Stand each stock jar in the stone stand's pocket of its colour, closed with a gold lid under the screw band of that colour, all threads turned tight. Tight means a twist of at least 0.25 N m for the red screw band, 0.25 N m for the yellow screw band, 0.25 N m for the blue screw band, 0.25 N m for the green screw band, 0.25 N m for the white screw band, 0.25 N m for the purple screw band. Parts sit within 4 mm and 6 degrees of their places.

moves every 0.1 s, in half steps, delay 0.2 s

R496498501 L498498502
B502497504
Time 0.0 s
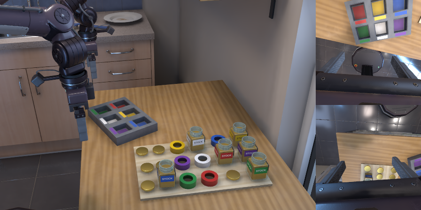C530 R445631447500600500470500595110e378543414 L433639559500600500530500404110e373555602

L496500501 B507488514
B515476527
B522465539
B528457548
B531453553
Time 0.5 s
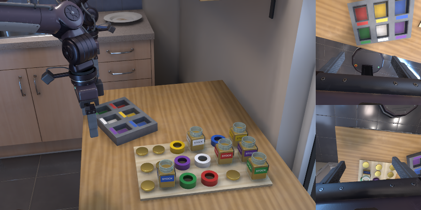C530 R453630450500600500465500594110e387543413 L435639561500600500535500406110e374555600

B532452555
B531453554
B528458550
B523465542
B517474530
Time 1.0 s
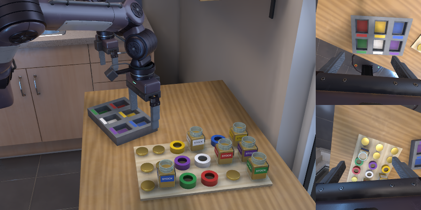C530 R487631459499600500448500586110e430543412 L449639565500600500552500414110e380555592

R493496501 B510485517
hold
hold
B500500500
R498492499e509492509 L498492499e511496492
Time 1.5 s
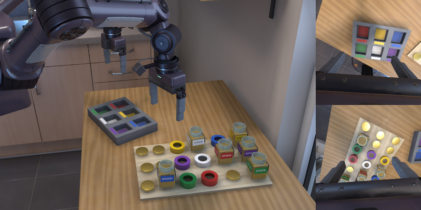C530 R502631468500600500440500580110e450543415 L454639569500600500560500420110e382554590

R505482498e507478508 L505480498e510482494
R505466498e505464507 L504464497e505466496
R497450501e501456507 L496452500e502458496
R491444500e501454507 L493448501e502458496
R491450500e503456506 L493452501e505460496
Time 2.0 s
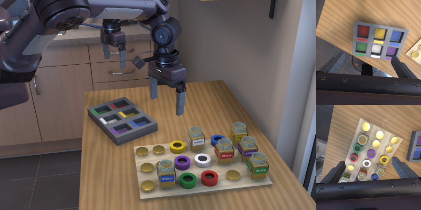C530 R503625468499600500440500580110e451539415 L454633569500600500560500420110e383550590

R496458500e507458508 L495458502e506462497
R500470500e510462507 L497470501e508466498
R500484500e508476506 L498486499e507480499
hold
hold
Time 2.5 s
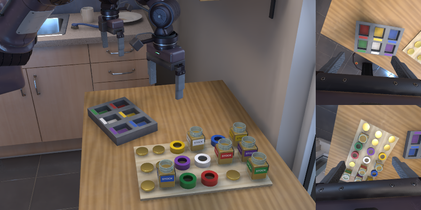C530 R502614468500600500440500580110e450527415 L454622569500600500560500420110e383538590

hold
hold
E499500
L497498501 E487499
E464497
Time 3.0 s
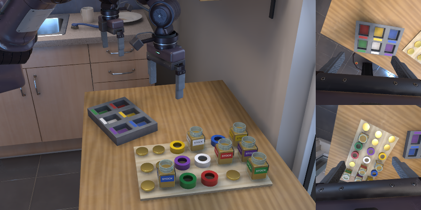C530 R502614468500600500440500580110e451526415 L453622569500600500560500420110e383538590

E443495
E439494
E456496
hold
hold
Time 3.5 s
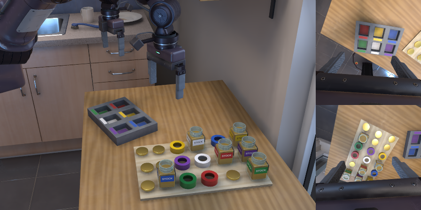C530 R502614468500600500440500580110e451526415 L454622569500600500560500420110e383538590

hold
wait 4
R496498499
R499498494500502500500
R501496488500506498500
R502496482500508498500
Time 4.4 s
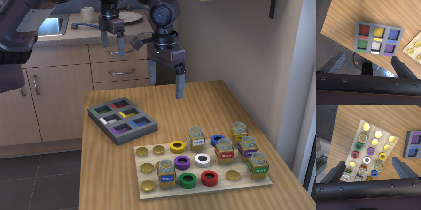C530 R502614468500600500440500580110e451526415 L454622569500600500560500420110e383538590

R504496474502510498500
R505496468503512497500e491502486
R506498464503514497500e487502485
R506498462503516497500e487506483
R505500458503518497500e487512477
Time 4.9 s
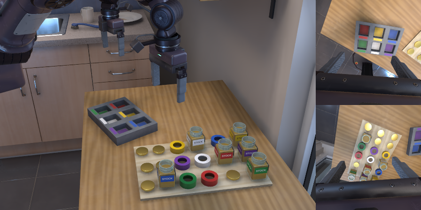C530 R504614462501600502447499585110e448527411 L454622569500600500560500420110e383538590

R504502454505520497500e488516473
R503508451506522499500e486516472
R498512452506522499500
R496516454506522499500
R493522457506522501500
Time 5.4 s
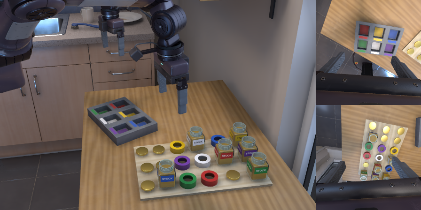C530 R506615450504600506463496593110e443531403 L454622569500600500560500420110e383538590

R490528461508522502500e490538469
R489534467509520504500e491544467
R486538472509520504500e494546472
R484542480509520506500e497548475
R481546492509516506500e502552480
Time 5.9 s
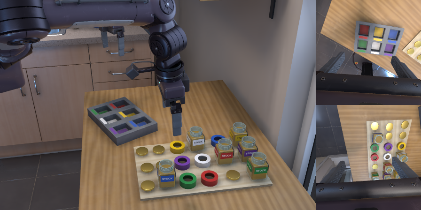C530 R505622439504599513483488598110e438540393 L454622569500600500560500420110e383538590

R482548500508514508500e506554483
R479550510508512508500e509554488
R480550518507510508500e510552490
R480548524506508510500e517554496
R481546531506506510500e522554501
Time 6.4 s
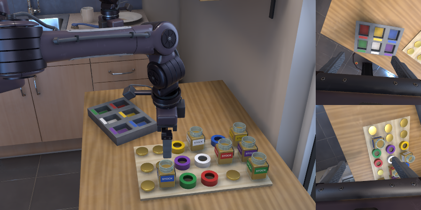C530 R501636437500598521499479598110e437553387 L454622569500600500560500420110e383538590

R482542535505504507500e525548508
R483538539503502507500e526542510
R483534541501498506500e531540515
R487530542499498504500e531532515
R489524541497498503500e534524520
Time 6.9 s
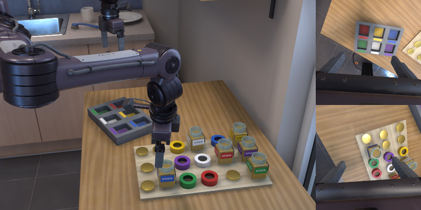C530 R497649446493596526506474596110e442566387 L454622569500600500560500420110e383538590

R490522537495496503500e534518522
R493516533496494501500e534514524
R495512530494494499500
R499508524492496498500
R502504521493496496500e527502525
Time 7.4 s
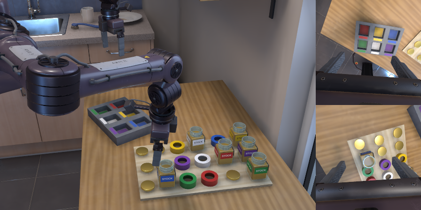C530 R495656456489597523504478597110e449572392 L454622569500600500560500420110e383538590

R505502515491496496500e526502522
R506500510491496496500e524504522
R507498506489496493500e524486522 Le503502497
R509494504489496493500e520478521
R514490501488498491500e521472523 Le503502495
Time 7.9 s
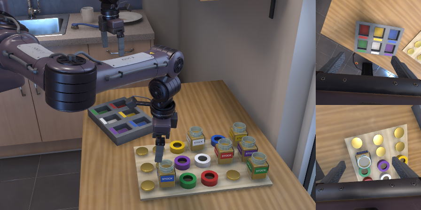C530 R496658461490599514499486599110e456573397 L454622569500600500560500420110e383537590

R515488495488498491500e518472520
R514486493488498491500e516474520
R510490494491500494500e511482513
R508494493493500496500e510488510
R508492493495500497500e510488512
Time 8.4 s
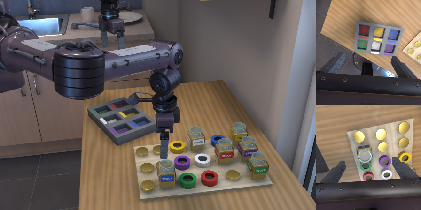C530 R500656461496600506496494600110e459568401 L454622569500600500560500420110e383537590

R505492495497500497500e507488508
R502494498497500497500
hold
R498498500
hold
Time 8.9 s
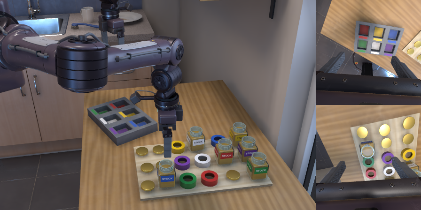C530 R502655460499600500496500600110e461566403 L454622569500600500560500420110e383537590

hold
hold
hold
R494496501
hold
R494496501500500498500
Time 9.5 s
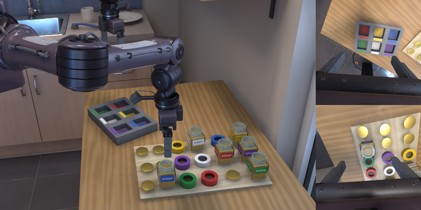C530 R502655460499600500496500600110e461566403 L454622569500600500560500420110e383537590

hold
hold
R498498500
R498498500500500500460 L492498507
L480498524e484492507
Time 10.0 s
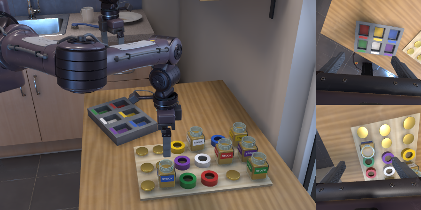C530 R502655460500600500496500600110e460566402 L454622569500600500560500420110e383537590

L464498543e468486515
L449498562e455490529
L440498575e447496537
L438500576e445500537
L440500577e446502531
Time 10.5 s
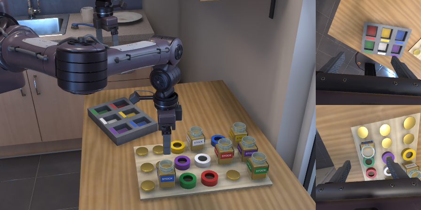C530 R502655460500600500496500600077e460567402 L446622580500600500560500420110e375535594

L442498575e447502527
L440498575e448502523
L440500577e448504521
L440500577e451506518
L440500577e454506514
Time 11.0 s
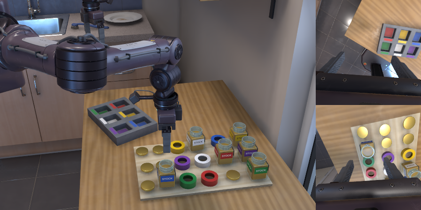C530 R502655460500600500496500600070e460566402 L431622599500600500560500420110e358535603

R498504502 L440500577
R498518500 L440498577
R498532500e510508510 L446498570
R498536500500498500500e510510510 L457500556
R498530498 L467500538
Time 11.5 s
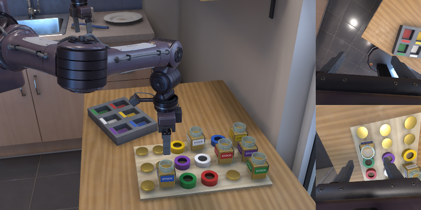C530 R502658460500600500496500600070e460567403 L414622623500600500560500420110e343537608

R500514498 L484498517
L495498503
R498498500
hold
hold
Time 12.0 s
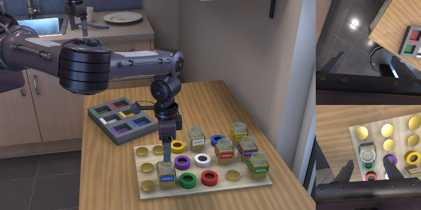C530 R502663460500600500495500600070e461568404 L409622630500600500560500420110e338538609

hold
L496498499
hold
L496498499
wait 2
R496520499500498500500
R497540497500496500500e512512511
R499546496500494500500e511516513
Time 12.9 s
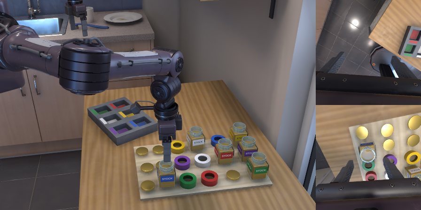C530 R502663460500600500495500600070e461568404 L409622629500600500560500420110e338538609

R499548496500492500500e513514513
R498552500
R498554500
R496542499
R496526499e506514510 Le508500500
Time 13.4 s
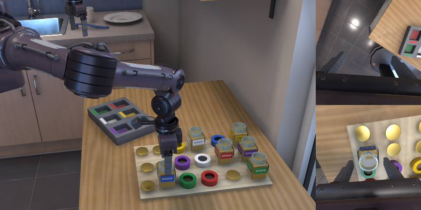C530 R502675459499600500490500600070e464572407 L409622629500600500560500420110e338538609

R498512500
hold
hold
R498496500500500500470
hold
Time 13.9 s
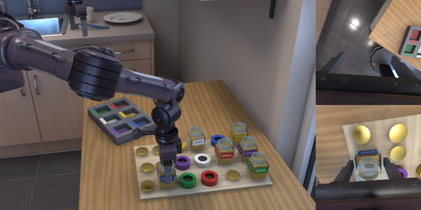C530 R502683459500600500490500600070e465574408 L409622629500600500560500420110e338538609

R498498500
hold
hold
hold
hold
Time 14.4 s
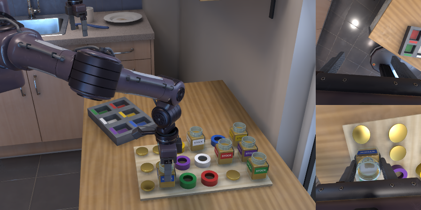C530 R502683459499600500490500600053e465574408 L409622629500600500560500420110e338538609

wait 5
R497476503500498498500
R495452513500494498500
R486442544500490500500
R477446575500488500500
R473456594500486500500
R472468600500484500500
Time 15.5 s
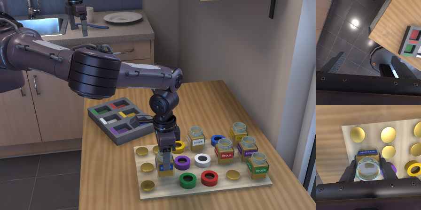C530 R500674466500600500485500599053e465573408 L409622629500600500560500420110e338538609

R472476600500484500500e538486578
R470480600500484500500e536484586
R470480600500484500500
R470480600502484500500
R472478598502484500500
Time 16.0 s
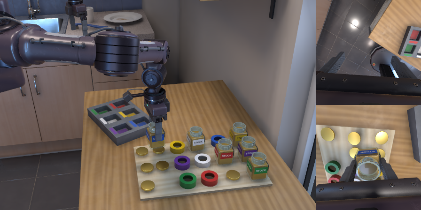C530 R493667494500600499470501595053e474569426 L409622630500600500560500420110e338538609

R472480598500484500500
R472480598500484500500e507490598
R472480600500484500500e500490600 Le509498498
R472480598500484498500e494494601
R470486596502486498500e486496599
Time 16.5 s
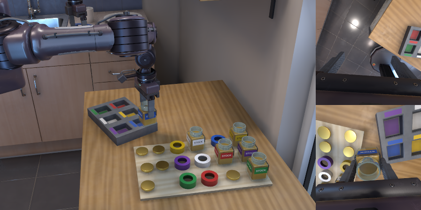C530 R486662521500600500456500590053e479568450 L409622630500600500560500420110e338539609

R477502575502488500500
R484508552502490500500
R492506525
hold
hold
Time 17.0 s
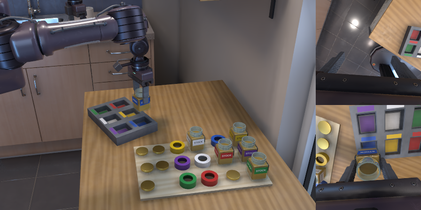C530 R480662543500600500446500584053e476568472 L408622630500600500560500420110e338538608

hold
hold
hold
R501498496
hold
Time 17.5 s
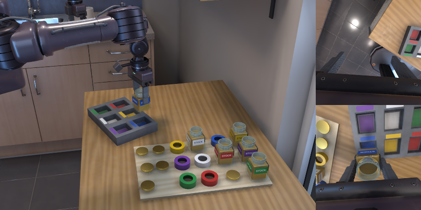C530 R480662543500600500446500584053e476568473 L409622630500600500560500420110e338538608

hold
hold
R497524497
R494550499500498500500
R496556499
R500550500
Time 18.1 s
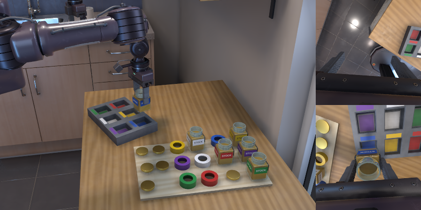C530 R480664543500600500446500584053e476569473 L408622630500600500560500420110e338538608

R498542498
R499534496
R498528498
R498522498
R498514498
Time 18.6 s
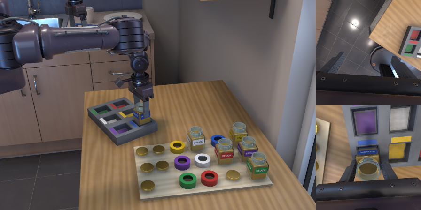C530 R480677543500600500445500583053e475577476 L409622630500600500560500420110e338538608

R498510498500500500517
R499506496
hold
hold
hold
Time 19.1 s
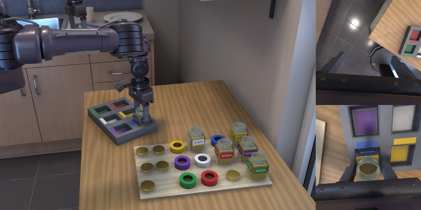C530 R480683543500600500445500583053e474580477 L408622630500600500560500420110e338538608

hold
L499498496
hold
hold
hold
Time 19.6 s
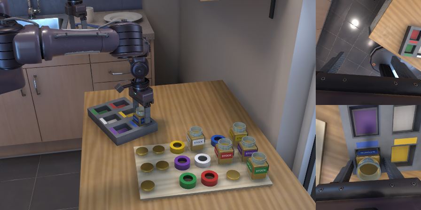C530 R480683543500600500445500583070e474580477 L409622630500600500560500420110e338538608

R500468500e501480506
R500436498e504460499
R506422491500490500500
R516428483500478500500
R535448471500470500500
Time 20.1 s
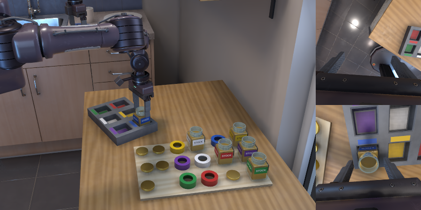C530 R480674543500600500444500583070e475575476 L409622630500600500560500420110e338538608

R550468460500466500500
R555484455500462500500
R557490455500462500500
R557494455500464500500
R555496455500462500500e501488486
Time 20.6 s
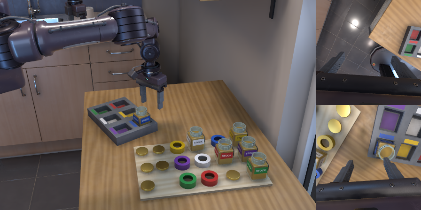C530 R492664534500600500421500561070e477567467 L409622630500600500560500420110e338538608

R556498453500462500500e500488490
R557498453500462498500e500490490
R555500455500462498500
R557498455500462500500
R557498455500464500500e501506494
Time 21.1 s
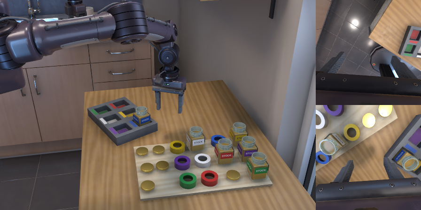C530 R508663522500600500404500529070e478563461 L408622630500600500560500420110e338538608

R557500455500464500500e502514500
R555504455500462500500e502514502
R553506456500462498500e501518504
R543514464498468498500e501524513
R528518474498476500500e502526517
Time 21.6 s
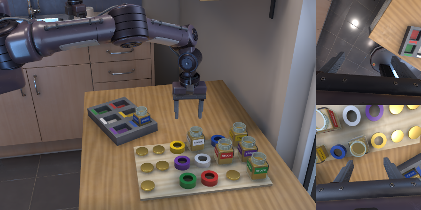C530 R524664510500600500400500494070e478564458 L409622630500600500560500420110e338538608

R513512487500486500500
hold
hold
hold
hold
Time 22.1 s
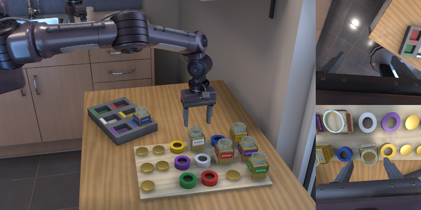C530 R530667506500600500402500479070e479568459 L409622630500600500560500420110e338538608

hold
hold
R496498499
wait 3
R494524499500492500500
R494550499500484500500e500538520
R496560499500488500500e497550522
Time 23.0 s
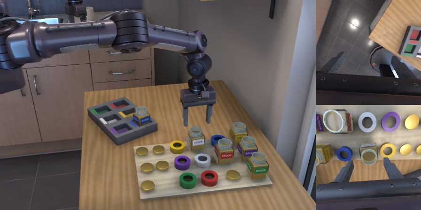C530 R530667506500600500402500479070e479568458 L409622630500600500560500420110e338538608

R496558499e495544523
R497544497
R498526498
R497512497
hold
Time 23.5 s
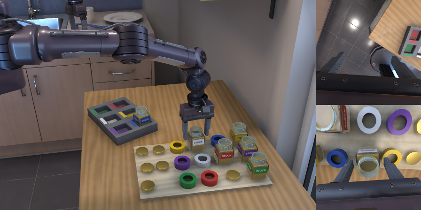C530 R529681506500600500404500472070e478577462 L409622630500600500560500420110e338538608

hold
R498498500500500500470
hold
hold
hold
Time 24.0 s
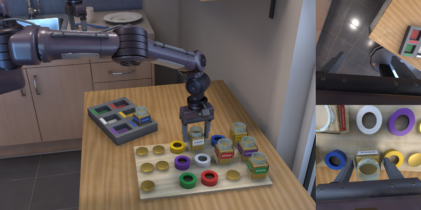C530 R529683506500600500404500472070e478579462 L409622630500600500560500420110e338538608

hold
hold
hold
hold
R497472497
R497444497
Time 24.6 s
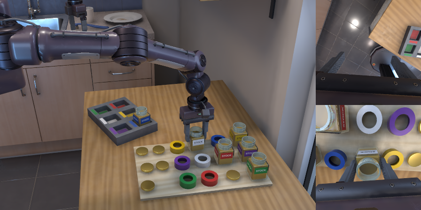C530 R529683506500600500404500472054e478579463 L409622630500600500560500420110e338538608

R494418501502498498500
R487402503500496500500
R469402511500494500500
R447418525500492500500
R429448535500492502500e497468497
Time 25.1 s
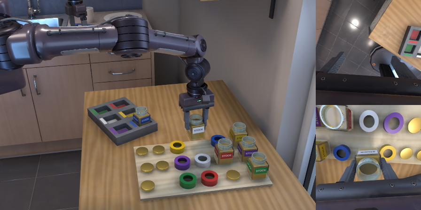C530 R529668506500600500404500470054e479570457 L409622629500600500560500420110e338538608

R416472545500492502500
R410482547500490500500
R408484547500490500500
R406492547500492500500
R406498547500492500500e498500536
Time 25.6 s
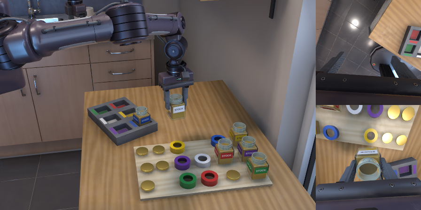C530 R509654517500600500407500463054e478562453 L409622630500600500560500420110e338538608

R408500547500492500500e494488544
R409500549502492502500e491480549
R408502547500492502500e490488553
R408500545500492500500
R408500547500492500500
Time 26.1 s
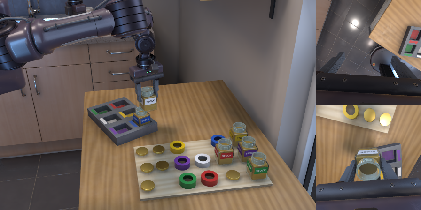C530 R484654531500600500410500456054e477559461 L409622630500600500560500420110e338538608

R408502547500492500500
R410510546502490500500
R415518543502490500500e480514563
R436528531500494500500e479514557
R461532518500496500500
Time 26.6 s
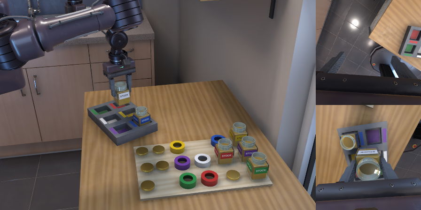C530 R461655543501600500414500449054e474560477 L408622630500600500560500420110e338538608

R485522505
hold
hold
hold
hold
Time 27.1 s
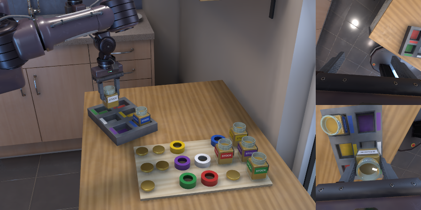C530 R449662550500600500416500445054e471564485 L408622630500600500560500420110e338538608

hold
hold
R501496496
hold
hold
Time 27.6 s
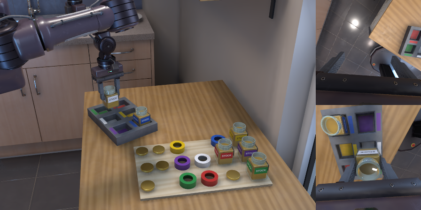C530 R449662550500600500416500445054e471564485 L408622630500600500560500420110e338538608

hold
hold
R498524498
R498550498
R500556498
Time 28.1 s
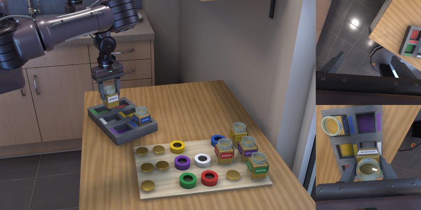C530 R449663550500600500416500445054e471563485 L408622630500600500560500420110e338538608

R500550498
R498544498
R498536498
R501528496
R499522496
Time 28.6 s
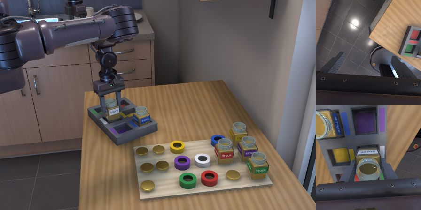C530 R449677550500600500416500445054e470572488 L408622630500600500560500420110e338538608

R500514498
R498510498500500500516
R498506498
hold
hold
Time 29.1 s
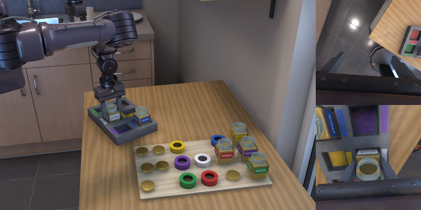C530 R449683550500600500416500445054e469576489 L408622630500600500560500420110e338538608

hold
hold
hold
hold
R499470496e502478498 Le508500500
R503440495502498500500e506460491 Le506500499
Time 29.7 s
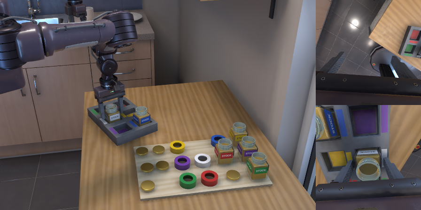C530 R449683550500600500416500445070e469576489 L408622630500600500560500420110e338538608

R515422487500492500500
R530420474498484500500
R558438460497476497500
R582468446497472497500
R591486440497470497500
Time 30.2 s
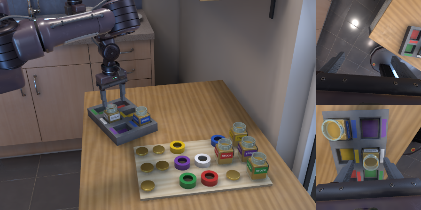C530 R454666546501600500421501438070e472566483 L408622630500600500560500420110e338538608

R594494439497470497500e510476453
R594498439497470497500
R593498441497468495500
R591498440497468495500
R593498439499470496500
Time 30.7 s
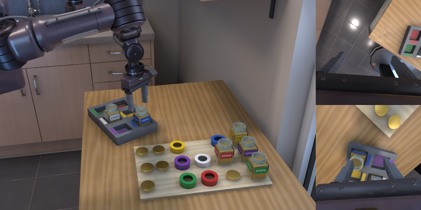C530 R480663530504600497442500418070e476558468 L409622630500600500560500420110e338538608

R594498439499470496500e508512455
R593498441499468496500e508524455
R593500441499468496500e506524464
R591498440499470494500e505522470
R591498440499470494500e503520476
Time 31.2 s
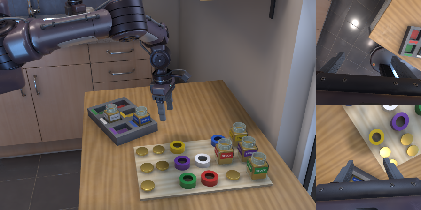C530 R504663516508600497466500406070e478559454 L408622630500600500560500420110e338538608

R591498442499468494500e502522480
R593498443499468494500
R593498443499470494500
R591500442499470496500e503522507
R588504446501470496500e506538511
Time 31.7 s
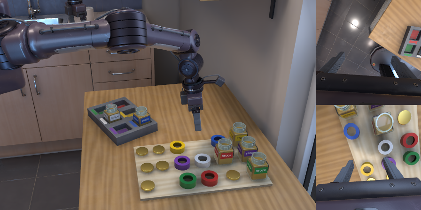C530 R530663500513599500495500400070e478564446 L409622629500600500560500420110e338538608

R570514454501474496500
R548520468501480496500
R524512485501488496500
hold
hold
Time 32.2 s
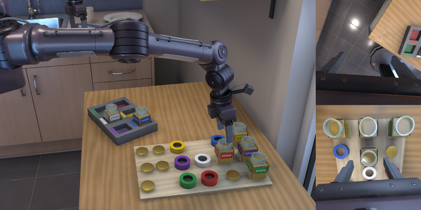C530 R552667486516599504521501402070e479571448 L409622629500600500560500420110e338538608

hold
hold
hold
R496500501
hold
hold
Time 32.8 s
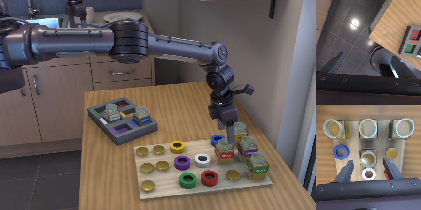C530 R552667487517598504522501402070e479571448 L409622629500600500560500420110e338538608

hold
hold
R495522497500512500500
R495548497498524500500
R494560499500518500500
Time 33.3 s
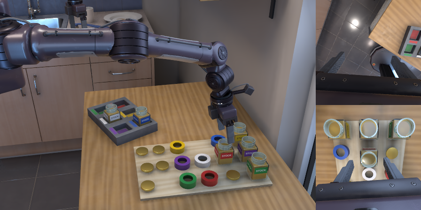C530 R552667487517598504522501402070e479571448 L409622629500600500560500420110e338538608

R496556501
R497542497
R496526499
R496510499
hold
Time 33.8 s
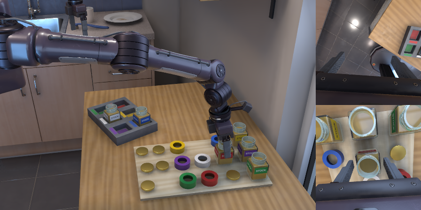C530 R552682487517599502510500401070e479580453 L409622629500600500560500420110e338538608

hold
R497498497498500500470
hold
hold
hold
hold
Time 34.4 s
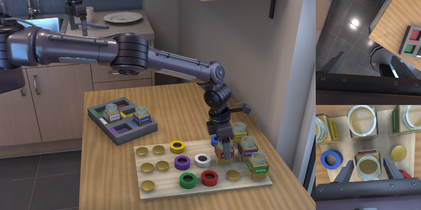C530 R552683487517598502510500401070e478581455 L409622629500600500560500420110e338538608

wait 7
R496496499
hold
hold
R497468497
R497436497
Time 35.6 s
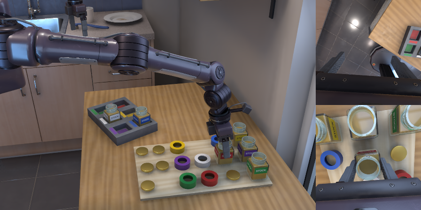C530 R552683487517598501510500401054e478581455 L409622629500600500560500420110e338538608

R494408499502498500500
R487394505502496500500
R470400522500494500500
R452420541498492500500
R438454560500490500500
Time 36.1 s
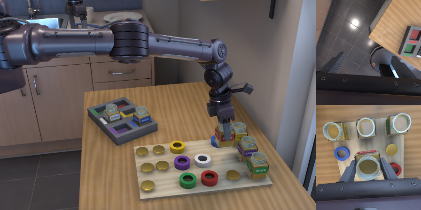C530 R551663488517598503512501401054e479571447 L409622629500600500560500420110e338538608

R427482572500488500500
R420498574500490500500e500490518
R418496576500490500500
R418490574500490500500
R418484574502490500500
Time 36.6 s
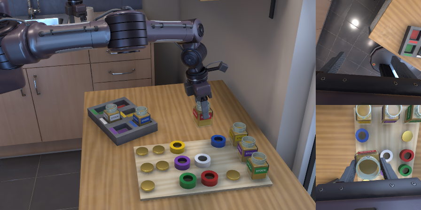C530 R532655505517598504522500402054e478564445 L409622629500600500560500420110e338538608

R418486574500488500500
R420492576500488502500
R420498576500490502500e497496561
R420500574500490500500e494496562
R420498574500490500500e492500564
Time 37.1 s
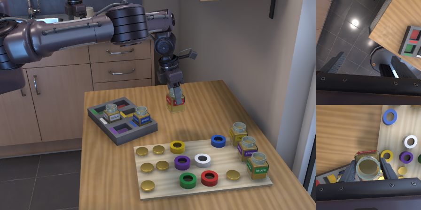C530 R510653527516599505532500405054e478562454 L409622629500600500560500420110e338538608

R420500574502490500500e489504567
R418500572502490500500e484502570
R418500572500490500500e481508576
R420500574500490500500e474506578
R420502572500488500500
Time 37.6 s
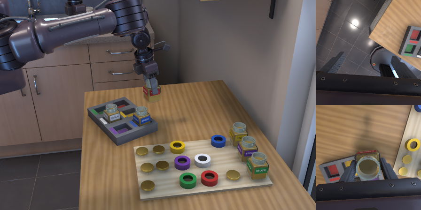C530 R488653548516599507541500409054e476562471 L408622630500600500560500420110e338539608

R422500573502488500500
R422498573502490500500e456494578
R421506570500490500500e444494586
R426512567500490498500e444510578
R444528551502492498500e456526558
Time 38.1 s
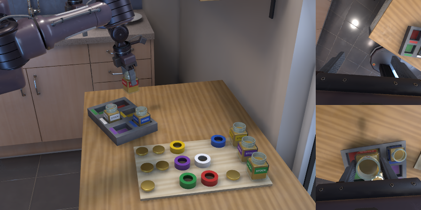C530 R466655569515599508550500413054e467562491 L409622630500600500560500420110e338538608

R464534531502494500500e469530540
R485524511e483520521
hold
hold
hold
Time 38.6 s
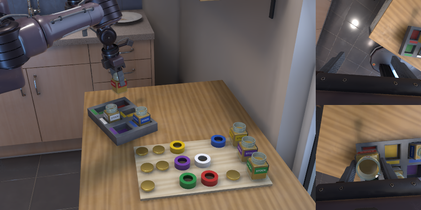C530 R455662580514598510555500416054e457566505 L408622630500600500560500420110e338538608

hold
hold
hold
R501498494
hold
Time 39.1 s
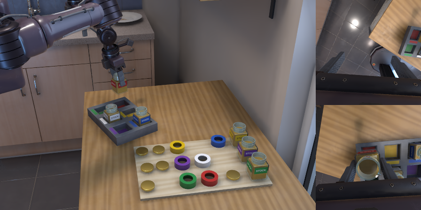C530 R455661580514598510555500416054e457566505 L408622630500600500560500420110e338538608

hold
hold
hold
R499522496
R499550496
R499558496
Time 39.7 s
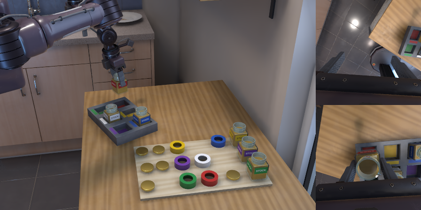C530 R456662580514598510555500416054e457566504 L408622630500600500560500420110e338538608

R500550498
R498542498
R499534496
R499526496
R499524496
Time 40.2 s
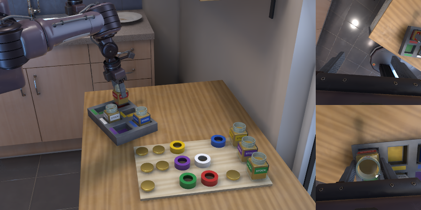C530 R456676580514599509555500416054e455575506 L409622630500600500560500420110e338538608

R499516496
R498510498500498500516
hold
R499498496
hold
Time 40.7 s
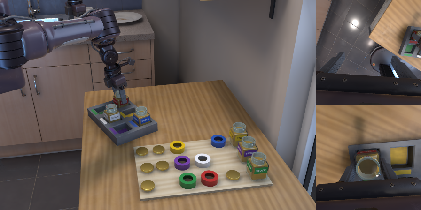C530 R456682580514598510555500416054e454579507 L408622630500600500560500420110e338538608

hold
hold
R500472498
R501440496
R508416490500502498500
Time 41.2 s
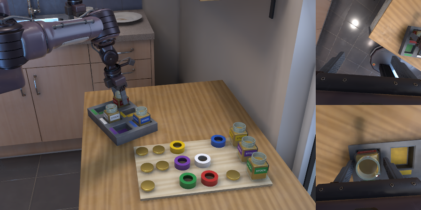C530 R456682580514598510555500417070e454579507 L408622630500600500560500420110e338538608

R523412480503506497500
R553432467503508495500e531452462
R581462450504510493500
R593484441504510493500
R595494439504510491500
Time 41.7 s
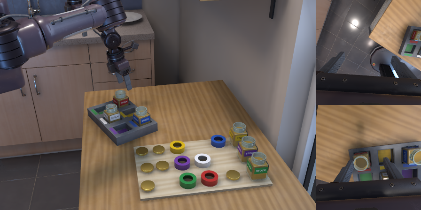C530 R464663575518598511552500414070e461567501 L408622630500600500560500420110e338538608

R595498439504510491500
R595498441506510491500
R593500441504510491500
R593500441504512491500e518496457
R595500439504512491500
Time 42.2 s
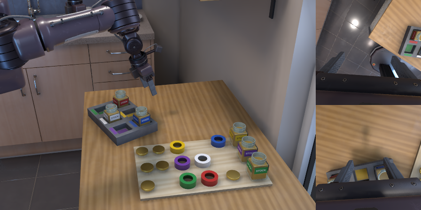C530 R488661561527596513544500410070e471564484 L409622630500600500560500420110e338538608

R595500439504510491500
R595500439504510491500
R595498441504510491500
R593498441502510490500e510522465
R594500439502510490500
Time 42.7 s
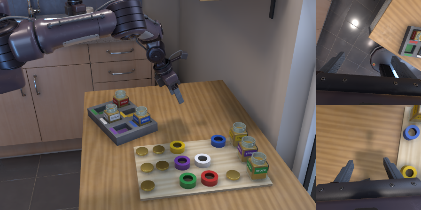C530 R515662545536592513534500406070e476564470 L408622630500600500560500420110e338538608

R594500439504510491500
R595498441505510489500
R593498441503512488500
R593498441502512490500e503530497
R593500441502510490500
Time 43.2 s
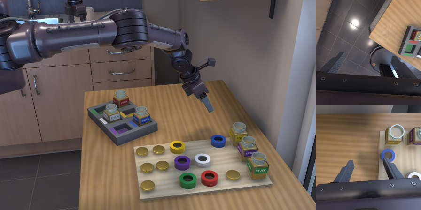C530 R544662527546588511524500403070e478568460 L409622630500600500560500420110e338538608

R589506442502510490500
R570514452502508490500
R548520468502506492500
R522512482
R503502495
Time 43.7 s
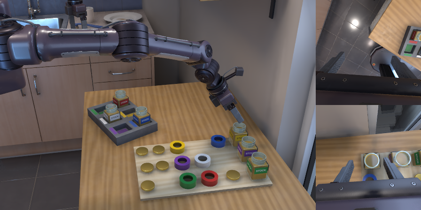C530 R566664514554584509515500401070e479575459 L409622629500600500560500420110e338538608

hold
hold
hold
hold
R498498500
hold
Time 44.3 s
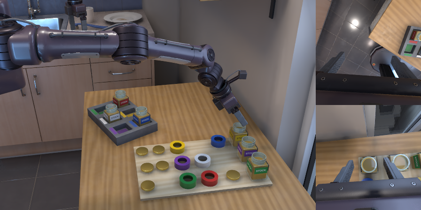C530 R570666512555583508514500401070e478577461 L408622629500600500560500420110e338538608

hold
R494498499
hold
hold
R498522498
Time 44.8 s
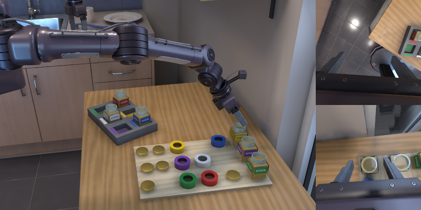C530 R569666512555583508514500401070e478577461 L409622630500600500560500420110e338538608

R497546497
R494560499
R496556499
R497542497
R497526497
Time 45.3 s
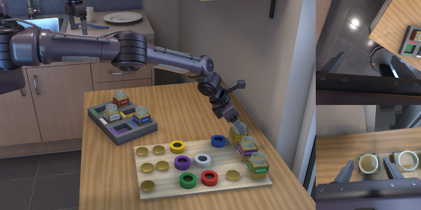C530 R570675512555583508514500401070e477583464 L409622630500600500560500420110e338538608

hold
R495500497
R497498497500498500470
hold
hold
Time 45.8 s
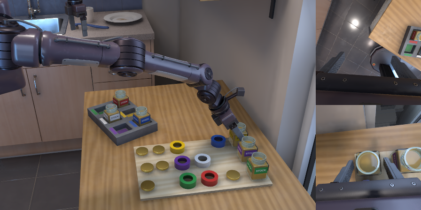C530 R570682512555583508514500401070e476588467 L409622630500600500560500420110e338538608

hold
hold
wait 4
R495496497
hold
hold
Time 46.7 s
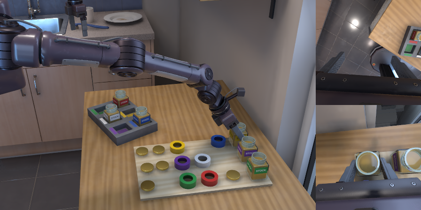C530 R570682512555583509515500401054e476589467 L409622630500600500560500420110e338538608

R495468497
R492438498
R485412503500498498500
R469406510500496500500
R441422524500492500500e507442467
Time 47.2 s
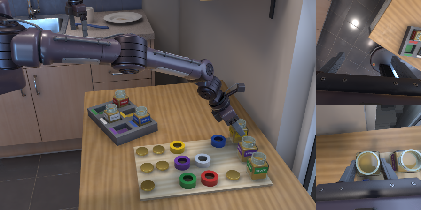C530 R569676512555583508515500401054e477584464 L409622630500600500560500420110e338538608

R415450541500490500500e500454473
R404470546500490500500
R401478548500490500500
R399482549500488500500
R399484547500488500500
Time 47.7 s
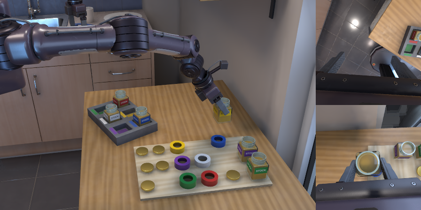C530 R555660519555583512521500402054e479569452 L409622629500600500560500420110e338538608

R399484547500488500500
R399484547500488500500e500490527
R399486549500490500500e498488536
R399486549500490500500e497492540
R401484548500488500500e497494542
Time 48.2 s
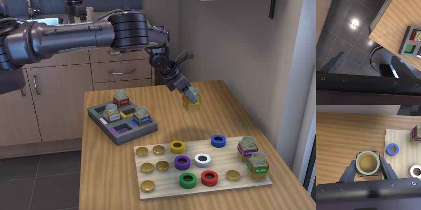C530 R525655533553583518533500406054e479565453 L409622629500600500560500420110e338538608

R402484546500488500500e494494544
R400484545502488500500e493494552
R400486545500490500500
R402486546500490500500
R400492545500488500500
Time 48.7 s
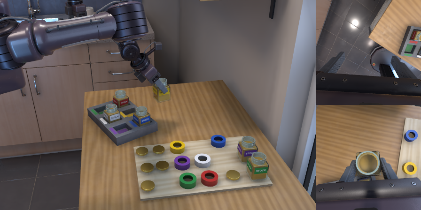C530 R497652547551583524543500410054e477563464 L409622630500600500560500420110e338538608

R404510544500488500500
R413530540500490500500
R443544526502490500500
R473548510502492500500e493524523
R492532498
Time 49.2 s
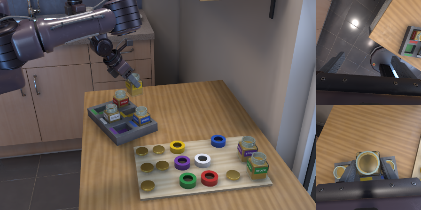C530 R471654560548583529552499415054e472565482 L408622630500600500560500420110e338538608

hold
hold
R498496498
hold
hold
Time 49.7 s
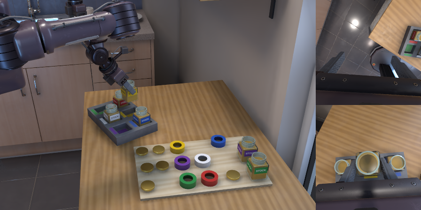C530 R468661562547583531555500416054e471568485 L409622630500600500560500420110e338538608

R501498496
R503498497
hold
hold
hold
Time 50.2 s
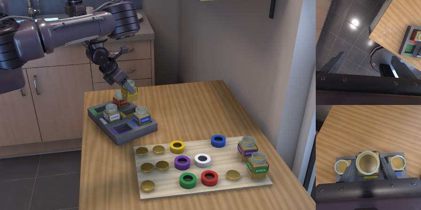C530 R468661562547583531555500416054e471568485 L408622630500600500560500420110e338538608

R499524496
R501550496
R501556496
R498550498
R497542497
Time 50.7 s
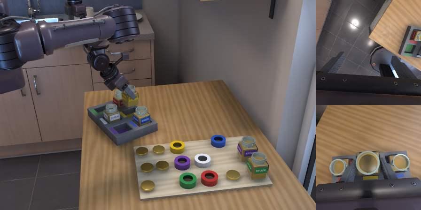C530 R468668562547583531555500416054e471572485 L408622630500600500560500420110e338538608

R499534496
R499528496
R498522498
R498516498
R500510498500500500516
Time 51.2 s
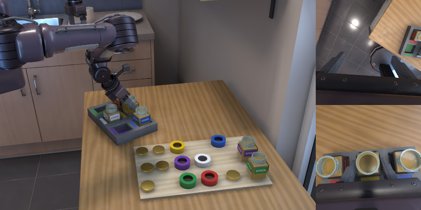C530 R468679562547583531555500416054e470579487 L408622630500600500560500420110e338538608

R499504496
hold
hold
hold
hold
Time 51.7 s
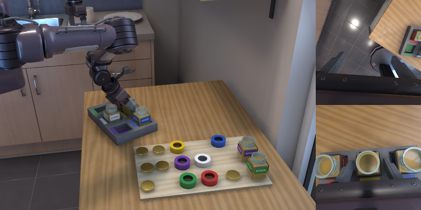C530 R468681562547583531555500416070e470580487 L408622630500600500560500420110e338538608

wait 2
R498474498
R501448496e503470495
R511426488500502500500e512456484
R525418479500506502500e515452470
R551436462500510502500
R576464445500510502500
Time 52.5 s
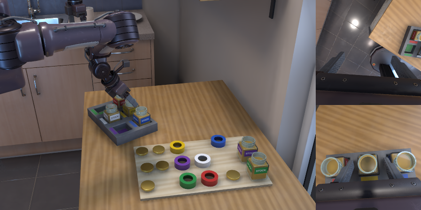C530 R469672561547583531555500416070e471574485 L408622630500600500560500420110e338538608

R588484438500510502500
R588494436500512502500
R586498437500512500500e513494439
R586498437498512500500e508490446
R586498437498512502500
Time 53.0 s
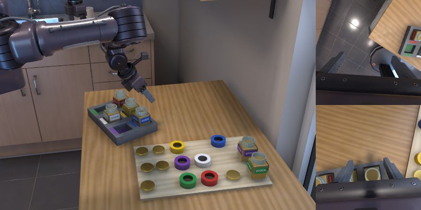C530 R489662547548584525546501411070e477568467 L409622630500600500560500420110e338538608

R586498437500512502500
R586498437500512500500
R586500435500512500500
R586500437500512502500
R585498439500510502500e498500473
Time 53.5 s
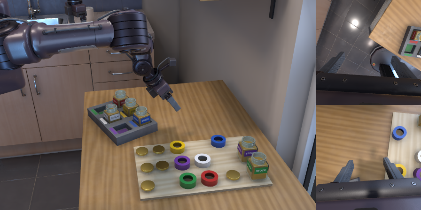C530 R513662531550585519535500407070e479566451 L408622630500600500560500420110e338538608

R585498439500510500500e498498481
R585498439500512500500
R586498437500512502500
R583498439500512502500
R583498439500512500500
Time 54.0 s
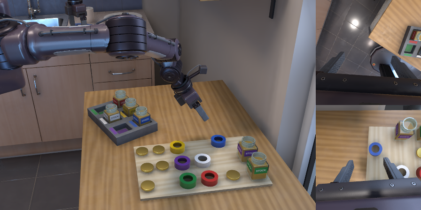C530 R535662515550585514526500404070e478567442 L409622630500600500560500420110e338538608

R585498439500512500500e502524511
R585500439500512502500
R579506440500512502500
R562512452500510500500
R542518468500506500500
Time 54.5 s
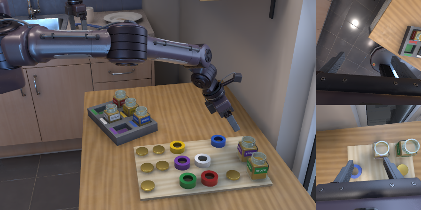C530 R562663497550586507514500401070e478571443 L409622629500600500560500420110e338538608

R520510486
R501500494500502498500
hold
hold
hold
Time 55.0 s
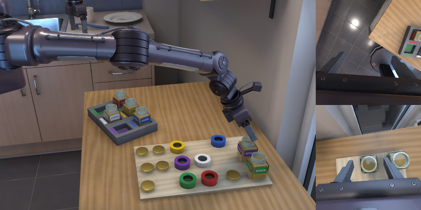C530 R573666489549587505509500400070e479576449 L409622629500600500560500420110e338538608

hold
R496500501
R496500501
hold
hold
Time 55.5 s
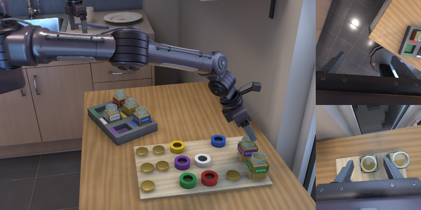C530 R573666489550587505508500400070e479576449 L409622629500600500560500420110e338538608

R496522499500498500500
R496546499500496500500
R496558499
R498556500
R496542499
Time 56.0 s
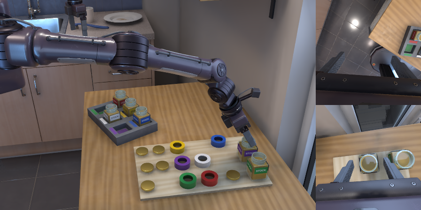C530 R573673489550587505510500401070e479579450 L409622629500600500560500420110e338538608

R494526499
R494510499
hold
hold
R497498497500500500470
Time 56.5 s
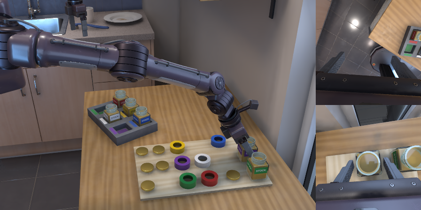C530 R573682490550587505510500401070e478587455 L409622629500600500560500420110e338538608

hold
hold
R496496499
hold
hold
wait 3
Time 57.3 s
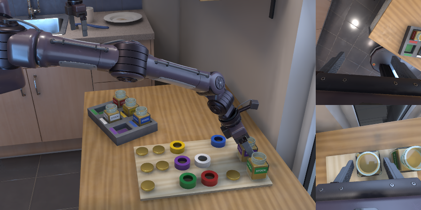C530 R573682490550587505510500401068e478587455 L409622629500600500560500420110e338538608

hold
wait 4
R495496497
hold
hold
R492472500498498500500
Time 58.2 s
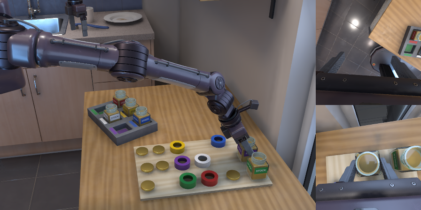C530 R573682490550587506510500401054e478586455 L409622629500600500560500420110e338538608

R481448504498496500500
R453440516500494500500
R423444526502490500500
R407454533502488498500e496456444
R402468536500488500500
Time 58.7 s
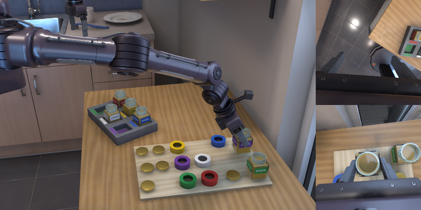C530 R568674491549587506513499401054e479579447 L409622629500600500560500420110e338538608

R400476537500488500500
R401478539500488500500
R402480538500488500500
R400480537500490500500
R400480537500490500500e500490502
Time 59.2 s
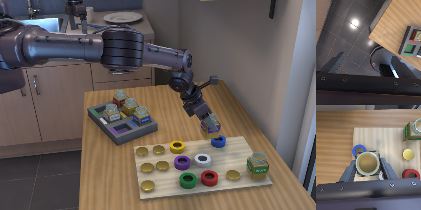C530 R542666501549586512524500403054e476570433 L409622629500600500560500420110e338538608

R400480537500488502500e502490509
R400480537500488502500e505492515
R402480538500488500500e507490524
R402482538500488500500e508492530
R400480537500488500500e508494537
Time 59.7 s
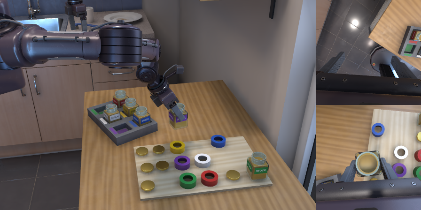C530 R512660512547587518536500407054e476568431 L409622629500600500560500420110e338538608

R400482535500490500500e507492543
R402480536500490500500e508490555
R400480535500488500500e507486563
R400484535500488500500
R402496536500488500500
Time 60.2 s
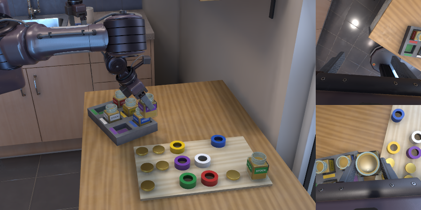C530 R485655523545587523546500411054e478565441 L409622630500600500560500420110e338538608

R407510533500490500500
R434528522500492500500
R465538511500492500500
R485526501
hold
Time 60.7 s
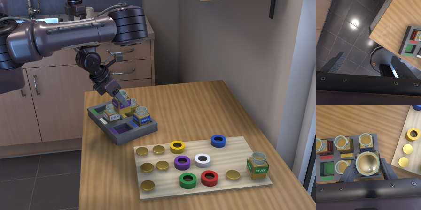C530 R463657531543586526553499415054e478566462 L408622630500600500560500420110e338538608

hold
hold
hold
R500498500
R502512498
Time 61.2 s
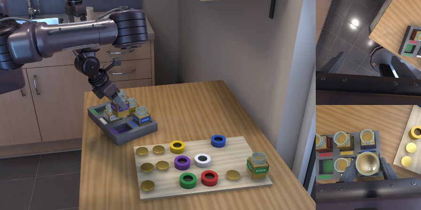C530 R461661531542587527555500417054e478568464 L408622630500600500560500420110e338538608

R502538498
R503554497e503528507
R501556496e498526508
R498548498
R498538498
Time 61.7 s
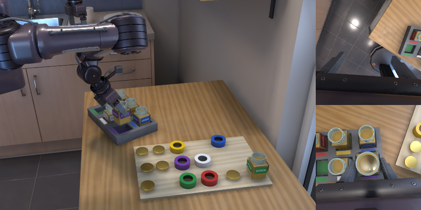C530 R462670532542587527555499417054e478572465 L408622630500600500560500420110e338538608

R498530498
R499528496
R500522498
R500514498
R500506498502500500516
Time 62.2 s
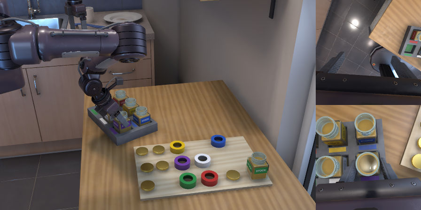C530 R462680532542587527555499417054e477578466 L408622630500600500560500420110e338538608

hold
hold
hold
R498500498
hold
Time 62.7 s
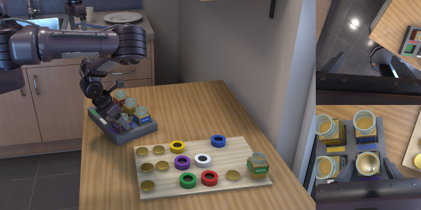C530 R462682532542587528555500417070e477579466 L408622630500600500560500420110e338538608

hold
R498498498
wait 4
R501500496
hold
hold
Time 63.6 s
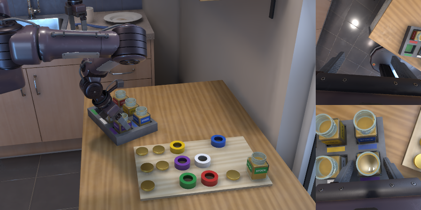C530 R462682532542587528555500417070e477579466 L408622630500600500560500420110e338538608

R500498498
hold
R500494498
R498472498
R499444496
R506420491500502500500
R520410484498504500500e504448472
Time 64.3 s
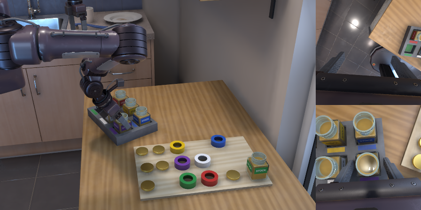C530 R463681532542587528555500417070e478578465 L408622630500600500560500420110e338538608

R550432468498508500500e504456444
R580462452500510500500e503474411
R595484443500510500500e496484399
R597494442500510500500
R595498443500512500500
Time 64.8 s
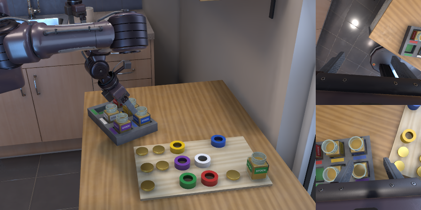C530 R471662527543587525552500414070e479567451 L408622630500600500560500420110e338538608

R594500445500512500500
R594500445500510500500
R594500445500510498500
R594500445500512498500e485500464
R594500445500512500500e489500475
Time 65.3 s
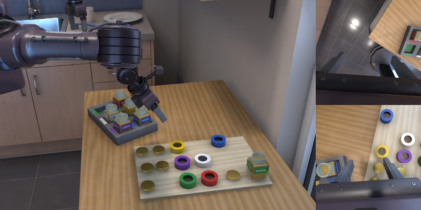C530 R500661510545587520542500409070e475568428 L409622630500600500560500420110e338538608

R594498445500510500500e494502482
R592500445500510500500e494502489
R592500445500510498500e497502495
R594500445500512498500e501504504
R594500445500512500500e505504513
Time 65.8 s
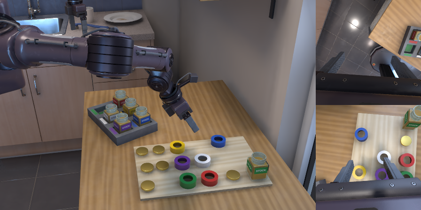C530 R524661496547587516533500406070e472568420 L409622629500600500560500420110e338538608

R592498445500510500500e510504521
R592498447500510498500e511514523
R592498447500512498500
R592502445500512500500
R589504448500510500500
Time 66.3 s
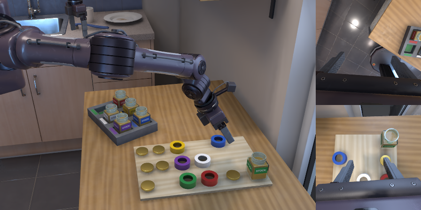C530 R554662480549587511522500402070e473570422 L409622629500600500560500420110e338538608

R571512458500508498500
R547518472500506498500
R522512484498504498500
R505502495
hold
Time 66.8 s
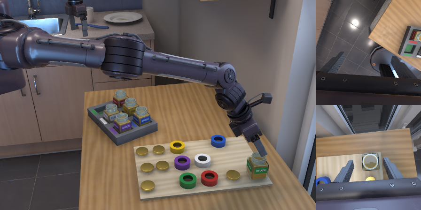C530 R575666468549587507514501401070e477576434 L409622629500600500560500420110e338538608

hold
hold
hold
R496496501
hold
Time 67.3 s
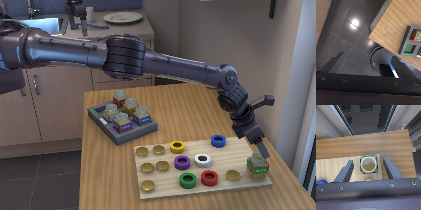C530 R576666467550586506513500401070e477576435 L409622629500600500560500420110e338538608

hold
hold
R494522501500498500500
R492548500
R494560501500498500500
R496556501
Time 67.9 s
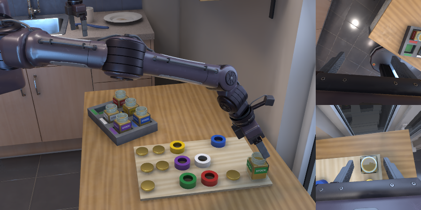C530 R576666467550586506513500401070e477577436 L409622629500600500560500420110e338538608

R496542499
R496526499
R494512499
hold
hold
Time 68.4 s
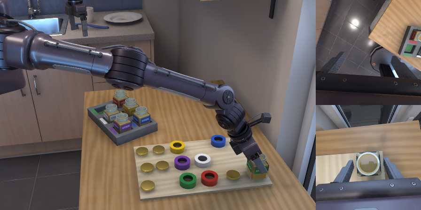C530 R576682467549587507514500401070e477585441 L409622629500600500560500420110e338538608

R496496499500500500470
hold
hold
hold
hold
hold
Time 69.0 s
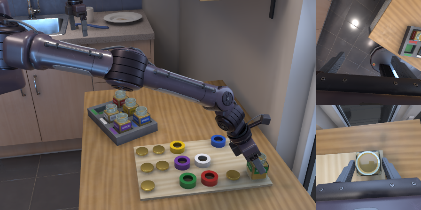C530 R576682467549587507514500401056e477586441 L409622629500600500560500420110e338538608

hold
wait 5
R496470499
R494442501
R486416507
R472404516500496500500
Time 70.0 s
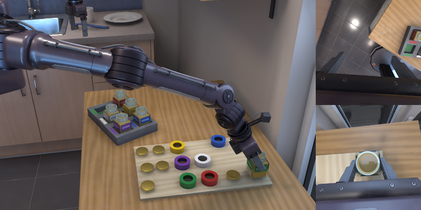C530 R576679467549587507514500401054e477584440 L409622629500600500560500420110e338538608

R447422533500494500500e493452457
R425450553500494500500e489464467
R414472563500492500500
R412482564500492500500
R410486566500492500500
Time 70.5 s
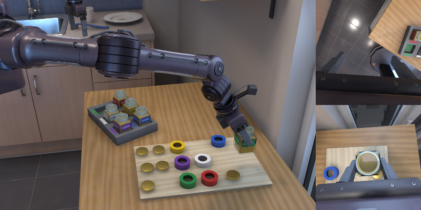C530 R563661476549587509519500402054e475571427 L409622629500600500560500420110e338538608

R410488566500492500500
R410488564502492500500
R410488564502492500500e507494514
R410488564500492500500e509488525
R410490564500492500500
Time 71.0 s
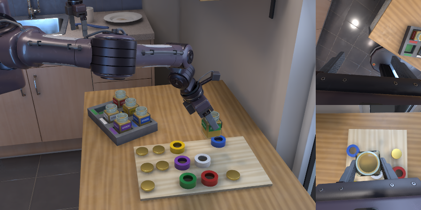C530 R539658494548587513526500403054e473570422 L409622629500600500560500420110e338538608

R410490564500492500500
R410490564500492500500
R410488562500494500500
R410488562500494500500e515488563
R410490564500492500500
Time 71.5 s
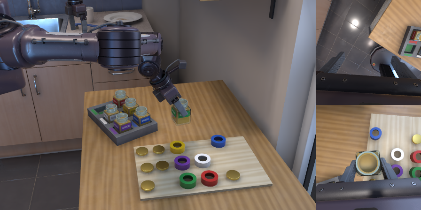C530 R514656512547587516533500406054e475568429 L409622629500600500560500420110e338538608

R412490564500492500500
R410490562500492500500
R410488562500492500500
R410490562500492500500e497490589
R410490562500492500500e488478598
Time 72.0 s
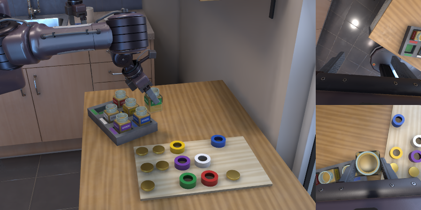C530 R490653530546587520540500408054e479566448 L409622630500600500560500420110e338538608

R410488562500492500500e477460603
R410488562500492500500e464452607
R413490561500492500500e452454604
R413490561500492500500e443458600
R411490560502492500500e438470593
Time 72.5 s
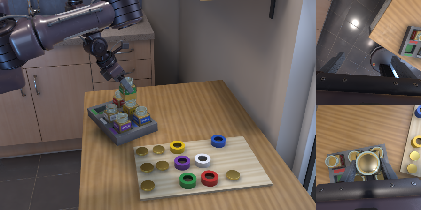C530 R465651548544587523547500411054e474558476 L408622630500600500560500420110e338538608

R413494559502492500500e443494582
R418514556500492500500e446518576
R426536549500492500500e450534569
R452548532502494500500e465536548
R479548514502496500500
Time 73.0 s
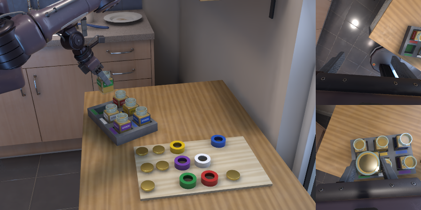C530 R442653565543587526553499415054e458553500 L408622630500600500560500420110e338538608

R494528501
hold
hold
hold
hold
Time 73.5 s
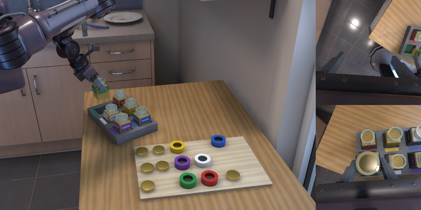C530 R437661568542587527555500416054e452559507 L409622630500600500560500420110e338538608

hold
R501498496
R503500495
hold
hold
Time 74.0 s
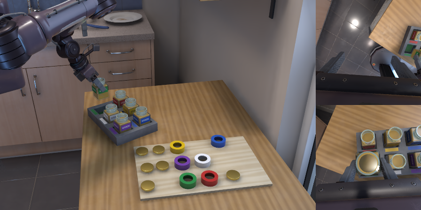C530 R438661568542587527555500416054e453559507 L408622630500600500560500420110e338538608

hold
R499522496
R499548496
R499554496
R499550496
R499544496e502542500
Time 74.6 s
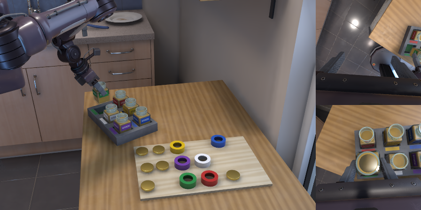C530 R438667568542587527555500416054e452563508 L408622630500600500560500420110e338538608

R498536498e507548497
R499528496e507540495
R499522496e507532495
R498516498e505528495
R498512498500500500516e503522497
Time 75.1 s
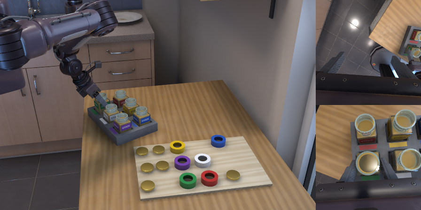C530 R438679568542587527555500416054e453574509 L408622630500600500560500420110e338538608

Re505510497
hold
hold
hold
hold
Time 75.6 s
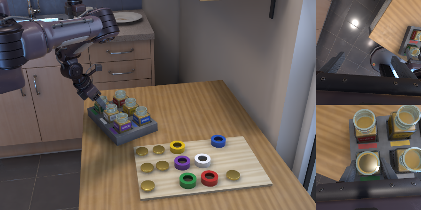C530 R438682568542587527555500416054e454579508 L408622630500600500560500420110e338538608

hold
hold
R501468496
R501436496
R499412494499496504500
R503400488496494507486e522430476
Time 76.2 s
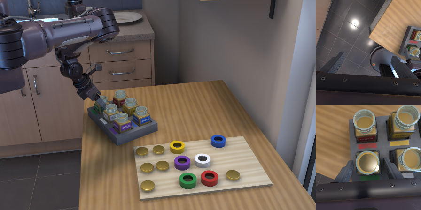C530 R438679568542587527555500416070e454577507 L408622630500600500560500420110e338538608

R517406469492492508500e532424456
R531426445491488512500e549440429
R546458424491486514500
R554490412489488514500
R557512408489488512500
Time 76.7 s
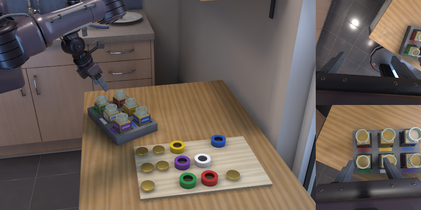C530 R440657563536590526559500420068e463560496 L408622630500600500560500420110e338538608

R557524408489488512500
R555528410487488513500
R555528408487486511500e520508400
R555528408489486512500e511506404
R557526408487488511500
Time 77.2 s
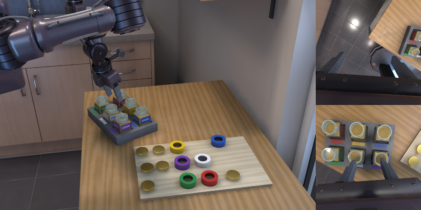C530 R457659537520596519570500428056e476560466 L409622630500600500560500420110e338538608

R557528408487488511500
R557530410488486510500
R554538414486486509500e496532444
R548548423486488509500e497542456
R533558442488490508500e500544482
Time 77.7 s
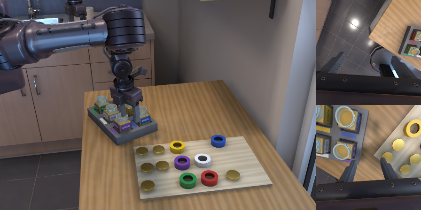C530 R473667512507599510578500438056e477562441 L409622630500600500560500420110e338538608

R518556467490492506500
R505534485
R500508498498498500500
hold
hold
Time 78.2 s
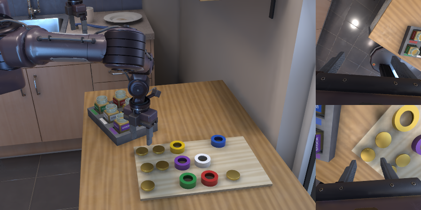C530 R481680499500600500583500444056e477572436 L409622629500600500560500420110e338538608

hold
hold
R498520498
R498538498
R498542498
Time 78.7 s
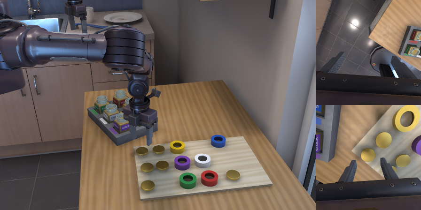C530 R481681500500600500583500445056e477571436 L409622629500600500560500420110e338538608

R498538500
R496528499
R498518500
hold
hold
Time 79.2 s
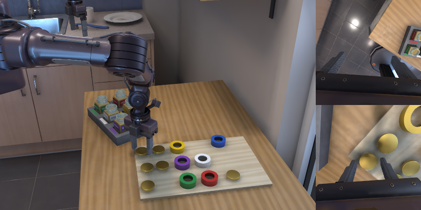C530 R481691499500600500583500445056e478576440 L409622630500600500560500420110e338538608

R500498498502500500474
hold
hold
hold
hold
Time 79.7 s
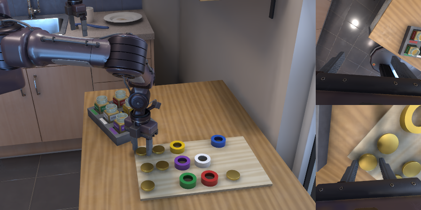C530 R481691499500600500583500445050e478577439 L409622630500600500560500420110e338538608

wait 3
R498474500500498500500
R497448503500496500500
R494424517500490500500
R489412530500486500500e501458515
R486418552498484500500
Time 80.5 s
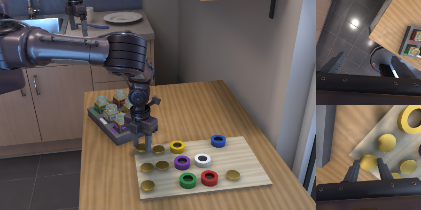C530 R481688500500600501584500446042e478575438 L409622630500600500560500420110e338538608

R482432572498484500500
R481450586500484500500
R478464591500484500500
R477472595500484500500
R477476595500484500500
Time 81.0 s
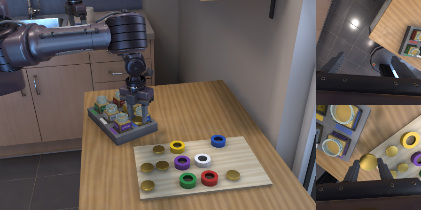C530 R478666516500600500591500459042e478565449 L409622630500600500560500420110e338539608

R476478597500484500500
R476480597502484498500
R476482597502486498500e469492595
R480486592500486500500
R484498574500486500500
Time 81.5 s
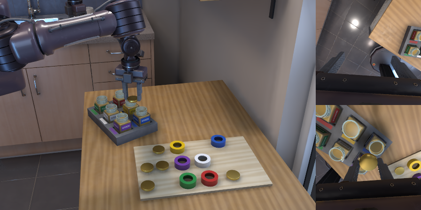C530 R471660544500600500596500474042e475564474 L408622630500600500560500420110e338539608

R487510550502490500500
R495508523
hold
hold
hold
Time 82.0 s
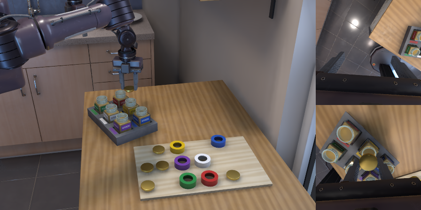C530 R467660562500600500599500483042e467564491 L408622630500600500560500420110e338538608

R499522496
R499546496
R499550496
R501540496
R499528494
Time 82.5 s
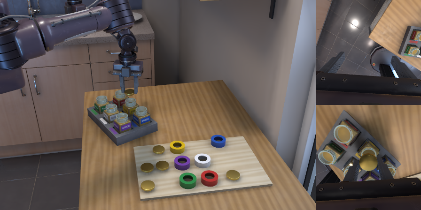C530 R467665561500600500599500483042e467567492 L408622630500600500560500420110e338538608

R499518496500500498514
R498508498
hold
hold
hold
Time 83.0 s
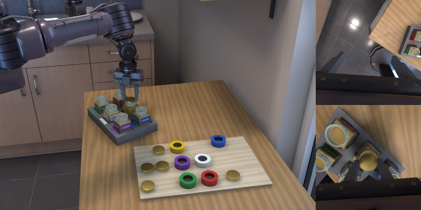C530 R468672561500600500599500483042e467571493 L408622630500600500560500420110e338538608

hold
hold
hold
R501476494500494500510
R505454489500486500500
R521448470500478500500
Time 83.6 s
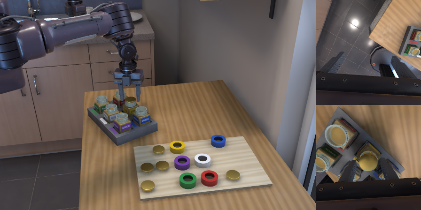C530 R468672561500600500599500484056e466571493 L408622630500600500560500420110e338538608

R536454447500470502500
R550474431500466502500
R555496426500466500500
R555512426500466500500
R555518426500466500500
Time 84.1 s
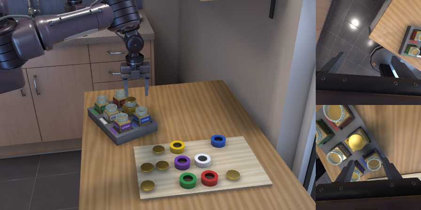C530 R477662549500600500600500509066e472562483 L408622630500600500560500420110e338538608

R555520428500466500500
R555520426500466500500
R555522426500466500500e513516452
R553522426500466500500e512526447
R555524426500466500500e509524451
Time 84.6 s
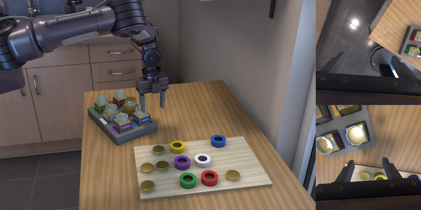C530 R493667530500600500591500541066e476561467 L408622630500600500560500420110e338538608

R555522428500466500500e508528457
R553524430500466500500
R550530431500466500500
R538532447500472498500
R526528465500480498500
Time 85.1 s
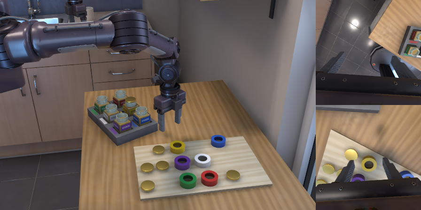C530 R508674510499600500573500568066e479567453 L409622629500600500560500420110e338538608

R512516482500488500500
hold
hold
hold
hold
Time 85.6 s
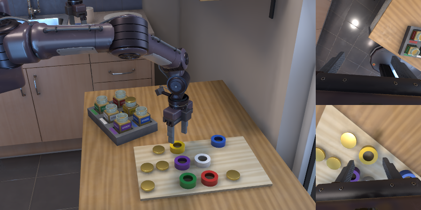C530 R513680504500600500563500577066e479569450 L409622629500600500560500420110e338538608

hold
R496498499
R496498501
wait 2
R498500498
hold
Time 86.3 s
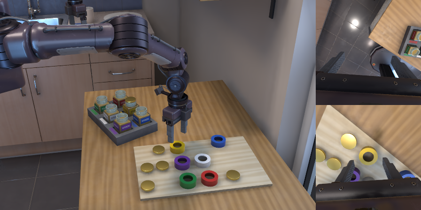C530 R513679504500600500563500577066e479569450 L409622630500600500560500420110e338538608

R498510498
R498530498
R498544498
R498546498
R498538500
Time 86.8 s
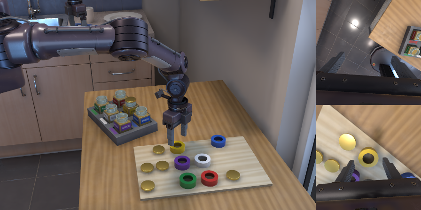C530 R513684504500600500563500577066e479571451 L408622629500600500560500420110e338538608

R498526498
R498512498
R497504497
hold
hold
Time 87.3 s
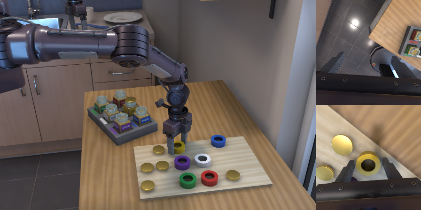C530 R513692504500600500563500577066e479576454 L409622630500600500560500420110e338538608

R498498500500500500474
hold
hold
hold
hold
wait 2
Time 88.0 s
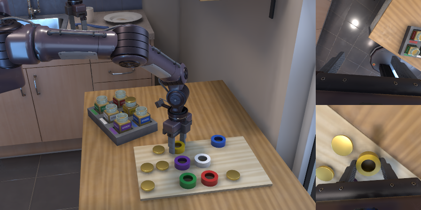C530 R513692504500600500563500577053e479576454 L409622630500600500560500420110e338538608

hold
R498474498
R496448501500498500500
R487428513500490500500
R473420529500482500500
R461428547500478500500
R450442559498478500500
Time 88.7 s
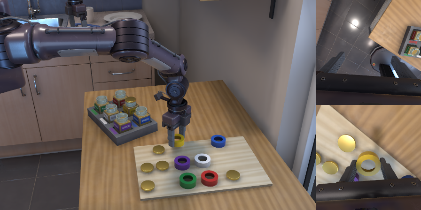C530 R512683505500600501561500579053e479570452 L409622629500600500560500420110e338538608

R444456567498480500500
R441466573500480500500
R438472574500478500500
R439474572500478500500
R439474572500480500500
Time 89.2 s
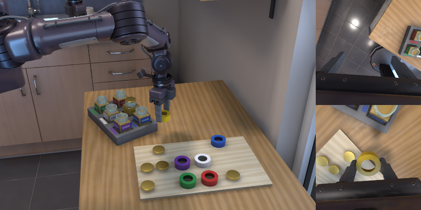C530 R499668522500600500543500590053e478562459 L409622630500600500560500420110e338538608

R439474572502480500500
R439474572502478500500
R439476572500478500500
R438478574500478500500
R441484571500480500500
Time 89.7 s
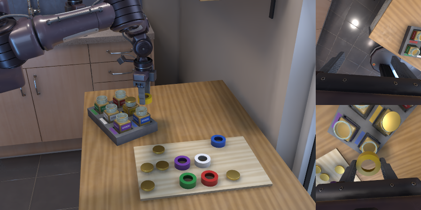C530 R484662541500600500526500597053e474559475 L408622630500600500560500420110e338538608

R452496557500484500500
R467508538502488500500
R484506517502492500500
R496500501
hold
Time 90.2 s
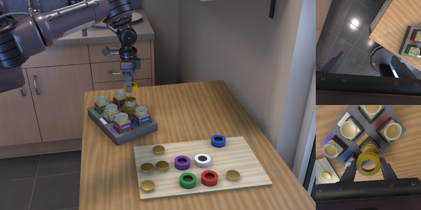C530 R468659561500600500507500600053e466559491 L408622630500600500560500420110e338538608

hold
hold
hold
R501500496
R501500494
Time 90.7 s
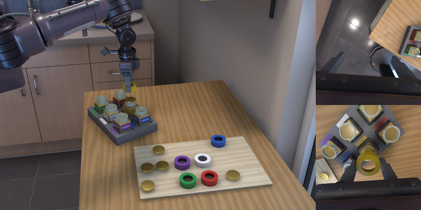C530 R467659561500600500506500600053e466559492 L408622630500600500560500420110e338538608

hold
hold
hold
hold
R498522498
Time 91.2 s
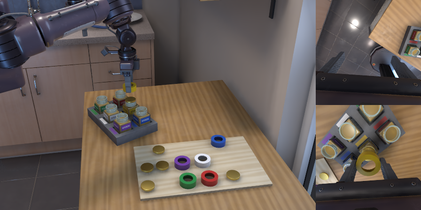C530 R468659561500600500506500600053e466559492 L408622630500600500560500420110e338538608

R498544498
R498546498
R500536498
R501526496
R500518498500504500500
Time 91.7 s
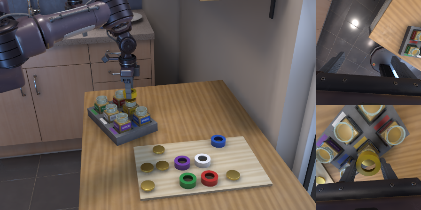C530 R468667561500600500506500600053e466564494 L408622630500600500560500420110e338538608

R498512498500516500500
R499510496500530500500
R501508496500536500500
R498510498502540500500
R498504498502566500500
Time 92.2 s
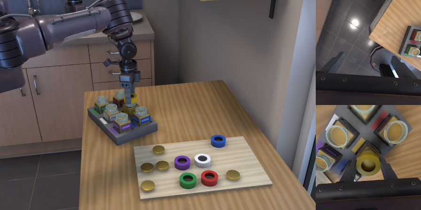C530 R468672561500600500521500598053e465568495 L408622630500600500560500420110e338538608

R499502496500594500500
R500502498500606500500
R500502498500610500500
R500502498500610500500
R500502498500610500500e497514503
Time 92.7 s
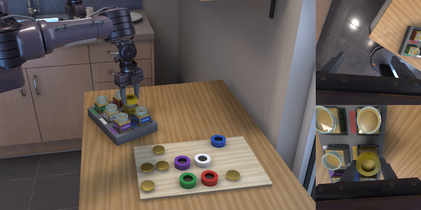C530 R468673561500600500584500555053e467574493 L408622630500600500560500420110e338538608

R501502496500610500500e497502503
R501502496500608500500e497502503
R501502496500608500500e497500505
R500502498500610500500e495502505
R500502498500610500500e496506509
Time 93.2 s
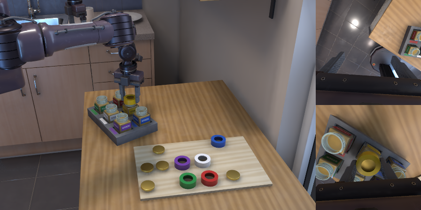C530 R468673561500600500589500455053e467577492 L408622630500600500560500420110e338538608

R500502498500608500500e495502505
R500502498500608500500e496506501
R500502498500610500500e496506507
R500502498500610500500e495498505
R500502498500610500500e495502503
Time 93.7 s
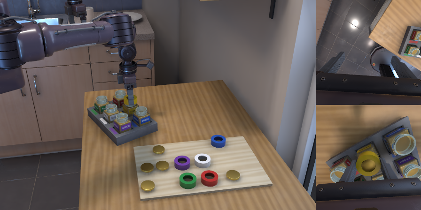C530 R468674561500600500517500401053e467578492 L408622630500600500560500420110e338538608

R500502498500610500500e495502503
R500502498502608498500e499506504
R500502498500608498500e496506501
R500502498502610500500e499506506
R500502498502610500500e499508504
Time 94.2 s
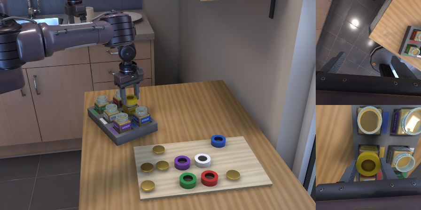C530 R468674561500600500417500444053e467578492 L408622630500600500560500420110e338538608

R500502498500610500500e495500505
R500502498500608500500e494496507
R500502498502608500500e499506504
R500502498502610500500
R500502498500602500513
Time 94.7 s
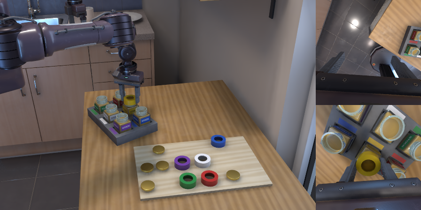C530 R468674561500600500410500544053e467578492 L408622630500600500560500420110e338538608

R500502498500562500500
R500502498502522498500
hold
R500502498500500500500
hold
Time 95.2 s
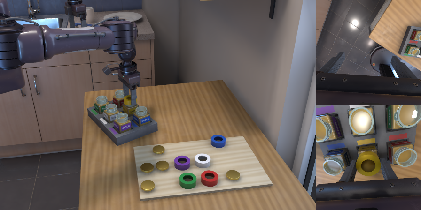C530 R468674561500600500451500587060e467582491 L408622630500600500560500420110e338538608

hold
hold
hold
hold
R501498496
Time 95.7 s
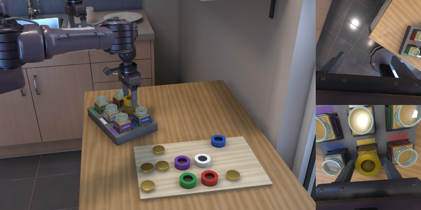C530 R468674562500600500450500587066e467582491 L408622630500600500560500420110e338538608

hold
R499498496
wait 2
R499498496500456500500e496486509
R498498498500412500500
R498498498500398500500
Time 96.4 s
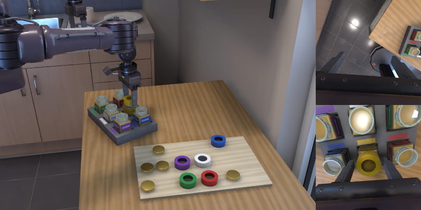C530 R468674561500600500450500587066e467582491 L408622630500600500560500420110e338538608

R499498496500396500500e493474511
R499498496500396500500
R501498496500398500500
R498500498500396500500
R498498498500396500500e490472516
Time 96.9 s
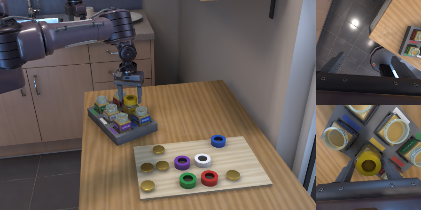C530 R468674561500600500401500513066e467575493 L408622630500600500560500420110e338538608

R499498496500396500500
R501498496500398500500
R499498496500398500500
R499498496502396500500
R498498498502398500500e497498503
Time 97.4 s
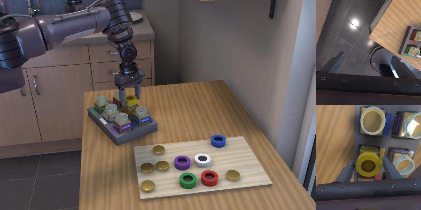C530 R468674561500600500435500424066e465568496 L408622630500600500560500420110e338538608

R498498498500398500500e497510505
R501500496500398500500e497506505
R500498498500396500500e494500507
R498498498500396500500e497506505
R499498496500396500500e500508502
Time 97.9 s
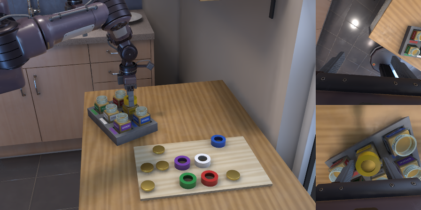C530 R468674561500600500527500404066e464565496 L408622630500600500560500420110e338538608

R501500496500396500500e500506502
R499498496500396500500e497504505
R498498498500398500500e497502505
R498498498502398500500e500504502
R499500496502396500500e500504500
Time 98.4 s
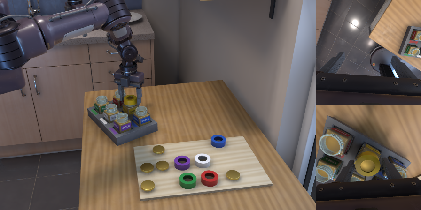C530 R468674561500600500596500470066e464565496 L408622630500600500560500420110e338538608

R499498496500404500500e494500507
R500498498500440500500
R500498498
R499500496500498500500
R499498496500500500474
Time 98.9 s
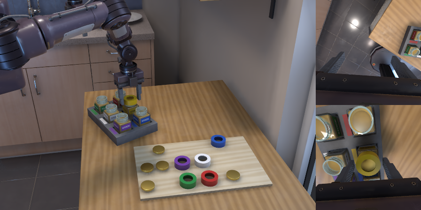C530 R468674561500600500586500552066e464564497 L408622630500600500560500420110e338538608

hold
hold
hold
hold
hold
hold
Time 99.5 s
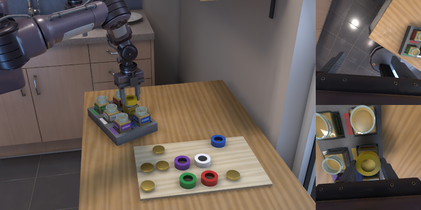C530 R468674561500600500585500553053e464564497 L408622630500600500560500420110e338538608

hold
R498500498500546500500
R498500498500590500500
R500500498500604500500
R500500498502606500500
R500500498502606500500
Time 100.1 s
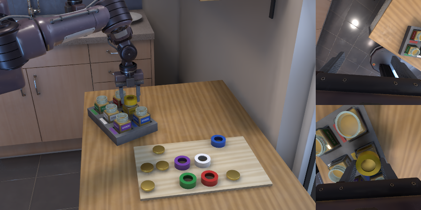C530 R468674561500600500599500512053e465567496 L408622630500600500560500420110e338538608

R500500498500606500500
R500500498500608500500
R500500498500606498500
R500500498500606498500e498522502
R500500498502606500500e499508504
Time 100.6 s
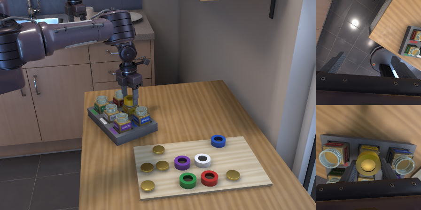C530 R468674561500600500562500422053e467576493 L408622630500600500560500420110e338538608

R501500496502606500500e500502502
R501500496500606498500e497506503
R501500496500606500500e496500507
R501500496500606500500
R501500496500606500500e496504507
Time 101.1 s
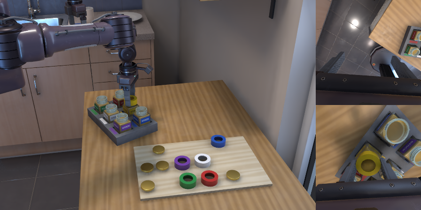C530 R468675561500600500477500403053e467579492 L408622630500600500560500420110e338538608

R501500496500606500500e495498511
R499500496500606500500e496498507
R499500496500606500500e497502505
R499500496500606500500e496502507
R499500496500606500500e496506507
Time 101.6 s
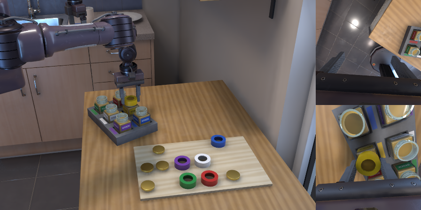C530 R468675561500600500405500468053e467579492 L408622630500600500560500420110e338538608

R499500496500606500500e496504509
R499500496500602500500
R501500496500576500500e497514505
R501500496500544500500
R501500496500526500500
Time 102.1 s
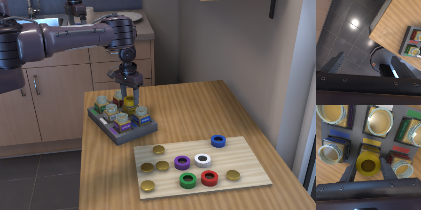C530 R468675561500600500421500561053e467580492 L408622630500600500560500420110e338538608

hold
hold
R501500496500506500513
hold
hold
hold
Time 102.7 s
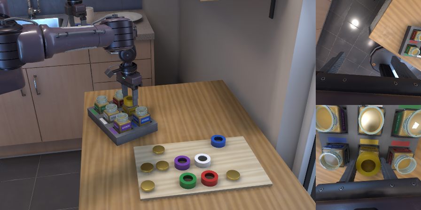C530 R468675561500600500434500575053e467580492 L408622630500600500560500420110e338538608

hold
hold
hold
hold
R498498500
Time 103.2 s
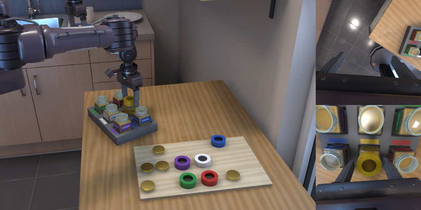C530 R468675561500600500435500576066e467581492 L409622630500600500560500420110e338538608

hold
R497498497
hold
hold
hold
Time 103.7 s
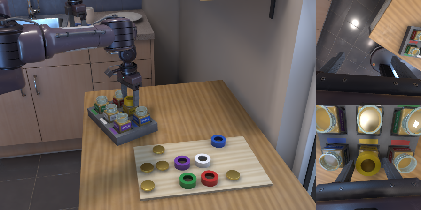C530 R468675562500600500435500576066e467581492 L408622630500600500560500420110e338538608

R501474496502498498500e501478504
R504446493502496498500e507452497
R510424475500488500500e514430483
R517424452498478502490e518428465
R533448427500472500500
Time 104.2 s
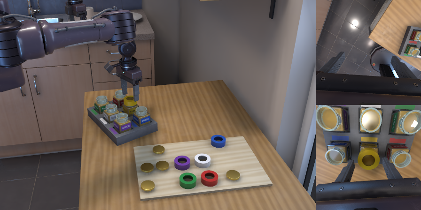C530 R468668561500600501433500575066e468575491 L409622630500600500560500420110e338537609

R541484407500472500500
R546510402500472500500
R544524401500472502500e521498425
R544530403500474500500
R542530405500474500500
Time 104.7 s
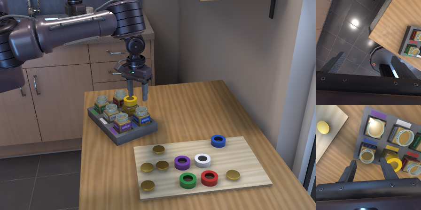C530 R477660542500600501418500557056e476564472 L408622629500600500560500420110e338538608

R542532403498472500500
R544532405498472500500e503502433
R541538407500472500500e499504438
R538546414500474500500e498512452
R528550439500478500500
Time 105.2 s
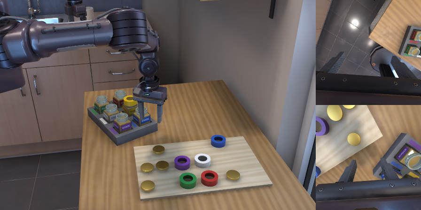C530 R491670513500600500405500531056e479565450 L408622630500600500560500420110e338538609

R516546465500484500500
R505526485500492498500e501518496
Re500512498
R498498500
hold
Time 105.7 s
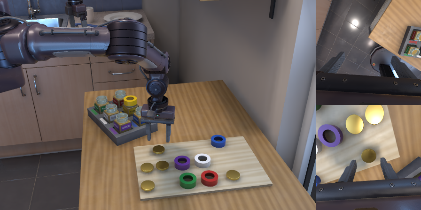C530 R496680501500600500401500517056e478569442 L409622629500600500560500420110e338538609

R498498498
hold
hold
R500498500
hold
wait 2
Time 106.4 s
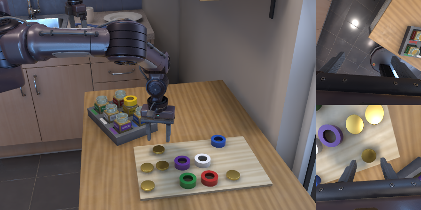C530 R496680501500600500401500517056e478569441 L409622630500600500560500420110e338537609

R498518500
R496538501
R496542499
R498538500
R498528500
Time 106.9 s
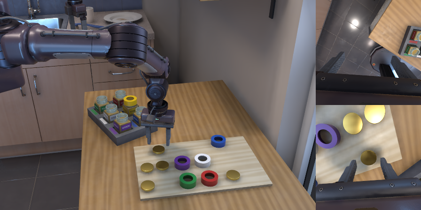C530 R496686502500600500401500517056e478572443 L409622629500600500560500420110e338538609

R498516498500500500500
R498506498
hold
hold
R498500500500500500474
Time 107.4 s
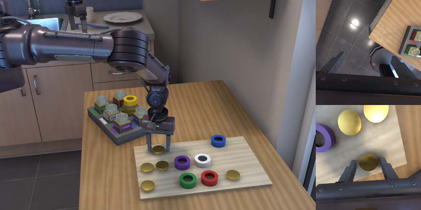C530 R496691502500600500401500517056e479575445 L409622629500600500560500420110e338537609

hold
R498498500
hold
hold
hold
hold
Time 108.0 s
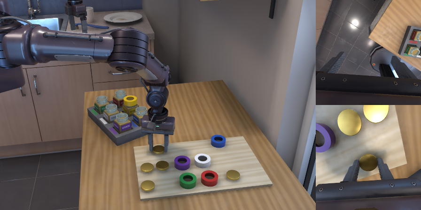C530 R496692502500600500401500517042e479575445 L409622630500600500560500420110e338537609

hold
R498474500500496500500
R498446502500490500500
R492420510500482500500e499456496
R484408525500474500500e499450504
R474414545500470500500e500458529
R463430564498470500500
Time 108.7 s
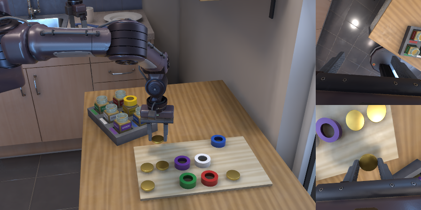C530 R496681503500600501400500509042e478570443 L409622629500600500560500420110e338537609

R458448579498468500500
R454464586500468500500
R451478590500470500500e493490587
R449484591500470500500e488494592
R451486592502470500500e482496590
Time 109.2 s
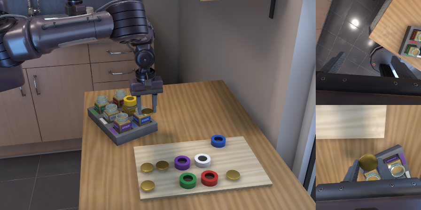C530 R485663524500600500403500477042e478561455 L409622630500600500560500420110e338537609

R451488590502470500500e476498589
R451488590500470500500e467496595
R451488590500470500500
R451486592502470500500
R449486589502470500500
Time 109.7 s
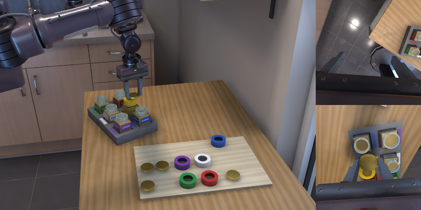C530 R471660550500600500414500449042e472559480 L408622630500600500560500420110e338538609

R451490590502470498500
R454494586502470498500
R462504569500474500500
R473514547500482500500
R487512522502490500500
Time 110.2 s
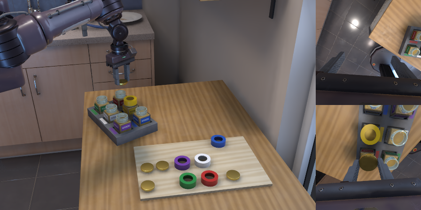C530 R459658573500600500430500429042e458560503 L408622630500600500560500420110e338537609

R498502502
hold
hold
hold
hold
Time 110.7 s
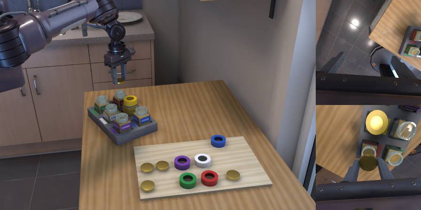C530 R456660580500600500437500423042e452563509 L409622629500600500560500420110e338537608

hold
R497500493
hold
hold
hold
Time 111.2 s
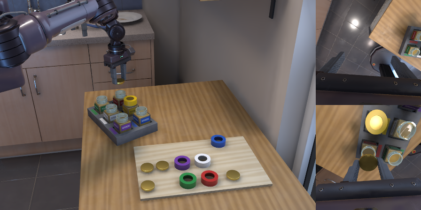C530 R455660580500600500437500423042e452563509 L408622630500600500560500420110e338537609

hold
R501522496
R501544494
R499548494e487530511
R501540496
R499528496
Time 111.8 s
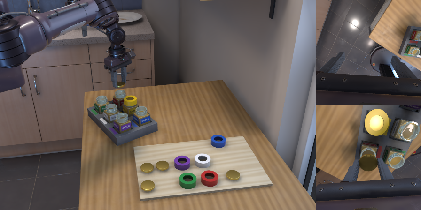C530 R456665579500600500437500423042e452566509 L408622630500600500560500420110e338537609

R497518495500500498514
R499508496
hold
hold
hold
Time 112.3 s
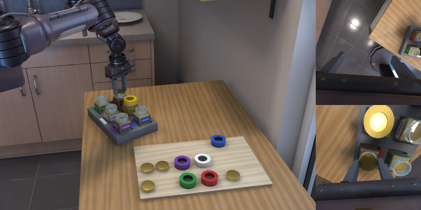C530 R456673579500600500437500423042e450570511 L408622630500600500560500420110e338537609

hold
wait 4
R501498494
hold
hold
hold
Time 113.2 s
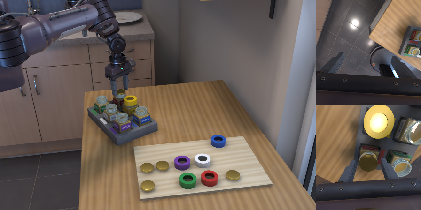C530 R456673579500600500436500423056e451570511 L408622630500600500560500420110e338537609

R502474490500492500510
R508452481500484500500
R528448457500476500500
R544456430500470502500
R554474416500468502500
R557492410500466500500
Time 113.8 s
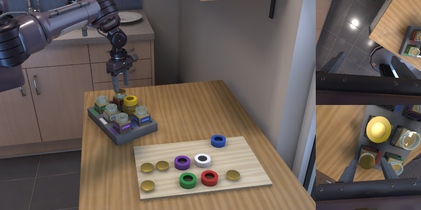C530 R459665575501600500446501416057e455563506 L408622630500600500560500420110e338537609

R556504412500466500500
R556508412500468500500
R556510414500468500500e535504434
R556512412500468500500e537522426
R557512410500466500500e533526423
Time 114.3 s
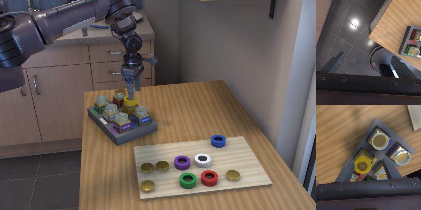C530 R475663552500600501475501403066e469556486 L409622630500600500560500420110e338537609

R559512411500466500500e524518430
R558510413500468500500e517518432
R556510412498468500500e513518431
R556510414498466500500e510520437
R558510415500466500500e506516444
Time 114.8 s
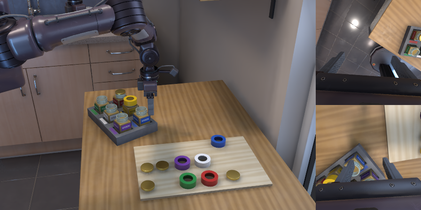C530 R491666528500600501506501400066e477560463 L409622630500600500560500420110e338538609

R558512413500466500500e502514443
R556512412500466500500e499514449
R556512412500466500500e498520454
R556508414500466498500e496518454
R556510414500468498500e496516464
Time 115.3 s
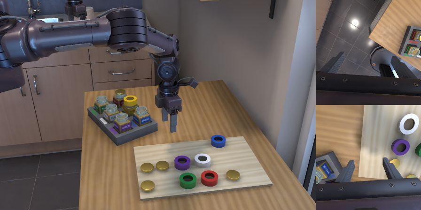C530 R507670504500600500537500407066e478564445 L409622629500600500560500420110e338538609

R556510416500468500500e496520472
R556510416500466500500e495528474
R556512414500466500500
R556514414500466500500
R553516420500468498500e502520500
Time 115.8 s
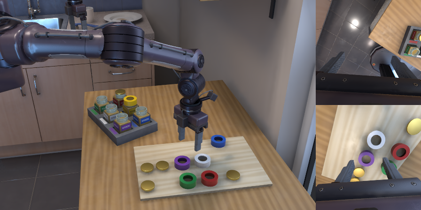C530 R522673483500600500562501421066e477569433 L409622629500600500560500420110e338538609

R541522437498472498500
R526524457498480498500
R513514480500488500500
hold
R496498501
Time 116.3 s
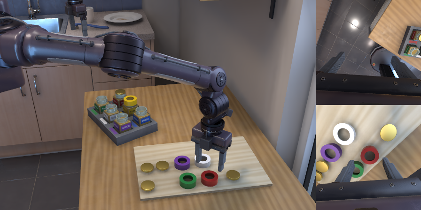C530 R536678463500600500582500442066e476574432 L409622629500600500560500420110e338537609

hold
hold
hold
R496498501
R495498503
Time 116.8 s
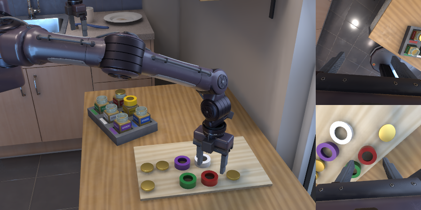C530 R537680461500600500584500445066e477574433 L409622629500600500560500420110e338537609

R495498503
hold
hold
R494518499
R494540499
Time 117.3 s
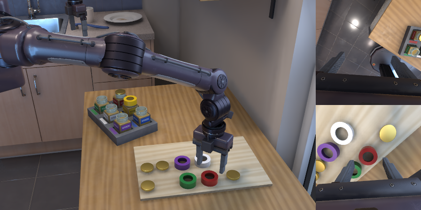C530 R537680462500600500583500445066e477574433 L409622629500600500560500420110e338537609

R496546499
R496542499
R496530499
R498518500
R496508499
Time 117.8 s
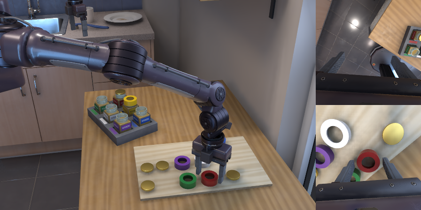C530 R536690461499600500584501445066e477579436 L409622629500600500560500420110e338537609

hold
hold
R498496500500500498474
hold
hold
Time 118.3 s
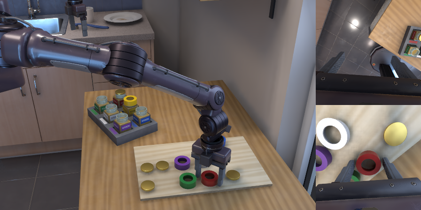C530 R536692461500600500584500445066e477581437 L409622629500600500560500420110e338537609

hold
hold
hold
hold
hold
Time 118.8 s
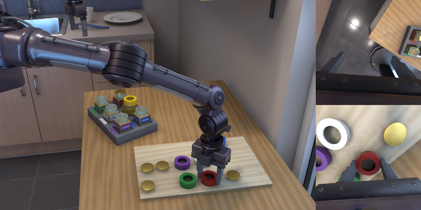C530 R536692462500600500584500445053e477581437 L409622629500600500560500420110e338537609

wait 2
R498472500
R495448503500498500500
R481434522500486500500
R463434545500472500500
R453446563500466500500e501476496
R447462574500464502500e504486511
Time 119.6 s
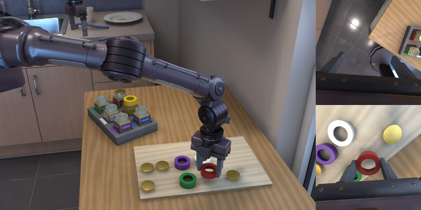C530 R536685462500600500585500447053e476575433 L409622629500600500560500420110e338537609

R443476580500464502500e507488522
R443480582498464500500e508492528
R443480582500464500500e509490533
R441484579500464500500
R441484579500464500500
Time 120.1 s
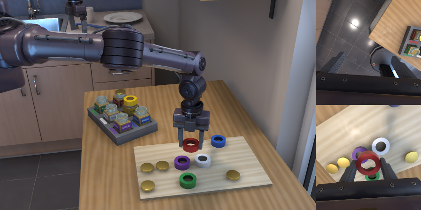C530 R523674482500600500597500477053e477570433 L409622629500600500560500420110e338538609

R441484581500464500500
R443482582500464500500
R443482580502464502500
R443482580502464502500
R441484579500464500500
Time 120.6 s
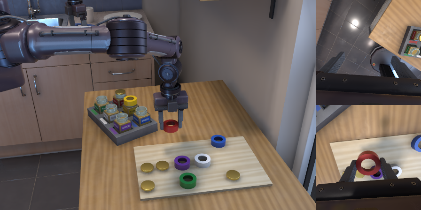C530 R506669507501600500599499515053e479568445 L409622629500600500560500420110e338537609

R441484579500464500500
R443482580500464500500e491486576
R443482580500466500500e484476582
R444484578500466500500
R444484578502464500500
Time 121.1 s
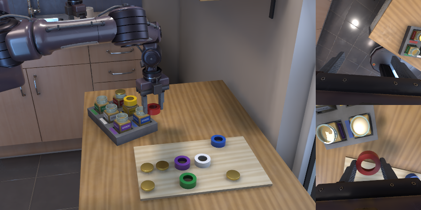C530 R490665529500600500587500548053e478565462 L409622630500600500560500420110e338537609

R444482578502464500500
R444484578500464500500
R443484580500464498500
R444484578502464498500
R446484578502464500500
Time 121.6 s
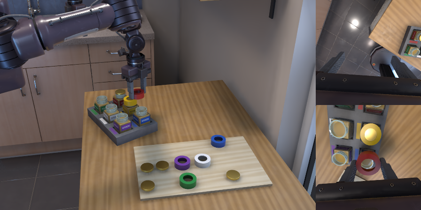C530 R475660552500600500566500575053e471561483 L408622630500600500560500420110e338538608

R444486578500464500500
R447490574500466500500
R456502558502472500500
R469512538502478500500
R486510517
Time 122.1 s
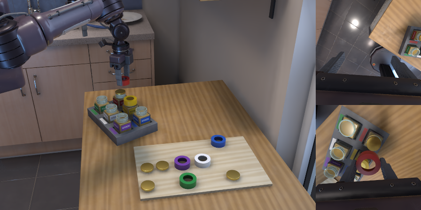C530 R459657574500600500537500593053e457561504 L408622630500600500560500420110e338538608

hold
R501498496500500500500
hold
hold
hold
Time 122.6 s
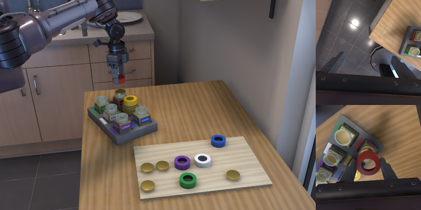C530 R455659580500600500527500596053e451562509 L408622630500600500560500420110e338538608

hold
R500498492
R502500490
hold
hold
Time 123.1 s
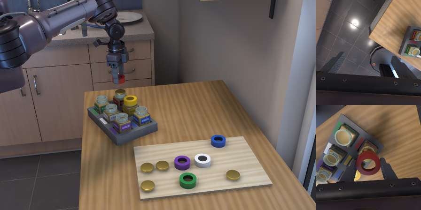C530 R455659580500600500527500596053e451562509 L408622630500600500560500420110e338538608

R499498496
hold
R499506496
R501528494
R502544492
R501544494
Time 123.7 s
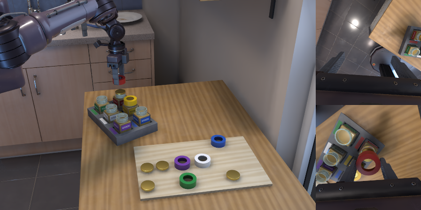C530 R456660580500600500527500596053e452563509 L408622630500600500560500420110e338538608

R500534498
R498522498
R497514497500504500500
R499510496500520500500
R499510496502532500500
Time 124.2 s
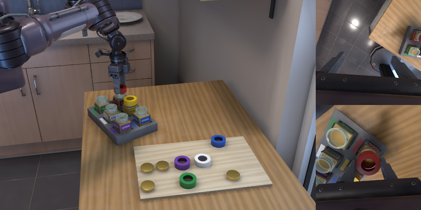C530 R456670580500600500527500596053e451569510 L408622630500600500560500420110e338538608

R499510496502536500500
R499508494500546500500
R499502496500572498500
R499502496500596500500
R499502496500604500500
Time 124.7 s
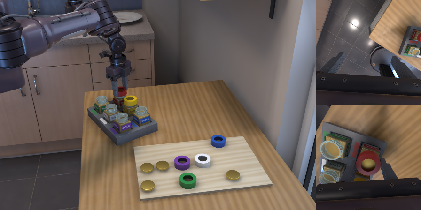C530 R456673579500600500561500580053e451573510 L408622630500600500560500420110e338538608

R498502498500604500500
R501502496500604500500
R501502496500604498500e492514507
R501502496500604498500e492502508
R503502497500604500500
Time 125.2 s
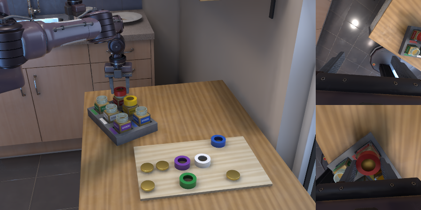C530 R456673579500600500600500494053e452580509 L408622630500600500560500420110e338538608

R503502497500604500500e491506502
R503502497500604498500e492498507
R501502496500604498500
R503502495500606498500e493508503
R503502495500606500500e492500507
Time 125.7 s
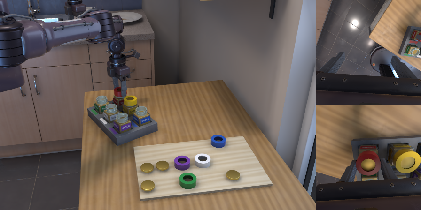C530 R455673580500600500550500413053e452580509 L408622630500600500560500420110e338537609

R503502495500604500500e492498507
R501502494500604498500
R501502494500604498500e494506507
R503502495500604500500e490500506
R503502495500604500500e490504506
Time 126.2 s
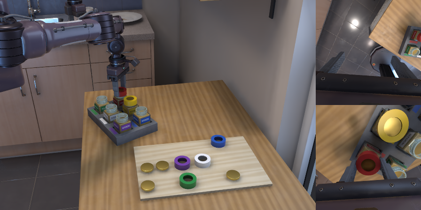C530 R455674580500600500453500412053e452581509 L408622630500600500560500420110e338537609

R501502494500604500500e492504507
R501502494500604500500e493502505
R501502494500604500500e492504507
R501502494500604500500e492504507
R501502494500604500500e492504507
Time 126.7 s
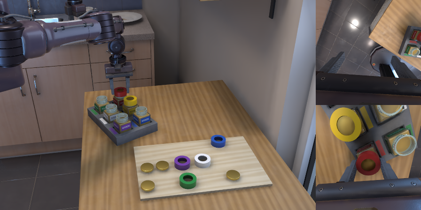C530 R456674580500600500400500490053e452581509 L408622630500600500560500420110e338537609

R499502494500604500500
R499502494500606498500e495516505
R499502494500590500513
R499502494500546500500
R499502494500512500500
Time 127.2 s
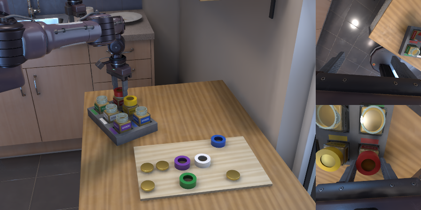C530 R456674580500600500437500578053e452582509 L408622630500600500560500420110e338538609

hold
hold
hold
hold
hold
hold
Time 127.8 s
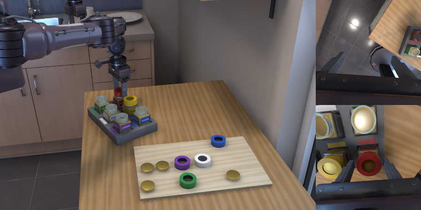C530 R456674579500600500447500585066e452583509 L409622630500600500560500420110e338538608

R499498496500456500500
R499498496500410500500
R499498496500394500500
R499498496500392500500e490478510
R499498496502392500500
R499498496500392500500
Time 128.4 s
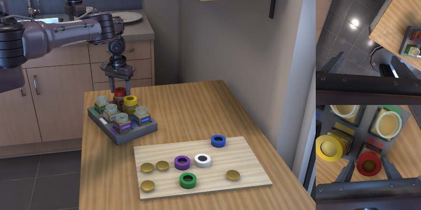C530 R456674579500600500411500545066e451581509 L408622630500600500560500420110e338538608

R499498496500394500500
R499496496500394500500
R499498494500392500500
R499498496500392500500e488490508
R499498496500394500500e491504504
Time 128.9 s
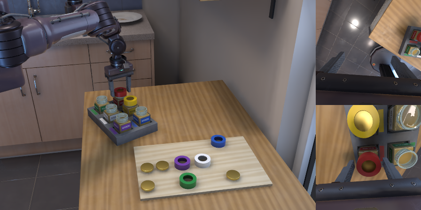C530 R456674579500600500421500439066e451574511 L408622630500600500560500420110e338537609

R499500496500394500500
R499500496500394500500e493504505
R499498496502394500500e500510500
R499498496502392500500e500506502
R501498496500392500500e490504508
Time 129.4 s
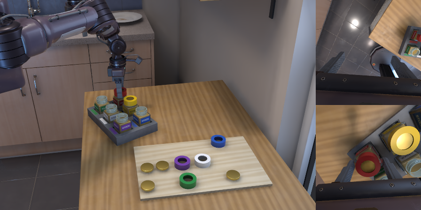C530 R456674579500600500501500400066e450572511 L408622630500600500560500420110e338538608

R497500495500394500500e492506507
R499498496500394500500e493508503
R501496496500392500500e493506505
R499498496500392500500e491502504
R499498496500392500500e492502507
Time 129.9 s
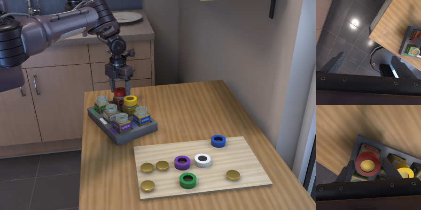C530 R456674579500600500591500458066e450573511 L408622630500600500560500420110e338537609

R499498496500392500500e493506505
R499498496502394500500e498506502
R499498496500402500500e493506505
R499500496500438500500
R499500496500478500500
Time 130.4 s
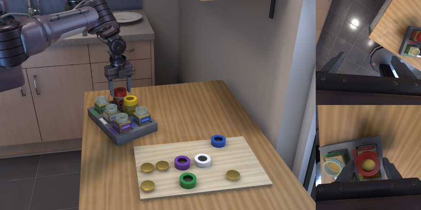C530 R456674580500600500584500555066e450572511 L408622630500600500560500420110e338537609

R501496496
R499498496500500500474
hold
hold
hold
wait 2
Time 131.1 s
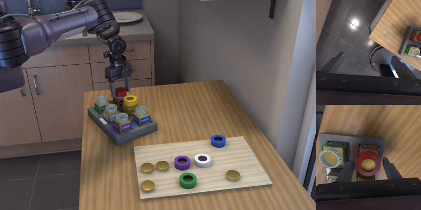C530 R456674579500600500572500569066e450572511 L408622630500600500560500420110e338538608

hold
hold
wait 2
R499498496502544500500
R499498496502588500500
R500498498500602500500
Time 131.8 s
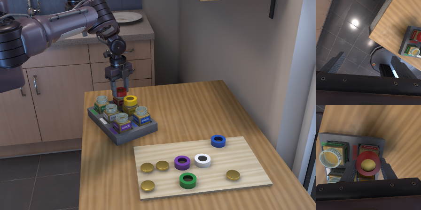C530 R456674579500600500575500566052e450572511 L408622630500600500560500420110e338538608

R500498498500602500500
R500498498502602498500
R500498498502602498500
R500498498500602498500
R501498496500602498500e493514505
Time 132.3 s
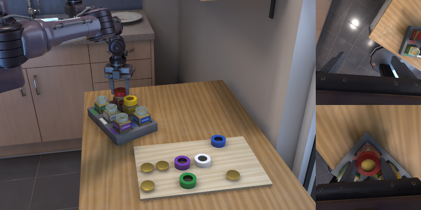C530 R456674579500600500599500485052e451579510 L408622630500600500560500420110e338538608

R501500496502602498500e497502505
R501500496502604500500e495500505
R501498496500604500500
R501498496500602498500e493504505
R501498496500602498500e494498509
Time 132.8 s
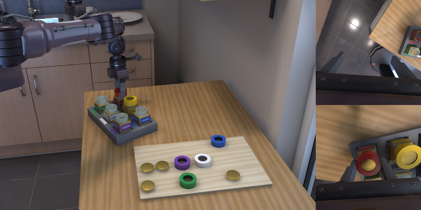C530 R456675579500600500534500406052e452581509 L408622630500600500560500420110e338537609

R501498496500602500500
R501498496500602500500e490504506
R501500496500604500500e490496510
R499500496500604498500
R499500494500602498500e494504507
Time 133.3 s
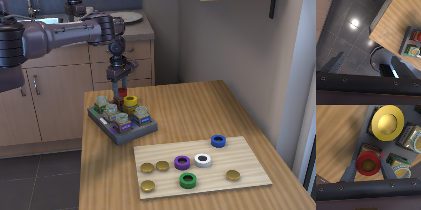C530 R456675580499600500441500419052e451582509 L408622630500600500560500420110e338537608

R499498494500602500500e492498507
R499500494500604500500
R499500494500604500500e490504506
R499500494500602500500e490496508
R497500493500602500500
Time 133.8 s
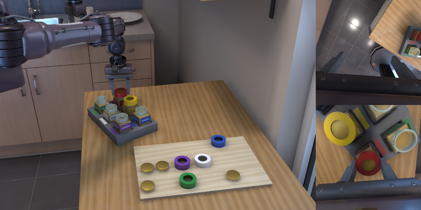C530 R456675580500600500400500505052e451583509 L408622630500600500560500420110e338538608

R497500495500598500500e491514502
R501498494500574500500
R501498496500548500500
R501498496500526500500
hold
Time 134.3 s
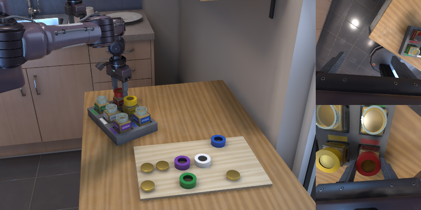C530 R456675580500600500432500573054e451583509 L408622630500600500560500420110e338538608

hold
R499498494500504498513
hold
R499498494500504500500
hold
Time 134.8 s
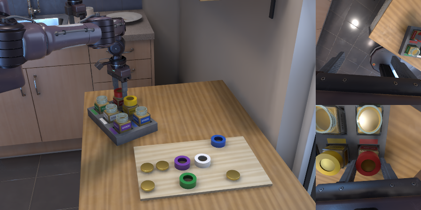C530 R456675580500600500437500577053e451584509 L408622630500600500560500420110e338538608

R499498496
hold
hold
hold
hold
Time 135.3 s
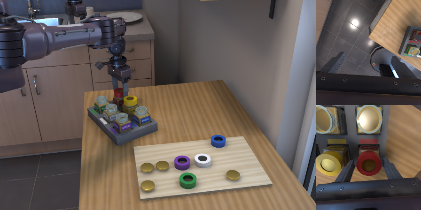C530 R456675579500600500438500579066e451584509 L408622630500600500560500420110e338538608

hold
R499472496
R500446492502496500500e513458495
R505428470502484500500e536430475
R513428443500472500490e549420456
R518452418500466500500e555430436
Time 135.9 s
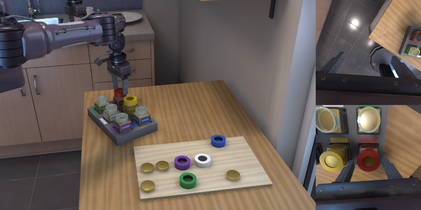C530 R456669579500600500437500578066e453580508 L408622630500600500560500420110e338537608

R523480398498464500500e553450426
R524500393498464502500e548468421
R523510395500464502500
R523514395500464500500
R525516395500466500500
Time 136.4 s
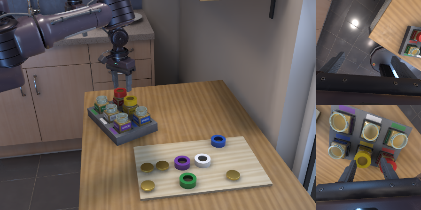C530 R461659558500600500416500555056e469563488 L408622629500600500560500420110e338537609

R525516397500466500500
R525516395498466500500
R525516395498464500500
R525516395500464500500
R523516395500466500500
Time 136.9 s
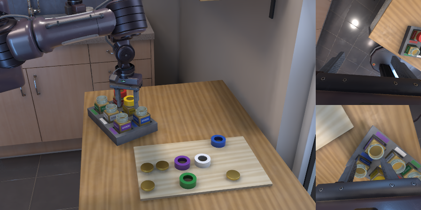C530 R469664529500600500403500524056e477561463 L408622630500600500560500420110e338538609

R523516395500466500500
R525516397500464500500e487526401
R525516397498464500500e480534403
R525518395498464500500e472532406
R525518397500464500500e465524410
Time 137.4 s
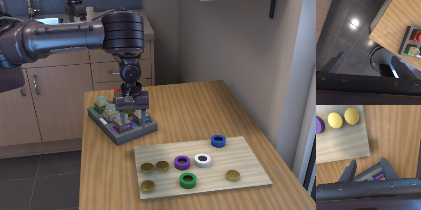C530 R475668503500600501400500494056e477564435 L409622630500600500560500420110e338538609

R523516397500464500500e456526410
R523516397500466500500
R525518397500466500500
R523522405500466498500
R517528424498470498500
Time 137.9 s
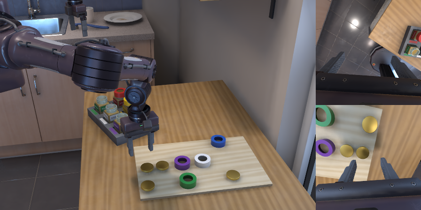C530 R483674472499600501409500458056e465571408 L409622629500600500560500420110e338538609

R511528449498478500500
R505516477500488500500
R500504492
hold
hold
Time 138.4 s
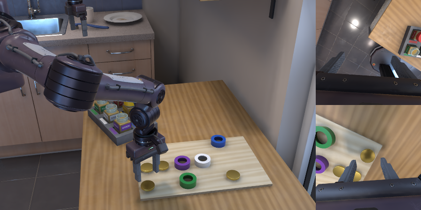C530 R487680454500600501421500438056e456574398 L409622629500600500560500420110e338537609

hold
hold
R497498503
R499498506
hold
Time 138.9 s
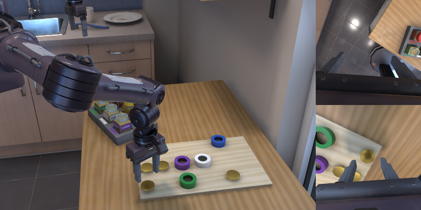C530 R487680454500600501421500438056e456574397 L409622629500600500560500420110e338537609

R498498502
hold
hold
R498518500
R498536502
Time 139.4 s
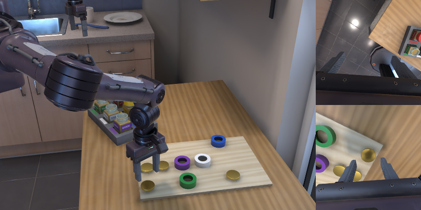C530 R487680455500600501421500438056e456574398 L409622629500600500560500420110e338537609

R498542502
R498538500
R498528500
R498516500
R496506499
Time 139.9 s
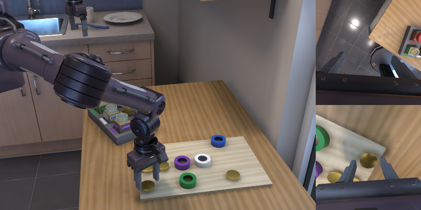C530 R487690455500600500421500438056e460575402 L409622629500600500560500420110e338537609

hold
R498498500
R500498500500500500474
hold
R498498500
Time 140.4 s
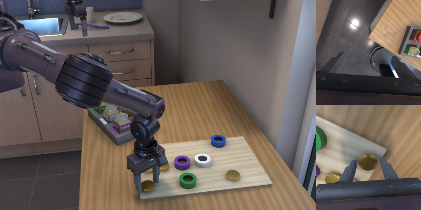C530 R487691455500600500421500438056e461575403 L409622629500600500560500420110e338537609

hold
hold
hold
hold
hold
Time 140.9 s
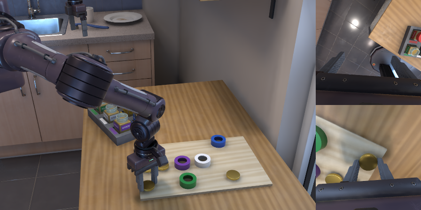C530 R487691455500600500421500438042e461575403 L409622629500600500560500420110e338537609

R497476503500496500500
R493452511500490500500
R484442537498478500500
R475440564498470498500
R472448582500466500500
R470458590500464500500
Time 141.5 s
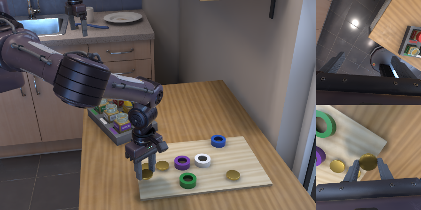C530 R485682461500600500430500429042e460574402 L409622629500600500560500420110e338537609

R467464591500466500500
R467466591500466500500
R465468591500466500500
R466470591500466500500
R467470591500466500500
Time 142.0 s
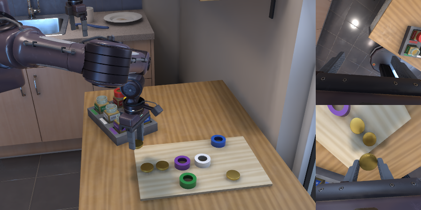C530 R478672483500600500454500411042e470571416 L409622630500600500560500420110e338537609

R467468591502466500500
R467468591502466500500
R467470591500464500500e512480601
R468472589500466500500e502464609
R468476587500466500500e496466602
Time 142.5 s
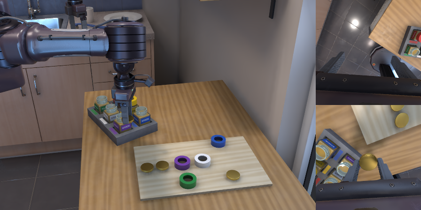C530 R469663509500600501485501401042e478568440 L409622630500600500560500420110e338537609

R474490572500472500500e495488579
R480502551502480500500e494500556
R491506523502490500500
hold
hold
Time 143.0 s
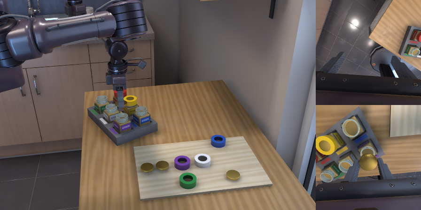C530 R462660531500600500514500401042e477563464 L408622630500600500560500420110e338537609

hold
hold
hold
hold
R501500496
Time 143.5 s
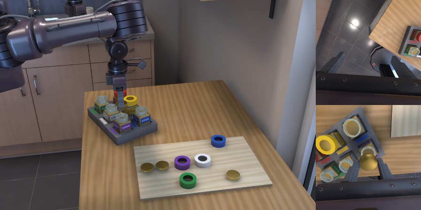C530 R462660531500600500514500401042e477563464 L408622630500600500560500420110e338537609

hold
hold
hold
R497522497
R495544497
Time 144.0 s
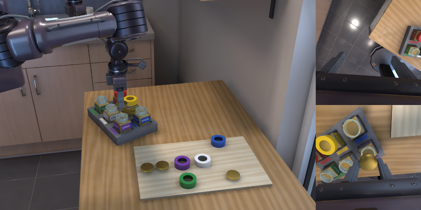C530 R462660531500600500514500401042e477563464 L408622630500600500560500420110e338537609

R497548497
R500540498
R500530498
R499520496500498500514
R498508498
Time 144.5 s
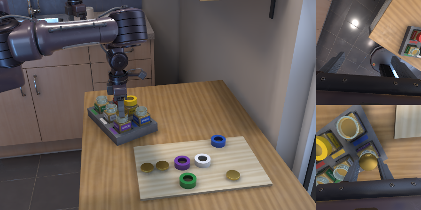C530 R461671531500600500514500401042e478568466 L409622630500600500560500420110e338537609

hold
hold
hold
hold
hold
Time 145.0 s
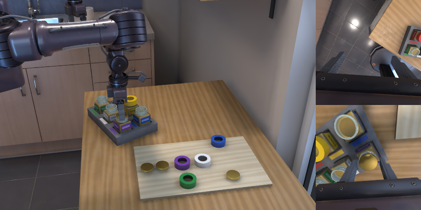C530 R461673531500600500515500401056e477570467 L408622630500600500560500420110e338537609

hold
R504476493500496500510
R511454486500490500500
R536454465500480500500
R560470442500472500500e506474436
R573490430502470500500e503482433
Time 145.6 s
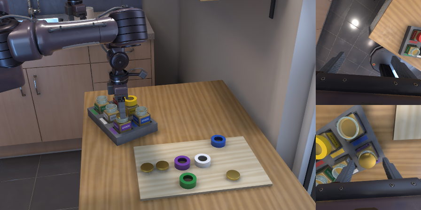C530 R463668530500600500519500402066e478567465 L408622630500600500560500420110e338537609

R576506427500468500500e500488434
R576516427500468500500
R575520431500468500500
R575520431500470500500
R573520430500468498500
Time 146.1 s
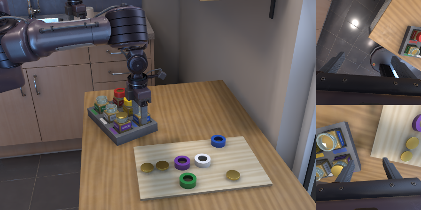C530 R480665514500600500543500410066e478563446 L409622629500600500560500420110e338538609

R573520430500468498500e495520466
R575520431500468500500
R573524430500468500500e497520479
R570526434500470498500e497522485
R554530449498474498500e502518498
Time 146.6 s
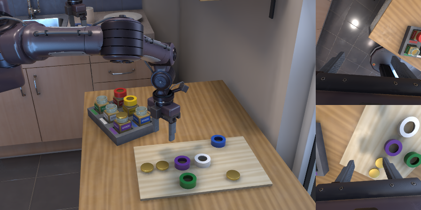C530 R503672493500600500570501429066e477566434 L409622629500600500560500420110e338537609

R534530467498480498500e505520505
R516518485500490500500
hold
hold
R496496499500500498500
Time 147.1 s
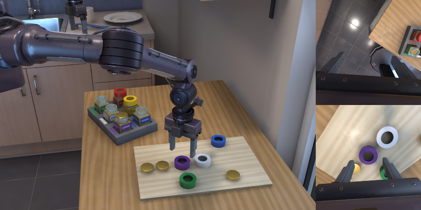C530 R516680481500600500583500445066e476571431 L409622629500600500560500420110e338537609

hold
hold
hold
hold
R496498501
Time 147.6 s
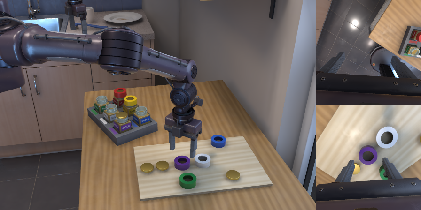C530 R516679481500600500583500445066e476571431 L409622629500600500560500420110e338537609

hold
hold
hold
R498520500
R498542500
R498548500
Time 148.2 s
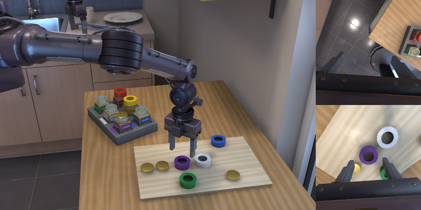C530 R516680482500600500583500445066e476571431 L409622629500600500560500420110e338537609

R498542500
R498530500
R498518500
R498508498
hold
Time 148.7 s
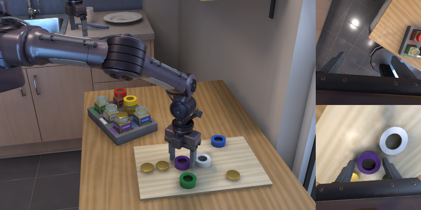C530 R516691482500600500583500445066e477576435 L409622629500600500560500420110e338537609

R498498500
R498498500500500500474
hold
hold
hold
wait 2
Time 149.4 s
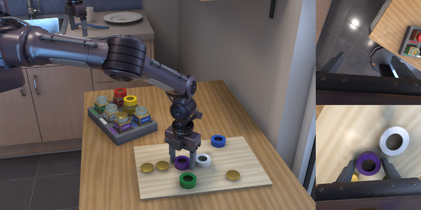C530 R516692482500600500583500445056e477577436 L409622629500600500560500420110e338537609

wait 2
R496476501500496500500
R490452506500490500500
R470440524500480500500
R450440540500470500500
R440448550500466500500
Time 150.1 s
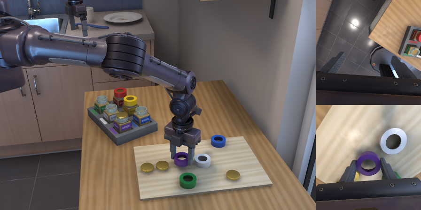C530 R515687482500600500585500448053e477574434 L409622629500600500560500420110e338537609

R436456556500466500500
R434462559498464500500e507476534
R431464561500464502500
R432466559500466502500
R432466559500466500500
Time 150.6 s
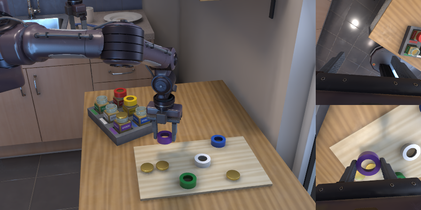C530 R500674496501600500597499477053e477567435 L409622629500600500560500420110e338537609

R432466559500466500500
R432468559500466500500
R433468561500466500500
R433468561500466500500e498478563
R432470559500466500500e495480567
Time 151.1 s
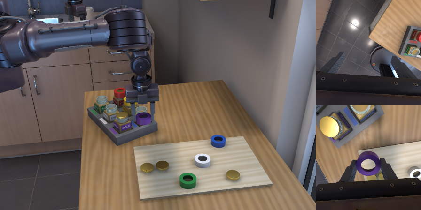C530 R483666511500600500600500507053e478563446 L409622629500600500560500420110e338537609

R432474557500466500500e493486566
R445488545502472502500e491492557
R462502531502480502500
R480504514500490500500
R493502503500496500500
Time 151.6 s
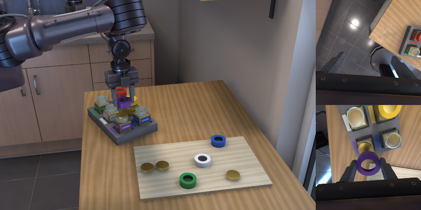C530 R464658529500600500592500540053e477558463 L408622630500600500560500420110e338537609

hold
hold
hold
hold
R501498496
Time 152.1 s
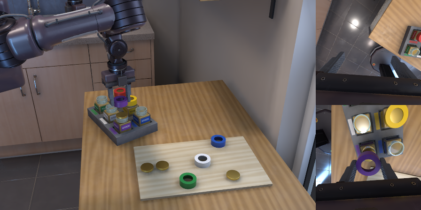C530 R461659531500600500589500545053e476558466 L408622630500600500560500420110e338537609

R503498495
R501500494
hold
hold
hold
R500522498
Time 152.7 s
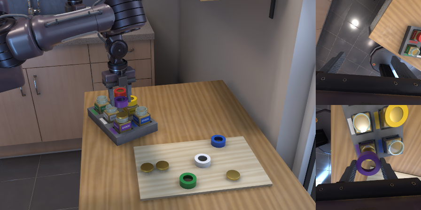C530 R462659531500600500589500545053e476558465 L408622630500600500560500420110e338537609

R501544496
R499546496
R498536498
R498526498
R500518498500504498500
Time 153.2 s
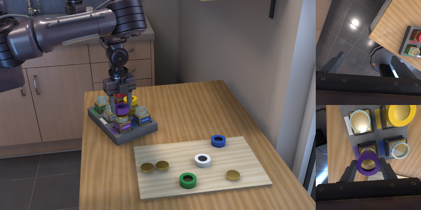C530 R462667531500600500589500545053e477562467 L409622630500600500560500420110e338537609

R498514498500516498500
R498510498502530500500
R500508498502536500500
R500510498500540500500
R498506498500562500500
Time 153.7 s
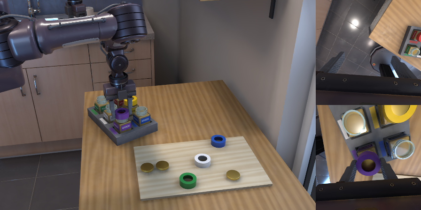C530 R462672531500600500595500530053e477566468 L408622630500600500560500420110e338537609

R498502498500588500500
R498502498500600500500
R498502498500602500500e501520496
R498502498500602500500
R498502498500602500500
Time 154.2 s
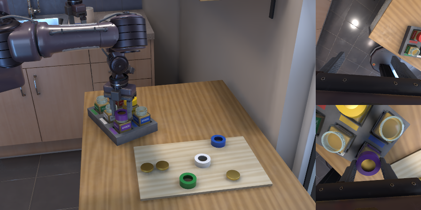C530 R462673531500600500591500459053e478572466 L408622630500600500560500420110e338537609

R498502498500602500500
R498502498500602500500
R498502498500602500500e499520496
R498502498500602500500e500500502
R498500498500602500500e499498504
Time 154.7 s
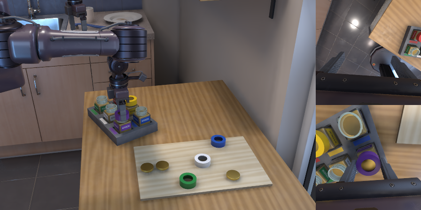C530 R462673531500600500517500401053e478578464 L408622630500600500560500420110e338538609

R498500498500602500500e499504504
R500500498500602500500e500498502
R498500498500600500500
R498500498500602500500e500502502
R499500496502602500500e501492506
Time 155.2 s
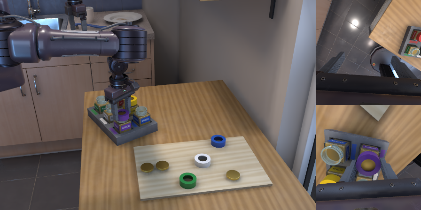C530 R462673531500600500428500430053e478578464 L408622630500600500560500420110e338537609

R498500498500600500500
R498500498500602500500e500502502
R499500496502602500500e499498504
R498500498502602500500
R498500498500602500500
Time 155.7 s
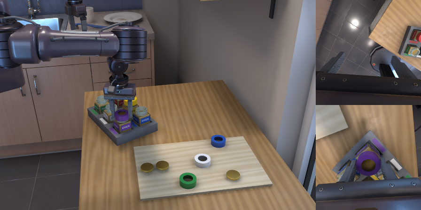C530 R462674531500600500402500520053e478578464 L409622630500600500560500420110e338538609

R500500498500594500513
R500500498500558500500
R499500496502520500500
hold
R500500498500500500500
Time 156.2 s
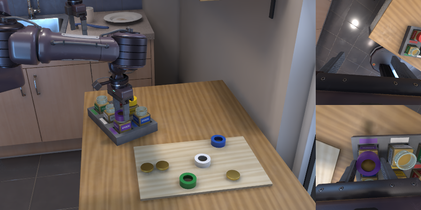C530 R462674531500600500441500581053e477582463 L408622630500600500560500420110e338537609

hold
hold
R498498498
hold
hold
R498498498500454500500e501488506
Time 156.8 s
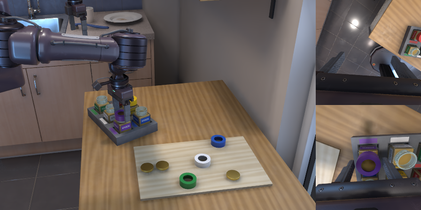C530 R462674531500600500442500581066e477582463 L408622630500600500560500420110e338537609

R498498498500410500500
R498498498500396500500e500478508
R498500498500394500500
R500500498500394500500
R499500496500394500500e500478510
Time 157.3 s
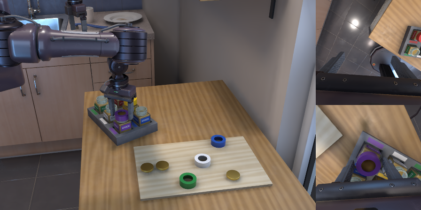C530 R462674531500600500405500530066e478579464 L408622630500600500560500420110e338537609

R500498498500394500500
R498498498500394500500
R498498498500392500500e499478512
R498498498502394500500
R500498498500394500500e497472514
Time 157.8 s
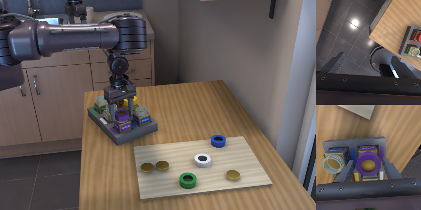C530 R462674531500600500424500435066e478573466 L408622630500600500560500420110e338537609

R500498498500394500500
R498500498500394500500
R498500498500394500500e495474515
R498498498502394500500
R499498496502394500500
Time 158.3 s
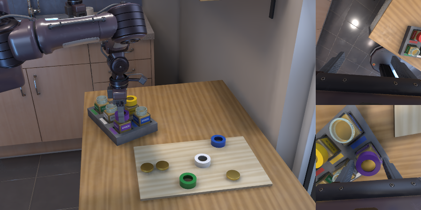C530 R462674531500600500515500401066e477566469 L408622630500600500560500420110e338537609

R499498496500394498500e489472520
R500498498500394498500e493484515
R500498498500394500500e499502504
R498500498500394500500e502506498
R498500498500394500500
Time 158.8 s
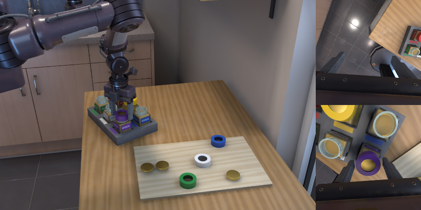C530 R462674531501600500592500461066e475559473 L408622630500600500560500420110e338538609

R498500498500394500500e499500504
R498498498500394500500e502510498
R501498496500394500500e500504502
R500498498500392500500e500500502
R498500498500392500500e499500504
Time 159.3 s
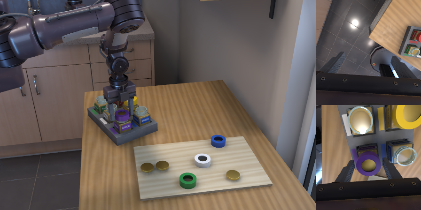C530 R462674531500600500582500557066e475560472 L408622630500600500560500420110e338537609

R498500498500394500500
R498498498500402500500
R500498498500440500500
R498498498500480500500
hold
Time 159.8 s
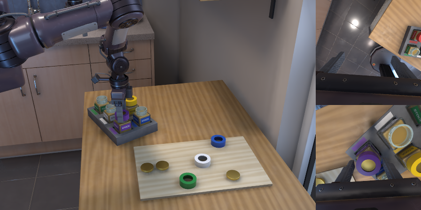C530 R462674531500600500501500600066e474557474 L408622630500600500560500420110e338537609

R501498496500500500474
R501500496
hold
hold
hold
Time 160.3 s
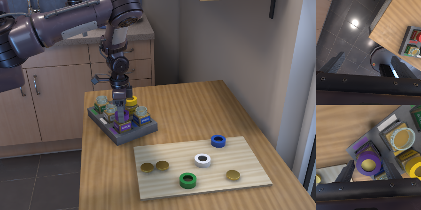C530 R462674531500600500497500600066e474556475 L408622630500600500560500420110e338537609

hold
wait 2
R498498498500544500500
R498498498500590500500
R501500496500604500500
R501500496502604500500
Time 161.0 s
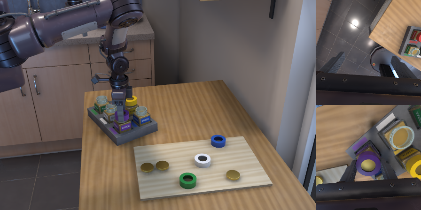C530 R462674531500600500511500599052e474557474 L408622630500600500560500420110e338537609

R501500496500604498500
R500500498500606500500
R500500498500606500500e503526495
R501500496500606498500
R501500496500606498500
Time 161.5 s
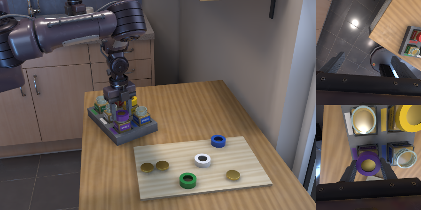C530 R461674531500600500589500545052e477566470 L408622630500600500560500420110e338537609

R503500497500606498500
R503500497500604498500e503520497
R503500497500604498500
R503500497500606498500
R503500497500606498500
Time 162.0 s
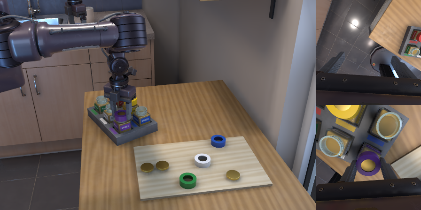C530 R461674531499600500586501449052e478572466 L408622630500600500560500420110e338537609

R501500496500606498500
R501500496500604498500e498520500
R501500496500604500500
R501500496500606500500e499502504
R501500496498606498500
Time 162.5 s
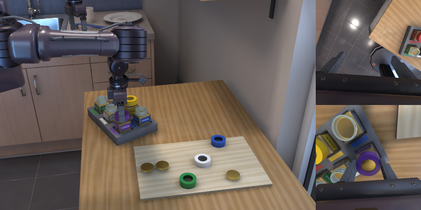C530 R461674531500600501503501400052e478579464 L408622630500600500560500420110e338537609

R501500496498606500500e499506506
R501500496500606500500e500492510
R501500496500604500500
R501500496500604500500e499500506
R501500496500604500500e498498508
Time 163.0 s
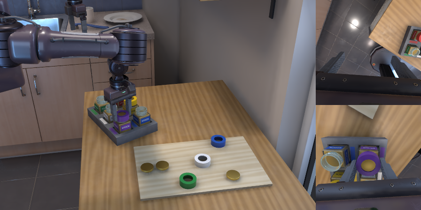C530 R462675531500600501417500445052e478579464 L408622630500600500560500420110e338538608

R501500496500606500500
R501500496500606500500e499502506
R501500496500606500500
R501500496500598500514e499506506
R501500496500562500500
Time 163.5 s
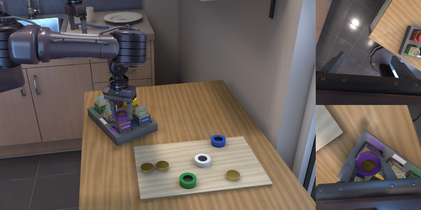C530 R462675531500600501408500540052e478580463 L408622630500600500560500420110e338537609

R504500499500526500500
hold
hold
hold
hold
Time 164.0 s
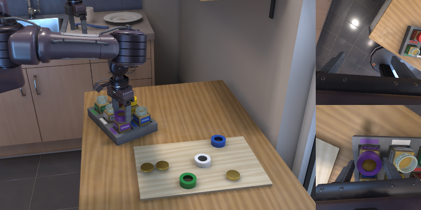C530 R462675531500600500436500577066e478581463 L409622630500600500560500420110e338538608

hold
hold
hold
R500500498500462500500
R498498498500422500500
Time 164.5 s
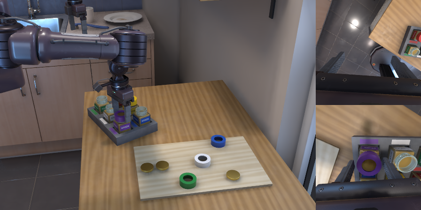C530 R462675531500600500437500577066e478581464 L408622630500600500560500420110e338538608

R498498498500408500500
R499500496500414498500e499480512
R498498498500448498500
R498498498500482500500
hold
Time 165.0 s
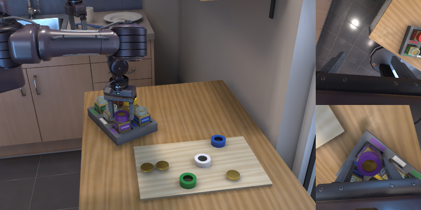C530 R462675531501600500402501521066e478577465 L408622630500600500560500420110e338538608

R500500498500500500474
hold
R498498498
hold
hold
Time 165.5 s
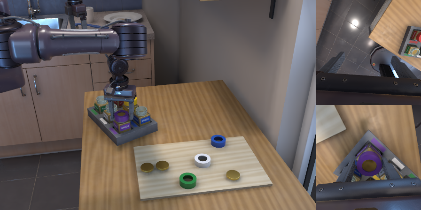C530 R462675531500600500402500517062e478577465 L408622630500600500560500420110e338538608

hold
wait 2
R501498496500524500500
R501500496500548500500
R501500496502558500500
R502500498502558498500
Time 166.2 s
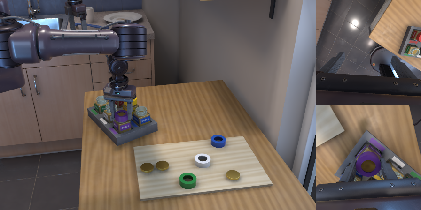C530 R461675531500600500404500528053e478577465 L408622630500600500560500420110e338538608

R502500498500552498500
R503500497500538500500
R503500497500522500500
hold
hold
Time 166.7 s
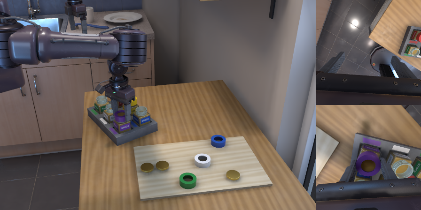C530 R461675531500600500421500562052e478580464 L408622630500600500560500420110e338538608

hold
R503500497500508500514
hold
hold
hold
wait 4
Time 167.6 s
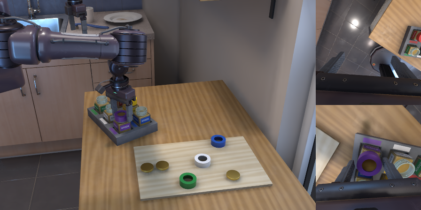C530 R462675531500600500423500564066e478581464 L409622630500600500560500420110e338538608

hold
hold
R497500497
hold
hold
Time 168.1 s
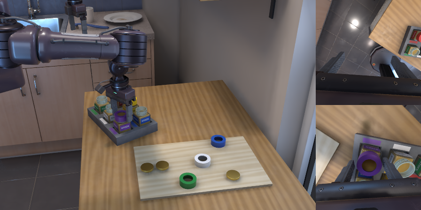C530 R462675531500600500424500565066e478581464 L408622630500600500560500420110e338538608

hold
R500474498500498500500e501478506
R503448495500496500500e503452505
R520438482498484502500e504432493 Le506500499
R540444466493472503490e501426486
R559462454493466505500e499442477
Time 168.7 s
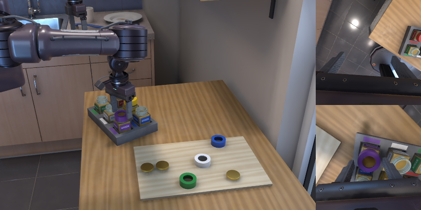C530 R462670531500600500423500564066e478575464 L409622630500600500560500420110e338537609

R572486444493464505500
R577500441493464505500
R577508441493464503500
R574512443492464500500
R574512443492464500500e499492494
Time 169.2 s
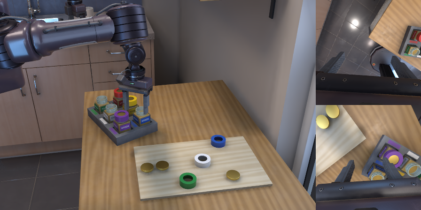C530 R479662519497600494407500537066e478563455 L408622630500600500560500420110e338538608

R574512443492464500500
R576512445492464500500
R576514445492466500500
R576514445492466498500
R574512443492464498500
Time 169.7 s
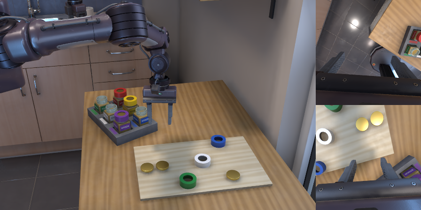C530 R500666504499599485400500503056e478562452 L408622630500600500560500420110e338538608

R574510443493464496500
R576512445493464496500e503518507
R576512445493464496500e503530503
R576512445493464496500e503534497
R578512446493464496500e504532499
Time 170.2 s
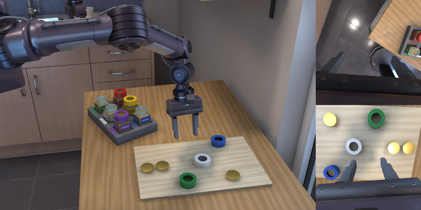C530 R521670489506598479405500470056e479564451 L409622630500600500560500420110e338537608

R578512446493464494500e501530504
R577512448493464494500e501534504 Le508504500
R575514449493464494500e500538508
R570518452495464493500e499536512 Le510498500
R555522463497470495500e497538514
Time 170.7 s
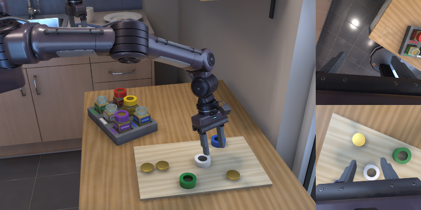C530 R544674474517596476420500440056e479572449 L409622629500600500560500420110e338538608

R537524473497478495500
R515518487
hold
hold
hold
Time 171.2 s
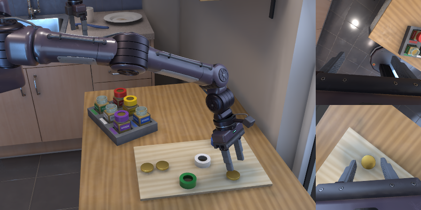C530 R557680465526594478436500423056e479580451 L409622629500600500560500420110e338538609

hold
hold
R494498501
hold
hold
hold
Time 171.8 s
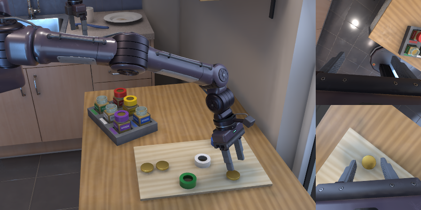C530 R557680465526594478436500423056e479580451 L409622629500600500560500420110e338538609

R496516499
R496536499
R496544501
R498538502
R496526499
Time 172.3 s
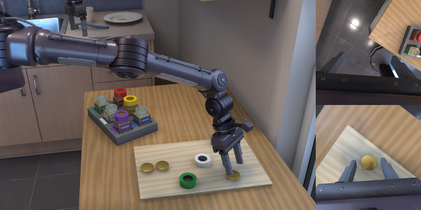C530 R557685465526594478436500423056e478583453 L409622629500600500560500420110e338538609

R495516497
hold
hold
hold
R496498499500500500474
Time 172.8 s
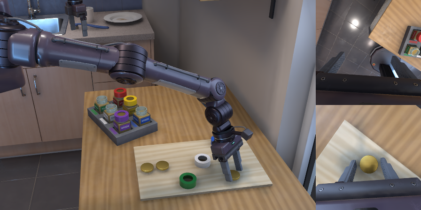C530 R557691465526594478436500423056e477589457 L409622629500600500560500420110e338538609

hold
hold
hold
hold
hold
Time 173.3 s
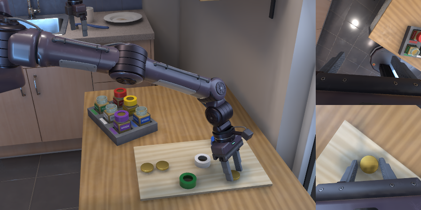C530 R557691465526594478436500423051e477589457 L409622629500600500560500420110e338538609

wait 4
R493496496
hold
hold
R496496499
hold
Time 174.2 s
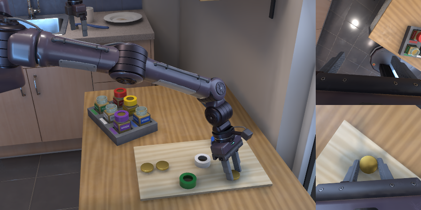C530 R557691465526594478436500423042e477589457 L409622629500600500560500420110e338538609

R494492499500498500500
R492472500500494498500
R484452507500490498500
R459444526500480500500
R436446547500470502500
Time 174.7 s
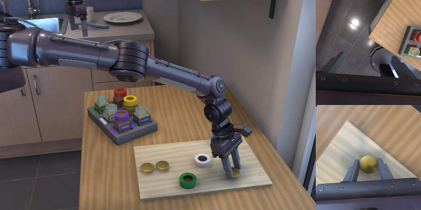C530 R557688466527594479438500422042e478586453 L409622630500600500560500420110e338538609

R423454561500464500500
R416466565500464500500
R415472567500464502500
R415476567500462502500
R413478567500462502500
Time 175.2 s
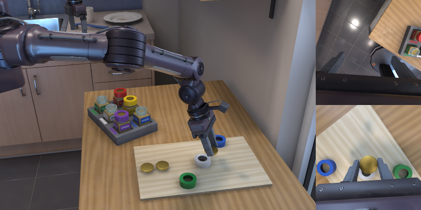C530 R541676478532594487461500408042e478572437 L409622629500600500560500420110e338538609

R413478567502464500500
R413478567502464500500
R413476567500464500500
R413476567500464500500
R413478567500464500500
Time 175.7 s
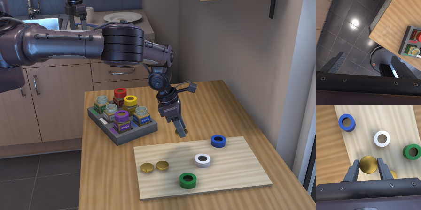C530 R515669499535594500499501400042e477568434 L409622629500600500560500420110e338538609

R415478567500464502500e507486543
R415478567500464502500e506486546
R413478567500462500500e505488550
R411476566500462500500e503486552
R411476566500464500500
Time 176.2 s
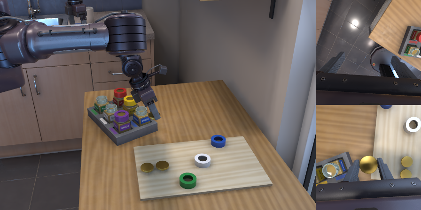C530 R491663518532594512534500406042e478565442 L409622630500600500560500420110e338537609

R412478564500464500500
R414478565500464500500
R414478565500464500500
R412482564502464500500e488492571
R414490563502464502500e484492570
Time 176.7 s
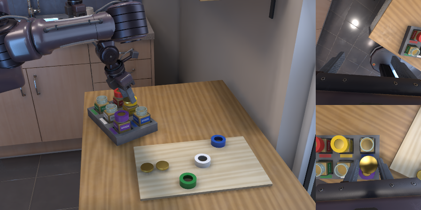C530 R470657535528594521562499421042e478562458 L408622630500600500560500420110e338538609

R434508549500470502500
R457526529500478500500
R479522512502488500500
R496506501502496500500
hold
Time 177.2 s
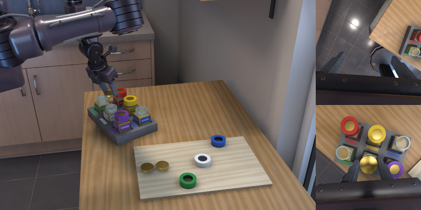C530 R450659550519594528583499444042e475562475 L408622630500600500560500420110e338538609

hold
hold
hold
R500500498
R503500497
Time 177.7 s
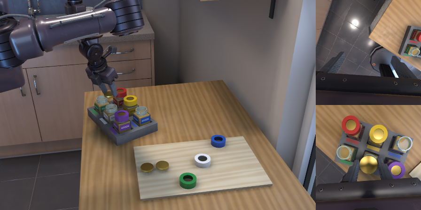C530 R450659550519594529583500445042e475563475 L408622630500600500560500420110e338537609

hold
hold
hold
R500524498
R500546498
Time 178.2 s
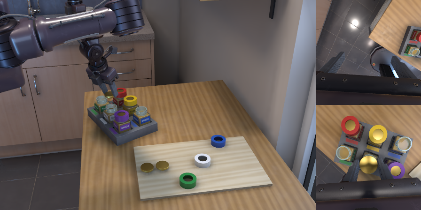C530 R450659550519594529583500444042e475563475 L408622630500600500560500420110e338537609

R500550498
R500540498
R498530498
R498518498500500500514
R499508496
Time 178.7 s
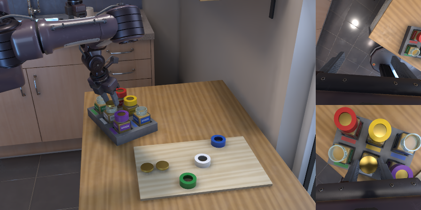C530 R450669551519594528583500444042e475569477 L408622630500600500560500420110e338538609

hold
hold
hold
hold
hold
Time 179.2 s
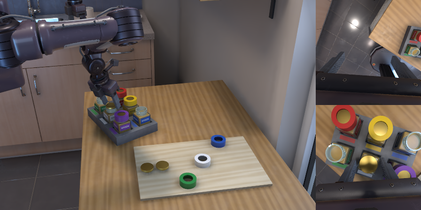C530 R450672551519594528583500444056e475571477 L408622630500600500560500420110e338538609

hold
R499474496500494500510
R504448491498488502500
R526436475495482503500
R546438457493476505500e514454427
R566460443493474505500e510462418
R578488435491474504500e508484418
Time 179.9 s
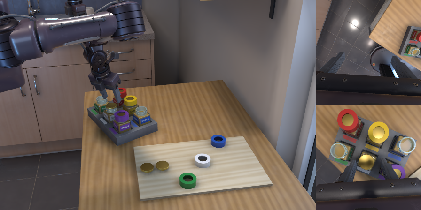C530 R453663548516595528587500452056e476565471 L408622630500600500560500420110e338537609

R581508432491472502500e505498423
R580516434491472502500
R578520433491472502500
R580520434491472502500
R580522434490472500500
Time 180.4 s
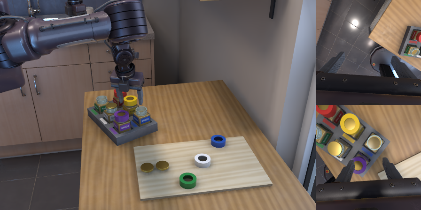C530 R471659533507597524596500473066e478560449 L409622630500600500560500420110e338538609

R580520434490474500500
R581520432490474500500e500516482
R581520432492472498500e501522488
R579522431490472498500e502524498
R580520434490472498500e503522503
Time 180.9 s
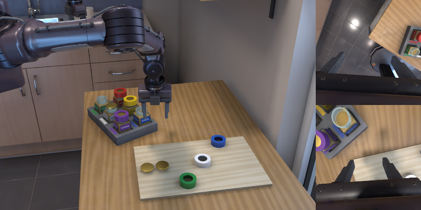C530 R496666514500599515600500501066e477562439 L409622630500600500560500420110e338537609

R580520434490472498500e505522515
R580520434490472498500e506524520
R580522436493472496500e505526526
R575526437493474496500
R560528450493478496500
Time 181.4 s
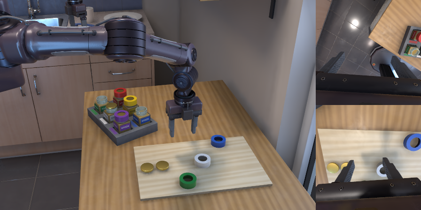C530 R517671497498600507597500525066e478568439 L409622629500600500560500420110e338537609

R538530467495484497500
R518518485497490495500
hold
R497496497
hold
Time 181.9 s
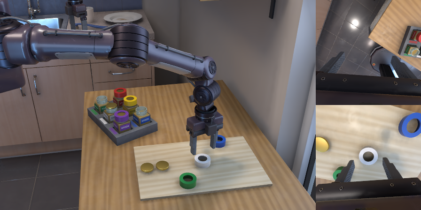C530 R534680484500600501589500545066e479573446 L409622629500600500560500420110e338538609

hold
hold
R498500502
R496500501
hold
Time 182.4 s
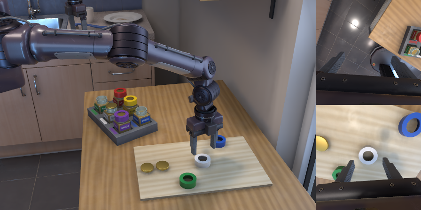C530 R534679484501600500589499545066e479573445 L409622629500600500560500420110e338538609

hold
hold
R498518500
R498540500
R497548497
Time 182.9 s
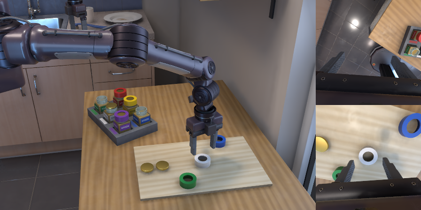C530 R534680484501600501589499545066e479573445 L409622629500600500560500420110e338538609

R497542497
R496530499
R498518500500500500500
R498508500
hold
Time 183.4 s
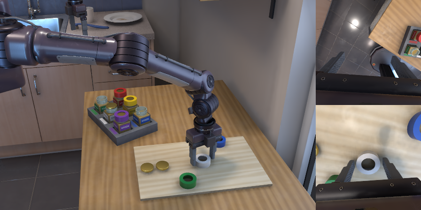C530 R533691484500600500589500545066e479579450 L409622629500600500560500420110e338538609

R497498497
R497498497500500500474
hold
hold
hold
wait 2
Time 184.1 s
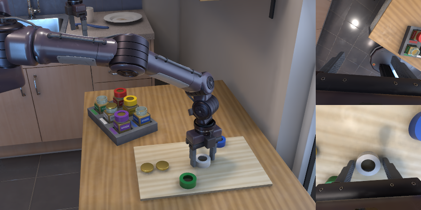C530 R533692484500600500589500545066e479581451 L409622629500600500560500420110e338538609

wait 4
R497496497
hold
hold
hold
R493474503500496500500
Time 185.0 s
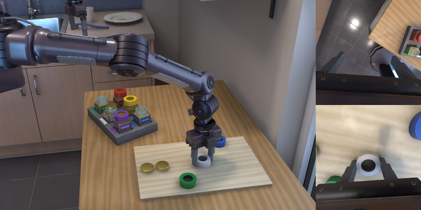C530 R533692484500600500589500545053e479580450 L409622629500600500560500420110e338538609

R486450507500490500500
R464438525500482500500
R437442543500472500500
R424450557500468500500
R419460560500466500500
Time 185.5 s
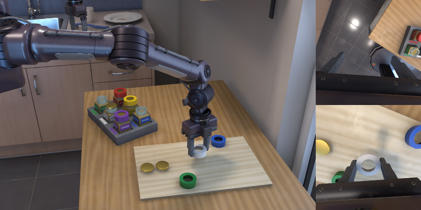C530 R528682488500600500584499554053e479574446 L409622629500600500560500420110e338538609

R417466561500466500500
R417470561500468502500
R417470561500468502500
R417470561500466500500
R419470562500466500500
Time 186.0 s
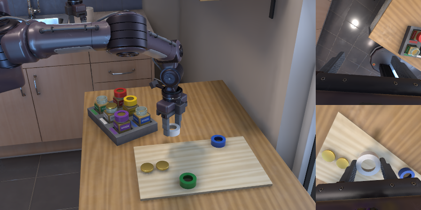C530 R508673503500600500565499576053e478566445 L409622630500600500560500420110e338538609

R417470561500468500500
R417470561500468500500e496478554
R419472562500468502500
R419472562500468502500
R417472561500466500500
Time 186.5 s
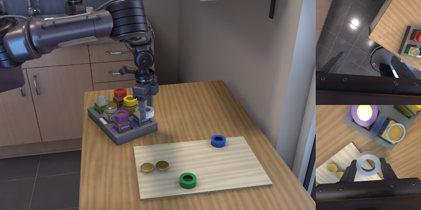C530 R483664523501600500535500594053e478560455 L409622630500600500560500420110e338537609

R419470562502466500500
R419472560500468500500
R417476559500468500500
R420486558500468500500
R439506544502474500500
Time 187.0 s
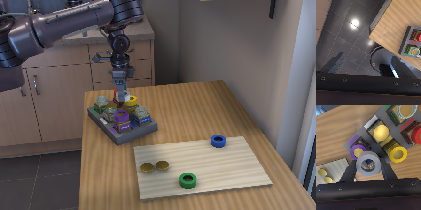C530 R461656540501600500504500600053e474556472 L408622630500600500560500420110e338537609

R461522528502480502500
R483518511
R498506500500498500500
hold
R499498496
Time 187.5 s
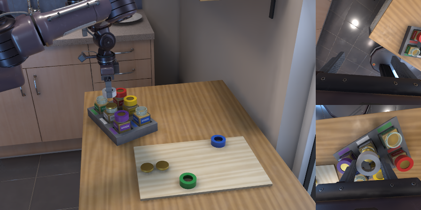C530 R449659550500600500485500599053e469557485 L408622630500600500560500420110e338537609

hold
hold
R501500496
hold
hold
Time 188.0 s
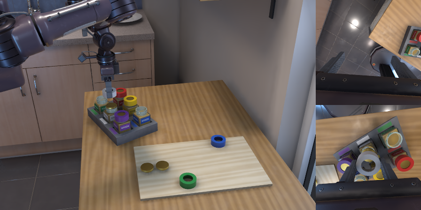C530 R449659550500600500486500599053e469557486 L408622630500600500560500420110e338537609

R501498496
hold
hold
R500522498
R502544500
R500546500
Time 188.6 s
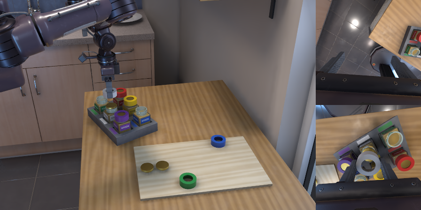C530 R449659549500600500486500599053e469557485 L408622630500600500560500420110e338537609

R498538498
R499526496
R499518496502502500500
R499512496500514500500
R498510498500530500500
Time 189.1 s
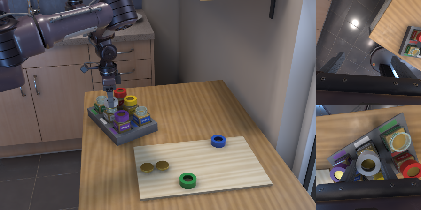C530 R450670550500600500486500599053e469563488 L408622630500600500560500420110e338537609

R498510498500536498500
R501510496500540498500
R500504498502566500500
R498500498502594500500
R500500498502606500500
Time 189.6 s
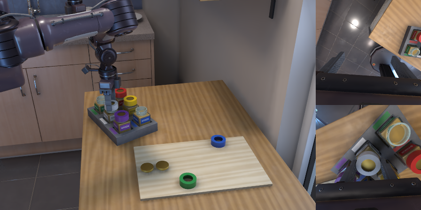C530 R449673550500600500519500598053e470567488 L408622630500600500560500420110e338537609

R500500498500608500500
R500500498500608500500
R500500498502608500500e501526496
R500500498502608500500
R500500498502608498500e500508500
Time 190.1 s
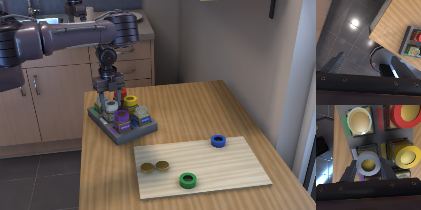C530 R449673549500600500593500537053e471575485 L408622630500600500560500420110e338537609

R500500498502610498500
R500500498500608500500e499502504
R500500498500608500500e496500507
R500502498502608498500e496498507
R500502498502610498500e500500502
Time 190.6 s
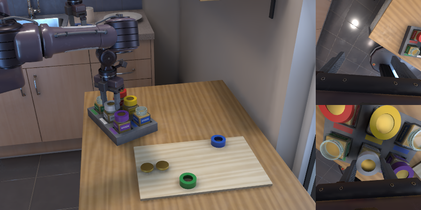C530 R449673549500600500579500439053e471578484 L408622630500600500560500420110e338538608

R500502498500608500500e499500506
R500502498500608500500e497506505
R500502498502608500500e497500505
R500502498502608500500e500500500
R500502498500608500500e500500502
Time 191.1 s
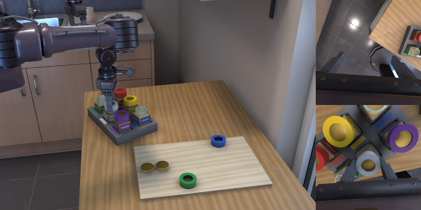C530 R449674549500600500488500401053e471578484 L408622630500600500560500420110e338538608

R500502498500608500500e497506503
R500502498502610500500e500500502
R500502498502610500500
R500502498500608500500e497502505
R500502498500608500500e497500505
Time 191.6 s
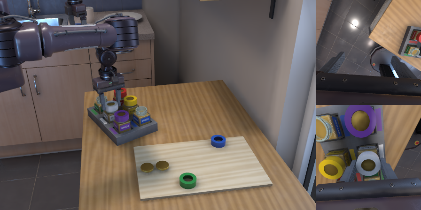C530 R449674549500600500408500460053e471578484 L408623630500600500560500420110e338537609

R500502498502608498500e500494502
R500502498502608498500
R500502498500600500513e498518502
R500502498500562500500
R500502498500522500500
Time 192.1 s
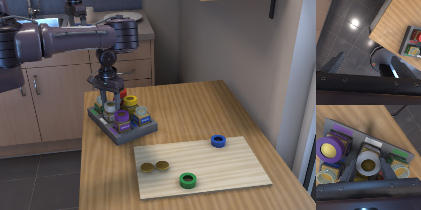C530 R449674549500600500418500558053e471579484 L408622630500600500560500420110e338538609

hold
hold
hold
hold
hold
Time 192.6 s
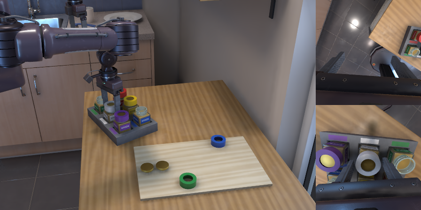C530 R450674550500600500431500572066e471581484 L408622630500600500560500420110e338537609

hold
R498498498500456500500
R498498498500412500500
R498498498500396500500e495472511
R499498496500394500500 Le508502500
R500500498502394500500e497470514
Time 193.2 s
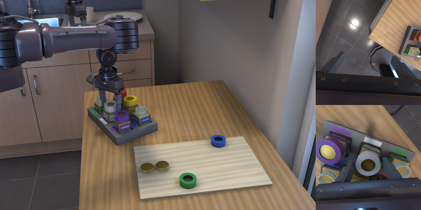C530 R450674550500600500411500546066e471579484 L408622630500600500560500420110e338537609

R499500496500396500500
R500494498500396500500
R499500496500396500500
R498500498500396500500e491468514
R498498498500394500500
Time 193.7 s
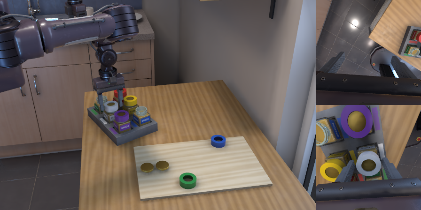C530 R450674550500600500409500458066e470570487 L408622630500600500560500420110e338537609

R500496498500394500500
R501498496500396500500
R499500496502396500500e484468519
R498500498502396500500
R500498498500396500500e489484512
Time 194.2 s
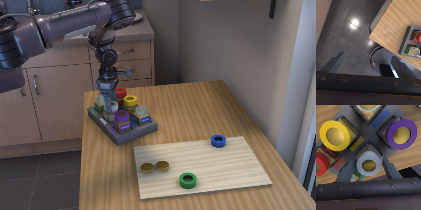C530 R450674550500600500497500400066e467562490 L408622630500600500560500420110e338538608

R498498498500394500500e494498507
R501498496500394500500e497498503
R501498496500396500500e502504498
R498498498500396500500e505510497
R498500498500396500500e500504502
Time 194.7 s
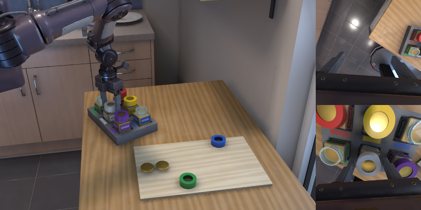C530 R450674550500600500583500444066e465557493 L408622630500600500560500420110e338537609

R498500498500394500500e497502505
R498498498500394500500e500504502
R500498498500396500500e500498500
R501498496500402500500e500504502
R499498496500440500500
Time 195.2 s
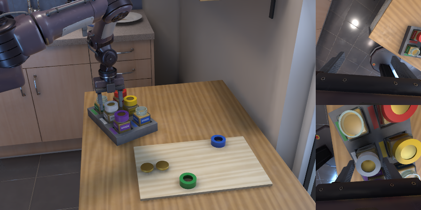C530 R449674550500600500592500539066e465558493 L408622630500600500560500420110e338537609

R499500496500480500500
hold
R500498498500500500474
hold
hold
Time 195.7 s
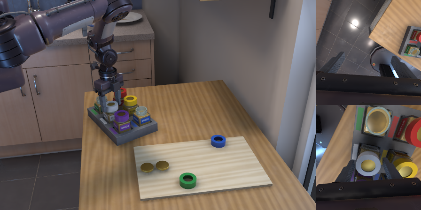C530 R450674550500600500564500577066e465558493 L408622630500600500560500420110e338537609

hold
hold
hold
hold
hold
hold
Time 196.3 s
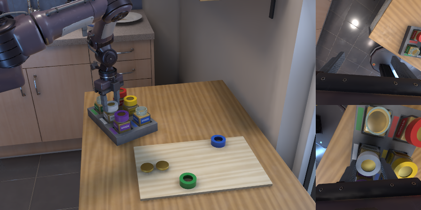C530 R449674549500600500564500577053e465558493 L408622630500600500560500420110e338537609

hold
R498500498502546500500
R498500498502592500500
R500500498502606500500
R500500500502606500500
R500500500502606500500
R500500500502606498500
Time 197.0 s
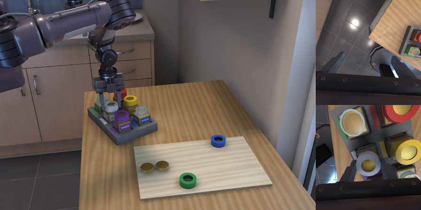C530 R449674549500600500595500532053e468563490 L408622630500600500560500420110e338537609

R500500500502608498500
R500500498502608500500
R500500498502608500500
R500500498500606498500e500524498
R500500498500606500500
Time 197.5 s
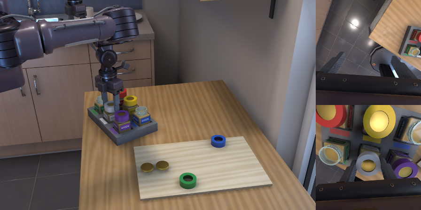C530 R449674549500600500577500436053e471572486 L408622630500600500560500420110e338537609

R500500498500608500500
R500500498500608498500e498522498
R500500498500608498500e497508503
R500500498502606500500e500502502
R500500498500606500500e500496502
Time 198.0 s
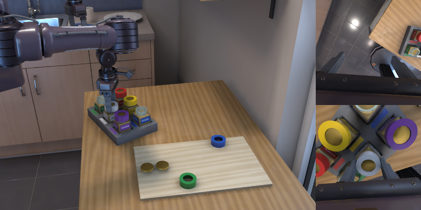C530 R449675550500600500476500403053e471579484 L408622630500600500560500420110e338537609

R500500498500606500500e497504505
R500500498500608498500e497504505
R498500498500608498500e497504503
R498500498502608500500e499498506
R498500498502606500500e499500504
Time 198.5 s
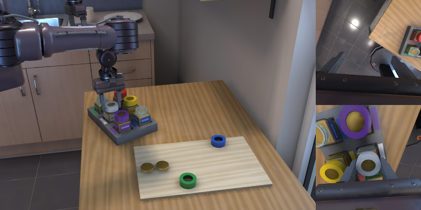C530 R450675550500600500405500470053e471579484 L408622630500600500560500420110e338537609

R498500498500600500500e500498502
R500500498500576500500
R501500496500546500500
R501500496500526500500
hold
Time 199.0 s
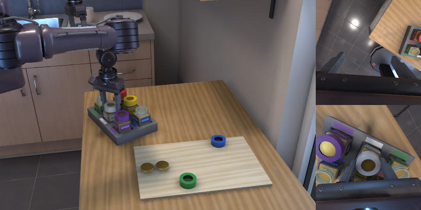C530 R450675550500600500412500548054e471579484 L408622630500600500560500420110e338538608

hold
hold
hold
R498500498500506500513
hold
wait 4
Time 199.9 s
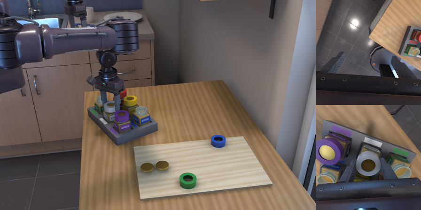C530 R450675550500600500415500553053e471580484 L408622630500600500560500420110e338538608

hold
R501498496
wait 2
R498498498
R498498498500486500500
R498496498500458500500
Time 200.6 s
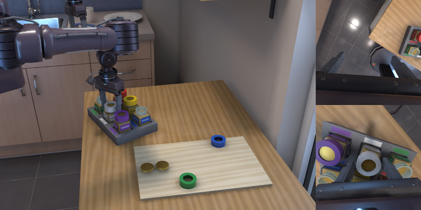C530 R450675550500600500417500555066e471580484 L408622630500600500560500420110e338538608

R498494498500440500500e496478509
R498494498500436500500
R501484496502448500500
R501464494500472500500e502470498
R509440486500482498500e507442489
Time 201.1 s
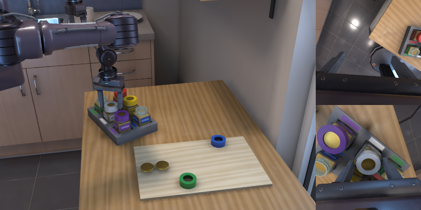C530 R449674550500600500402500519066e471576485 L409622630500600500560500420110e338536609

R518428467500474500500e511434470
R534438448500468500490e518446445
R547468428500466500500e522472427
R555494418500466500500e519484424
R557512416500466500500
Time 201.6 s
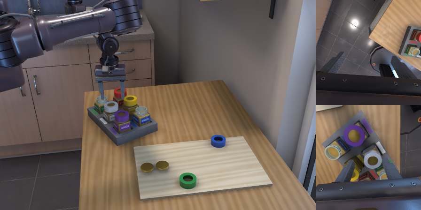C530 R454660543500600500400501491066e474563477 L408622630500600500560500420110e338537609

R557520418500466500500
R555524418500466500500
R553524418498466500500
R553524420498464500500e500500436
R555524420500464500500e496500436
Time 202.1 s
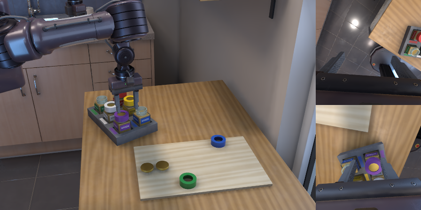C530 R470663521500600501409500459056e478561454 L409622630500600500560500420110e338538609

R555526420500466500500e494514435
R555526420500466498500e490526432
R555524418500464498500e487534431
R555526418500464500500e485534439
R555530420500464500500e485528449
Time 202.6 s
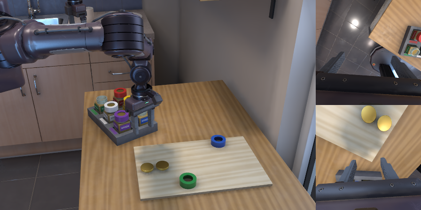C530 R485670499500600500427500431056e477564435 L408622630500600500560500420110e338538609

R546532432500468498500
R531532452498476498500
R516526473498484500500
R507510489500492500500
hold
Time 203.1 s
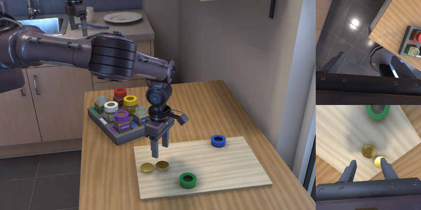C530 R498679480500600500451500413056e473571421 L409622629500600500560500420110e338538609

hold
R496498499
hold
hold
R497500503
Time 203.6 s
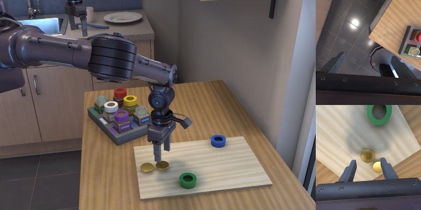C530 R499680479500600500454500411056e472571421 L409622629500600500560500420110e338538609

hold
hold
hold
R496516499
R496536499
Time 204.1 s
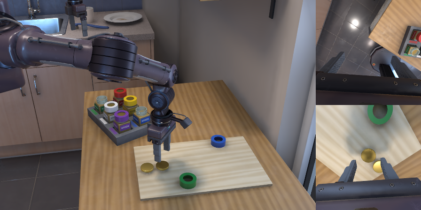C530 R499680479500600500454500411056e473571422 L409622629500600500560500420110e338538609

R498542500
R500538500
R498528500
R496516499
R498506500
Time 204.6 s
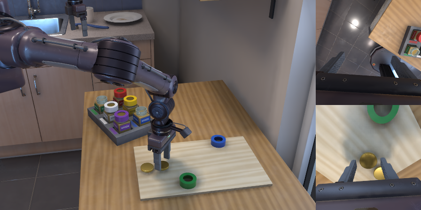C530 R499690479500600500454500411056e474575425 L409622629500600500560500420110e338538609

R498500500
R498498500
R498498500500500500474
hold
hold
hold
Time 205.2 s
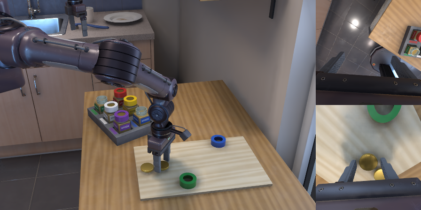C530 R499691479500600500454500411056e474576426 L409622629500600500560500420110e338538609

hold
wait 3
R498474500
R496448501500498500500
R490424510500494500500
R481410520500492500500
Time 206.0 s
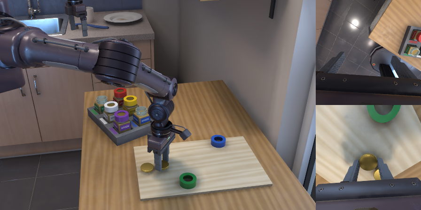C530 R499689480500600500454500411042e474575425 L409622629500600500560500420110e338538609

R469414540500490500500
R459430556500490500500
R450450569498490500500
R444466578498490500500
R441478581500490500500e521486579
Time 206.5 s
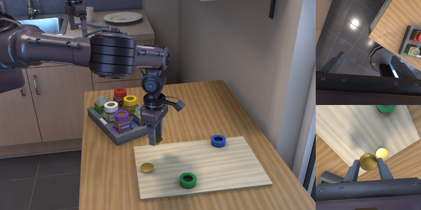C530 R493668488500600501461501408042e473568423 L408622629500600500560500420110e338538609

R441486583500490502500e519486580
R439490583500490500500e515494587
R439490583500490500500e510496584
R441488583502490500500
R441490581502490500500
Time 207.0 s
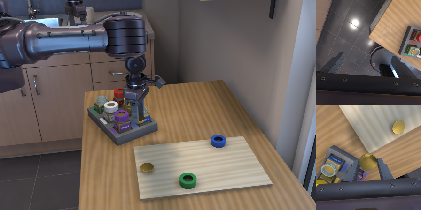C530 R477663511500600499470500405042e478565443 L408622630500600500560500420110e338538609

R441488583502490500500e491482596
R439490581500490500500e481474602
R441490581500490500500
R441490581500490500500
R441488581502490500500
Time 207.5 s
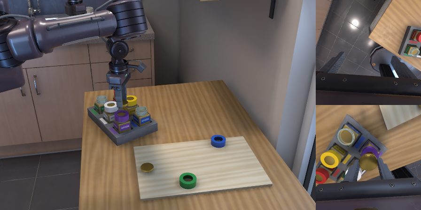C530 R461660534500600500479500402042e476562468 L409622630500600500560500420110e338537609

R441490579502490500500e458492587
R441492579502490500500e448478587
R446496578500490500500
R456508562500492500500
R469516540502494500500
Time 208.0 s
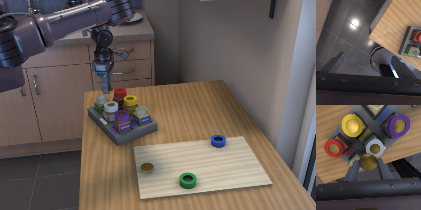C530 R446658555500600500488500401042e466559492 L409622630500600500560500420110e338537609

R486510517
R498502502
hold
hold
hold
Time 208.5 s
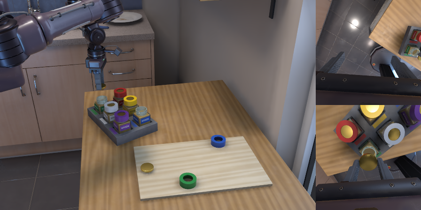C530 R437660568500600500494500400042e459562502 L408622630500600500560500420110e338537609

hold
hold
R501498494
hold
hold
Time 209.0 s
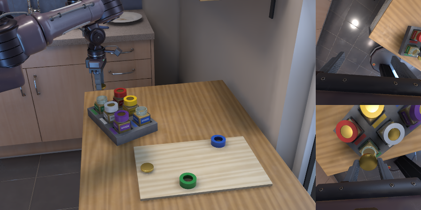C530 R437660568500600500494500400042e459562502 L408622630500600500560500420110e338537609

hold
hold
R497522497
R497546497
R497550495
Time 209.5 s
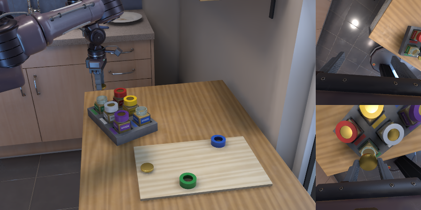C530 R438660568500600500493500400042e459562502 L408622630500600500560500420110e338537609

R501540496500500498500
R498528498
R499518496500500500514
R501510496
hold
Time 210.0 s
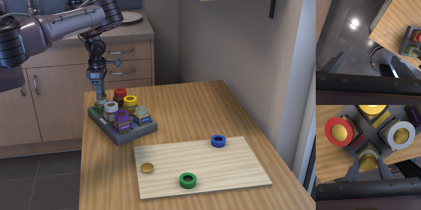C530 R437672568500600500494500400042e458569504 L408622630500600500560500420110e338537609

hold
hold
R498498498
hold
hold
hold
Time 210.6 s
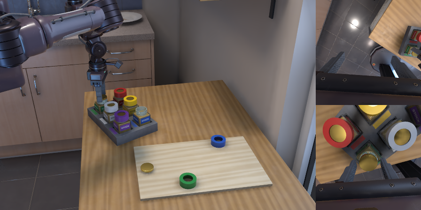C530 R437673568500600500494500400056e458570504 L408622630500600500560500420110e338537609

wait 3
R501498496
hold
hold
R499498496
hold
R499494496500498500510
R501474496500494500500
R504450493500488500500
R515430477500478500500e516446475
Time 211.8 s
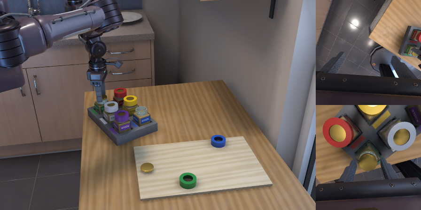C530 R437672567500600500494500400056e458569504 L408622630500600500560500420110e338537609

R528424457500470500500
R543442436500468500500
R554470422500468500500
R562494415500466500500
R562508415500466500500e533484427
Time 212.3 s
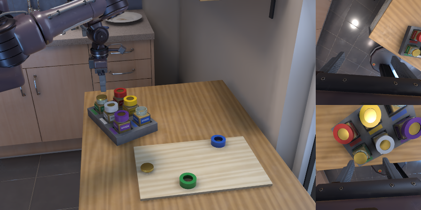C530 R443656559500600500516500401066e464556494 L408622630500600500560500420110e338537609

R562516415500466500500e526488430
R559516417500466500500e524494428
R559516417500468500500e520496431
R560518415500468500500e516500430
R562518415500466500500e517518424
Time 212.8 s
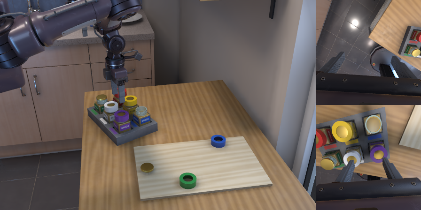C530 R460658537500600501547500412066e473552472 L408622630500600500560500420110e338538609

R561518417500466500500e516532418
R562518415500466500500e511542414
R560518415498466500500e504536417
R560516415498466498500e498534428
R559516417500466498500e493532431
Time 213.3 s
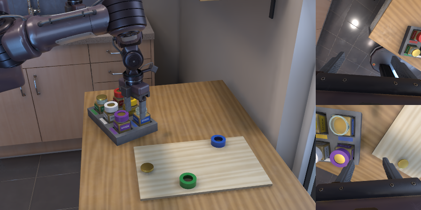C530 R478663514500600501572501431066e477557448 L408622630500600500560500420110e338537609

R559518417500466500500e489530432
R561518419500466500500e486522442
R559518417500466500500e486522454
R559516419500466500500e485520456
R559516417500466498500
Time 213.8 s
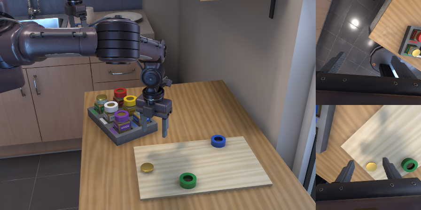C530 R495668491500600500590500457066e475565428 L408622629500600500560500420110e338538609

R559516417498466498500e488516471
R559520419498466500500e493516484
R556524424500466500500
R544528440500472498500
R530528459500480498500
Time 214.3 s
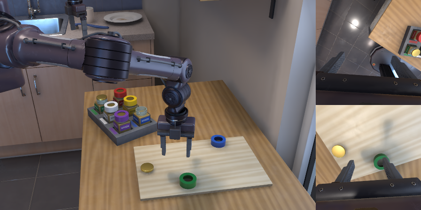C530 R512674468500600500599500488066e470570417 L409622629500600500560500420110e338537609

R513516480500488500500
hold
hold
hold
hold
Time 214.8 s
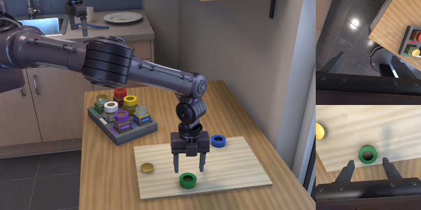C530 R519679459500600501600500505066e470571417 L409622629500600500560500420110e338537609

hold
R498498502
R495498503
R495498503
hold
hold
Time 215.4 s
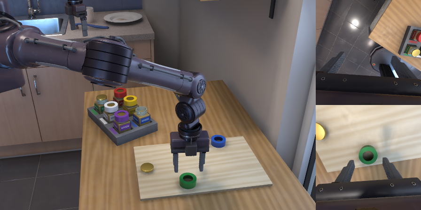C530 R519679459500600500600500504066e470571417 L409622629500600500560500420110e338537609

R498520500
R498542500
R496548499
R498542502
R498530500
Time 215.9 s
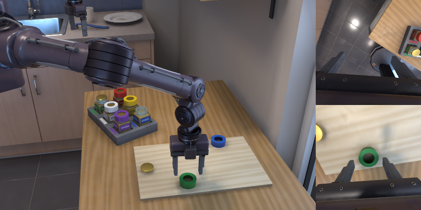C530 R519684459500600500600500504066e471573419 L409622629500600500560500420110e338537609

R496518499
R498508498
hold
hold
R498496502500500500474
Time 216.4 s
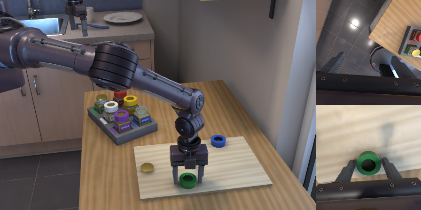C530 R519692459500600500600500504066e473576422 L409622629500600500560500420110e338537609

hold
hold
R496498499
hold
hold
hold
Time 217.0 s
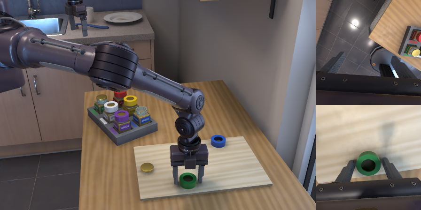C530 R519692459500600500600500504066e473576422 L409622629500600500560500420110e338537609

hold
hold
hold
R498474500500496500500
R495446503500490500500
R486422515500480498500
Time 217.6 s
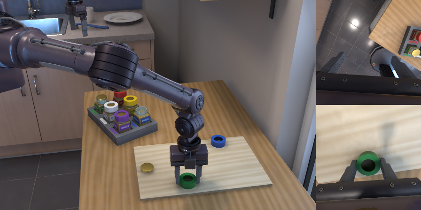C530 R519691459500600500600500505053e473576422 L409622629500600500560500420110e338537609

R473412529500470500500
R461422549498466500500
R449440564498466500500
R440458575500466502500
R437472580500466502500
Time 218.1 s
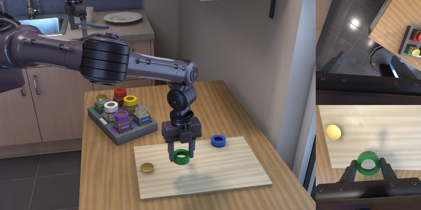C530 R512671468501600500596499529053e470569416 L409622629500600500560500420110e338537609

R437482582500468500500
R436486584500468500500e522486556
R433488581500466500500e523486564
R435488582500466500500e521488564
R434488584502466500500e518492574
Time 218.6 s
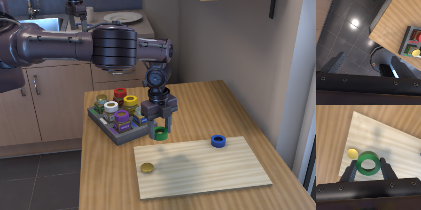C530 R496665490500600500582500558053e474566424 L409622629500600500560500420110e338538609

R435488582502466500500e515492573
R435488582500466500500
R435488582500466500500
R435488582500466500500
R437486582500468500500
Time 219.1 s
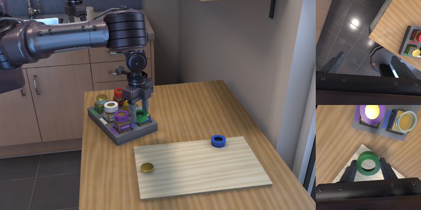C530 R478662513501600500559500581053e478563443 L409622629500600500560500420110e338538608

R437486582502468500500
R437488580502466500500
R437488580500466500500
R437488580500466500500
R435488582502466500500e463490592
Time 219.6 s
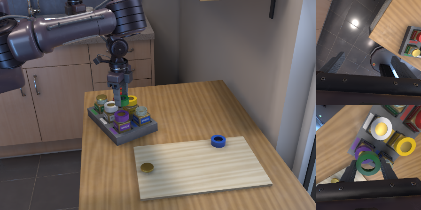C530 R461659537501600500530500595053e477561467 L408622630500600500560500420110e338538608

R435488580502466500500e453478592
R437490580500466500500e443476592
R440494575500468500500e440492585
R452506559502474500500e451504565
R469514540502480500500e463514547
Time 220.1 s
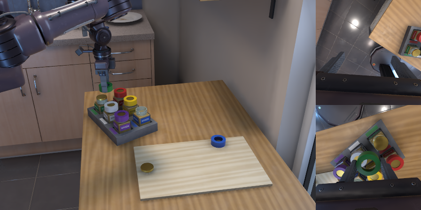C530 R443657560500600500497500600053e465557493 L408622630500600500560500420110e338537609

R484510519e480512524
hold
R501498496
hold
hold
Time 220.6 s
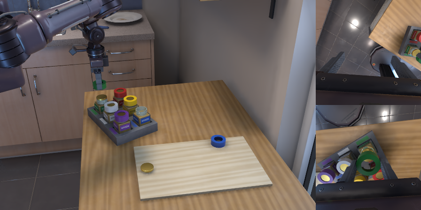C530 R437659568500600500486500599053e457558503 L409622630500600500560500420110e338538608

hold
R501500496
R502500492
hold
hold
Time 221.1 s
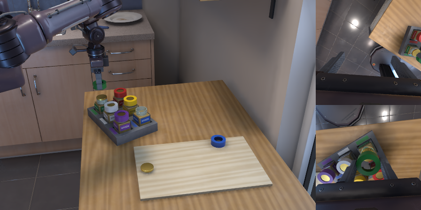C530 R437659568500600500486500599053e457558503 L408622630500600500560500420110e338538608

hold
hold
R500522498
R502544498
R500546498
R500536498
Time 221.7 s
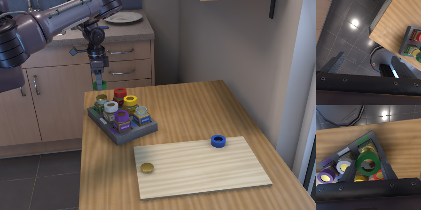C530 R437659568500600500486500599053e457559503 L408622630500600500560500420110e338538608

R499526496
R499518496
R499512496500514500500
R498510498500530500500
R500508498500536500500
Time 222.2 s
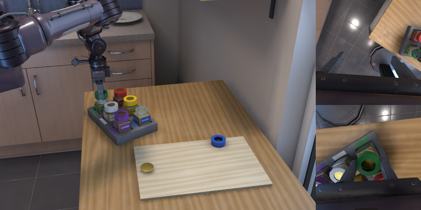C530 R437671568500600500486500599053e457565505 L408622630500600500560500420110e338538608

R500508498500542500500
R499506496502566500500
R499502496502592500500
R499502496500604500500
R498502498500608500500
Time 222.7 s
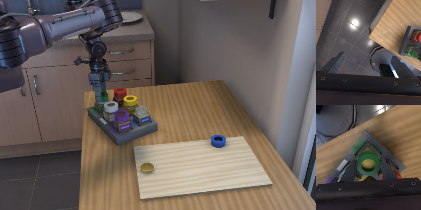C530 R437673568500600500519500598053e458570504 L408622630500600500560500420110e338538608

R498502498500608500500e498516502
R498502498500608500500e495500503
R498502498500606498500e495504503
R498502498500606498500e495502503
R499502496502608500500e500504502
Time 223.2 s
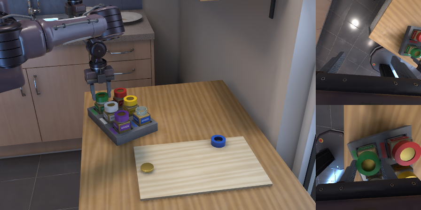C530 R437673568500600500596500528053e459575503 L408622630500600500560500420110e338538608

R499502496502608500500e500504502
R498502498500608500500e494502507
R498502498500606500500e497510505
R498502498500606500500e497508503
R498502498500608500500e495504505
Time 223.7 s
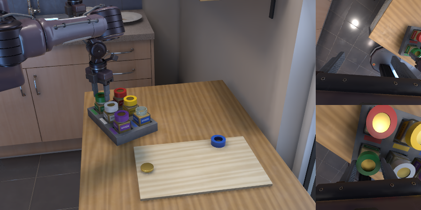C530 R437673568500600500574500433053e459576503 L408622630500600500560500420110e338537609

R498502498500608500500e494500507
R498502498500608500500e495496505
R498502498500606500500e497506503
R498502498500606500500e497508503
R498502498500608500500e495500503
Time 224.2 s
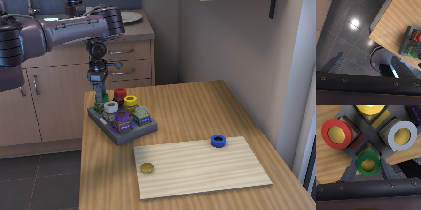C530 R437673568500600500481500402053e459576503 L408622630500600500560500420110e338537609

R498502498500608500500e495502503
R498502498500606500500e495502503
R498502498500606500500e498510500
R498502498500606500500e498508500
R498504498500608500500e495500503
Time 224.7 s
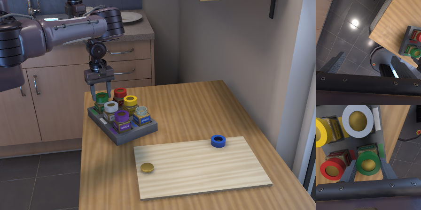C530 R437674568500600500410500456053e459576503 L408622630500600500560500420110e338537609

R498504498500608500500e495502503
R498504498500600500513
R498502498500562500500
hold
hold
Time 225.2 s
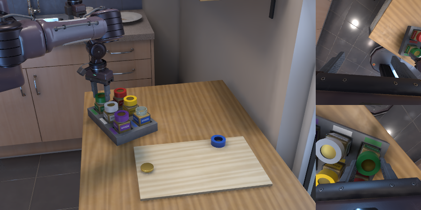C530 R437674568500600500420500560053e459578503 L408622630500600500560500420110e338537609

hold
R499498496
hold
hold
hold
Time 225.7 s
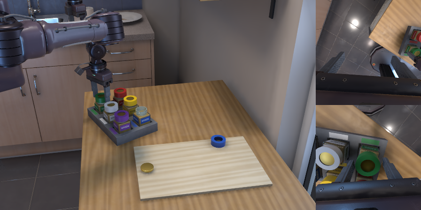C530 R437674568500600500426500567066e459579502 L408622630500600500560500420110e338537609

R498498498500456500500
R499498496500410500500e494474509
R499498496502396500500
R500498498500396500500
R500498498500394500500e489470514
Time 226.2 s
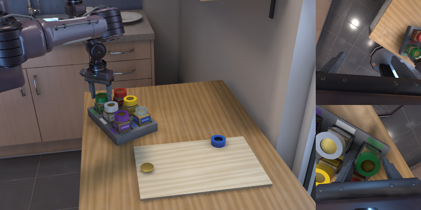C530 R437674568500600500404500529066e459576503 L408622630500600500560500420110e338537609

R499498496500394500500
R499498496500394500500
R500498498500394500500e482466515
R500498498500394500500
R499498496500394500500e488484510
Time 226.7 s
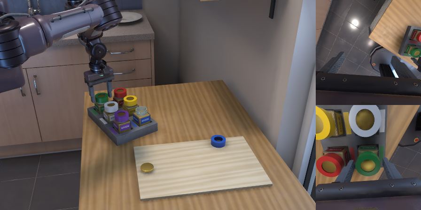C530 R437674568500600500424500435066e457568505 L408622630500600500560500420110e338538608

R499498496500394500500e498498502
R501498496500394500500e498498502
R500500498500394500500e495500505
R498500498500394500500e497502503
R498498498500396500500e497504503
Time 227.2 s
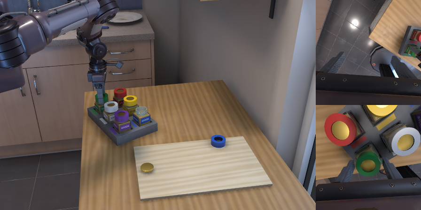C530 R438674568500600500516500401066e454563507 L408622630500600500560500420110e338538608

R499498496500394500500e500502500
R498498498500394500500e500500500
R500498498500394500500e497504503
R500498498500394500500e497504503
R499500496500394500500e498498502
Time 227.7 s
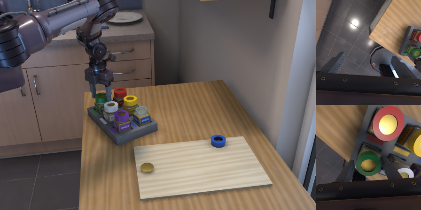C530 R437674568500600500592500461066e454563507 L408622630500600500560500420110e338537608

R499500496500394500500e497504503
R499498496500394500500e500508502
R500498498500394500500e500508502
R498498498500402500500e495502505
R498498498500440500500
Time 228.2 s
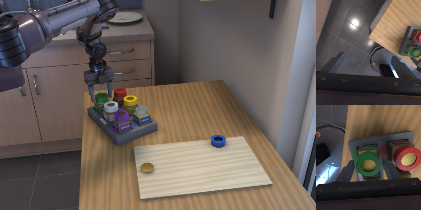C530 R437674568501600500582500558066e454563507 L408622630500600500560500420110e338537609

R499498496500480500500
hold
R501498496500500500474
hold
hold
hold
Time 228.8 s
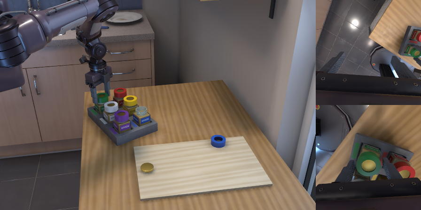C530 R437674568501600500555500583066e454562507 L408622630500600500560500420110e338537609

hold
hold
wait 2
R498500498502546500500
R498500498502592500500
R498500498502608500500
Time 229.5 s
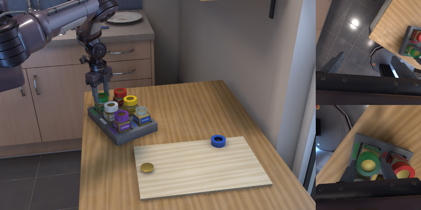C530 R437674568501600500559500581053e454562507 L408622630500600500560500420110e338537609

R498500498502608500500
R498500498502608500500
R498500498502610500500
R498500498502610500500
R500500498500608500500
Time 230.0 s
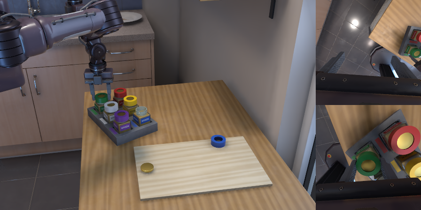C530 R437674568501600500600499502053e458571504 L408622630500600500560500420110e338537609

R500500498500608500500e498518502
R498500498502608500500e497498505
R498500498502608498500e497500505
R498500498500608500500e497506503
R498500498500608500500e498510502
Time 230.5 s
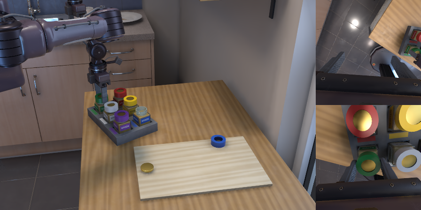C530 R437674568500600500544500410053e459577503 L408622630500600500560500420110e338537609

R498500498500608500500e495502505
R498500498500610500500e495500503
R498500498500610500500e494500507
R498500498502608500500e499502504
R498500498502608500500e499502504
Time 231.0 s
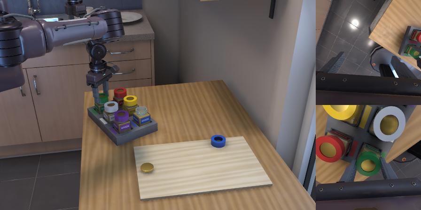C530 R437675568500600500444500417053e459577503 L408622630500600500560500420110e338537609

R498500498500608500500e498508502
R498500498500608500500e494500507
R498500498500608500500e495502505
R498500498500604500500e495504505
R498500498502578500500
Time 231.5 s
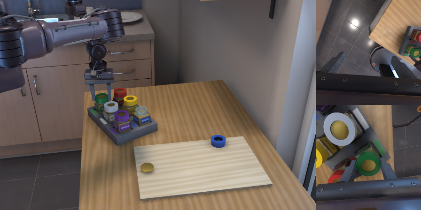C530 R437675568500600500400500504053e459577503 L409622630500600500560500420110e338538608

R499500496502546500500
R498500498500524500500
R500500498500514500500
hold
hold
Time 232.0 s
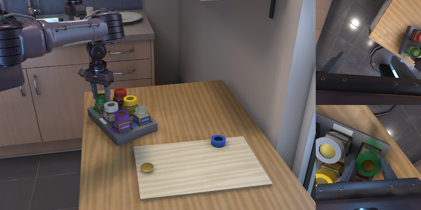C530 R437675568500600500413500549053e459579502 L408622630500600500560500420110e338537609

R498500498500506500513
hold
hold
hold
hold
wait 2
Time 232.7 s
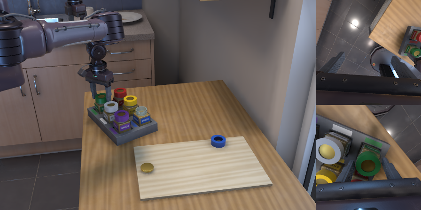C530 R437675568500600500414500551066e459579502 L408622630500600500560500420110e338537609

hold
hold
R501474496e502484500
R501446496500496500500e504458501
R507424487500484500500e512430490
R512414472500472500490e515412477
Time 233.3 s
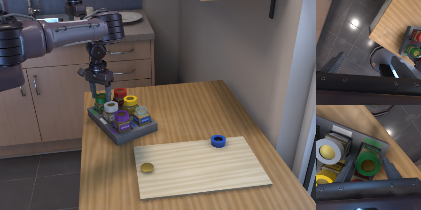C530 R437673568500600500414500552066e459578502 L408622630500600500560500420110e338537609

R526430448500466500500e526424457
R537458426500464500500e536452438
R546484414500466500500
R547506410500466500500
R546518412500464500500
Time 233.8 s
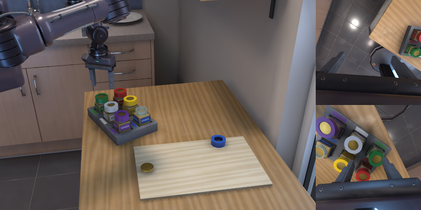C530 R443655558500600501404500528060e466559492 L408622630500600500560500420110e338537608

R544522411498464500500e526496430
R544524413498466500500e522494427
R544524413500466500500e519498424
R544524411500466500500e515502421
R544524412500466500500e508500426
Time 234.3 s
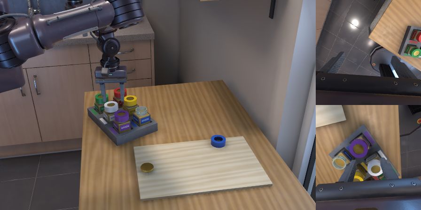C530 R455659536500600500400500498056e475557470 L409622630500600500560500420110e338537609

R546524414500466500500e505504423
R546524414500464500500e504530417
R544524413500464500500e500548406
R544526411500466498500e491550402
R546524412500466498500e484536416
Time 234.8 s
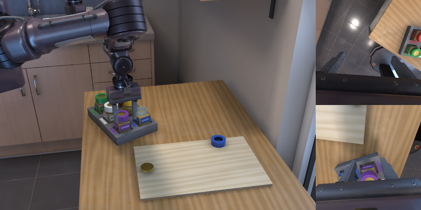C530 R468666510500600501407500463056e478559446 L408622630500600500560500420110e338537609

R544524413498464500500e479528420
R543528415498464500500e476528431
R543532419500466498500e475522439
R532532438500472498500e482520459
R519530459500478500500e490514479
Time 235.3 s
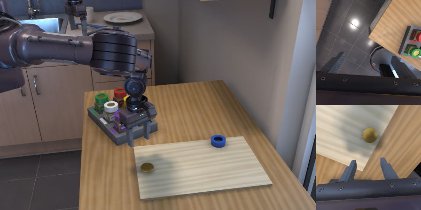C530 R481674486500600500425500434056e473569422 L409622629500600500560500420110e338538609

R509518479500488500500e497508497
Re500502502
hold
hold
hold
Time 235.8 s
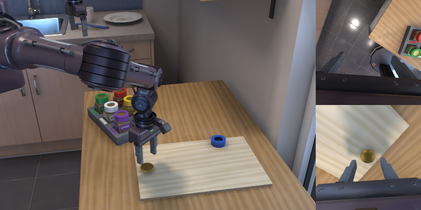C530 R487680476500600501436500423056e469573414 L409622629500600500560500420110e338538608

hold
R498498502
R497498503
hold
hold
hold
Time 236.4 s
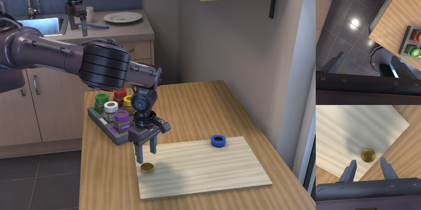C530 R486680477500600501436500423056e469572415 L409622629500600500560500420110e338538609

R498518500
R498538500
R498542500
R500538500
R500528500
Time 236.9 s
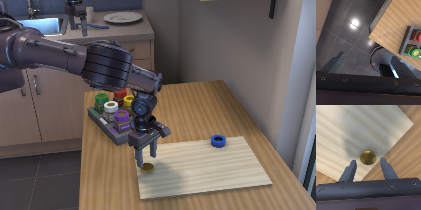C530 R486686477500600500436500423056e470574417 L409622629500600500560500420110e338538609

R498516500
R498506500
hold
hold
R498498498500500500474
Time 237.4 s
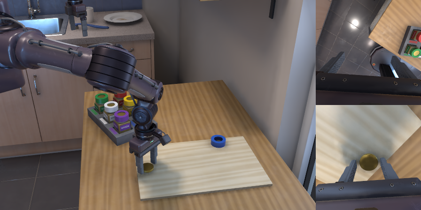C530 R486691477500600500436500423056e472576419 L409622629500600500560500420110e338538609

hold
hold
hold
hold
hold
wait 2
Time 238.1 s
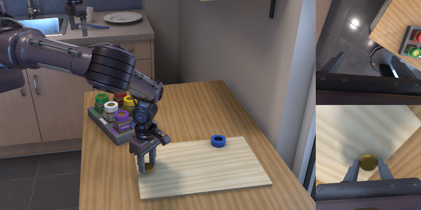C530 R486691477500600500436500423042e471576419 L409622629500600500560500420110e338538609

R497476503500496500500
R497452512500490500500
R494440538500480500500
R490440563498472500500
R490444582498468500500e528476570
R491452588500468500500e526476575
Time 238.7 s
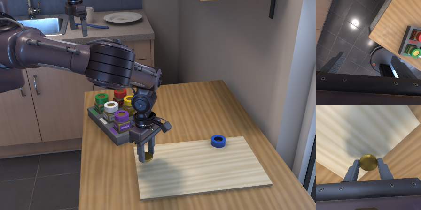C530 R486681483500600501445501416042e471574419 L409622629500600500560500420110e338538609

R490460590500470500500
R488462592500470500500
R488462592500468500500
R488464592502468500500
R488464592502468500500
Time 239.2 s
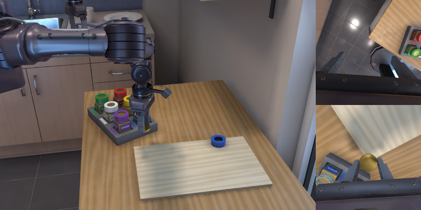C530 R483669508500600500473500404042e478568439 L409622630500600500560500420110e338538608

R488464592500468498500e496478591
R490466592500468498500
R490470590500470500500
R490486572500476500500
R493500550502482500500
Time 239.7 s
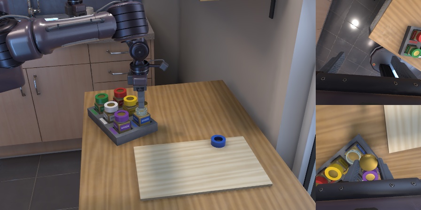C530 R481660534500600500503500400042e478563462 L409622630500600500560500420110e338537609

R497506522502490500500
R500502502
hold
hold
hold
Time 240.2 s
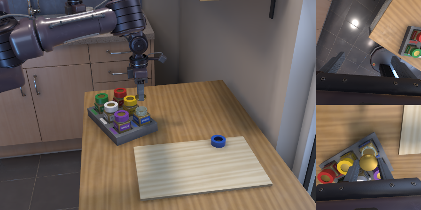C530 R480660544500600500515500401042e475563474 L408622630500600500560500420110e338537609

hold
hold
R501500496
hold
hold
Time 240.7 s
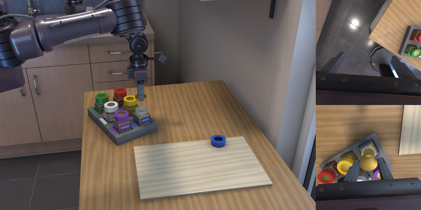C530 R480660543500600500515500401042e475563474 L408622630500600500560500420110e338537609

hold
R497522495
R497544495
R498548498
R500540498
R499530496
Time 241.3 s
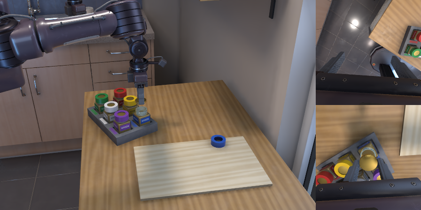C530 R479663543500600500515500401042e475566475 L408622630500600500560500420110e338537609

R499520496500498498514
R498508498
R498502498500500500500
hold
hold
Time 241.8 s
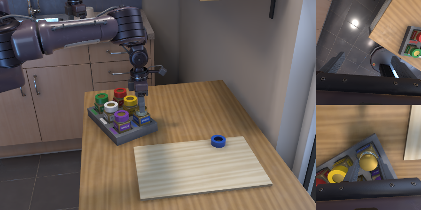C530 R480672543501600500515500401042e475570476 L408622630500600500560500420110e338537609

hold
hold
hold
hold
hold
R499496496
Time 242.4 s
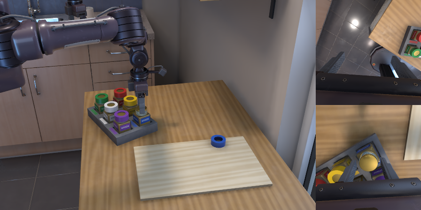C530 R480673543500600500515500401056e475570476 L408622630500600500560500420110e338537609

hold
hold
hold
R508480493500492498510
R521464488501484494500
R548464478502476490500e505468477
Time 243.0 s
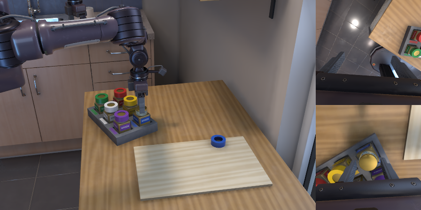C530 R480672543500600500515500401056e475570476 L408622630500600500560500420110e338537609

R573474465505470487500e507472469
R585490459505466487500e506478462
R587504460505466487500
R586510462507466487500
R586510462509466488500
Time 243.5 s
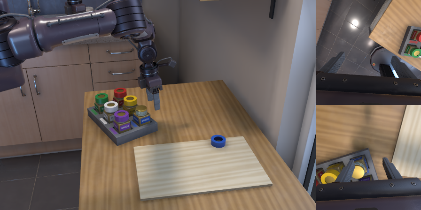C530 R492665538508600503535500406066e477562468 L408622630500600500560500420110e338537609

R584514461509468488500e509524461
R584514461509468488500e507526461
R584516461508466490500e504526464
R584514463510466490500e503528470
R582512465510466490500e502528480
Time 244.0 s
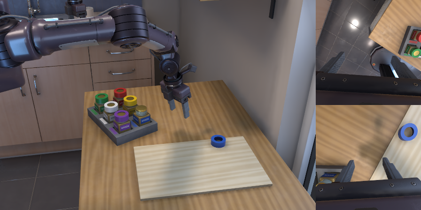C530 R519669527518597516565500424066e479565456 L409622630500600500560500420110e338537609

R580514464510466490500e503536488
R580516464512466490500e502538500
R575520466512468492500e502542519
R559524474511474494500
R536526484509480496500
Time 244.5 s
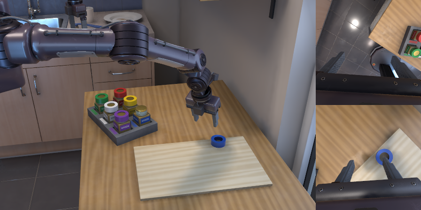C530 R542674517518593531586500449066e479573449 L409622629500600500560500420110e338537609

R516514491505488497500
hold
hold
hold
hold
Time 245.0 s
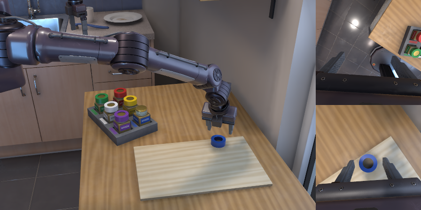C530 R552679513515591540593500464066e479580453 L409622629500600500560500420110e338537609

hold
R496500501
hold
hold
R496496499
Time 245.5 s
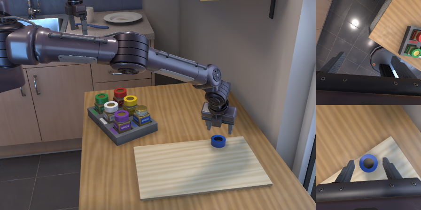C530 R552679513515591540593500464066e479580453 L409622629500600500560500420110e338537609

hold
hold
R495520497
R495540497
R496546499
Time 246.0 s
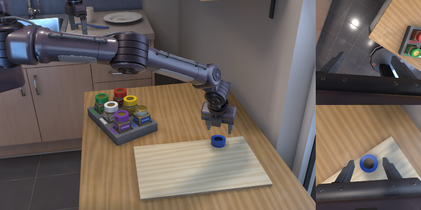C530 R552679513516590540593500463066e479580453 L409622629500600500560500420110e338537609

R498540500
R496532499
R496518499
R494506499
hold
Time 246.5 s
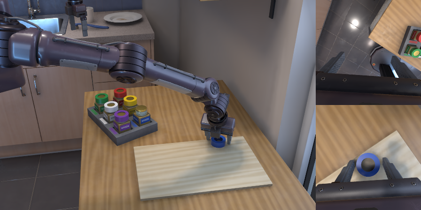C530 R552691513515591540593500464066e477589459 L409622630500600500560500420110e338537609

R497498497
R497498497500500500474
R497498497
hold
hold
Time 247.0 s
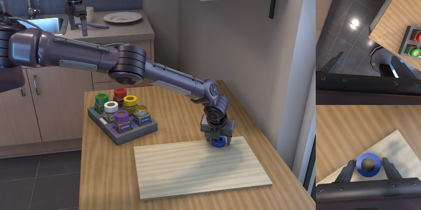C530 R552691513515591540593500464066e476590460 L409622629500600500560500420110e338537609

hold
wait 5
R495496497
hold
hold
hold
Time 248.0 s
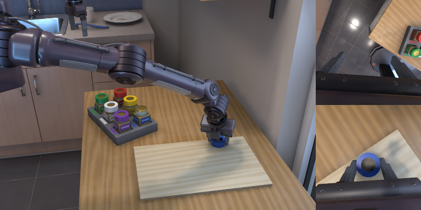C530 R551691513515591540593500464053e476590459 L409622629500600500560500420110e338537609

R494474501500496500500
R485450505500490500500
R459440511500480500500
R431440524500470500500
R419444531500466500500e503458468
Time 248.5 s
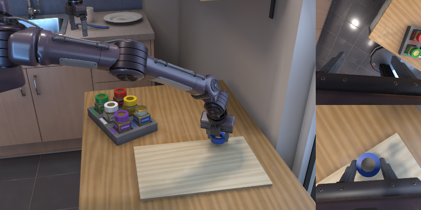C530 R551686514514591540594500467053e478585456 L409622630500600500560500420110e338537609

R414454536500466500500e502466480
R410462537500464500500e499470487
R408466537500464502500e501474496
R410468537500466502500e500482502
R410466537500466500500e500488502
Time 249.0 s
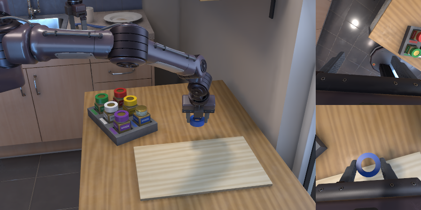C530 R529673523502590543600499497053e479572446 L409622629500600500560500420110e338537609

R408466535500464500500
R408466535500464502500
R410466535500466502500
R410468535500466500500
R410470535500466500500
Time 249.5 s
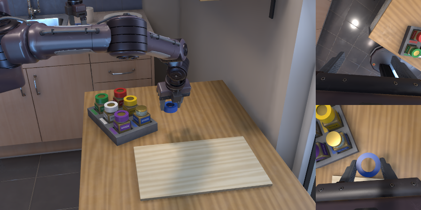C530 R505664533487591540595500531053e478567445 L409622629500600500560500420110e338538608

R412474536500466500500
R426490527500472500500
R449502519500480500500
R474504508500488502500
hold
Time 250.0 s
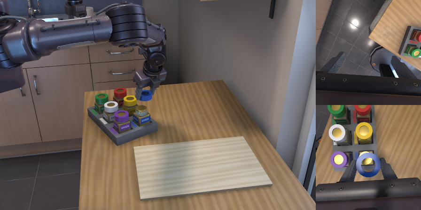C530 R483657542477591535582499557053e478562452 L408622630500600500560500420110e338538609

hold
hold
hold
hold
R500500498
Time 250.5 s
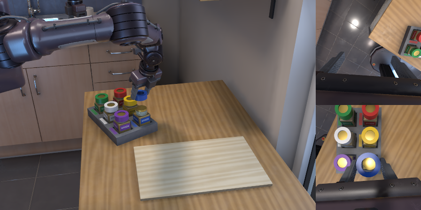C530 R478658544473591533578500562053e478562454 L409622630500600500560500420110e338538608

hold
hold
hold
R500522498
R500544498
R500546498
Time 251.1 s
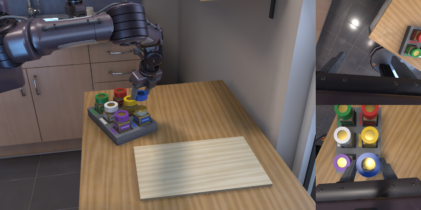C530 R479658544473591533578500562053e478562454 L409622630500600500560500420110e338538608

R500536498
R499526496
R499518496
R498512498
R498510498
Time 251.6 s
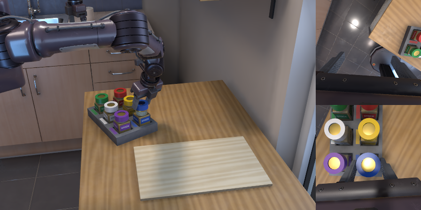C530 R479670544473591533578500562053e479568457 L409622630500600500560500420110e338538608

R498510498
R498510498500500500513
R498506498
hold
hold
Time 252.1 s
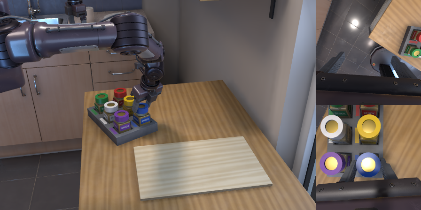C530 R479672544473591533578500562053e479570458 L408622630500600500560500420110e338538608

hold
hold
hold
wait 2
R500498498492500492500
R501498496483500484500
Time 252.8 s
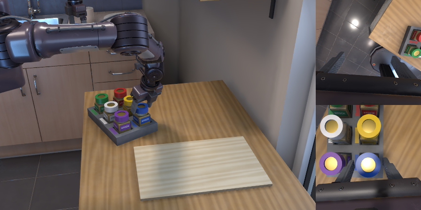C530 R479673544473591533578500562066e479570458 L408622630500600500560500420110e338538608

R500498498478500481500
R499500496478502481500
R501500496477500483500
R501500494477500483500
R501498496478500481500e480486563
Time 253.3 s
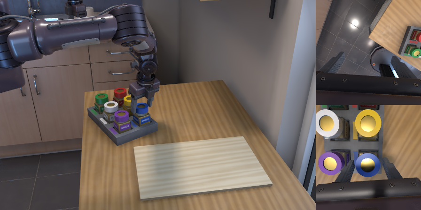C530 R479673544486597519578499562066e477566466 L408622630500600500560500420110e338538608

R499498496479494483500
R499498496488462489500e485498540
R499498496497428495500
R501498496500412500500
R501498496500416500500
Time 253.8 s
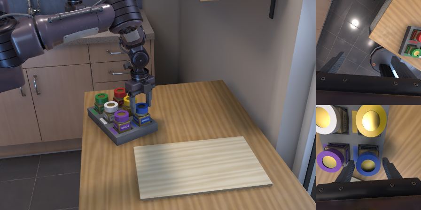C530 R480673543500600501575500567066e473562480 L408622630500600500560500420110e338537609

R499500496500448500500
hold
hold
R500498498500500500474
hold
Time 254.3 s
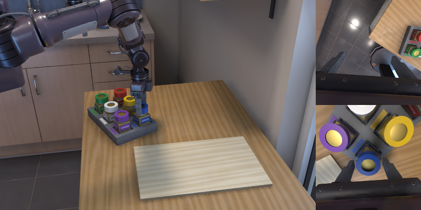C530 R480673543500600500520500598066e471559482 L408622630500600500560500420110e338537609

R499498496
hold
hold
hold
hold
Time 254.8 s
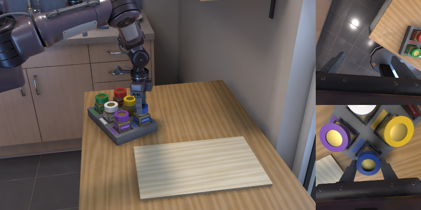C530 R480673543500600500520500598053e471558482 L408622630500600500560500420110e338537609

hold
R498500498500544500500
R498500498500588500500
R501500496502604500500
R501500496502604500500
R500500498500604500500
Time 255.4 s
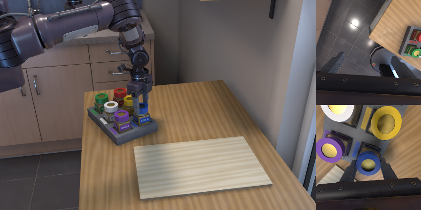C530 R480673543500600500559500581052e472561481 L408622630500600500560500420110e338537609

R500500498500604500500
R500500498500604500500
R500500498500604498500
R500500498502604498500
R500500498502604498500
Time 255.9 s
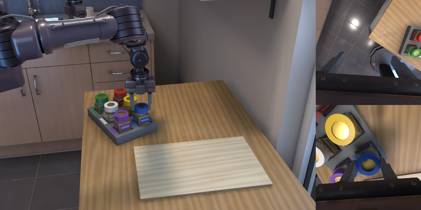C530 R480673543500600500600500494052e475570477 L408622630500600500560500420110e338537609

R500500498500604500500
R500500498500604500500
R500500498500604498500e498508502
R500500498500604498500e497498503
R500500498500604498500e497496503
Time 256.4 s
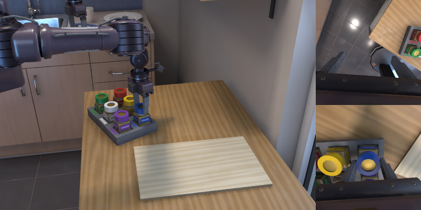C530 R480673543500600500558500419052e475577474 L408622630500600500560500420110e338537609

R500500498500604500500
R500500498500604500500e497500503
R501500496500604498500
R499500496500604498500e499500506
R501500496500604500500e498502508
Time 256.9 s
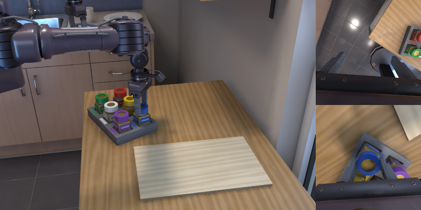C530 R480673543500600500454500411052e475577474 L408622630500600500560500420110e338538608

R500500498500604500500e497498505
R498500498500604498500e497502503
R499500496500604498500e498498508
R501500496500604500500
R500500498500604500500e497516503
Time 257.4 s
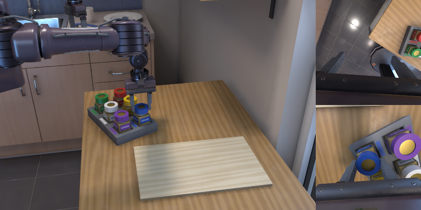C530 R480674543500600500401500490052e475578474 L408622630500600500560500420110e338537608

R499500496500604500500
R499500496500604500500
R499500496500596500513
R498500498500560500500
hold
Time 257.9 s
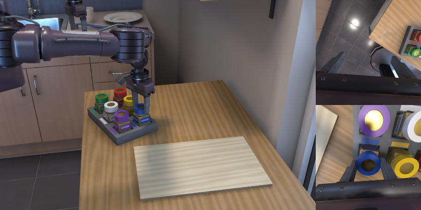C530 R480674543500600500437500577052e475582473 L408622630500600500560500420110e338537609

hold
hold
hold
hold
hold
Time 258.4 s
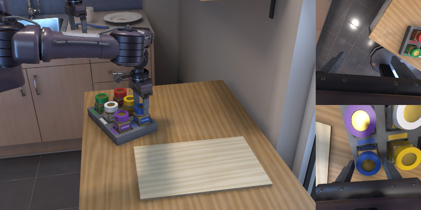C530 R480674543500600500451500587065e475584473 L408622630500600500560500420110e338537609

R499498496500456500500e500484508
R499498496500410500500
R500498498500394500500e498474510
R500498498500392500500e497460516
R498498498500392500500
R498498498500394500500e498470516
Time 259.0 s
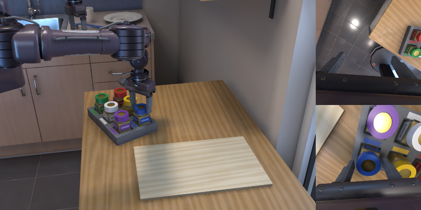C530 R480674543500600500413500550065e475579474 L408622630500600500560500420110e338537609

R499498496500394500500
R499498496500392500500
R498498498502392500500
R500500498500394500500
R501498496500394500500
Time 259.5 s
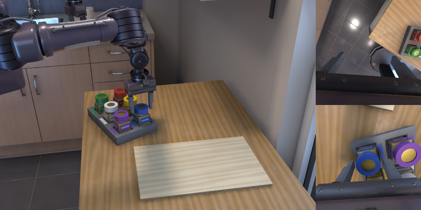C530 R480674543500600500413500451065e475570477 L408622630500600500560500420110e338538608

R498498498500392500500
R498498498500394500500
R498498498500394500500e499494506
R499500496502392500500e502504500
R501500496502392500500e499502504
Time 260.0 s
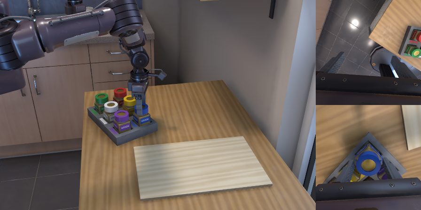C530 R480674543500600500496500400065e473564480 L408622630500600500560500420110e338538608

R501500496500394498500e499506504
R498498498500394498500e499506504
R497500497500392500500e496498509
R498498498500392500500e496500509
R500498498500394500500e499506504
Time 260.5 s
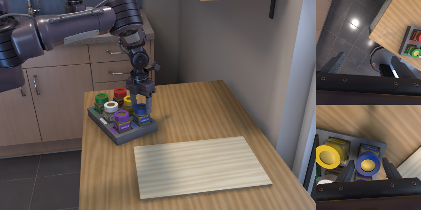C530 R480674543500600500583500445065e473564479 L409622630500600500560500420110e338537609

R501498496500402500500e499506504
R499498496500438500500
hold
hold
R498500498500500500475
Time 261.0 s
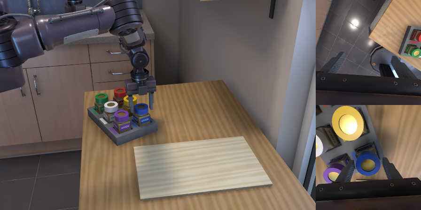C530 R480674543500600500596500529065e473563480 L408622630500600500560500420110e338537609

hold
hold
hold
hold
hold
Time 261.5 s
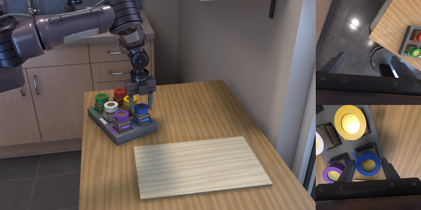C530 R480674543500600500595500530060e473563480 L408622630500600500560500420110e338537609

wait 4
R501498496
hold
hold
R499498496500544500500
R499498496500588500500
R501498496500602500500
R501498496500602500500
R501500496500602500500
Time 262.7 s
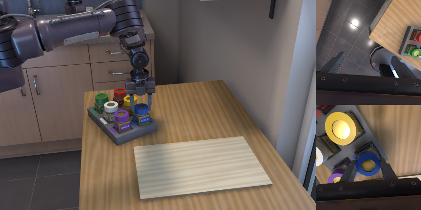C530 R480674543500600500600500498053e474566478 L408622630500600500560500420110e338537609

R501500496500602498500
R501500496500604498500
R501500496500604500500e500524500
R501500496500602500500
R501500496500602498500
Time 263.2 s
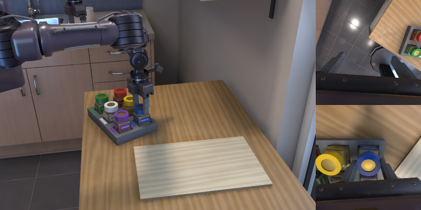C530 R480674543500600500554500416053e475574475 L408622630500600500560500420110e338537609

R501500496500602500500
R501500496500602500500
R499500496500602500500e498514502
R499500496500604500500e498498508
R501500496500604500500
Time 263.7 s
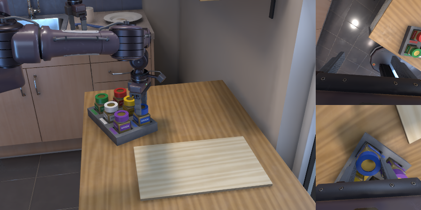C530 R480674543500600500460500408053e475581473 L408622630500600500560500420110e338538608

R501500496500602500500e498502510
R501500496500602500500e498500510
R501500496500602498500e498498508
R501500496500602498500
R501500496500604500500e498500508
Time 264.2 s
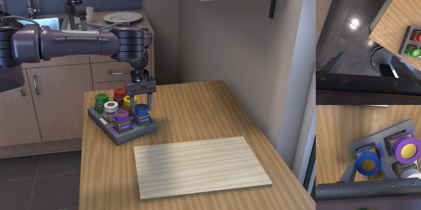C530 R480674543500600500404500472053e475581473 L408622630500600500560500420110e338537609

R501500496500604500500
R501500496500598498500
R501500496500572498500e498510502
R501500496500546500500
R501500496500522500500
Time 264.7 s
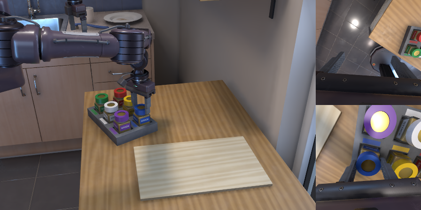C530 R479675543500600500428500569054e475583472 L408622630500600500560500420110e338537609

hold
hold
R501500496500508500514
hold
hold
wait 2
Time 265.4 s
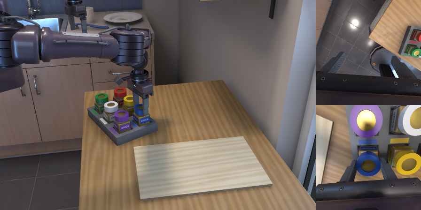C530 R479675543500600500441500581052e475583473 L408622630500600500560500420110e338537609

hold
hold
hold
R498498498
R498494498
R498474498500498500500e501480504
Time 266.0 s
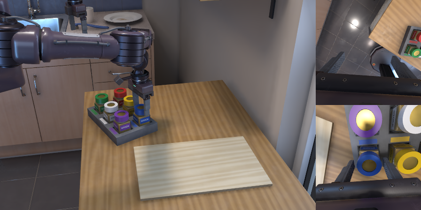C530 R480675543500600500444500583066e475583472 L409622630500600500560500420110e338537609

R498450498500494500534e503456503
R500426498500484500500e505430507
R498410498500472500500e502410502
R498402498500466500500e493400505
R498406498500466500500e485400505
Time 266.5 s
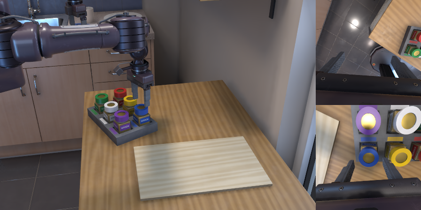C530 R480662543500600500437500577066e476574472 L408622630500600500560500420110e338537609

R499428496500472500500e482422506
R499452496500480500500e486450507
R499478496500490500500e492478508
hold
hold
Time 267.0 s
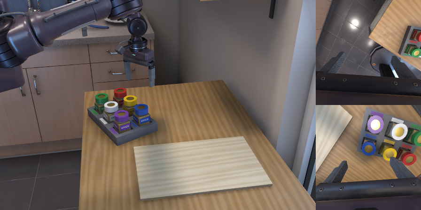C530 R480643543500600500419500559100e473551472 L408622630500600500560500420110e338537609

hold
R498498498500500500500
hold
hold
hold
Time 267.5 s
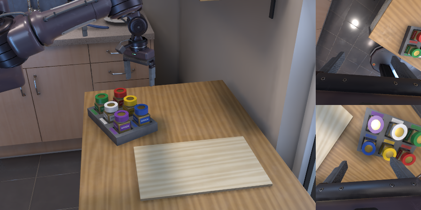C530 R480643543500600500419500558100e473550472 L408622630500600500560500420110e338537609

hold
R499500496
hold
hold
hold
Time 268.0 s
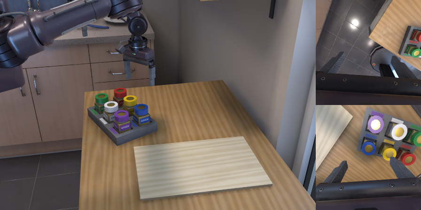C530 R480643543500600500419500558100e473550472 L408622630500600500560500420110e338537609

done
